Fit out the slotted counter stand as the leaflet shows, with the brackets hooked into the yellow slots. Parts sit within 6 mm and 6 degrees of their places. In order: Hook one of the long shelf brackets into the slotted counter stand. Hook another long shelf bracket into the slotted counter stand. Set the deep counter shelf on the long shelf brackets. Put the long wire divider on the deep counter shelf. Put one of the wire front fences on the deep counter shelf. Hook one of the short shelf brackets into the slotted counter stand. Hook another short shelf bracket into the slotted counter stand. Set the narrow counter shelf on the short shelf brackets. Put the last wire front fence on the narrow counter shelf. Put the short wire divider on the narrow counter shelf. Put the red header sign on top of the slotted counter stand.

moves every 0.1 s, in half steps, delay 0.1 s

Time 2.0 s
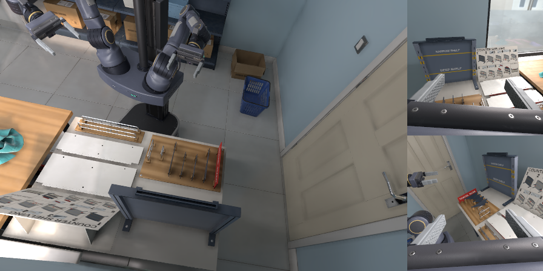C556 R387644441580532449442518421110e365608543 L501649427466522409407508537110e507656554

hold
R500494500 L500494500
R500482500e500484500 L500482500e500484500
R500468500e500466500 L500468500e500466500
R500454500e500456500 L501456498e500454500
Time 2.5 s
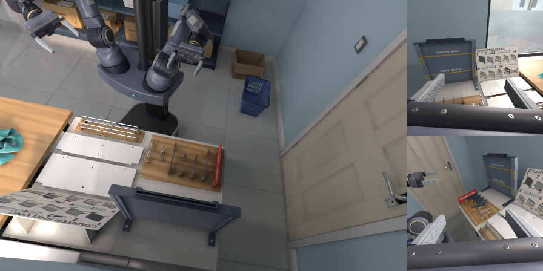C556 R387641441580532449442518421110e365607543 L501646427466522409407508537110e507654554

R500448500e500456500 L500448500e498452499
R500450500e500458500 L500450500e498454499
R501456498e500458500 L500456500e500458500
R501458498e500458500 L500458500e501458498
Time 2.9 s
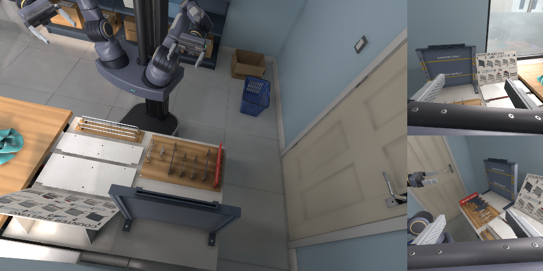C556 R387630441580532449442518421110e365597543 L501635427466522409407508537110e507644554

R500460500e500460500 L500460500e500460500
R500460500e500460500 L501460498e500460500
R500468500e499460497 L501468498e502464501
R500482500e499466497 L498482499e503476502
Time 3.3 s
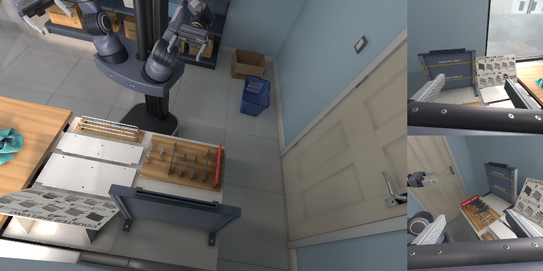C556 R387621441580532449442518421110e365588543 L501626427466522409407508537110e507635554

hold
L500500500
hold
hold
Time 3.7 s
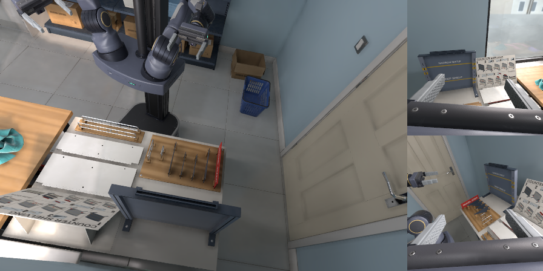C556 R387620441580532449442518421110e365584543 L501625427466522409407508537110e507632554

hold
B501503502
B503512508
B506525515
B509537522
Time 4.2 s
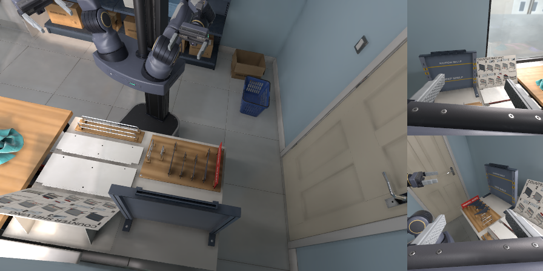C556 R388620440580532450443518420110e366584541 L502625427467522408407508536110e508632554

B511546528
B512554534
B513559537
B513562539
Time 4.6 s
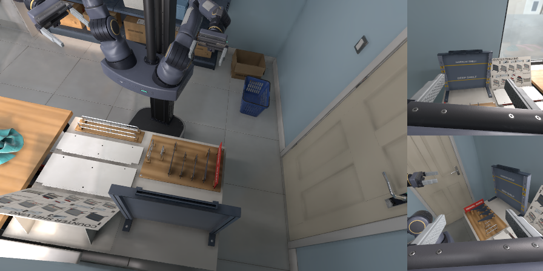C556 R411620423584532457449518416110e380584522 L526625419474522406404508528110e521632547

B513563539
B513560537
B512553533
B510546529
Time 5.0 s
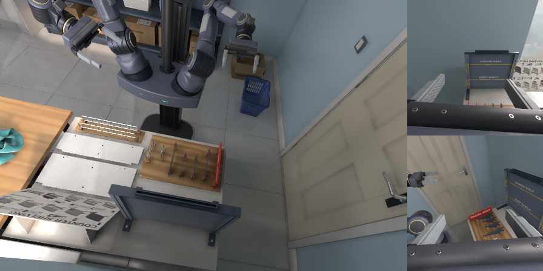C556 R446620404589532467460518410110e402584499 L560625413485523404402508517110e539632540

B508538524
B506527517
B504513508
hold
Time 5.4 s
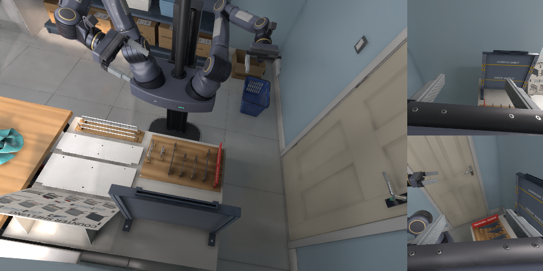C556 R468620394591533473466518408110e417584486 L581625412492523403401508510110e550632537

hold
hold
hold
hold
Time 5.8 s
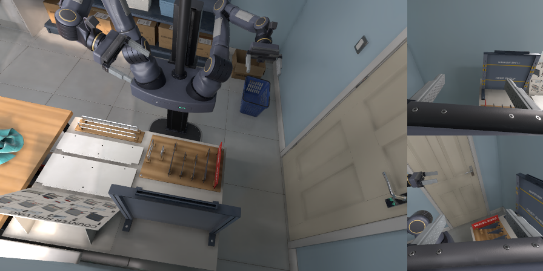C556 R467620394591532473467518408110e418584485 L580625412493522403401508509110e551632536

hold
hold
R503508495501502503460 L498504487504498497460
R509520489502506508460 L499508469506494497460
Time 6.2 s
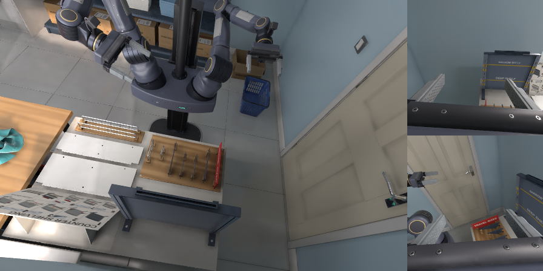C556 R468620394591532474467518408110e418584485 L581625412493522403401508509110e551632536

R518542476505512516460 L495516442509492496460
R524562465506518522500 L491524422512490495500
R529576457506522522500 L490530412512490495500
R535586451506524522460 L487534404511490497460
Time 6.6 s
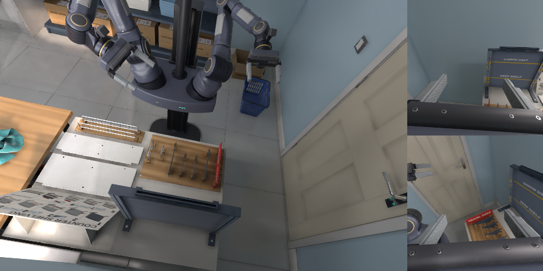C556 R471629389585542467457517411098e418584483 L580628401499529404401511504095e552618529

R537590450503524520460 L486540405513488493460
R535588451502524517460 L488546411514488492460
R532590451501522514471 L486554414515490490500
R529590452502520513500 L486562419515492490500
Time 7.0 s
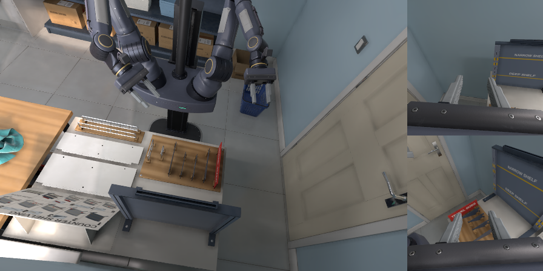C556 R479648378571555455440512421040e418583473 L577637380509539408401515497037e556596508

R526592453502520513500 L486570426515494494500
R523594455504518514500 L484578434513496498500
R518596460505514512500 L481582444511500501500
R517598461508510511500 L476588452511502504500e549486380
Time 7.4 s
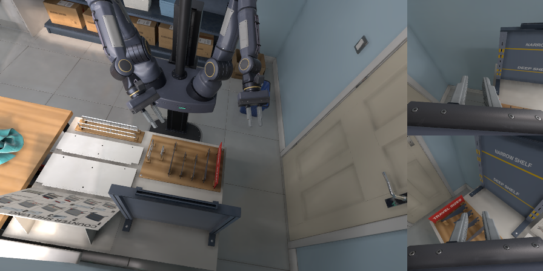C556 R485668368558562447429507430025e422584454 L574652364515548414402520495026e557582480

R518600469511508509500 L469592465512504507500e564502389
R517598478512506502500 L465592476512504507500
R513600484514508496500 L459594491515506506500
R511602488513514493500 L457598503519510504500
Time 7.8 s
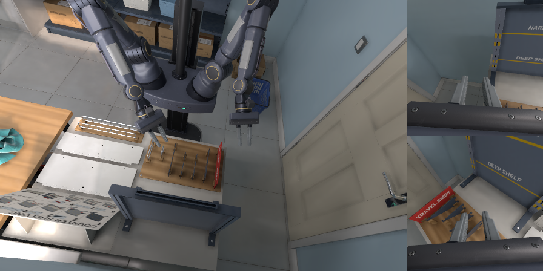C556 R489690360551570449424508435025e420595431 L568673355511557418401517498026e572582456

R509590491508522493500 L456596510520512502500
R509580496506530494500 L456598512520512502500
R509564500500534496500 L456600512517510503500
R512548502496536500500 L459596512513508505500
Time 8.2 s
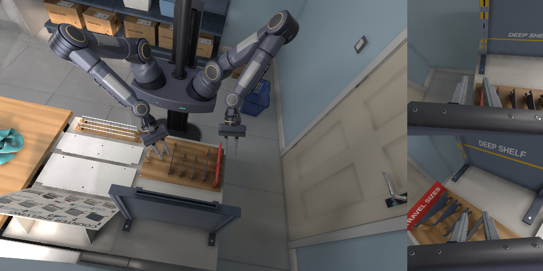C556 R491711358546571447416517449025e405623411 L558695356503568427401514508026e591594436

R514540508494538503500 L457598511510508510500
R516534512494536506500 L458594509507506513500
R515530515493534508500 L458588509504502514500
R513528518494534510500 L458578509502498513500
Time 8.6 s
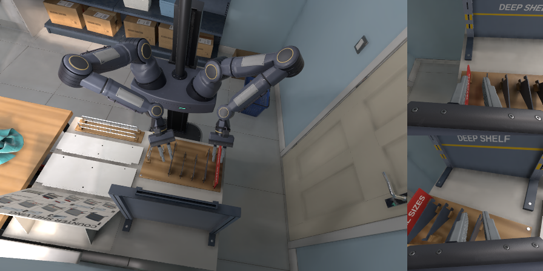C556 R495720359529570435405514473025e410641400 L549716358495574433401507515026e602615416

R509526521496534511500 L469556510502498508500
R506526522499534513500 L482536508
R505522519505532512500 L491516504
R506518517510528510500
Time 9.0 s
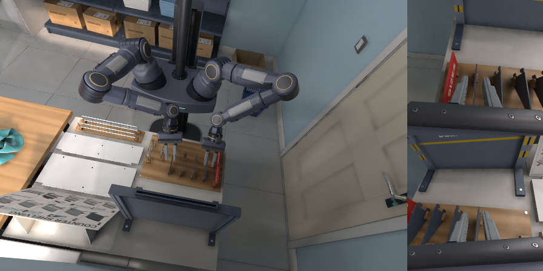C556 R497727363506570428400506498025e426649392 L543729359491574434401500514026e606634406

R506512515509520508500
R503506511507512504500
R501502507
hold
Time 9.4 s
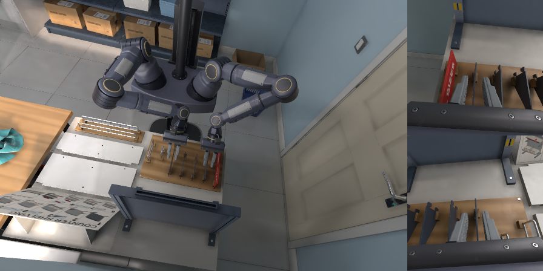C556 R499730366490574433401500514025e436651390 L543730359491574434401500514026e606634405

hold
R497500501500500500500
hold
R499498502
L498496503
R499498502
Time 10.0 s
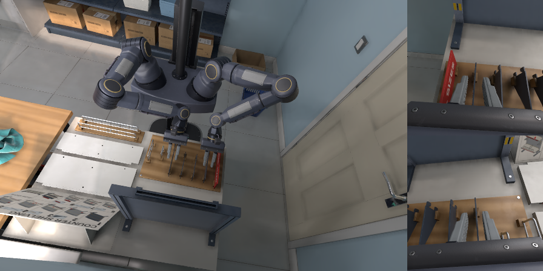C556 R499730366490574434401500514025e436652390 L543730359491574434401500514026e606634405

hold
L498498503
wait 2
R496510495 L497512496
R493524492 L496524491
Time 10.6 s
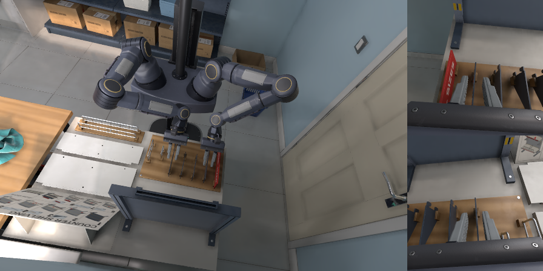C556 R499730366490574434401500514025e436652390 L542730359491574434401500514026e606634405

R495532488501500498500 L495530488
R496532486 L498532487
R496534486 L498534487
R495534488 L498534487
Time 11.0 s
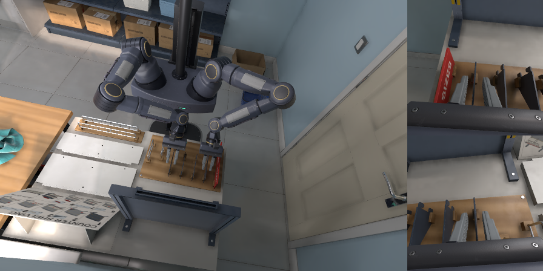C556 R498737362490575434401500514025e436655390 L542737356491574434401500514026e606641402

R495528488 L495528488
R498522492 L496522491
R497512496 L497512496
L499502502
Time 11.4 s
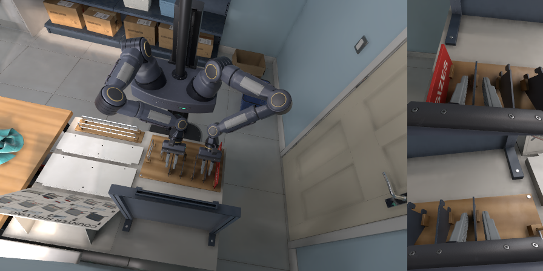C556 R497744360490575434401500514025e436660389 L541743353491574434401500514026e606648400

hold
R499498502500500500474 L499498502500500500474
hold
hold
hold
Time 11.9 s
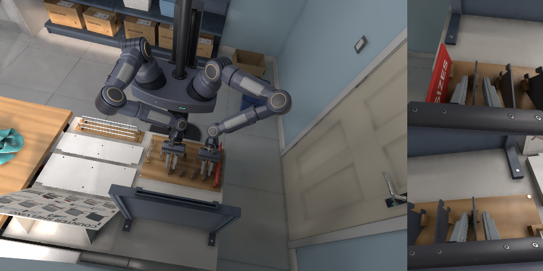C556 R497744360490575434401500514022e436660389 L542744353491574434401500514022e606649400

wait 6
R498498503
hold
hold
R498478503 L499478502
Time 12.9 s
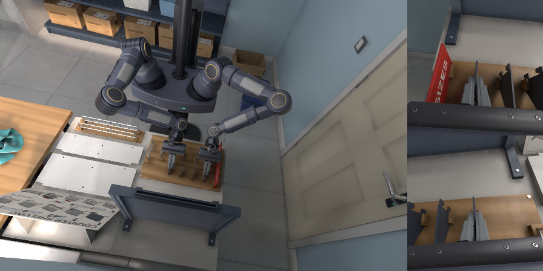C556 R497744360490575434401500515003e436660389 L542744353491574434401500514002e606649400

R496456503 L499456502
R496440500 L498440499
R491436495 L500436491501500498500
R478450483 L506448469502498497500
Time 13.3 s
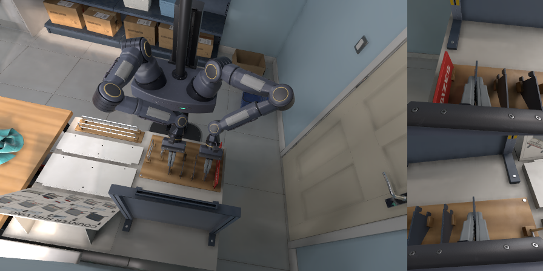C556 R497736360490575434401500515003e434654390 L542736353491574434401500514002e605640401

R459470468 L512470445504496497500
R440482452e440486517 L517486420505494496500
R428488441 L519492408506494494500
R420492435 L520494399506494494500e458486472
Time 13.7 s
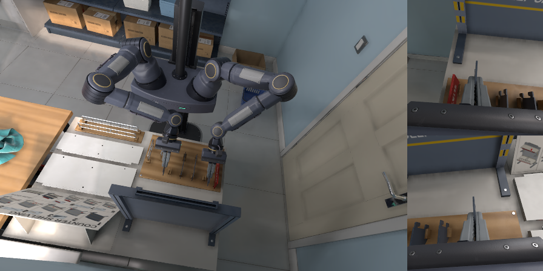C556 R489728353490575434401500514003e425648393 L544729342494576436401502511002e599629401

R422492438 L520494403505496496500e463498472
R426494436 L521498413501498498500e471506474
R433498435 L519502426497502501500
R443502438 L517506432495504504500
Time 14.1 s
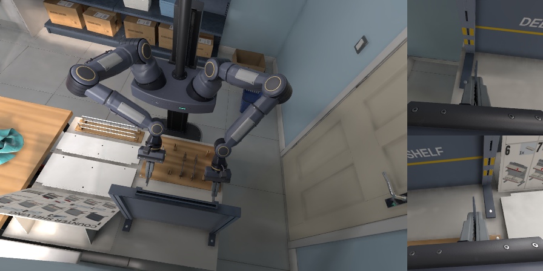C556 R472727338491575434401500514003e412646398 L549728320498579438400504509002e591628395

R458506444 L515508440493506505500
R466510446 L514508451492508507500
R473512450 L511508465493508505500
R480510457 L505504482
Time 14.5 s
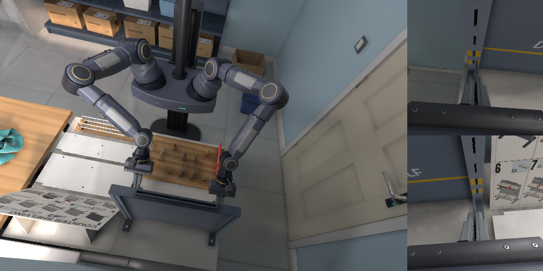C556 R462729325490575434401500514003e409647399 L552731306492576435401501513002e590633392

R486508467
R493504484
hold
hold
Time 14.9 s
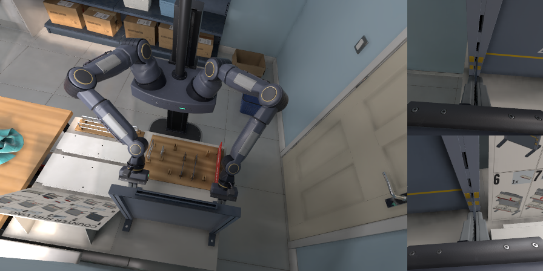C556 R459731317490575434401500514003e410650398 L553731303490574434401501515002e591635392

hold
hold
R500498500 L500498500
R502498497 L501496498499500502500
R503498495 L500496496
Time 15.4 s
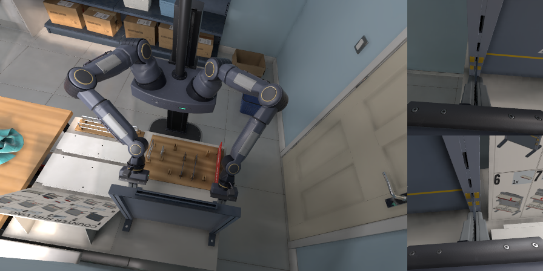C556 R459731317490575434401500514003e410650398 L553731303490574434401500515002e590635391

R500498496 L498498495
R499498497 L497498496
R499498497 L497498496
R498496495 L497498496
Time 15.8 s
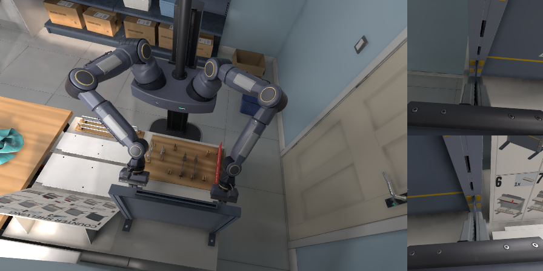C556 R459731315490575434401500514003e411650398 L553731302490574434401500515002e590635391

R497496494 L498498495
R498498492 L498496495
R499498493 L499496493500498500500
R498500495 L498498495
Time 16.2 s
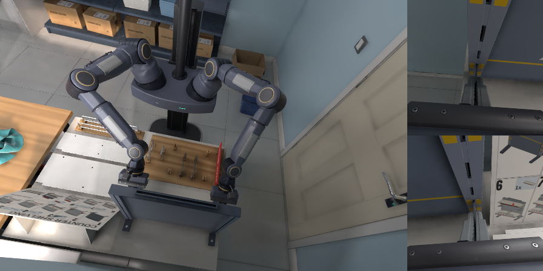C556 R459731313490575434401500514003e411651397 L553731300490574434401500515002e588635390

R497502496 L499502497
R498504499 L500506500
R499506502 L499506502
R499508502 L501506503500500500500
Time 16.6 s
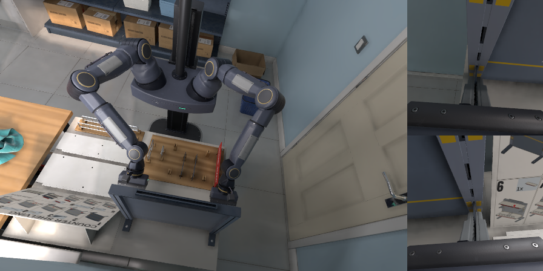C556 R459732312490575434401500514003e412652397 L553732299490574434401500514002e587636389

R499508502 L501508503
R499504502 L501506503
hold
hold
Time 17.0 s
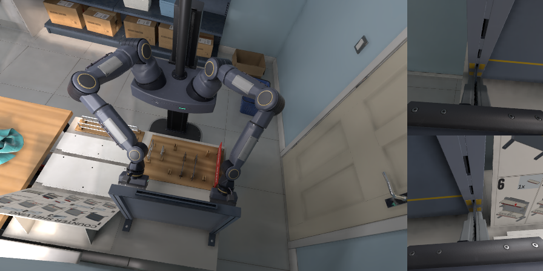C556 R459734312490575434401500514003e412653397 L553734299490574434401499514002e588638389

R499500502500500500523 L499500502500500500523
hold
hold
hold
hold
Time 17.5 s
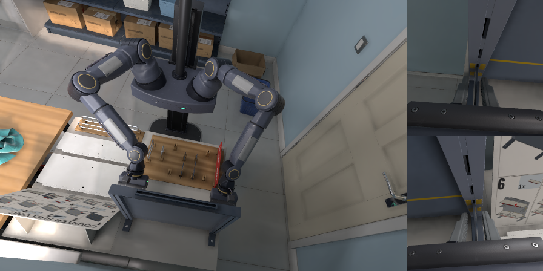C556 R459734312490575434401500514026e412653397 L553734299490574434401499514025e587638389

L498496503
R500494504 L499494506
R501482514 L500482516
R503466527 L503464527
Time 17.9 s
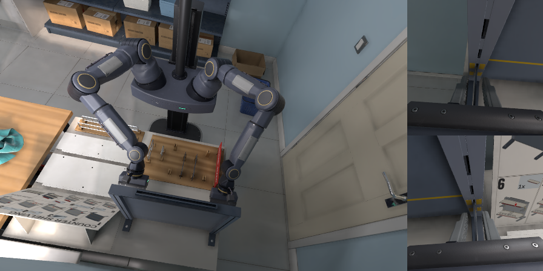C556 R459734313490575434401500514026e412653397 L553734299490574434401499514025e588638389

R504448539 L504444541
R501436547500500500540e480456519 L501436551500500500540
R487440548501502498540e472456526 L487440552500498500540
R467454543504502497540e464460532 L461452549502498501540
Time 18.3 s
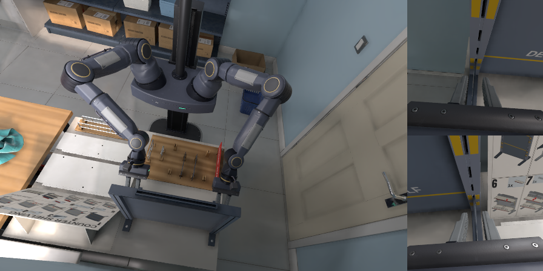C556 R459722321490575434401500515026e409644400 L553722308490574434401500514026e591628395

R438474534505504498540e452470540 L434474544502496501540
R414488527506506497540 L410488539502494501540
R402498523506506494540 L402496537502494501540
R396500522506506494535 L397494536499496502535
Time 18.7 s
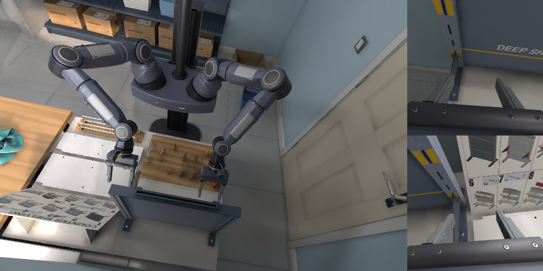C556 R445717328490577437402502518082e399637409 L538717317492575434401498511082e588622397

R395500524507506495500 L397494536499494502500
R398500523507506495500 L400496536501494503500
R398502523505506496500e457494552 L399498537502494501500
R395506524504506497500e457500552 L397496536502494501500
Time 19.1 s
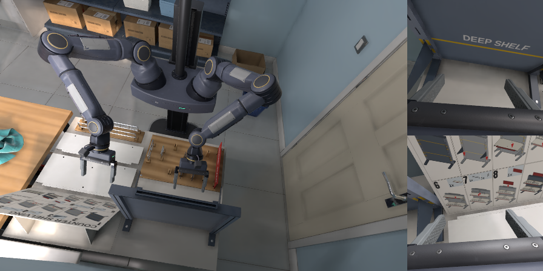C556 R422718333490581442403505523110e388633421 L515716325493575434400497506110e578624390

R400510524502506497500 L399496533501494503500e432522466
R398512523501508498500 L399496533501494503500
R401514525498508499500 L400496531501496503500
R403516526496508500500 L400496531501496503500
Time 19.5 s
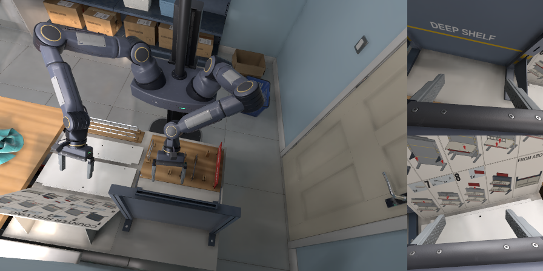C556 R399720337489582443404506528110e379633432 L493716332495575434400496502110e562628383

R399522526495508502500 L397498532501494503500
R401526525495508502500 L398496530501494503500
R403528526492508502500e473528535 L397496529501494503500
R407530526492508502500e474534534 L398498527501494503500
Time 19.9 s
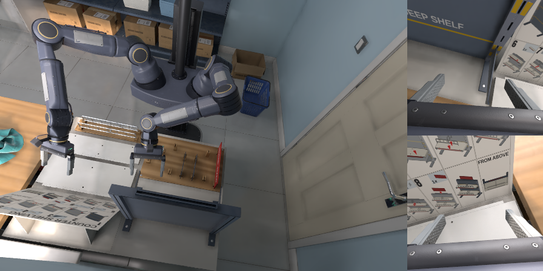C556 R377726343485579441406507533110e374635441 L470715338497576435400494498110e543632379

R426544523495506502500e478542522 L398500527501494503500
R450552516496504503500 L404504524
R476550507 L421520511500496500500
R494538503 L439540494499496502500
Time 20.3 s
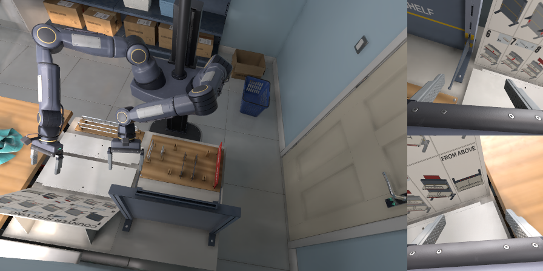C556 R362736347482577438407507536110e369643446 L448716343499576435400493494110e523637381

R502518501 L465564476
L483580465
L495584468
L500578479
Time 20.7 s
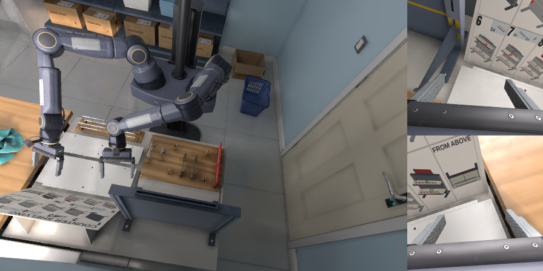C556 R362740347482577438407507536110e368648446 L441732338500576435401493492110e511649382

L501562489
L502542497
L504520500
hold
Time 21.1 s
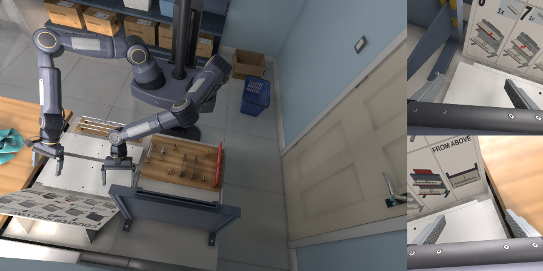C556 R362740347482577438407507536110e368648446 L440744335500576435401493492110e508659382

L502498501
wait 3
R503498502 L503496502
R506498501 L504496500
hold
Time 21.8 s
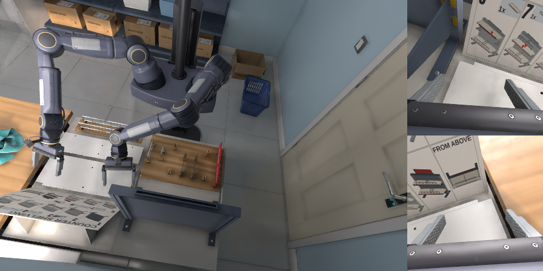C556 R362740347482577438407507536110e368648446 L441744335499576435401492492110e508660382

hold
hold
R503502502498500499500 L504514505502500497500
R506508501 L502530508501500494500
R506512501 L501534510501500494500
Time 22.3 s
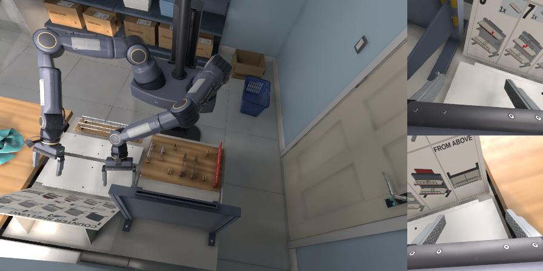C556 R363740347482576438407508536110e368648446 L441745335500576436401493492110e508660382

R506514501 L503530506501500494500
R505514503 L504524505
R503514502 L505520503
R502516501 L511520501501500498500
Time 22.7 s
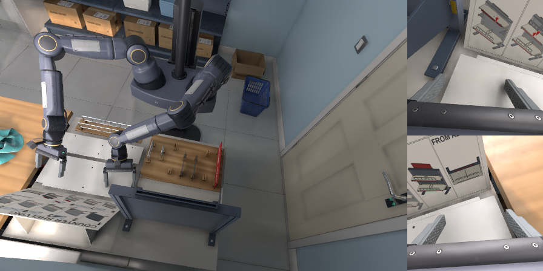C556 R364744347482576438407508536110e367652446 L441751336503577436400497492109e505665384

R501516498 L518518501
R501514498 L523518499
R503508499 L528516499
R503502502 L522516501
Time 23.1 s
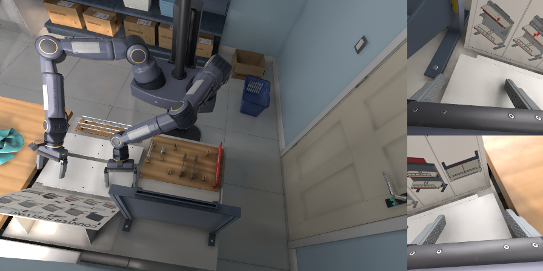C556 R363747347482576438407508536110e367655445 L442752336500576435400494493110e507664383

L517516503
hold
R502498501
hold
R503504499 L509510500503498495500
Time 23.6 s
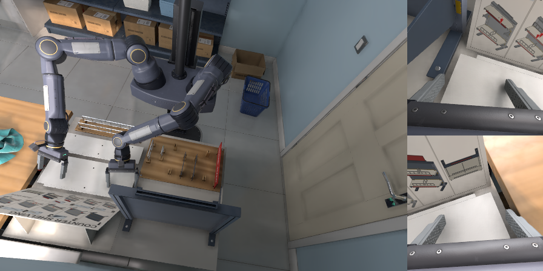C556 R363748347482576438407508536110e367656445 L443752336500576435400494493110e508664382

R504512497502498501500 L505506498504498497500
R503516499 L500502496503498499500
R502514501 L496500495500498500500
R504510500 L491500495499500502500
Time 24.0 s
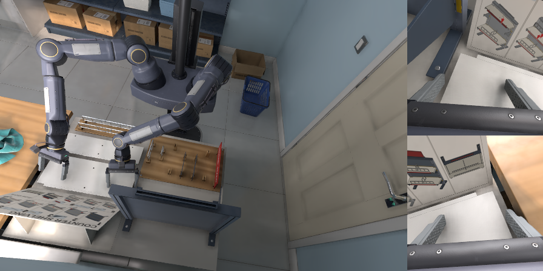C556 R364750346483577438407507536110e367658444 L443752336499577436401492492110e509664382

R508502498498500499500 L489500496
R513500498 L486500497500502504500
R513500498499500497500 L487502499
R518502496 L485500503500502504500
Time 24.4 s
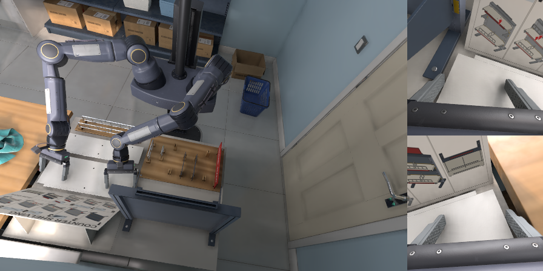C556 R364752346482576438407508536110e367659444 L441752335500577436401492491110e507665383

R524502495497500496500 L484502505
L483502506
L484502507502500505500
R526502494500498496500
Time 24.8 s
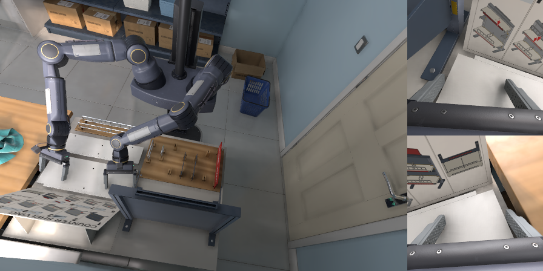C556 R364752346482576437407508536110e367660445 L441752334500576435401492491110e507665383

hold
hold
R525486496 L483486509
R525468496 L483468509
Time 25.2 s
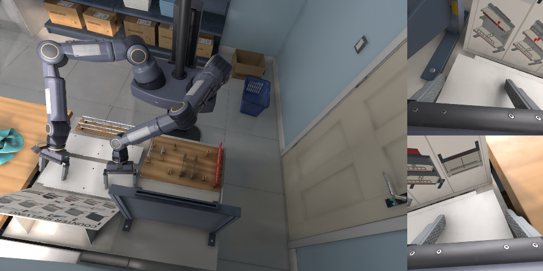C556 R364752346482576438407508537110e367660445 L441752334500576435401492491110e507665383

R526438494 L486436508
R528416495e508432498 L487414511e514456496
R526406494e513422501 L485404510
R524398493e519418499 L483398509
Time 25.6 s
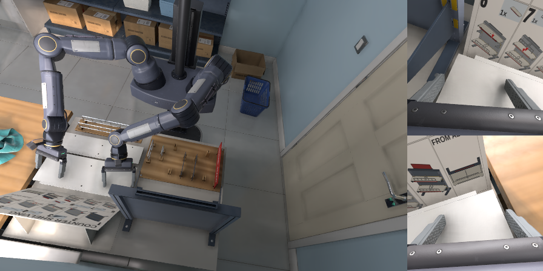C556 R364741346482576438407508537110e368650446 L441742334500576436401492491110e509659382

R526396494e523418504 L483396509
R531402494e521432507 L490400510
R545412489 L504412505
R564428483 L523426499
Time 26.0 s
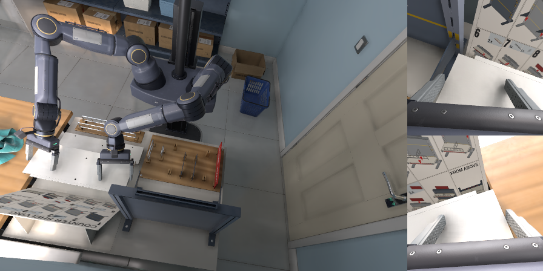C556 R364721346482576438407508537110e372633448 L441721334500577436401492491110e514647382

R588458478 L547456494
R609478474 L566476489
R619492472 L577490486
R619496472 L577494486
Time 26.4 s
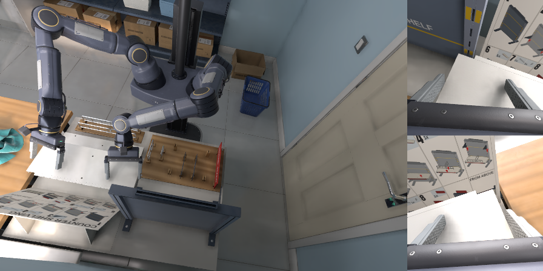C556 R376712343482576438407508537110e376626445 L454712331500577436401492491110e526638380

R621498472e518516448 L579496485
R618498474e519520446 L576498487
R622498474e523520442 L579498487
R619498475 L579496487
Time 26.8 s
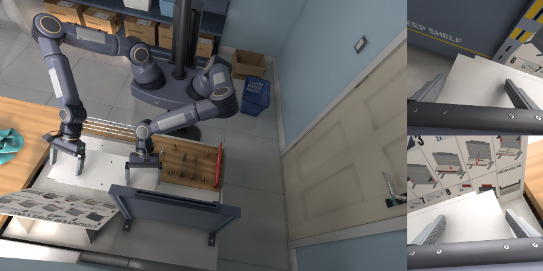C556 R397713337482576438407508537110e379628436 L474713326500577436401492491110e544634378

R622498474 L579496485
R618498477 L575496485
R620498478 L578498484e570494514
R618498477 L577498486e568496517
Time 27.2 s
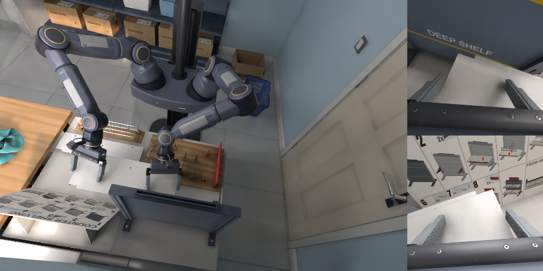C556 R417713332482576438407508537110e386631424 L494714321500577436401492491110e560631381

R618498477 L577496486
R617498479 L575496485
R617500479 L575498485
R616502478e564530442 L573500484500504504500
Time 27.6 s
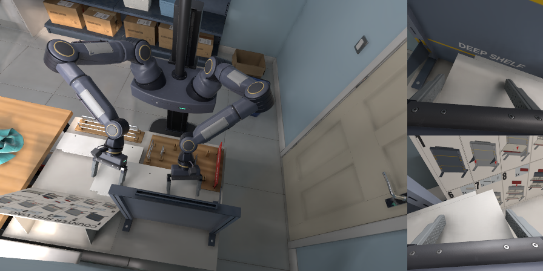C556 R438714327482576438407508537110e396635411 L515714316500577436401492490110e575629386

R607502480 L563500485
R598504484 L555502487
R588506485 L547506490
R582506489500498496500 L539506492
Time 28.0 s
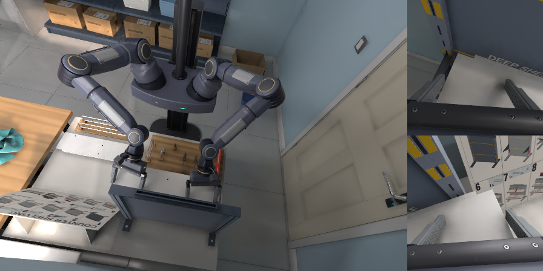C556 R456716322482576438407508537110e409640401 L534716311499577436401492491110e585628391

R574508491 L531506494
R560506495 L518504496e516512504
R540500497 L498500499
R527496501
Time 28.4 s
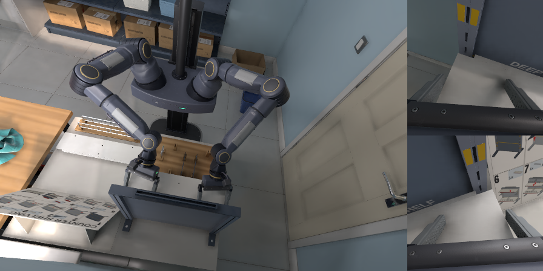C556 R468719319482576438408508537110e418644396 L545719309499577436401492491110e590629394

hold
L476492507
R520494502 L476494505
R517502498 L474500501
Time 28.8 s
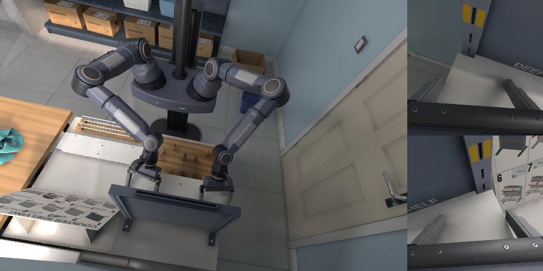C556 R469719319482576438408508537110e419644396 L546719308499577436401492491110e591630394

R513510493 L472508496
R514514492 L470512492
R515514494 L470514492
R517516498 L472516493
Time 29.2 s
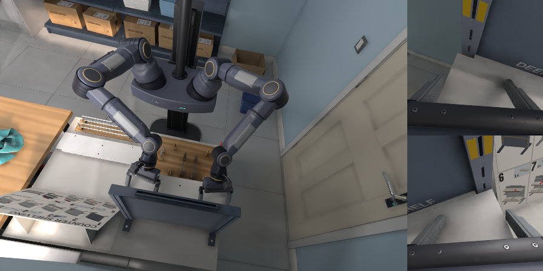C556 R468722318483576437407509536110e419646395 L546722308500577436401491490110e590632393

R518516501 L474516497
R518516501 L475518500
R517510503 L477514503
R510502506498498499500 L486506508500502504500
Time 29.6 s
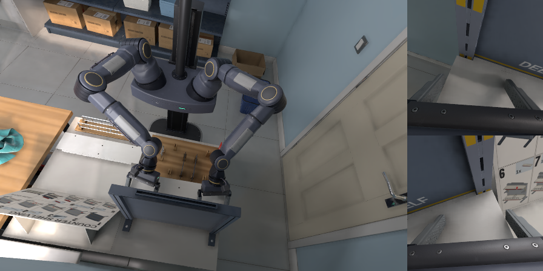C556 R468727317482576438407508537110e420649394 L545726306500577436401492491110e589635391

R501500507 L494498506501502503500
R493496508499500497500 L503492506500500500500
R486490508500502500500 L510488506
R487478511 L513478510
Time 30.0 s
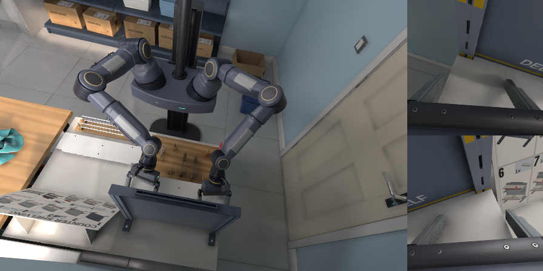C556 R467727318482576437407508536110e419648394 L546727306499576435401492492110e590636391

R494468515 L508468514
R498466515 L504464514
R498470512 L502470513
R498482508 L501482507
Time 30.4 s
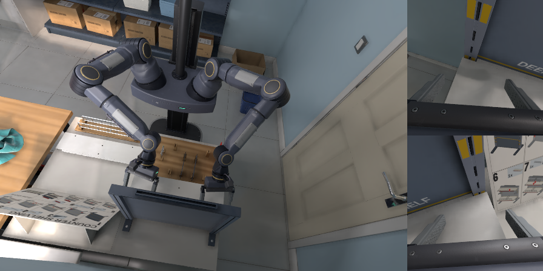C556 R466721321481576438407507537110e417644396 L547720308499576435401492492110e591631394

hold
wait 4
L498498503
R496498503 L497500505
hold
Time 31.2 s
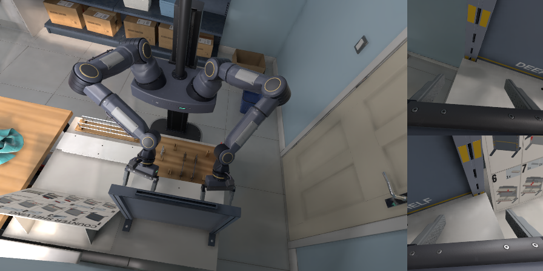C556 R466719321481576438407507537110e417642397 L547719309499576435401492492110e591629395

hold
hold
R500486516500498500500 L499484518
R502472533500498500460e484482512 L498472536500500500460
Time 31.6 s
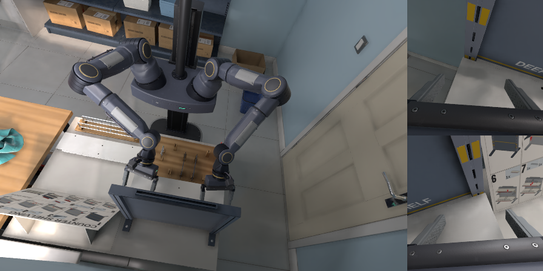C556 R466719321481576438407507537110e417642397 L547719309499576435401492492110e591629395

R495466545501492498460e468478521 L487470557501502498460
R485468547504484497460 L472478571501504498460
R471476539506476497500 L450490577501504498500
R464484532508470498460 L434502582504506497500
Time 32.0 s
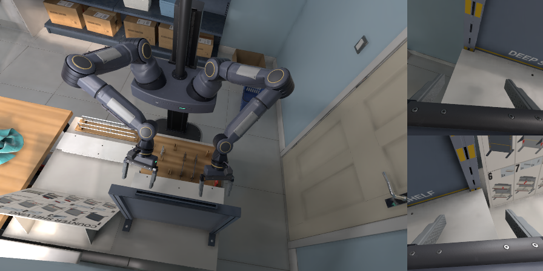C556 R465713329486577437405508530102e410637402 L545714320499577436401493493110e592622400

R458490529508468498460 L427506581504506497460e484504484
R459488532509466496460 L427508581502506497460
R460490535509464496467 L427510581504508497460
R461492538506464497500 L427510581504508497471
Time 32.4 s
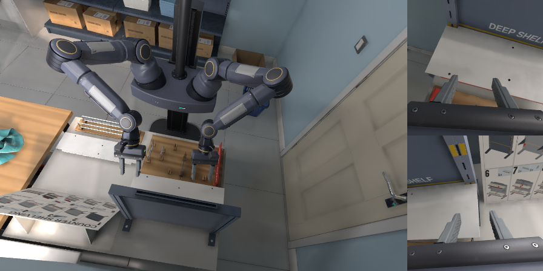C556 R456710336502581441401508508044e397631413 L530715337497578437400495497054e589622398

R460494542505464498500 L427510581503506499500
R462498547504462500500e451498560 L426512580503506499500
R464500553503462499500e450508561 L425512577504508497500
R465504554500464500500e452514560 L425512573504508497500
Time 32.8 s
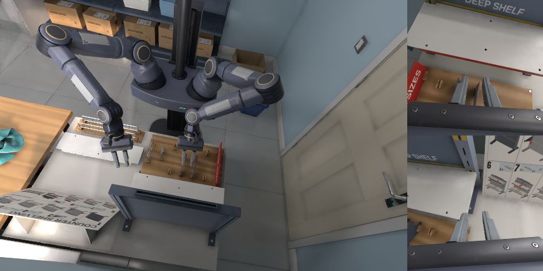C556 R448709345519583448402510481026e385629426 L514718355495579439400496503025e579625390

R468506558497464501500 L423514572502506497500
R469510560497462501500 L422516573502506497500
R469512563497464501500 L422516569504506497500
R470514566496464503500 L421516568504508497500e402536475
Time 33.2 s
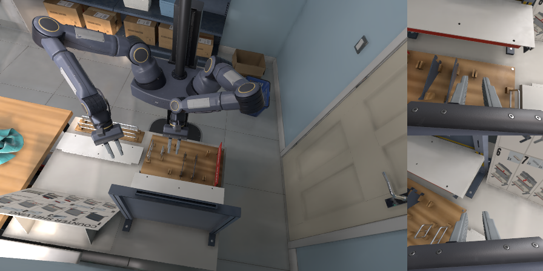C556 R440711357533583454411510455026e375632440 L497721371494581441400498508025e561630381

R469514568496462503500 L422518566504508497500
R466516568496462500500 L423520564503508499500
R463518571496462500500 L431526551503506499500
R459520569495464502500 L446530532503504499500
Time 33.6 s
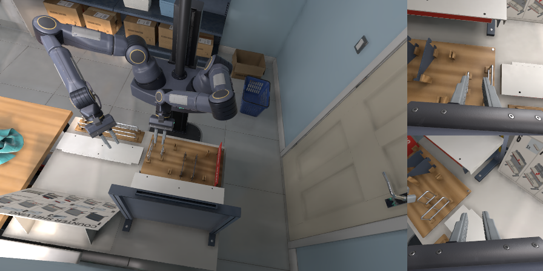C556 R433714371544581462427508432026e366642456 L479725385492582444401500514025e538638378

R456522570495464502500 L467532509
R453524572496462500500 L485528494500502500500
R446526573496462500500 L495518493
R443528573496464500500 L499504497
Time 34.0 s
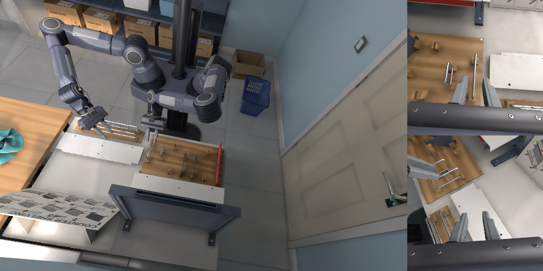C556 R422719387553580472448505415026e363654474 L470732388492583445401500516025e528644378

R440530574496464500500
R443532573496464500500
R455538564496468500500
R472542551497474501500
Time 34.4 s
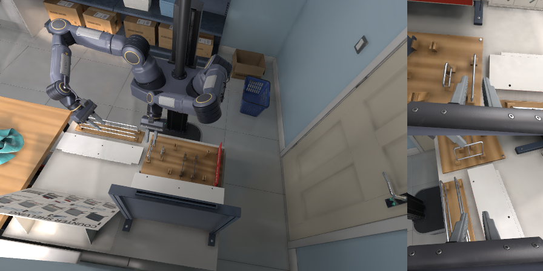C556 R409726402559579484472501404026e363662487 L470733387491583445401500516025e528644378

R495538529499484502500e503530504
R510530510499492502500
R512516502
hold
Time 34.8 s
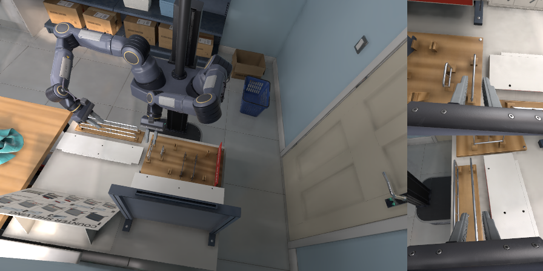C556 R407734409561579491485500401026e364668491 L470733387491583445401500516025e528644378

hold
hold
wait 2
L504498500
R504498500
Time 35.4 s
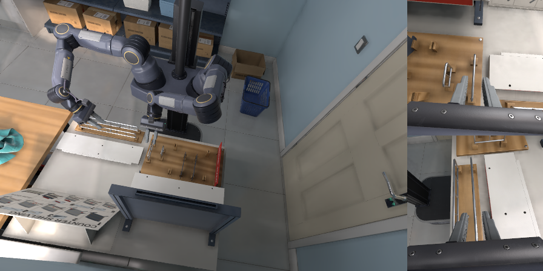C556 R407735409561579491486500401026e364668490 L470733387491583445401500516025e528644378

hold
R502498501
hold
R502500501 L502502501
R508512502 L503514495
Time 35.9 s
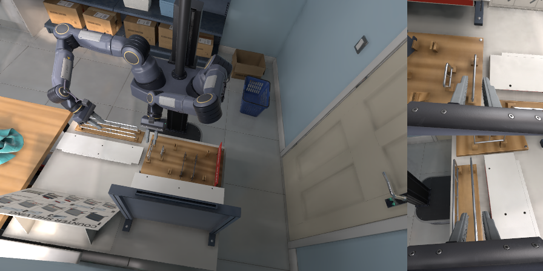C556 R407735409561579491486500401026e364668490 L470733387491583445401500516025e528644377

R515524502 L504528489502498501500
R518530501501500498500 L503536486
R518534501 L500540484
R519534499 L499540486
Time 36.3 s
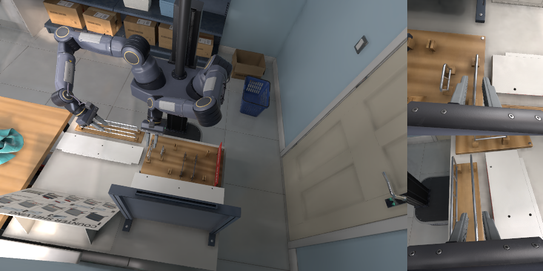C556 R410740409561578491486500401026e364671489 L471739384492583445401500515025e528648377

R519534499 L499538486
R516530500 L501536487
R512524500 L500528491
R507512499 L500516496
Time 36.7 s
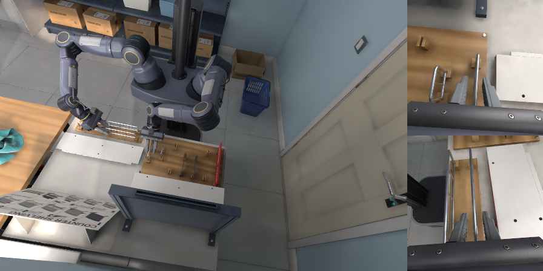C556 R413747409561578491486500401026e364676487 L470748381492583445401500515025e527654376

R504502500
hold
R502498501499500502474 L502498501500500500474
Le503508499
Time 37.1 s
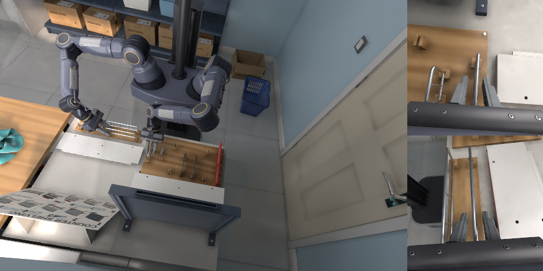C556 R414749409561578491486500401026e364677487 L470749381492583445401500515025e527655376

R501498503
hold
L502498501
hold
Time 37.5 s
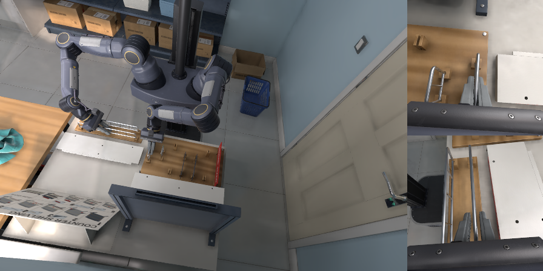C556 R414749409561579491486500401008e364677487 L470749381492583445401500515004e528656376

hold
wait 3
R502478501 L502480501
R503454499 L502458501
R503436490 L509440500
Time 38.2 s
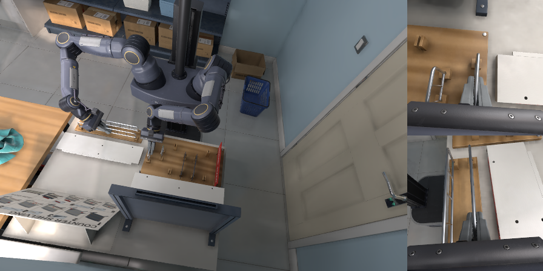C556 R414747409561579491486500401005e364676487 L470748381492583445401500515004e528655376

R505428475 L521432496
R508428449e492474452 L541432488
R510436425e492484432 L559436480
R513440416e496486417 L574442475497500501500
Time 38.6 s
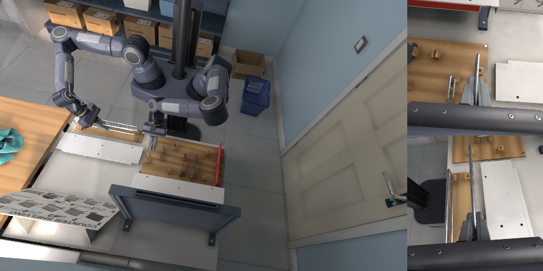C556 R414733402561579491486500401005e363668482 L474734379491583445401500515004e536643376

R518442414 L581446474
R532446415 L584452473
R548454419 L585454472497498501500
R566466427 L587458471496498500500e599452544
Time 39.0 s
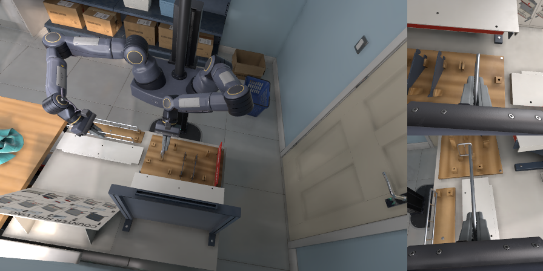C556 R418720383561579491486500401005e363664464 L491722373491583444401500515004e557630381

R583476434 L590460470496500500500
R592488446 L588462469496500500500
R597496453 L590462470496500500500
R597500458 L584464473496500500500
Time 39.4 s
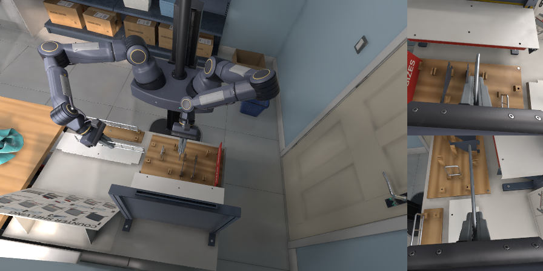C556 R435715368561579492486500401005e367662444 L510713366491581442401500515004e578619393

R600500457 L576466474496500500500
R601498455 L557474479497500501500
R600498457 L539484487497500501500
R597500458 L519492495
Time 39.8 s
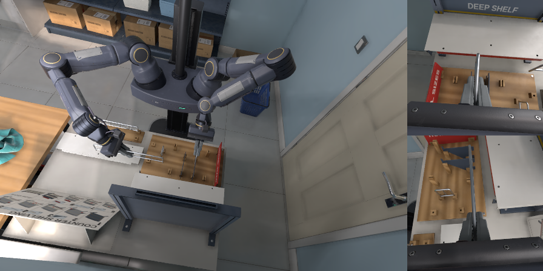C556 R457716358561579491486500401005e376662427 L526707361491579440401500515004e589608410

R600500457
R598500456497500501500
R598498456
R599500459
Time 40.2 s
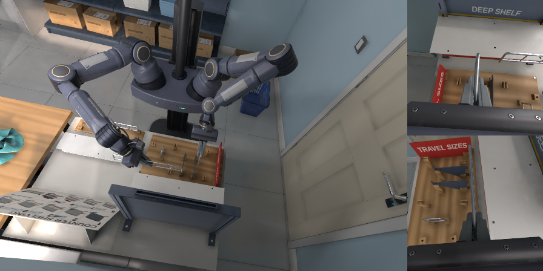C556 R479716349561579491486500401005e390662411 L529706360491579439401500515004e590607412

R593500460498500499500
R582504468
R567508474
R555510480
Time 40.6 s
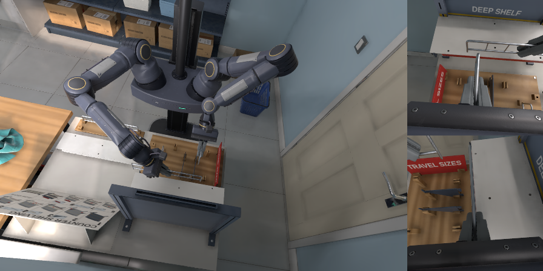C556 R499717340561579491486499401005e407663399 L529706360491579439401500515004e590607412

R547512485
R541514488
R530512492
R517508498
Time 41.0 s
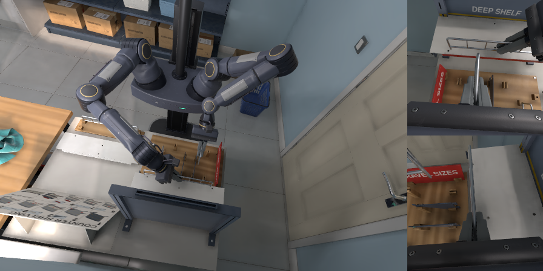C556 R511720336561579491486499401005e417665394 L529706360491579439401500515004e590607412

hold
hold
hold
hold
hold
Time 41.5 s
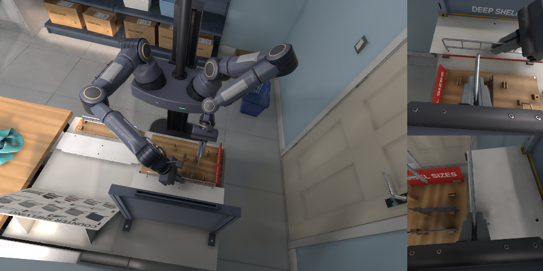C556 R513721335561579491486499401005e420666393 L529706360491579439401500515004e590607412

hold
R496498503 L496498503
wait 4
R499500502
R498504503500498500500
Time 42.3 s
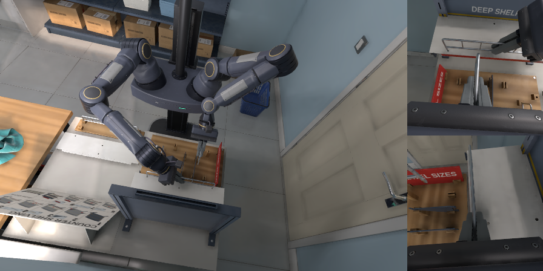C556 R513721335561579491486499401005e419666393 L528706360491579439401500515004e590607412

R498506503
R499506502
R499506502
R499504502
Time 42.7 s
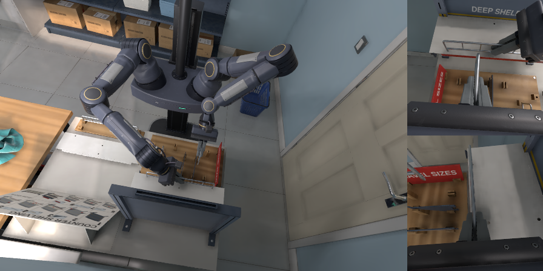C556 R512723335561579491487499401005e420667393 L528706360491579439401500515004e590607412

R497506501
R499508502
R499508502
R499506502
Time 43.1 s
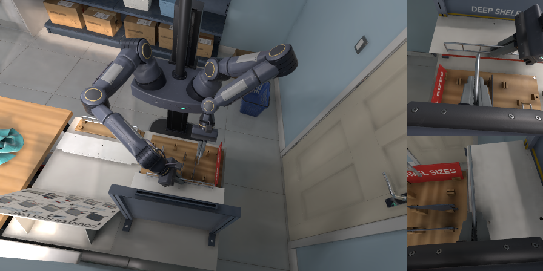C556 R512725335561579491487499401005e420668393 L528706360491579439401500515004e590607412

R498504503
hold
hold
hold
R499498502500500500521
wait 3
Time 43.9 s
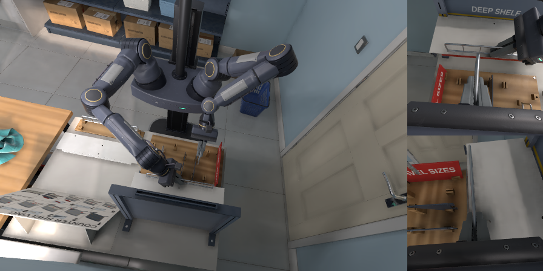C556 R512726335561579491487499401005e420669393 L528706360491579439401500515004e590607412

hold
hold
hold
hold
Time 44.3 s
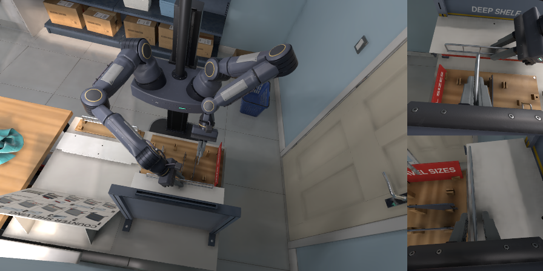C556 R512726335561579491487499401026e420669393 L528706360491579439401500515004e590607412

R496488503
R491470504
R485448506
R481432505
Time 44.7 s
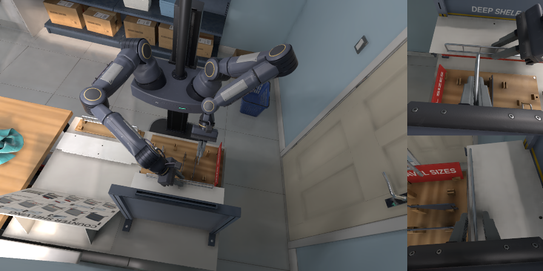C556 R512723335561579491487499401026e419667394 L528706360491579439401500515004e590607412

R470430508498504499500
R459442516498512499500
R445458524500520500500e436470533 L494498494
R433474529500528500500e429470541 L484498480502500501500
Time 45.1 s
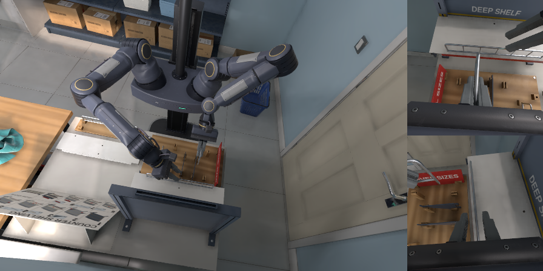C556 R505710337561579488482498402026e411659397 L528706360491579439401500515004e590607412

R427484532499532497500e426458550 L472500459503500499500e487522465
R428486535499534497500e433452554 L460502441504500497500
R429488536498536499500 L453502428504498500500
R434490536498534499500 L448502421504498500500
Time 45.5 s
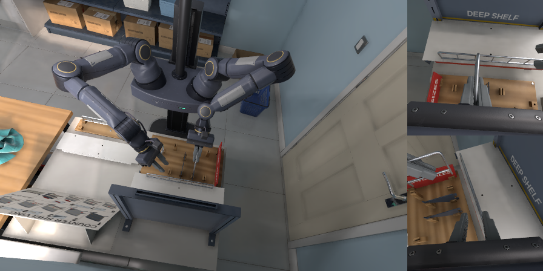C556 R490705344557578473460498409026e396649407 L523706351491580441401500515004e587611405

R443492537501534498500 L450502417504500500500
R446494534501536498500 L454504415503500499500
R453498531498536499500 L461504414503500499500
R457500531498536499500 L469506412e467548456
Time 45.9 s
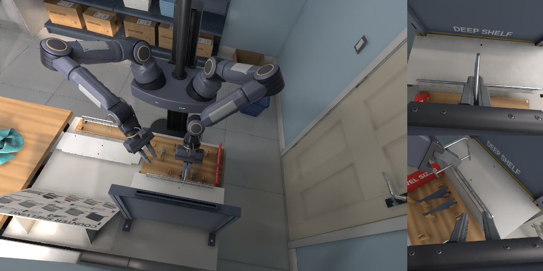C556 R477704351548577459437498422026e388635419 L512707332492582444401500514004e578618393

R461502533500536500500 L478512424e473548462
R465504533501536498500 L487524442e478544469
R471506532499534497500 L493534467
R472510530498536499500 L497542485
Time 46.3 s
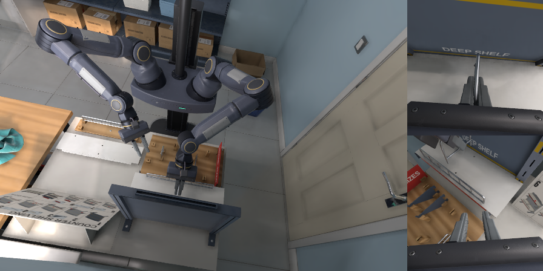C556 R468704358536576447419498442026e387625427 L507711316492583445401500514004e571628385

R474510529498536499500 L500542496
R476512530499536497500 L502538501
R479514529498536499500 L501524503
R481516530498536499500e498532478 L501510503
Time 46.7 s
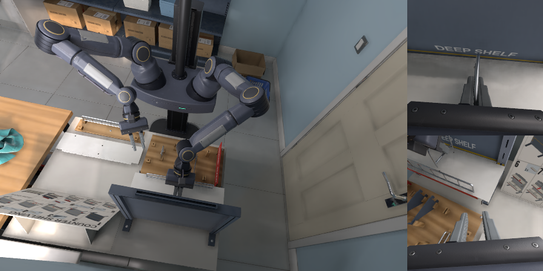C556 R462707364522575438406499466026e385628428 L506720313492583445401500514004e569634382

R482516531498536499500e504534472
R482518531500536500500e508532470
R485518531500534500500
R485518531498534499500
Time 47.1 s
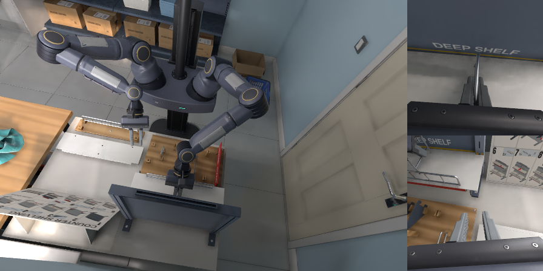C556 R458711370505575434400499492026e385635423 L506722313492583445401500514004e569635382

R488514525498528499500
R492510518500520500500
R496506511500512500500
R499502506
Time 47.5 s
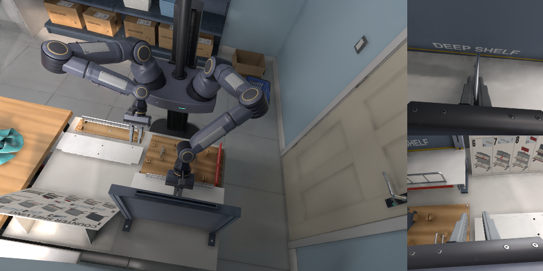C556 R455714375491574434401500513026e388640417 L506722313492583445401500514004e569635382

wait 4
R502500501
hold
hold
hold
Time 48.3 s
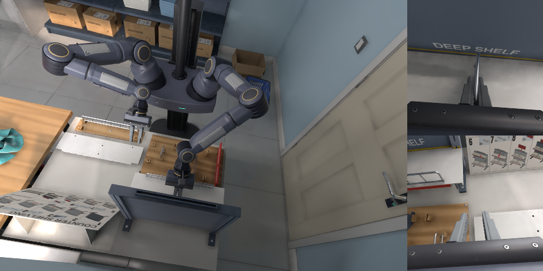C556 R455715376490574434401500515026e389640416 L506722313492583445401500514004e569635382

L501500503
L502502501
L503506502
L502506501
L501504503
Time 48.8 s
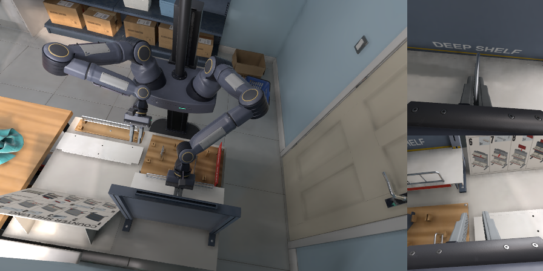C556 R455715376490574434401500515026e389640416 L507723313492583445401500514004e569635382

L501504503
L501506503
L499508502
L499508502
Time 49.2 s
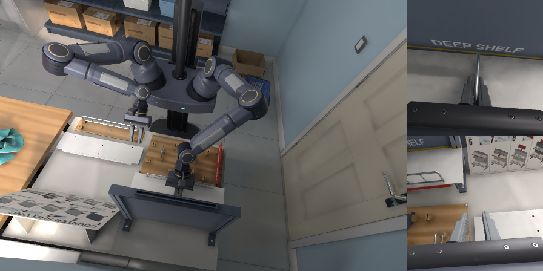C556 R455715376490574434401500515026e389640416 L507724313492583445401500514004e569636381

L501508503
L501506503
hold
hold
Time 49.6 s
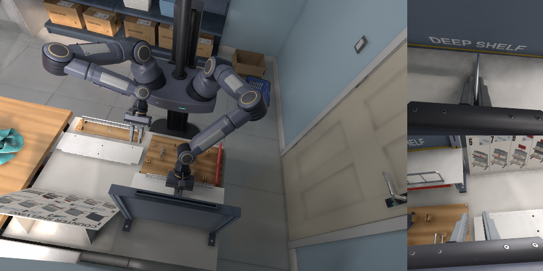C556 R455715376490574434401500515026e389640416 L506726313492583445401500514004e569637381

hold
L502498501500498500521
hold
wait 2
L499498502
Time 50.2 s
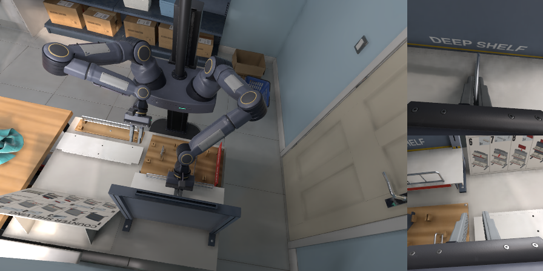C556 R455715376490574434401500515026e389640416 L507726313493583445401500513006e569637381

hold
L502488505
L503470511
L502450517
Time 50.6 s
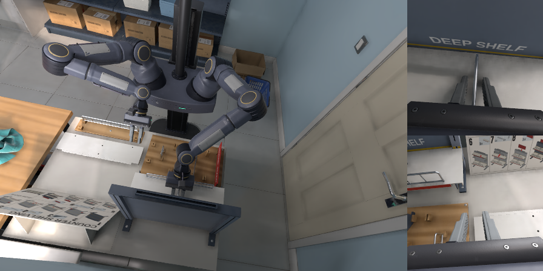C556 R455715376490574434401500515026e389640416 L506726314493583445401500513025e569637381

L502432524
L508432534497500501500
L518448549e531456531
L527468566495500502500e536462534
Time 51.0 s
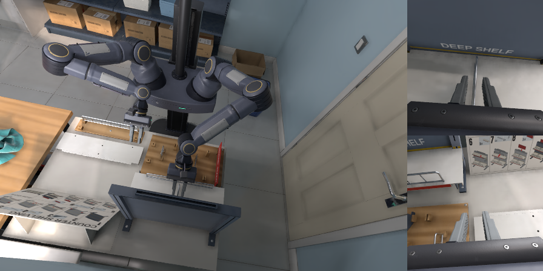C556 R455715376490574434401500515026e389640416 L507713318493582444401500513025e572627386

L535482581492502502500e539462540
R501500503 L539492590490502501500e538466542
L542496592491500500500e537470541
L542506590493500501500e536484534
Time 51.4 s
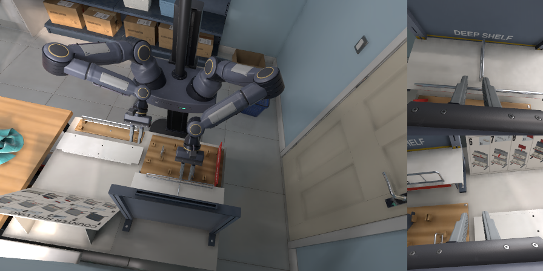C556 R455715376490574434401500514026e389640415 L515708335491579439401500514025e580618395

L541522587493500501500e537504520
L535540577493500501500
L528556561
L521568544497500501500
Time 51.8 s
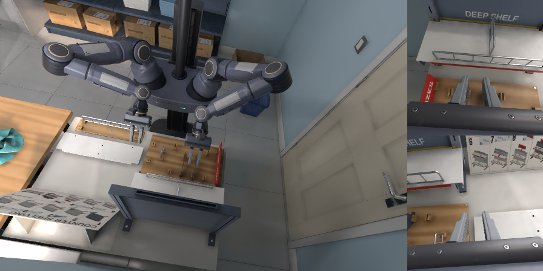C556 R455715376490574434401500514026e389640415 L523713354491575435401500514025e588619399

L515574531
L511568522
L508550514
L506530510
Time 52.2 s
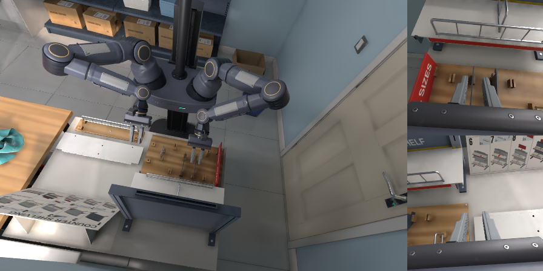C556 R455715376490574434401500515026e389640415 L527728361491574434401500514025e592635393

L502512505
hold
hold
hold
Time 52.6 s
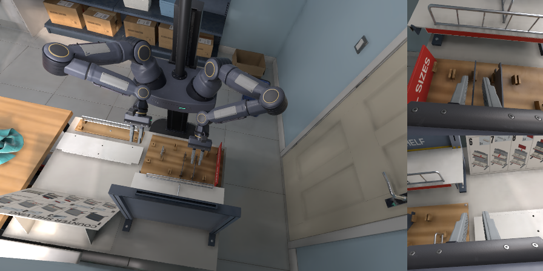C556 R455715376490574434401500515026e389640415 L527732362491574434401500514025e593639392

L499512493
L499528486
L499536481
L497538480
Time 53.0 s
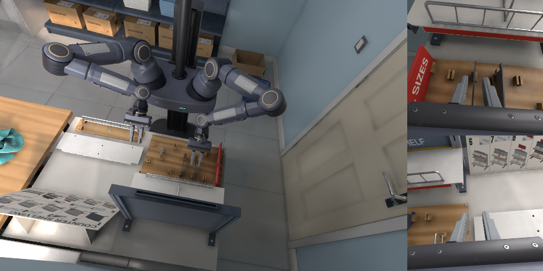C556 R455715376490574434401500514026e389640415 L527735360491574434401500514025e593642390

L498534483
L499528486
L498514492
hold
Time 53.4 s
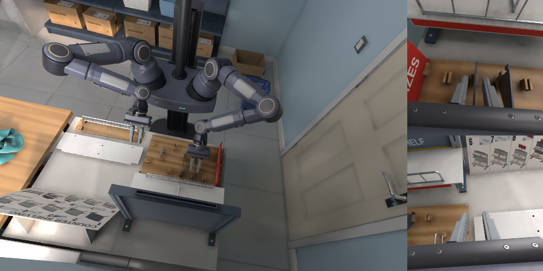C556 R455715376490574434401500515026e389640415 L527743356491574434401500514025e592649388

hold
L501498503501500498474
hold
hold
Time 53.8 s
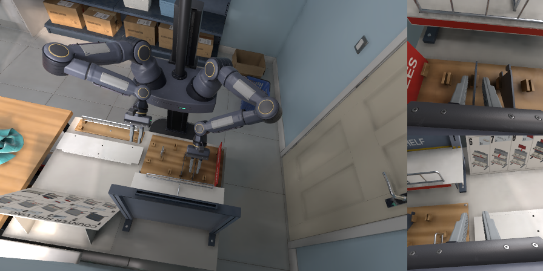C556 R455715376490574434401500515026e389640415 L527743355491575434401500514025e592649388

hold
hold
hold
hold
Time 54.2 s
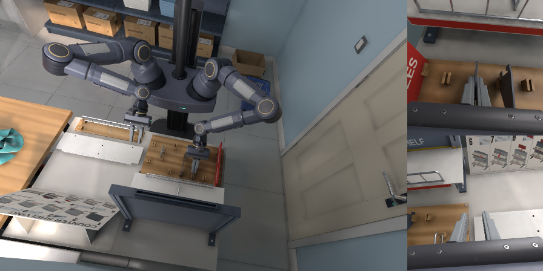C556 R455715376490574434401500515026e389640415 L527743355491575434401501514003e591649388

hold
L499478502
L500454500
L502436501
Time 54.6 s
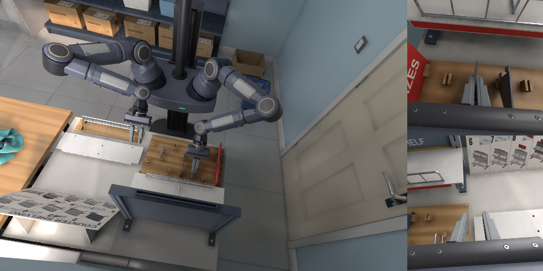C556 R455715376490574434401500515026e389640415 L527741355491575434401501514002e591648388

L505424498
L518414492
L533408482
L543408476
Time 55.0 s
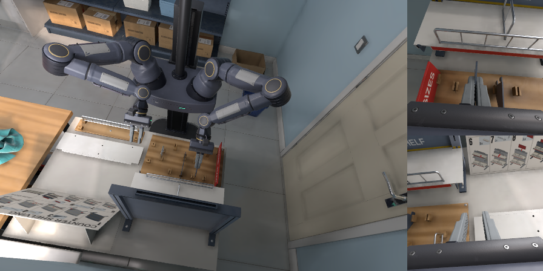C556 R455715376490574434401500515026e389640415 L530724354491575434401501514002e592630395

R503500502 L547412474
R521502500 L548414463
R541504496 L549418449
R568510490 L548434435
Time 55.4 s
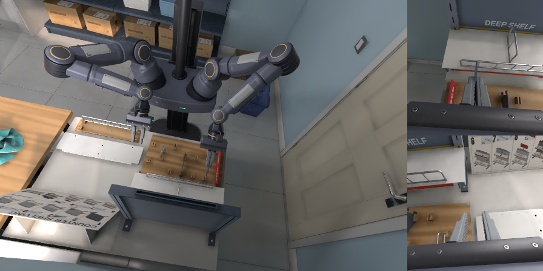C556 R458715376490574434401500514026e391641413 L540705346491575434401501514002e592607414

R587516487e581538429 L546446422
R600520485e595544429 L543456412
R600522485 L536466410
R599524487500498500500 L531474412
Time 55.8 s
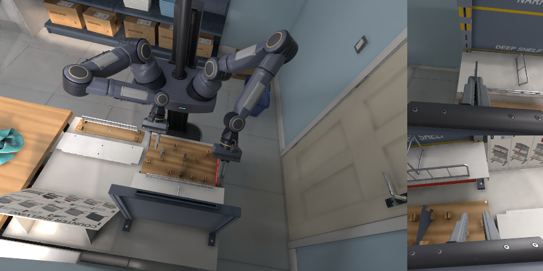C556 R477719372490574434401500515026e408649400 L549694328491575434401500514002e587600419

R591524485 L522484420500502500500
R583526482 L510490428
R579528482 L501494436
R576530483 L496498450
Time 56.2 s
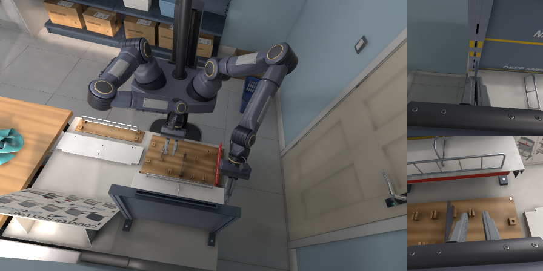C556 R497725368490574434401499514026e429655391 L554691310490575435401500515002e588606411

R572532483e565536490 L494498462
R553526486 L496498482
R537516491
R518508496
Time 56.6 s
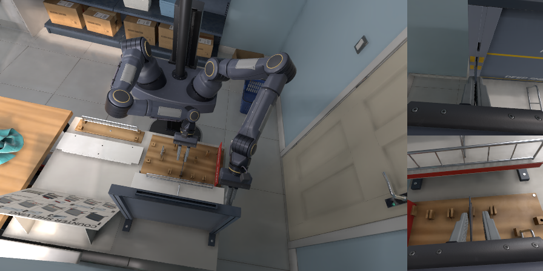C556 R511732364490574434401499514026e444662389 L553691303490575434401500515002e589612406

R504502500
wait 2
L499498502
hold
R496496503
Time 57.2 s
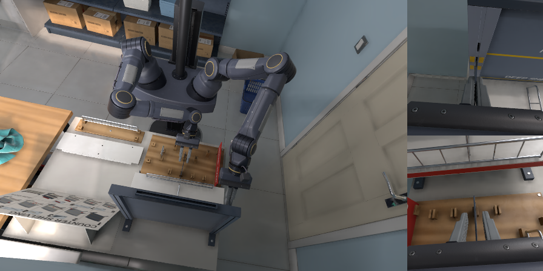C556 R513732364491574434401500514026e446663389 L553691303490575434401500515002e588612405

hold
hold
hold
R498514495
R499528486
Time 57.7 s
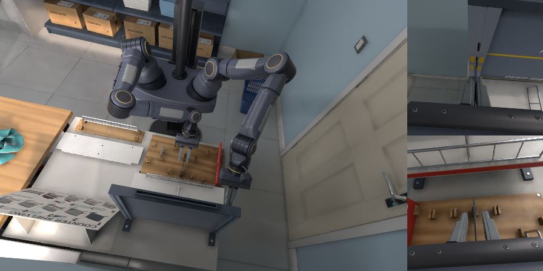C556 R513732364491574434401500514026e446663389 L553691303490575434401500515002e589612405

R497536480
R496536479
R495534484
R496526486498500499500
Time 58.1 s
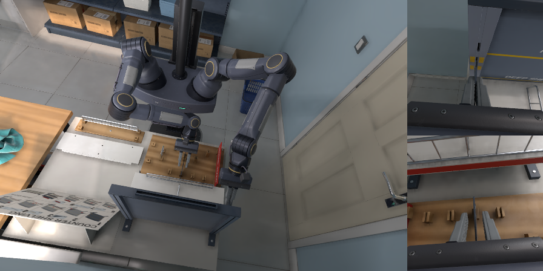C556 R512740360490574434401500514026e446667389 L553691303490575434401500515002e589612405

R498514492
hold
hold
R498498503500500500474
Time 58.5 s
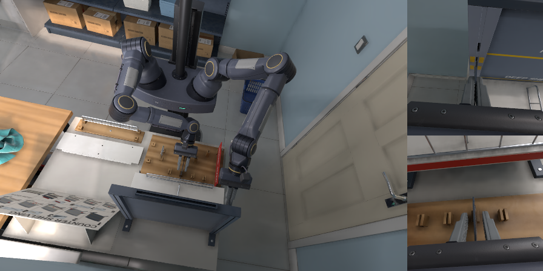C556 R512744358491574433401500514026e446669389 L553691303490575434401500515002e589612405

hold
hold
hold
hold
hold
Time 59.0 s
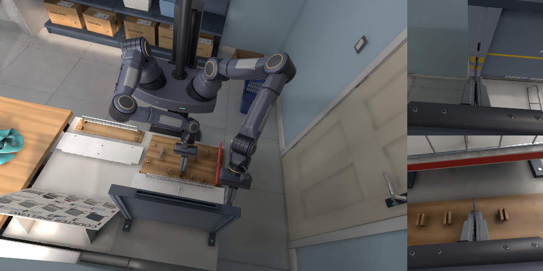C556 R512744358491574434401500514003e446669389 L553691303490575434401500515002e589612405

R497498501
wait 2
R499478502
R499456502
R496438503
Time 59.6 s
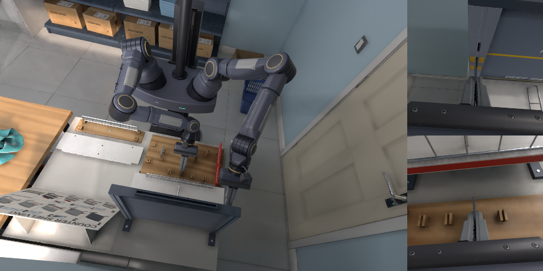C556 R512741357490574433401500514002e446668389 L553691303490575434401500515002e588612405

R492426502
R475420500
R456420496e446454506
R443420496e434458511
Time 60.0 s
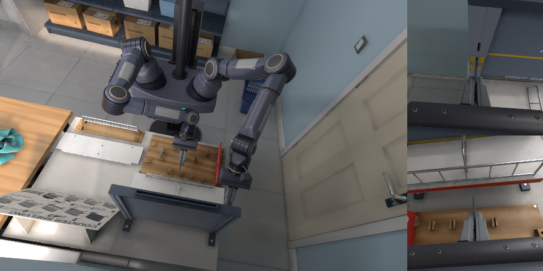C556 R508725357491574434401500514002e441658389 L553691303490575434401500515002e588612405

R437420494e428452517
R432420490
R431424484
R430434474
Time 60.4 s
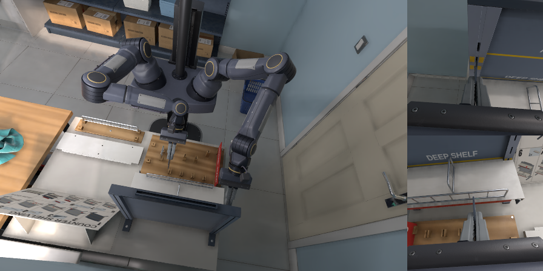C556 R494708355491574434401500514002e426647393 L553691303490575434401500515002e589612405

R425442462
R424452451
R424462444e443492532
R425470437500502500500
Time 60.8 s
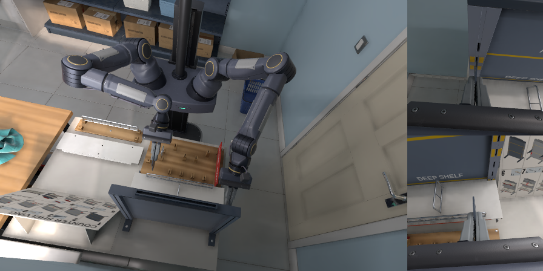C556 R478696346491574434401500514002e410639401 L553691303490575434401500515002e589612405

R427476434
R439480436
R448484437
R463490438
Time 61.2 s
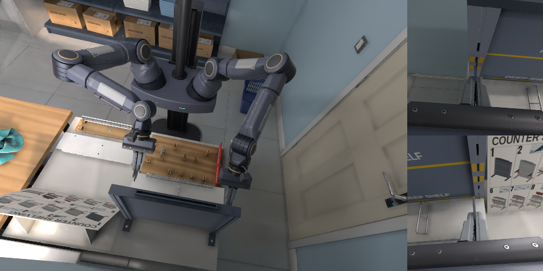C556 R464692331490575434401500515002e401638406 L553691303490575434401500515002e589612405

R477496443
R485500453
R492500466e509518489
R495498484
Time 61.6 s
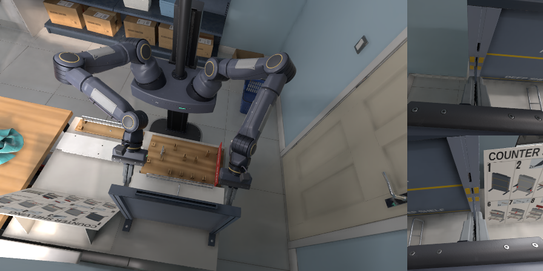C556 R459691319490575434401500515002e402640405 L553691303490575434401500515002e589612406

R497498496
hold
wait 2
R499498502
R501498498 L498496499
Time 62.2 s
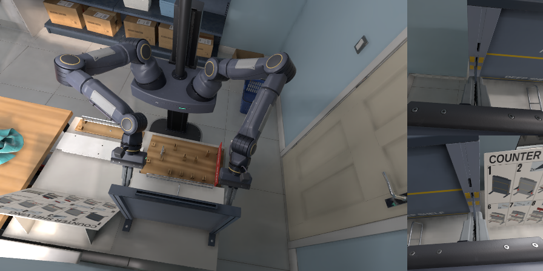C556 R459691317490574434401500515002e403641404 L553691303490575434401500515002e589612406

R502498497 L497496496499500502500
R502498497 L498498495
R500498496 L500498496
R500498496 L497498496
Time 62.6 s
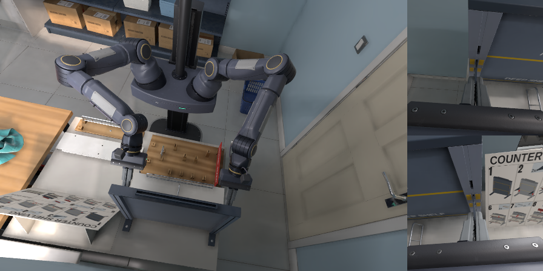C556 R459691316490574434401500515002e404642404 L553691302490575434401500515002e589613405

R497498496 L497498496
R498498495 L498496495
R498498495 L497496494
R498498495 L497498494
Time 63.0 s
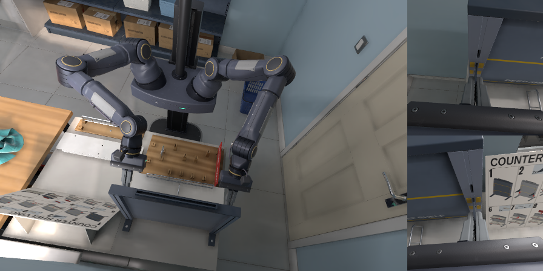C556 R459691314490574434401500515002e404642403 L553691300490575434401500515002e589614404

R497500494 L497498494
R498502495 L497500496
R499504497 L498504499
R499504502 L499506502
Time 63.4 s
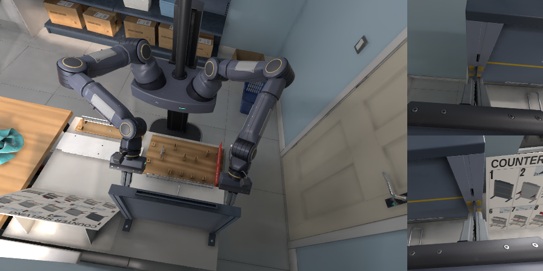C556 R459692313490574434401500515002e405643403 L552692299490575434401500515002e588615403

R499506502 L501506503
R499508502 L501506503
R499508502 L499506502
L498504503
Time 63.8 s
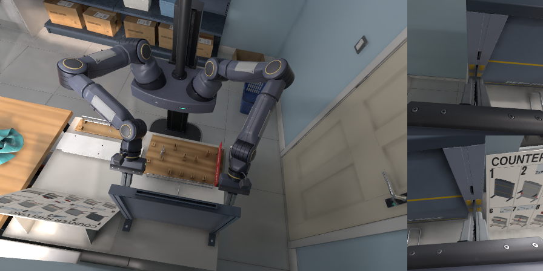C556 R459694312490574434401500515002e405644402 L553694298490575434401500515002e588616402

hold
hold
R498500503500500500523 L501498503500498500523
hold
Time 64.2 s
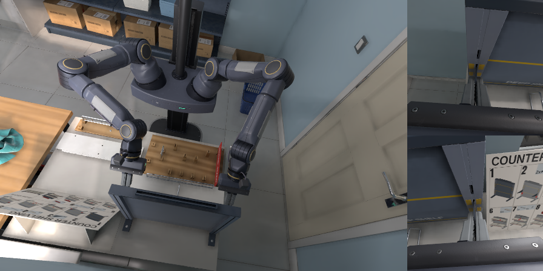C556 R459694312490574434401500515002e405644402 L552694299490574434401500515002e588616402

hold
L499498502
hold
hold
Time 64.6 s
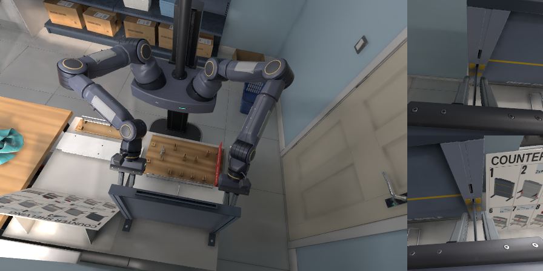C556 R459694313490574434401500515026e405644402 L553694298490574434401500514024e588615402

hold
hold
R502490508 L500490509
R503474520 L502474522
R504456534 L504454534
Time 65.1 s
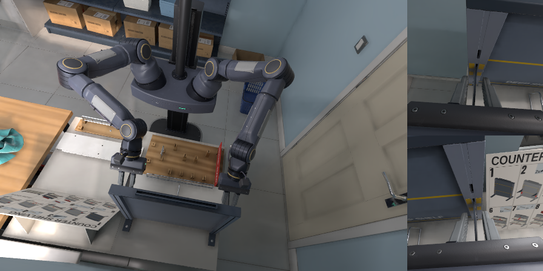C556 R459693313490574434401500515025e405643402 L553693299490574434401500514025e588615402

R504440546 L506438547
R498442552500500500540e482466524 L497440555502500501540
R485454556500502500540e472474530 L483456559502500501540
R463480555501504498540 L459482557500498500540
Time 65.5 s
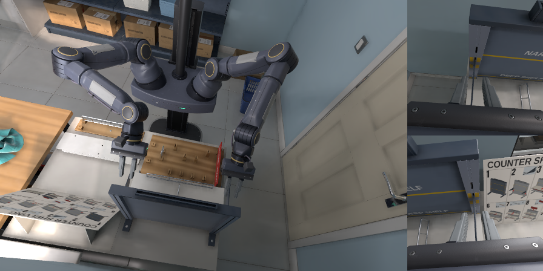C556 R459681323490574433401500515026e402636407 L553681310490575434401499514025e589606412

R440506554501504498540 L437506559500496500540e470472513
R425524557499504497540 L423522564502496501540
R419532558499506497540 L420528565502496501540
R419532558501506498538e440504567 L418530564501496503540
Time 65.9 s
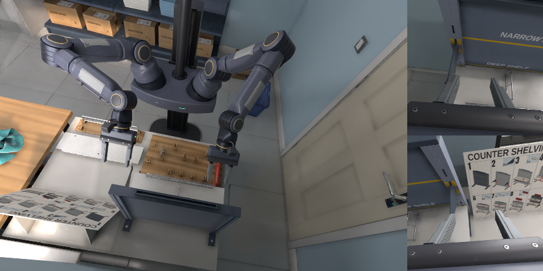C556 R446684335489574434402501518079e390633418 L539683323491575434401499511062e583599417

R418532557501506498500e442508571 L421532563501494503540
R418534557501506498500e446508575 L419534563502494501540
R420534556501506498500e453508577 L418532560501494503540
R420538556501506498500e458510580 L418536560501494503540
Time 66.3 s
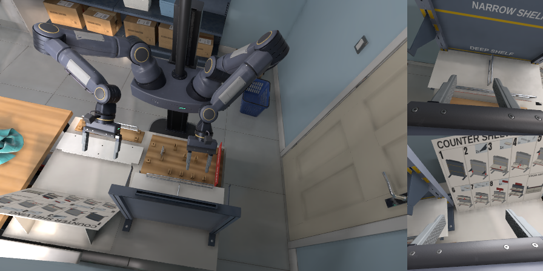C556 R428691347487574434403503522110e378634434 L521690336493575434400498508065e576598413

R422540553501506498500e462512580 L420538556501494503540
R421542552501506498500e469512579 L417540554501496503526
R421542552501506498500e473514581 L416540552502496501500
R423544551501504498500e476520580 L418542548502494501500
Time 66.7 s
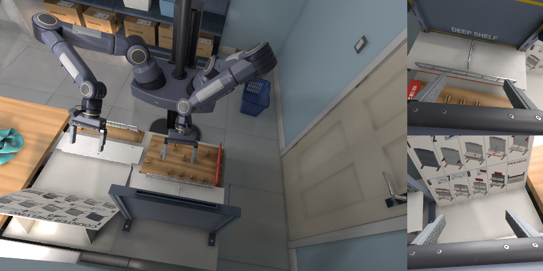C556 R410700359485575436404504527110e369636452 L503699348494575434400496504109e566603402

R424546549501504498500 L417546545501494503500
R423550548501506498500 L417548543501496503500
R423552548501506498500 L418550541501496503500
R424552547499506497500 L417552538499496502500
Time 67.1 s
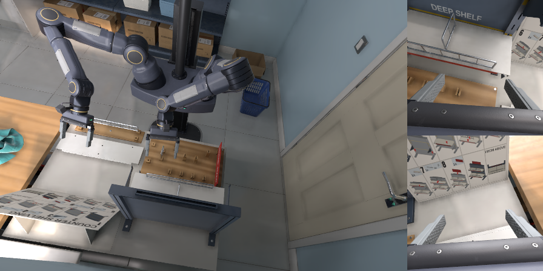C556 R393711370484576437405506530110e365640469 L484709358496576435400495500109e548612391

R426552546499506497500e496534560 L419552535499496502500
R427554544500506500500 L417552534502496501500
R426558546500506500500 L416554536502496501500
R440560538501504498500 L419554535501496503500
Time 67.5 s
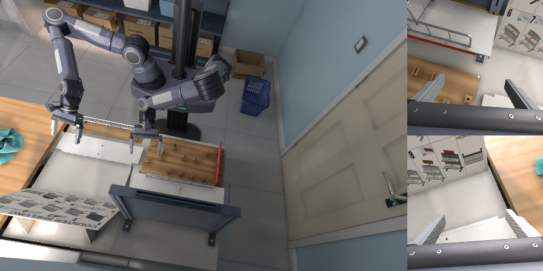C556 R376724379483576437406507534110e364646483 L465721365498576435400494496109e526624386

R457564528 L420556533501494503500e415568508
R477558517500502500500 L432558528
R491548509 L448566524501498503500
R499528502 L467562514
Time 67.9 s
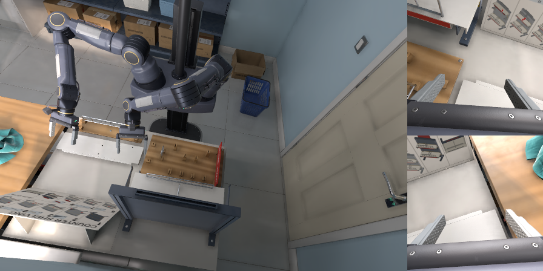C556 R367737384482576438407508536110e364654489 L449735372500576435401493493109e507638387

R502510501 L488548505
L499530502
R503498502
L502500501
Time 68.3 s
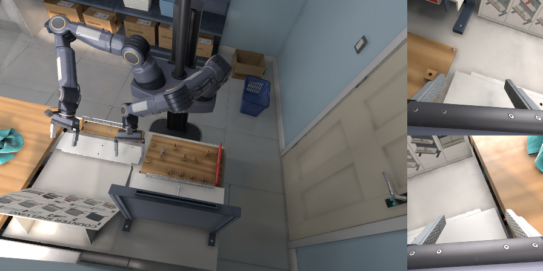C556 R367740384482576438407508536110e364659489 L446744373499577436401492492109e501647389

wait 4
R504496500 L503498502
hold
hold
hold
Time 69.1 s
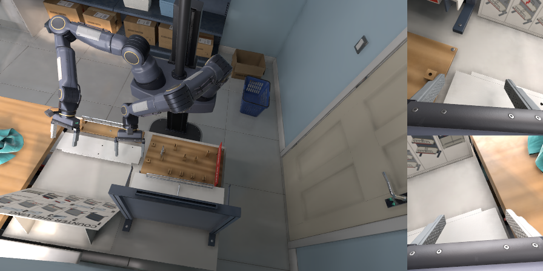C556 R367740384482576438407508536110e364659489 L446744373499577436401492493109e501647388

R506502501 L503512504499498497500
R509506500 L503526506499498493500
R510510499 L502532508499500493500
R507512499 L502528508500500496500
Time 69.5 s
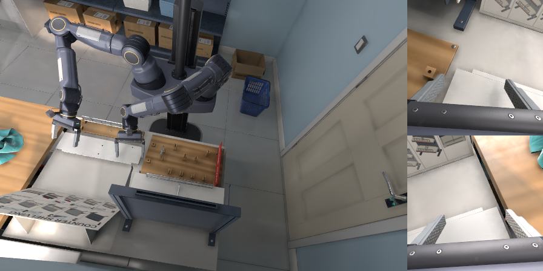C556 R368741384482576438407508536110e364660489 L446748373502576436400496492109e499649389

R506512501 L503524506
R506512501 L503520504499500497500
R503512502 L506516501
R500514500 L512518500502500497500
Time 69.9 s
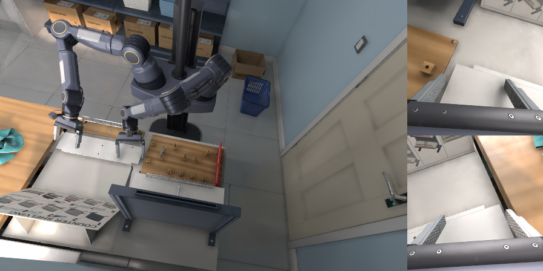C556 R369744384482576438407508536110e363664488 L446751374503575434400496492108e497653390

R500514500e501518503 L516518500
R502512501e502518501 L522518498
R502510501e501512503 L528516499
R503506499e501510498 L531516499
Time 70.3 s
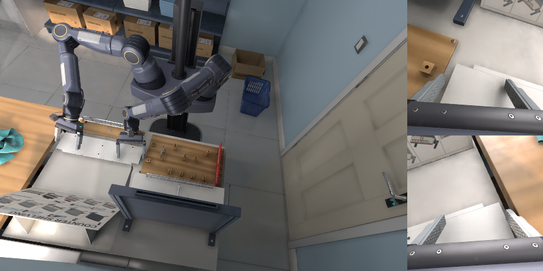C556 R369747384482576438407508536110e364667489 L447752374500575434400494492110e497653390

R503502499
hold
hold
hold
R502504501 L510510499504498493500
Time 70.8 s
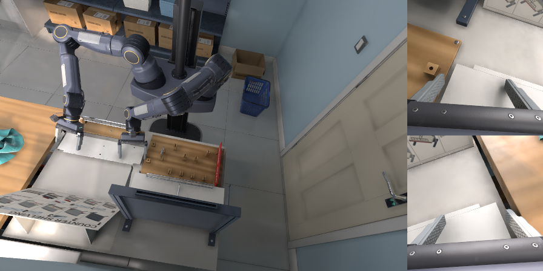C556 R369748384482576438407508536110e364669488 L448752374500575434401493492110e499652389

R500512500502498501500 L505506496504498497500
R500516500 L500502496503498499500
R502514501500500500500 L497500494500498500500
R506508501 L493500496500498500500
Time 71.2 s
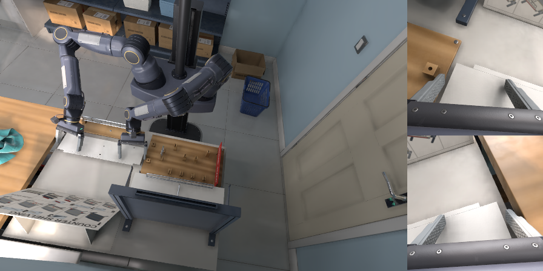C556 R369751384482577438407507536110e364670488 L448752373499576435401492492110e500652388

R509502500498500499500 L490500497
R513502498499500497500 L489500499499500502500
R515502497 L490502501
R519502495 L486502501500500504500
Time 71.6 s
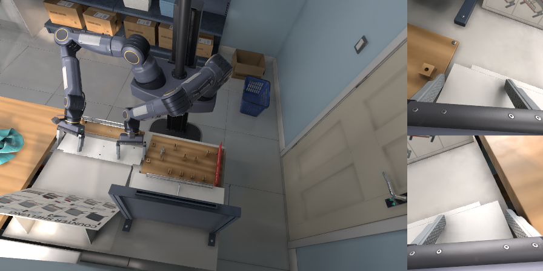C556 R369752384482576438407508536110e364672488 L447752372500576435401492491110e499652389

R524502495498500495500 L483502502
L482502504
hold
hold
R524488495 L484488505
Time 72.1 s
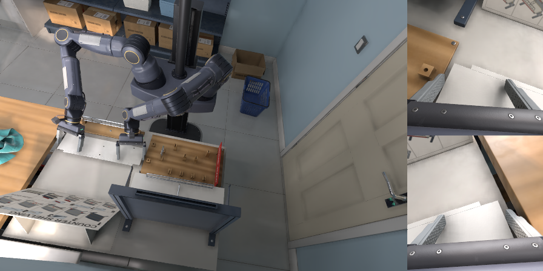C556 R369752384482576438407508537110e364672488 L447752372500575434401492491110e498653389

R524470495498498495500 L484470505
R526442494 L484442505
R527422497 L486422508
R531412494e500428496 L490410506
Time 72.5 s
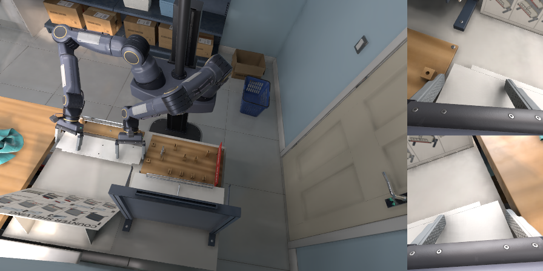C556 R369746383482576438407508537110e363667488 L446747372500576435401492491110e500649389

R536406488e503426495 L495404502
R548410483 L507408495
R561412477 L520410488
R576422471 L535420483
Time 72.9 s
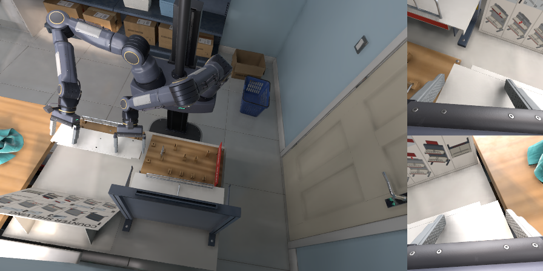C556 R372728382482576438407508537110e364650487 L449728370500576435401492491110e507635388

R585430467 L544428479
R588436465e501476453 L548436476
R591438464e503476445 L549438474
R593442465e505476438 L551440474
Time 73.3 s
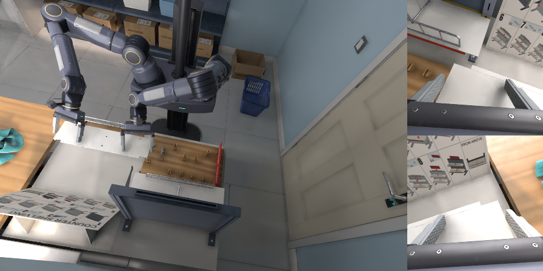C556 R384714376482576438407507537110e365641479 L461714365500576435401492491110e522623387

R594442463e507478435 L551440474
R593440465e512476433 L551440474
R592442467e517472432 L550440475
R593440465e519474428 L550440475
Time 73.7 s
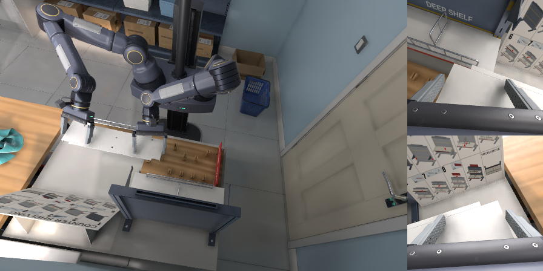C556 R398702369482576438407508537110e367635467 L476702357500576435401492491110e540613390

R591440464e522478428 L550440475
R591440464e527478428 L551440474
R592442467e531478428 L550442473
R593444465e535480426 L551444471
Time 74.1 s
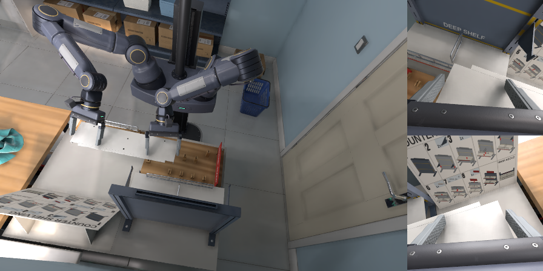C556 R413691361482576438407508537110e372629454 L490691350500576435401492490110e556605397

R593446460e539484421 L552448469
R592454458e543490419 L552454465
R595460452e550496415 L553458459
R595468450e554500416 L552466456
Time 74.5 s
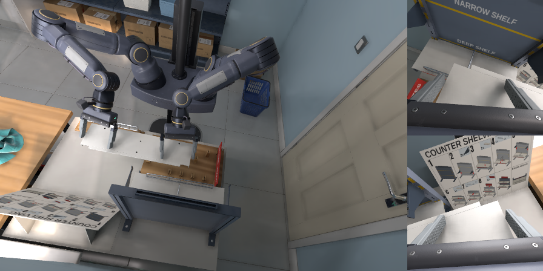C556 R428681353482576438407508537110e379625438 L505681342500576435401492490110e569599407

R594472447e556506417 L551472453
R593480444e560512417 L550480448
R592486442 L549488445
R591492439 L549492445
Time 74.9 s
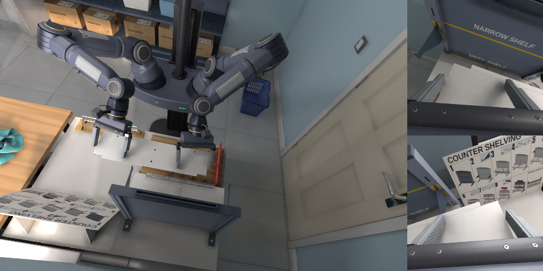C556 R443677341482576438407508537110e390626422 L521676330500576435401492490110e577599412

R590494438 L547494444500502504500e527524488
R586496440 L543496444
R582498440 L538500444
R570502445 L528502447500502504500
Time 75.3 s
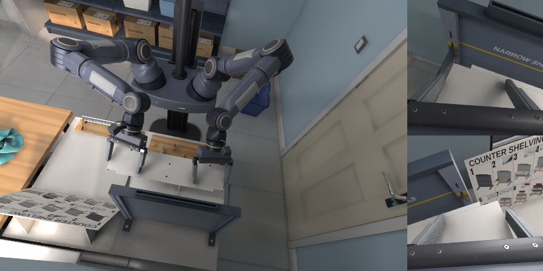C556 R458677327482577438407508537110e404629408 L536677316500576435401492491110e583604410

R558504450 L516502451
R546504459 L502502460
R535502469 L492502470
R528500483 L484498487
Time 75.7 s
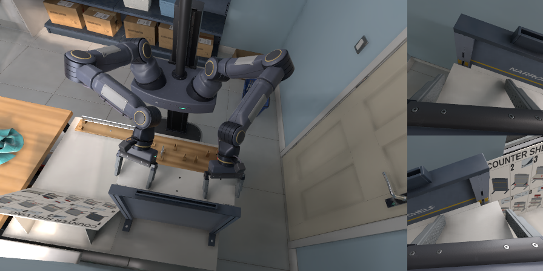C556 R467679316482576438407508537110e415633400 L544679305500577436401492491110e585609405

L479496500
hold
hold
hold
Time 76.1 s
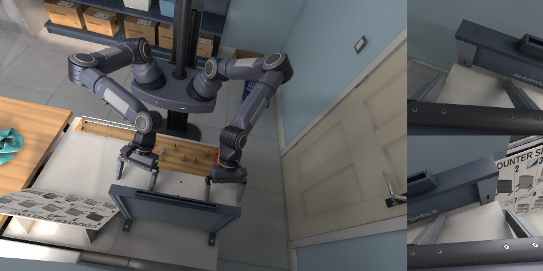C556 R468679313482576438407508537110e417634399 L545679302500576435401492491110e586611404

R517500498 L475500500
R516508493 L472508496
R516514493e509520489 L472514496
R515514497 L473514499
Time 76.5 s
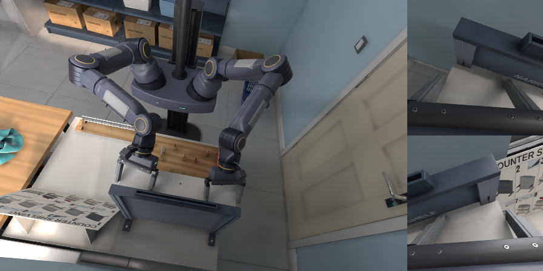C556 R467681311482576438407508537110e418635399 L545681301500576435401492490110e585612403

R518514501 L476512502
R519514504 L476514505
R520514505 L477514508
R519512504 L478512506
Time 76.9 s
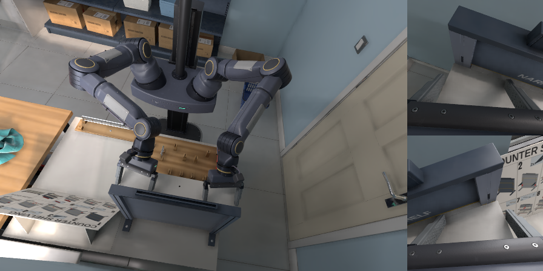C556 R467686311482576438407508537110e417638398 L544686300500576435401492491110e585614401

R510504506499498497500 L486504504
R501496507500498500500 L494496503499502502500
R493492508 L503492504498500499500
R486488508500500500500 L510488503499500497500
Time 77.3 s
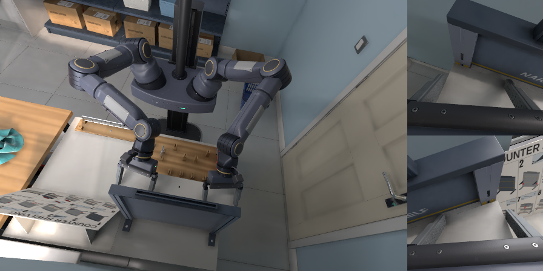C556 R467687311483576438407508535110e417639398 L544687300499576435401491491109e585614400

R487478511 L511478509
R495468513 L508468514
R500466516 L505464516
R499470513 L502468513
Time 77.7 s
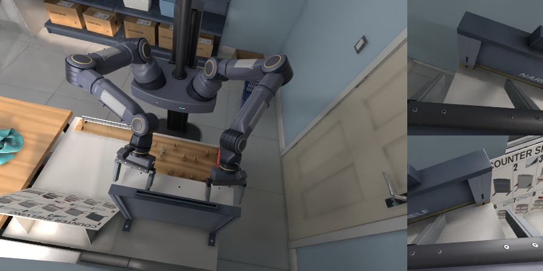C556 R465682313482576438407508536110e415636400 L546682302500576435401492491109e586612403

R500482509 L501482507
hold
hold
hold
hold
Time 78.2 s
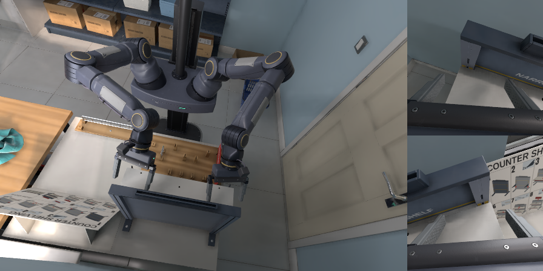C556 R465679315482576438407508536110e414634401 L547679303500576435401492491109e586610405

hold
R496498503 L497498505
R495498504
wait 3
R502488517 L500486516
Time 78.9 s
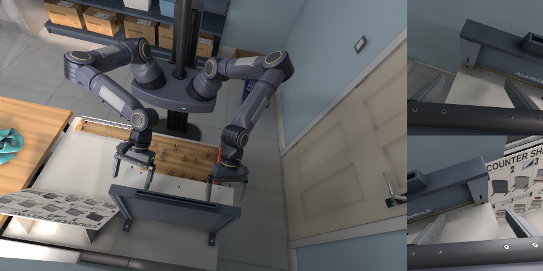C556 R465679315482576438407508536110e414634401 L547679303500576435401492491109e586610405

R501476535500498500460 L499476534500500500460
R495474554499492502460e468484524 L493476553500500500460
R485484563499484502460e449488533 L483490566501502498460
R476502564500476500500e434494544 L466510573501504498500
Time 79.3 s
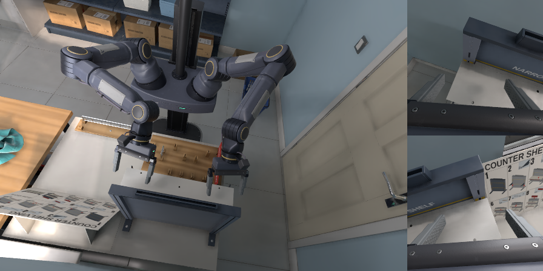C556 R465675321484576437406507533110e410631404 L546676309500576435401492491109e587606410

R467516564502470501460e425500552 L453530577503506499500
R462524564501466503460 L448540576504506497460
R461526565501464503460 L448542576504506497460e490492501
R462528568502464501462 L446542580504506497460e490496497
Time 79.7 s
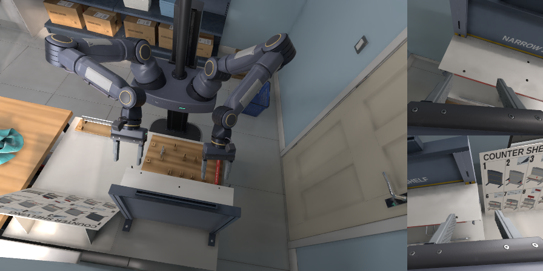C556 R458678335496576435401506512064e394630415 L537681325498577436400494495071e584600416

R464528569500464500500 L448542581504506497464e487500490
R462528568499464502500 L447544578503506499500
R463530566501464503500 L446546575503506499500
R464530565501466503500e448528581 L447546574504506497500
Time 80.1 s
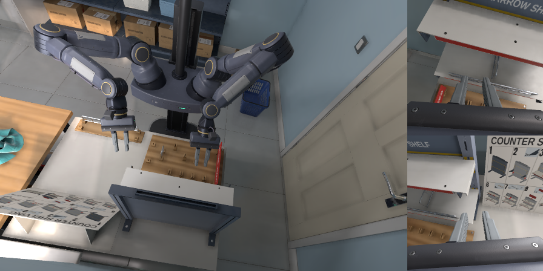C556 R450684350513576436401505485026e379633433 L526691342497578438400495499025e581600414

R464534569502464501500e448536588 L446548573504508497500
R463534571500464500500e459536589 L444548572503508499500
R462534568499466502500e465542588 L445548570504506497500
R461536570501464503500e470552586 L445550570504506497500
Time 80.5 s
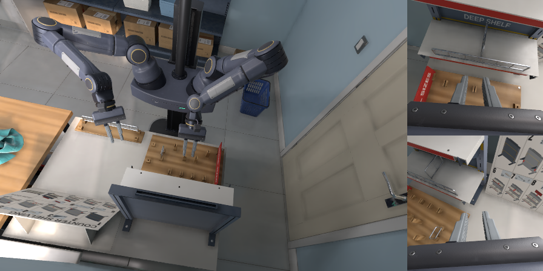C556 R442692364529576442409504460026e368639452 L514701358495580440400497505025e576604405

R463540571501462503500e475562587 L443552569504506497500
R463540571501462503500e483564584 L441554568503506499500
R461540570501464503500e490566579 L442554566503506499500
R458542571499464502500 L444554563504506497500
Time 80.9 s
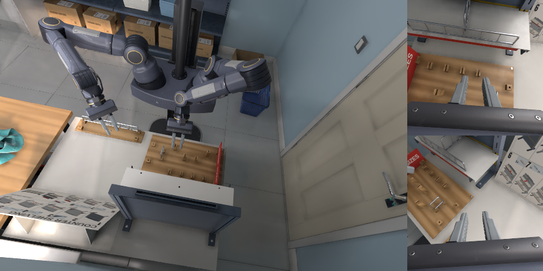C556 R433700379542577452423502437026e363651471 L501713373493581442400498509025e562614391

R457544572499464502500 L443554562504508497500
R457546572500464504500 L450556548
R455548573500462504500 L460558530501504498500
R456548571501464503500 L478546506
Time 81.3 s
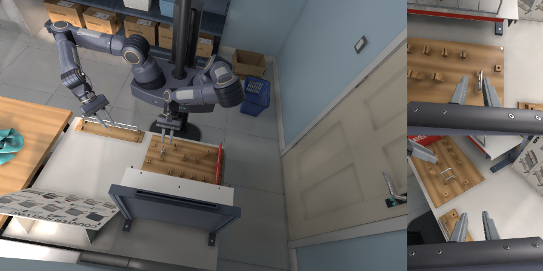C556 R423710395552577464442501419026e364665489 L489725385492582444401500514025e541627381

R454548570501464503500e516540545 L491532492
R456548571501464503500 L498516492
R456550570501464503500
R467554564501468503500
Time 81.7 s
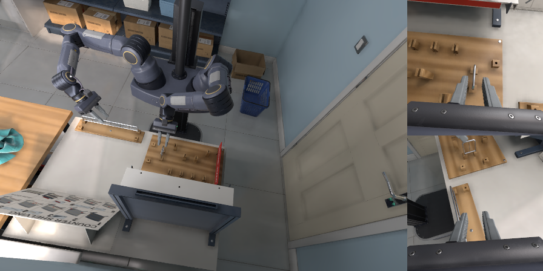C556 R413721410559578479466500406026e367673500 L485733385492583444401501515025e535634379

R481556551501474503500
R498546529501484503500
R510534510499492502500
R512518502
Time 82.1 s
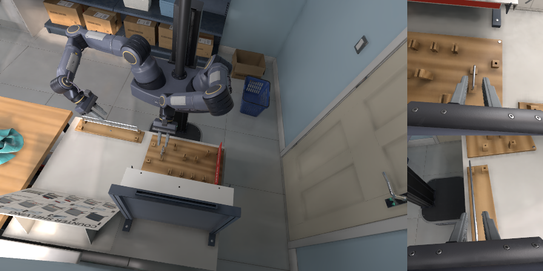C556 R408732421561578490484500401026e369678504 L485733385492583444401500515025e536634379

hold
hold
hold
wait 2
R504498500 L504500500
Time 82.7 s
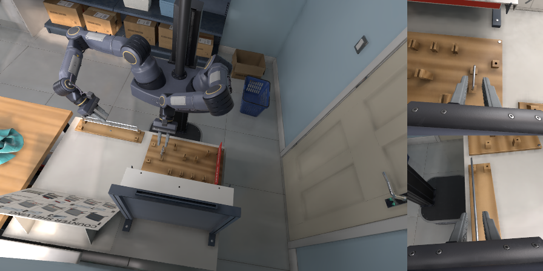C556 R409735421561579491485500401026e369679504 L485733385492583444401500515025e536634379

hold
R503498499
hold
R502498501
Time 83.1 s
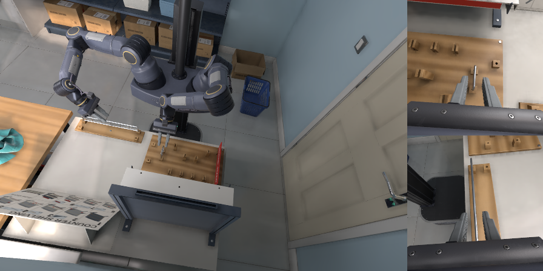C556 R409735420561579491485500401026e369679503 L485733385492583444401500515025e536634379

R503500502 L503500499
R508510502 L503512495
R513522501e504520497 L503528490502500501500
R516530500e505526496 L502536488
R519534499e504522497 L501538487
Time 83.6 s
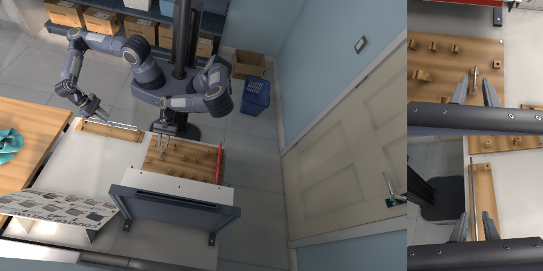C556 R411737420561579491485500401026e370681503 L485736383492583445401500515025e536636378

R519536499e504522493 L499540486
R519534499e504522493 L499538486
R516528500e505520496 L500534488
R513524501 L500528491
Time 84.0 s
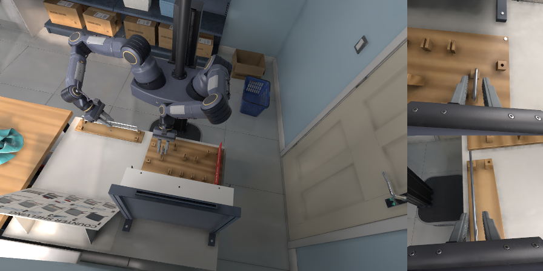C556 R414745420561579491485500401026e371686502 L485745380492583445401500515025e535643376

R507512499 L502514497
hold
R502498501
R502498501499500502474 L502498501500502500474
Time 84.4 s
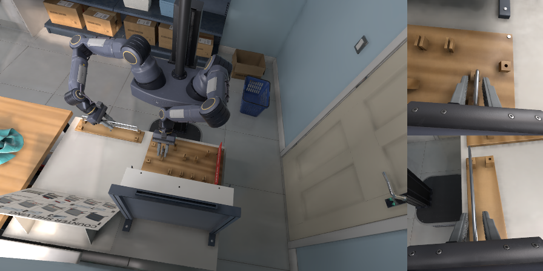C556 R416749420561579491485500401026e371688501 L485749378492583445401500515025e535647376

hold
hold
hold
hold
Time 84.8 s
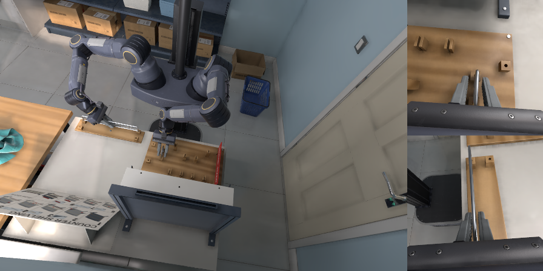C556 R416749420561579491485500401005e371688502 L485749378491583445401500516017e535646376

hold
hold
hold
R501478503 L502478501
R502456501 L502456501
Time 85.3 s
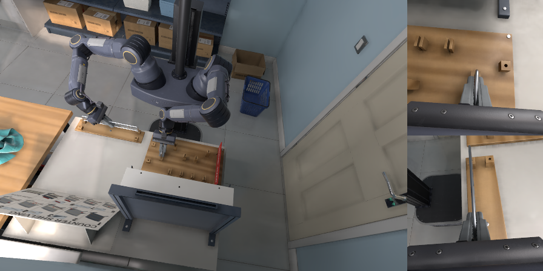C556 R416749420561579491485499401005e371688502 L485749378491583445401500515004e535646376

R504436493 L507436499500498500500
R507424479e485472478 L514422496502496501500
R511424456 L527410488506494501500
R514428434 L540408481509490500500e576414536
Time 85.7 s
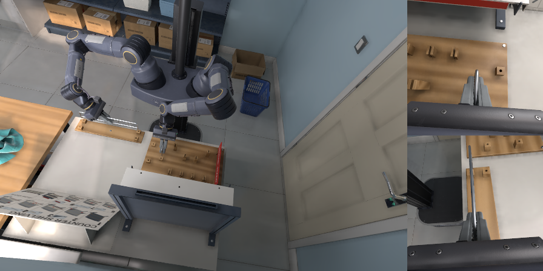C556 R416736417560579491485499401005e369682500 L486736378492583446401500514004e540635378

R514428425 L547406478508490498500e582416546
R516428422 L549406474507490499500
R520430424 L549410474504492500500
R522430423 L552410469
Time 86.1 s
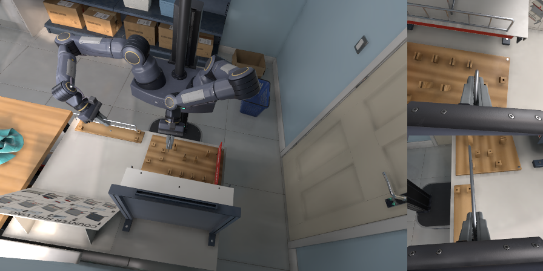C556 R419721402561579491486500401005e364675483 L495716373496587450400499507004e557616389

R529432424 L553412463
R535432426 L554414461496502500500
R544434426 L556412458493504501500
R551440433 L554418457491504500500e550464578
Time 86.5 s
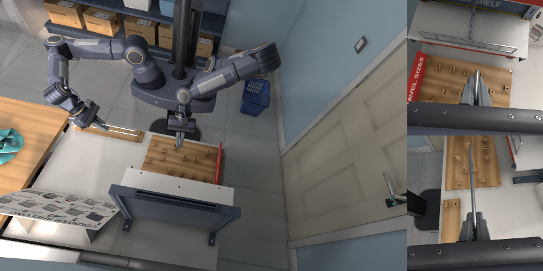C556 R425706384561579491486500401005e363667463 L506696365496586450400499506004e572601406

R559440435 L556418453490506501500e542470576
R563444437e528476413 L556420453488508500500e530472577
R571446439 L556420453488508500500
R574450441 L550428459491506500500
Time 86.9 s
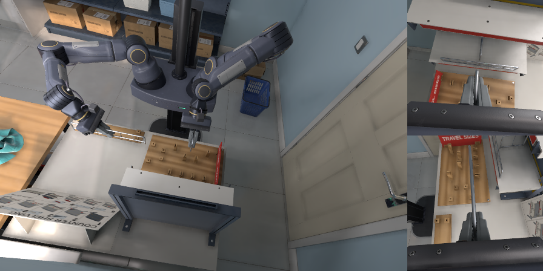C556 R437693370561579491486500401005e367661444 L518678355494583444401499510004e581594424

R576450442 L539444467491506500500
R576452442 L525464480493504501500
R578456443 L514480492
R582462443 L505492498
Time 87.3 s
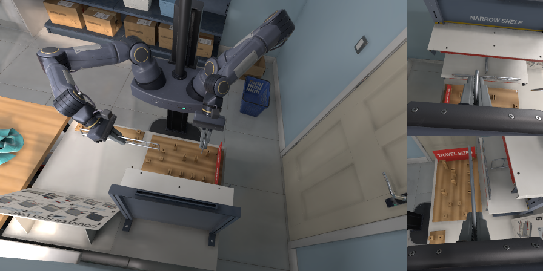C556 R453683357561579491486500401005e377654426 L526666347491579439401500514004e583590435

R584470444
R586476445
R589484447
R591492448
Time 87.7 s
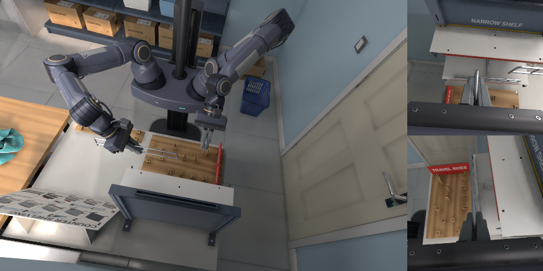C556 R472676344561579491486500401005e392649410 L527666347491579439401500514004e583590435

R590498450
R593500449
R588502453
R583506457497502501500
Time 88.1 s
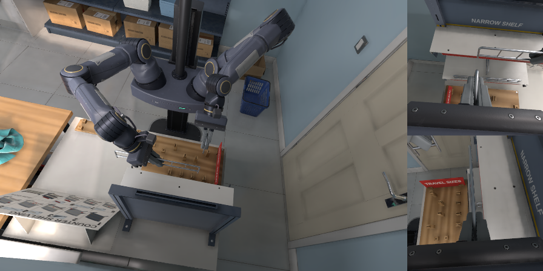C556 R492676332561579491486500401005e411648398 L527666347491579439401500514004e583590435

R568510465
R550516475
R537520484
R528520491
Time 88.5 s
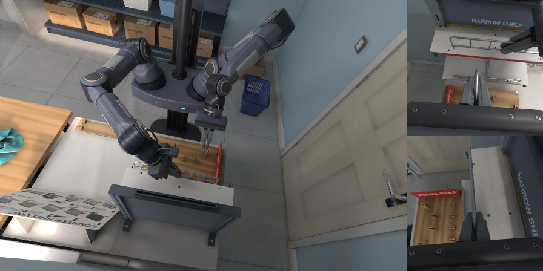C556 R508678324560579490485499401005e428648392 L527666347491579439401500514004e583590435

R513510498
hold
R498498503
hold
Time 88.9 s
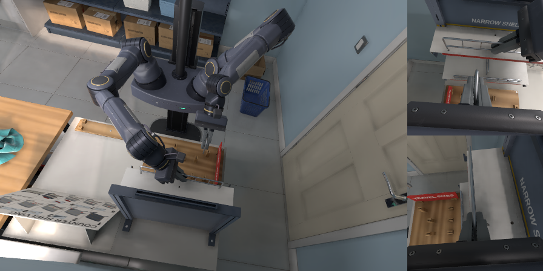C556 R512681322560579490485499401005e432650391 L527666347491579439401500514004e583590435

hold
hold
R495498504 L498498503
L495498504
hold
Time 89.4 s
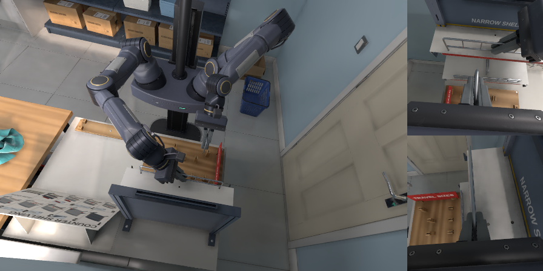C556 R511681322560579490485499401005e431650391 L527666347491579439401500514004e583590435

hold
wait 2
R499502502499500497500
R499506502
R498506503
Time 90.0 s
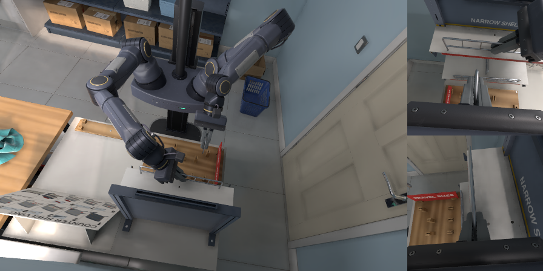C556 R511682322561579490485499401005e431650391 L527666347491579439401500514004e583590435

R498504503
R498506503
R499506502
R499508502
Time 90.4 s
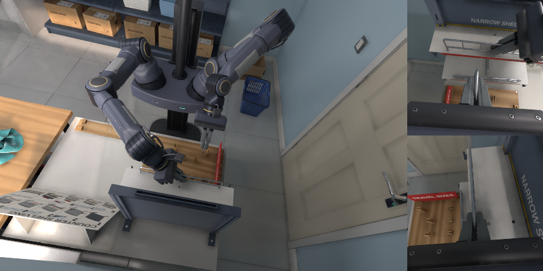C556 R511683322561579490485499401005e430651391 L527666347491579439401500514004e583590435

R500508504
R498508503
R499504502
hold
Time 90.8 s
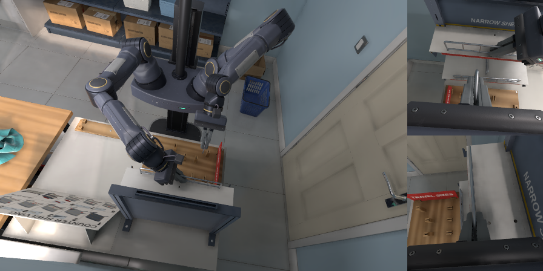C556 R511686322561579490485499401005e430652391 L527666347491579439401500514004e583590435

hold
hold
R498498503500500500521
hold
hold
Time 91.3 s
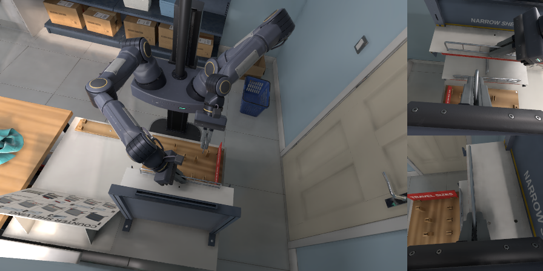C556 R511686322561579490485499401005e430653391 L527666347491579439401500514004e583590435

hold
hold
hold
R498488503
R493472505
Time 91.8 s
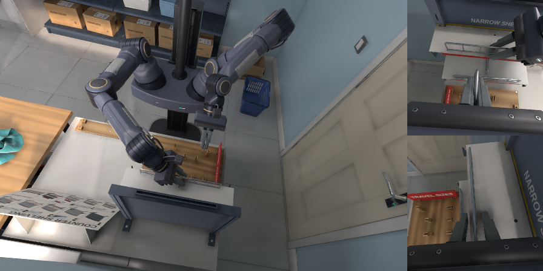C556 R511686322561579490485499401026e430653391 L527666347491579439401500514004e583590435

R485450506
R478432506
R471428511500504500500
R462448518500510500500
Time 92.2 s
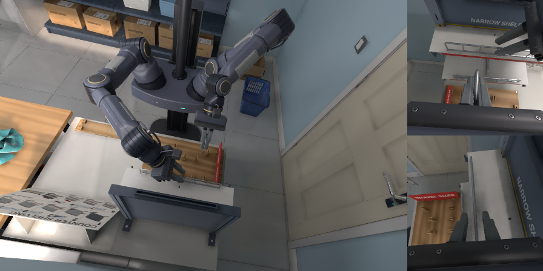C556 R508676323561579490485499401026e429647392 L527666347491579439401500514004e583590435

R451468526500518500500 L492498493
R440486533498528499500e411492533 L480500478501500498500
R433498538498532499500 L464500457503500499500
R431500542499534497500 L449500439505500498500
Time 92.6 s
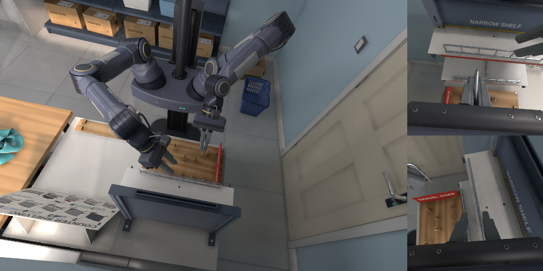C556 R498668328559578481471498404026e415643397 L525666345491579440401500514004e583592431

R434502544499534497500 L443502427505500498500
R437504543500534500500 L440504418504502500500
R442506543500534500500 L447504411503500499500
R449508542498534499500 L458506408501500498500
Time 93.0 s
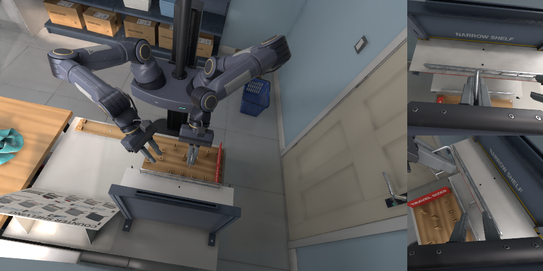C556 R484669336553578465447498415026e397637410 L513667328491582444401500515004e578602409

R454510541498534499500 L469512416500500500500
R457512540501536498500 L482520430
R462512539501536498500 L490530456
R464516540498536499500 L497542477e494534474
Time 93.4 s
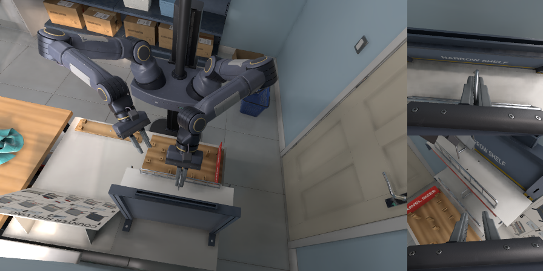C556 R473672345542577452427498432026e388629423 L506670310492583445401500515004e569612394

R469518540498534499500 L501544494
R471520539498534499500 L503540499
R474520538498536499500 L501526503
R476524539501536498500e512468520 L501512503
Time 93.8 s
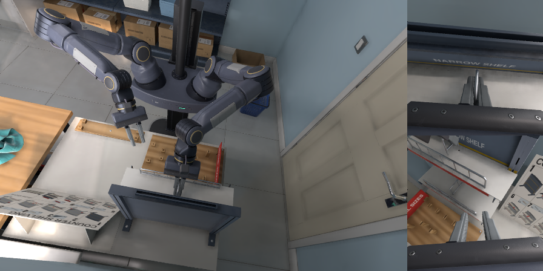C556 R466676353529576441412498453026e387618434 L505680307492583444401500515004e568617390

R479526538501536498500e511480509
R479528538500536500500
R483528539498536499500
R484528537498536499500
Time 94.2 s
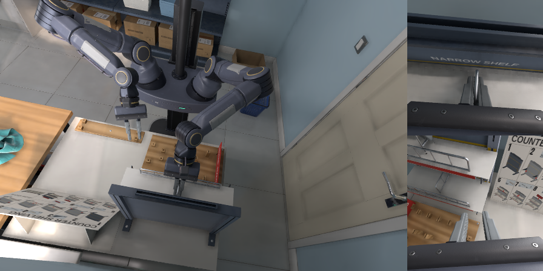C556 R460682361512575436402498479026e390612437 L505681307492583444401500515004e568618390

R483530539498536499500
R485530540499536497500
R486532541501536498500
R488530537500532500500
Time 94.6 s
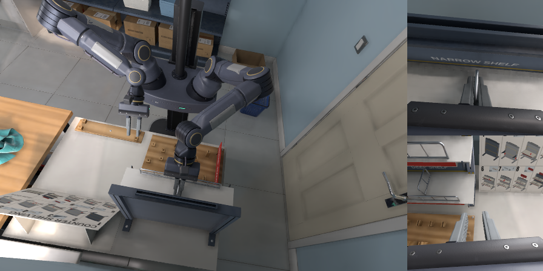C556 R457688369496574433400499506026e394610433 L505681307492583444401500515004e568618390

R491526532498528499500e517516461
R492518523498520499500e512516470
R494510515500512500500
hold
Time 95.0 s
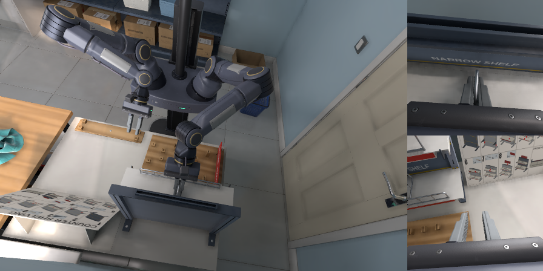C556 R455694376483574435403500526026e397613426 L505681307492583444401500515004e568618390

hold
hold
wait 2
R502500501
L502498501
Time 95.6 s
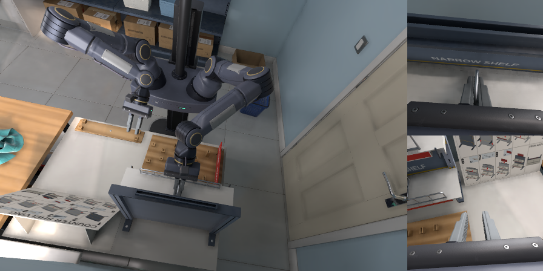C556 R454695376481574436404500528026e398613425 L505681307492583444401500515004e568617390

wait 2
R501498503
hold
L501502503
L500504504502502501500
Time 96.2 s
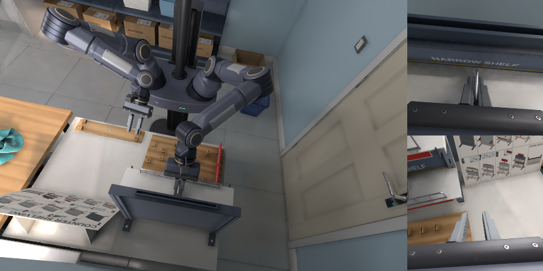C556 R455695376481574436404500528026e398613425 L505681307492583444401500515004e568618390

L501506503
L501506503
L501506503
L501506503
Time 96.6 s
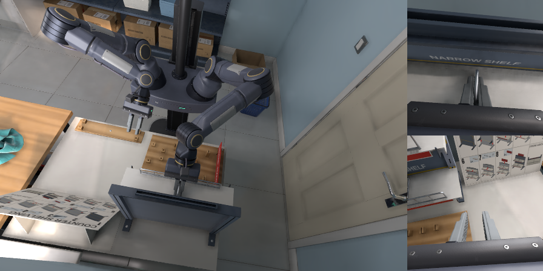C556 R455695376481574436404500528026e398613425 L505683307491583445401500516004e569618390

L501508503
L499508502
L499508502
L501508503
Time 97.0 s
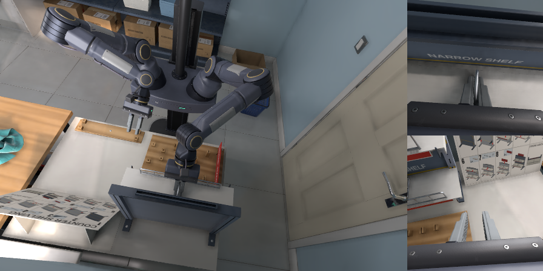C556 R455695376481574436404500528026e398613425 L505685307491583445401500515004e569619389

L501504503
hold
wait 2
L501498503498500499521
hold
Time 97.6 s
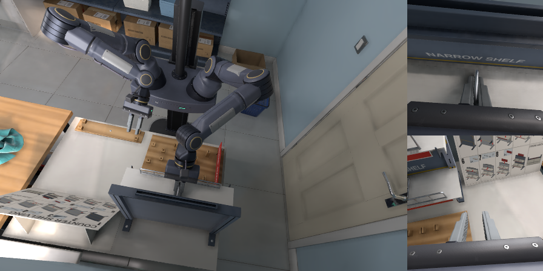C556 R455695376481574436404500528026e398613425 L505686307491583445401500516004e569619389

hold
hold
hold
hold
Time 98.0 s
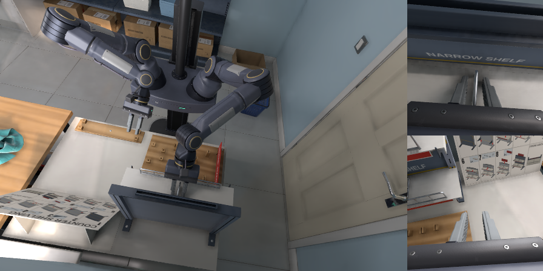C556 R455695376481574436404500528026e398613425 L505686307491583444401500516025e569619389

R510502503 L500488504
R528506507 L501472510
R551510510500502500500 L503452515
R571516512 L506434522
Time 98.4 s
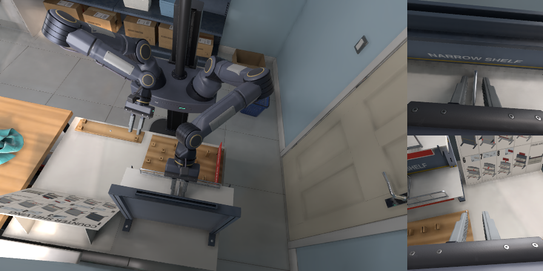C556 R457695377481574436404500528026e400614422 L505683308492583444401500515025e569618390

R586522514503502499500e582534422 L514430528
R594526516503504499500e597540421 L529436534
R596530517e605542431 L551452540
R595532514500502500500e606540445 L568464547
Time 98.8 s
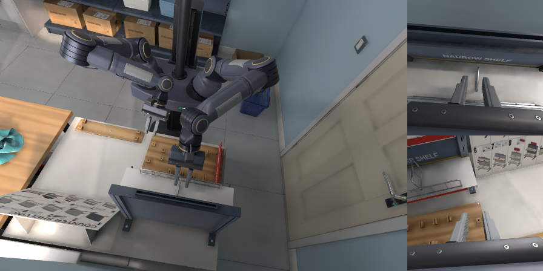C556 R475700379480575437405500530026e418621406 L509670313492583444401500515025e573610397

R587532512500502500500e599538459 L579472551
R581532511501502498500e590538470 L584478551499500502500
R577534509501502498500e583538478 L585484550497502501500
R574536507501502498500e582538484 L586488548496504500500
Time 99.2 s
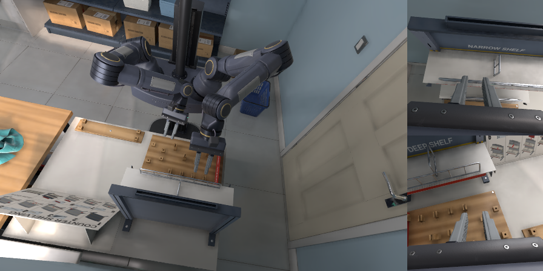C556 R495708382479575438405500532026e440629396 L525663323491582444401500516025e584602413

R573538509e579540489 L587492546495506502500
R570538507500502500500 L587496544495506502500
R569540504501502498500 L587500542495506502500
R567540503501502498500 L581500539493506501500
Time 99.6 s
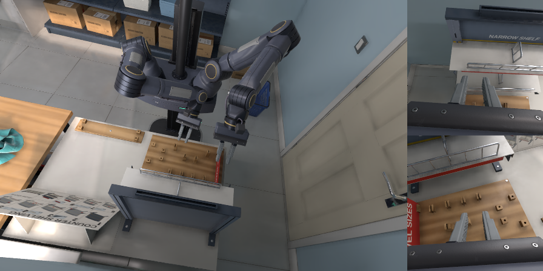C556 R511716383478576439406500534026e458638393 L545662333488580441402500519025e591596433

R555536503 L565502532493504501500
R541526505 L546502524496502500500
R523516504501500498500 L529502514498502499500
R508506502 L512500507
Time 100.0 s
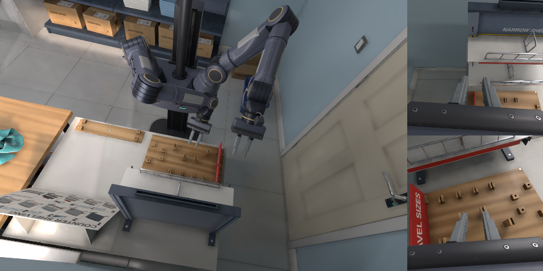C556 R524724383477576439406500535026e471645395 L559662340485577437403500523025e590592447

hold
L498498503
hold
hold
hold
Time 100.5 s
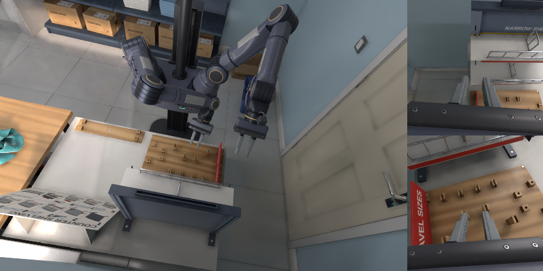C556 R525725383478577440406500535026e472645395 L561662340485577437403500523025e591592448

R496496503 L498498503
hold
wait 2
L498498503 B503502505
B513509519
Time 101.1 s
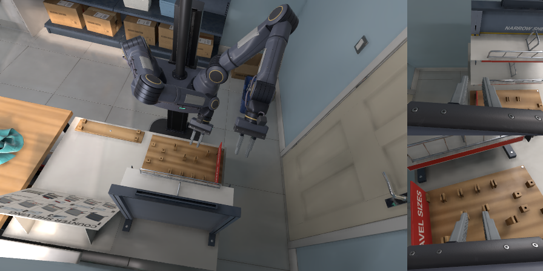C556 R524725383478577440406500535026e472645395 L561662340485577437403500523025e590592448

R500500500 B525519537
B534527550
B537530555
B534527551
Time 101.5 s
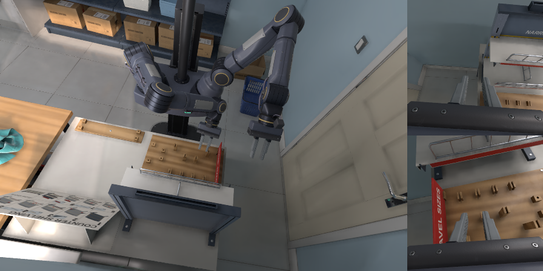C556 R539725376484577438403500526026e486645382 L580662337492577436401501514025e599592447

B526519539
B513509520
L489492508
hold
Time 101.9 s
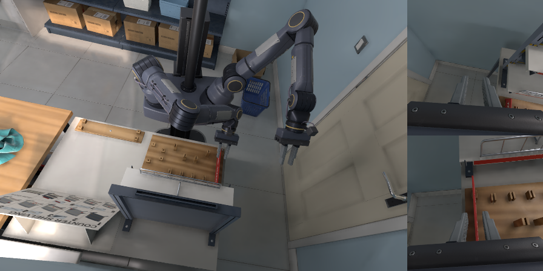C556 R559725369491577437401500514026e505645369 L604663334499577436400500502025e609591447

hold
hold
hold
hold
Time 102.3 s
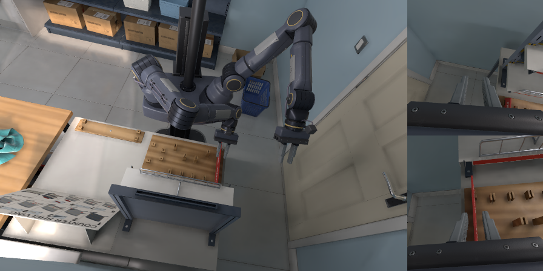C556 R559725369491577436401500514026e505645369 L603662335499577436400500502025e609592447

hold
R500514496
R501530489
R500540488
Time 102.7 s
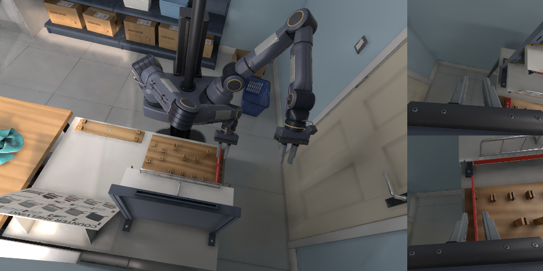C556 R559726369491577436401500514026e505646369 L603662335499577436400500502025e609592447

R498540487
R495542488
R495540488
R497536489
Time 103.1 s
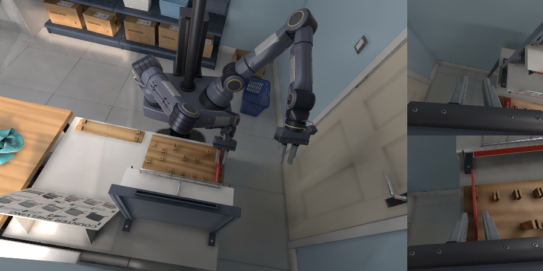C556 R559735366491577436401500514026e506651368 L603662335499577436400500502025e609592447

R498528492
R497518496
hold
hold
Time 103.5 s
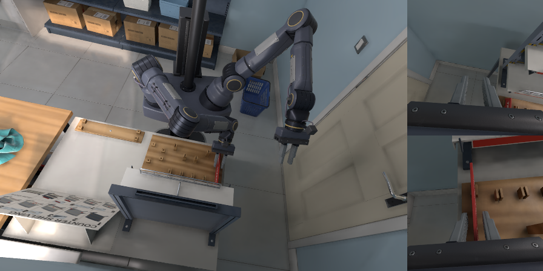C556 R559742364491577436401500514026e506655368 L603662335499577436400500502025e609592447

R499496502500500500474
hold
R497498501
hold
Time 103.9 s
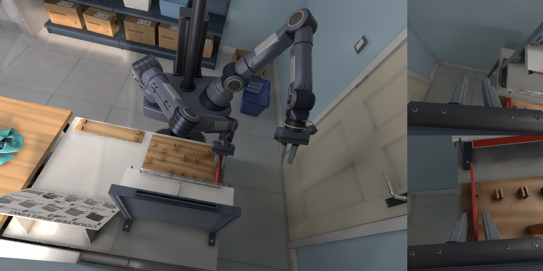C556 R559742364491577437401500514025e506655368 L603662335499577436400500502025e609592447

hold
hold
hold
hold
R499478502
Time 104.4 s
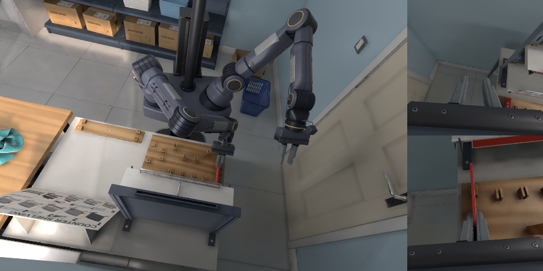C556 R558742363491577437401500514004e506655368 L603662335499577436400500502025e609592447

R499456502
R496436503500498500500
R495424502500496500500
R489414503502486501500e459446491
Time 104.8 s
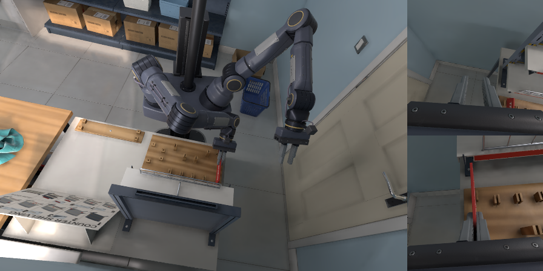C556 R558731364492577437401500513004e504650368 L603662335499577436400500502025e609592447

R484410505503474499500
R479408504503468499500
R476404505504466500500
R472404501503464502500
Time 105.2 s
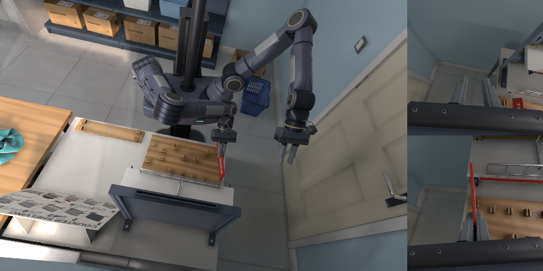C556 R555712364504578438400500493004e492636366 L603662335499577436400500502025e609592447

R469406494502464501500e401444502
R464406487503464499500e386450507
R460406482503464499500e381456516
R458410477502464501500e379464524
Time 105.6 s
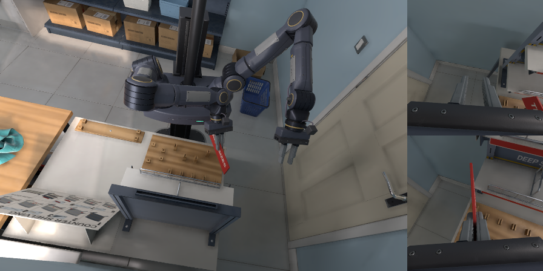C556 R548691362521580443406500466004e470622367 L603662335499577436400500502025e609592447

R456412473502466501500e380474529
R451412468500466500500e385484534
R449414465500466500500e391494535
R450418463500466500500e405508531
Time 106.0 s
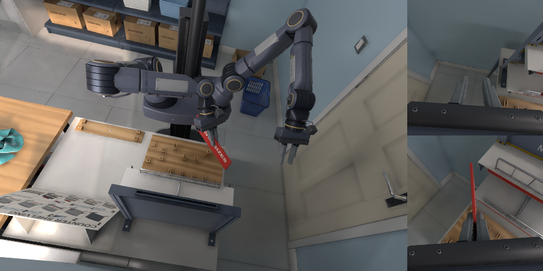C556 R538672355535580451418500443004e444616373 L603662335499577436400500502025e609592447

R450420463498466499500e419520526
R448420457497466501500e431530517
R449424451499466502500
R454432442500464500500
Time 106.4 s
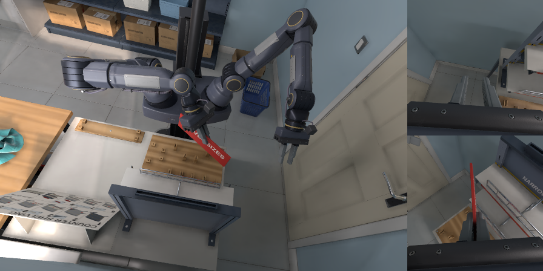C556 R527654346546580461435500424004e425620379 L603662335499577436400500502025e609592447

R455440433500464500500
R458454424499468502500
R462462417497468501500
R468472409497470501500
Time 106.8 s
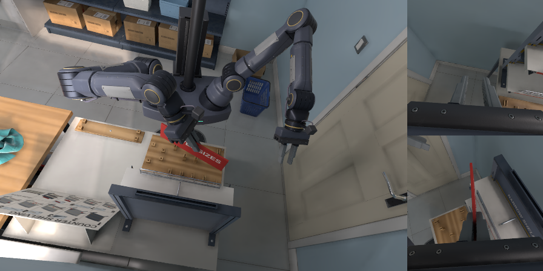C556 R517642330554580475457501410004e421627376 L603662335499577436400500502025e609592447

R471482404498472499500
R473488405500472500500
R475492410497476501500
R480502425497482501500
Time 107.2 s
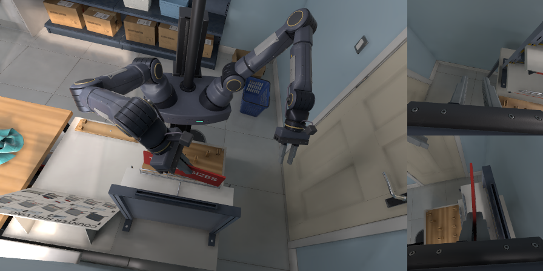C556 R511638310559580487478501403004e431632369 L603662335499577436400500502025e609592447

R486508444497488501500
R489514457
R493516471499498502500
R495512484
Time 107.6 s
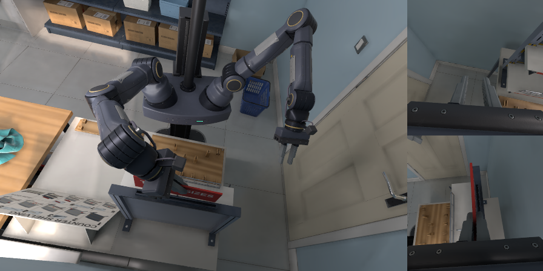C556 R508641298560580491485500401004e443633364 L603662335499577436400500502025e609592447

hold
hold
hold
hold
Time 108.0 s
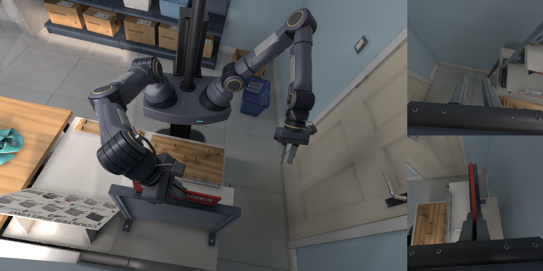C556 R508642296559580491486500401004e445633364 L603662335499577436400500502025e609592447

hold
R500500504
R503504504
R503506504498502499500
R501508503
R501508503
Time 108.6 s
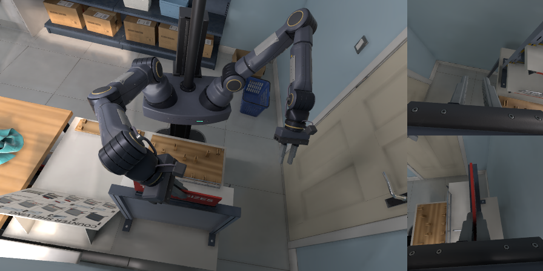C556 R509643296559580491485500401004e444634364 L603662335499577436400500502025e609592447

R503508504
R503506502
R506506501499500497500
R506504501
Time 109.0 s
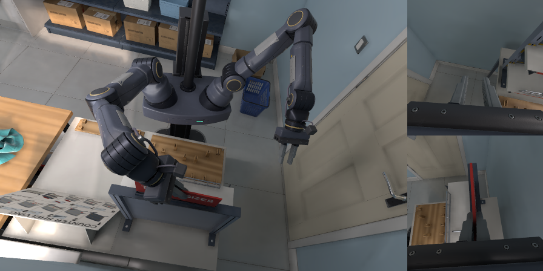C556 R509645296559580490485500401004e443635363 L603662335499577436400500502025e609592447

R501504503500500496500
R498504503
R498506503498500495500
R496506503
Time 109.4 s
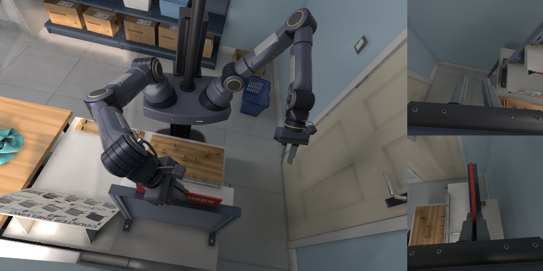C556 R510646296561578490485500401004e442637363 L603662335499577436400500502025e609592447

R496508503
R496508503
R495508504499500497500
R495506504
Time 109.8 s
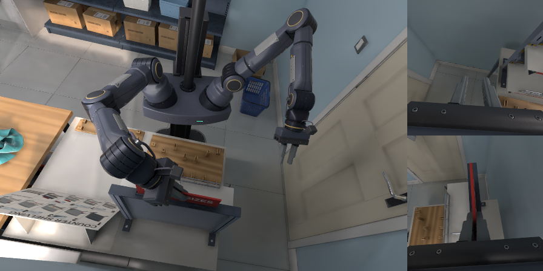C556 R510648296563577490485500401004e439639363 L603662335499577436400500502025e609592447

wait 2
R499498502
hold
R499498502500500500522
hold
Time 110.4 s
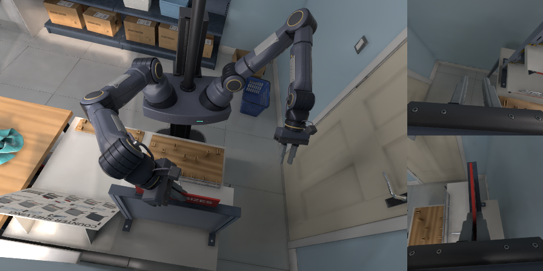C556 R509649296564576490485499401004e438640363 L603662335499577436400500502025e609592447

hold
hold
hold
hold
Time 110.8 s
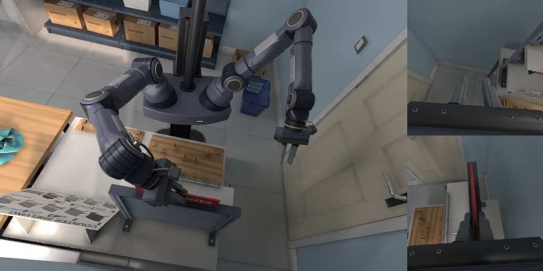C556 R509649296564577490485500401019e438640363 L603662335499577436400500502025e609592447

hold
hold
R495488504
R488470505
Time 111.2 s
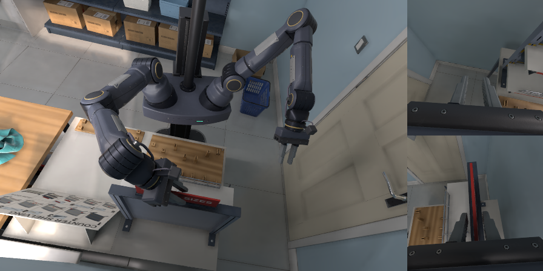C556 R509649296564577490485500401026e438640363 L603662335499577436400500502025e609592447

R478454511500500500540
R470446520500502500540
R466456536500508500540e461488520
R464476560499512497540e423506530
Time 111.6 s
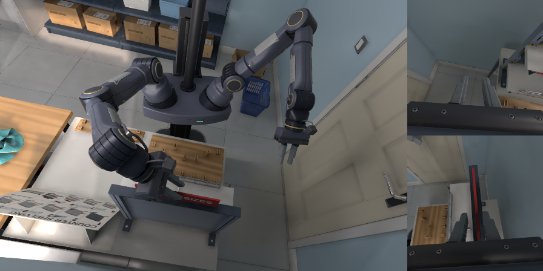C556 R505641298563577489484500401031e437635365 L603662335499577436400500502025e609592447

R462494580499516497540e398514546
R460500592501520498540
R459504598501522498539
R460506601499520497500
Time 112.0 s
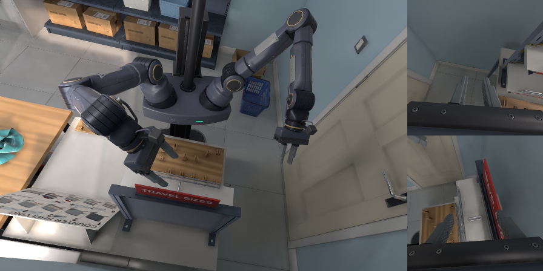C556 R497638314563576481472499404086e418636375 L603662335499577436400500502025e609592447

R460506599499520497500
R462504593502520497500e433504575
R468504578501516498500
R476502555501510498500
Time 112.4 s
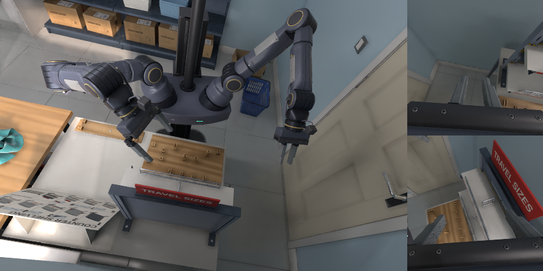C556 R488639334560574471457500410110e400636392 L603662335499577436400500502025e609592447

R488500534501506498500
R496500516
hold
hold
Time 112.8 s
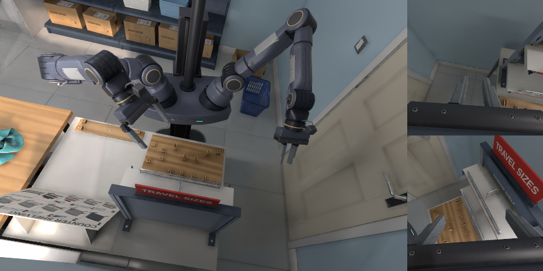C556 R485640342559574468452500412110e395636399 L603662335499577436400500502025e609592447

R499498502
hold
hold
hold
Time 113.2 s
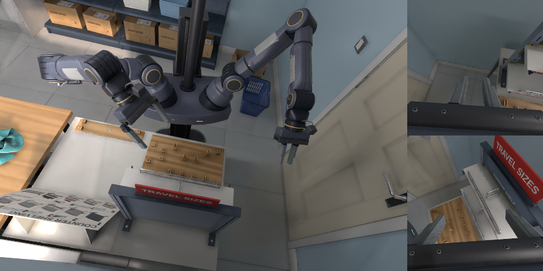C556 R485640342559574468452500412110e395636399 L603662335499577436400500502025e609592447

hold
hold
hold
hold
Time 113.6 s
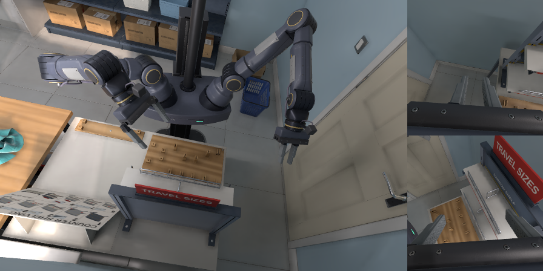C556 R485640342559574468452500412110e395636399 L603662335499577436400500502025e609592447

done
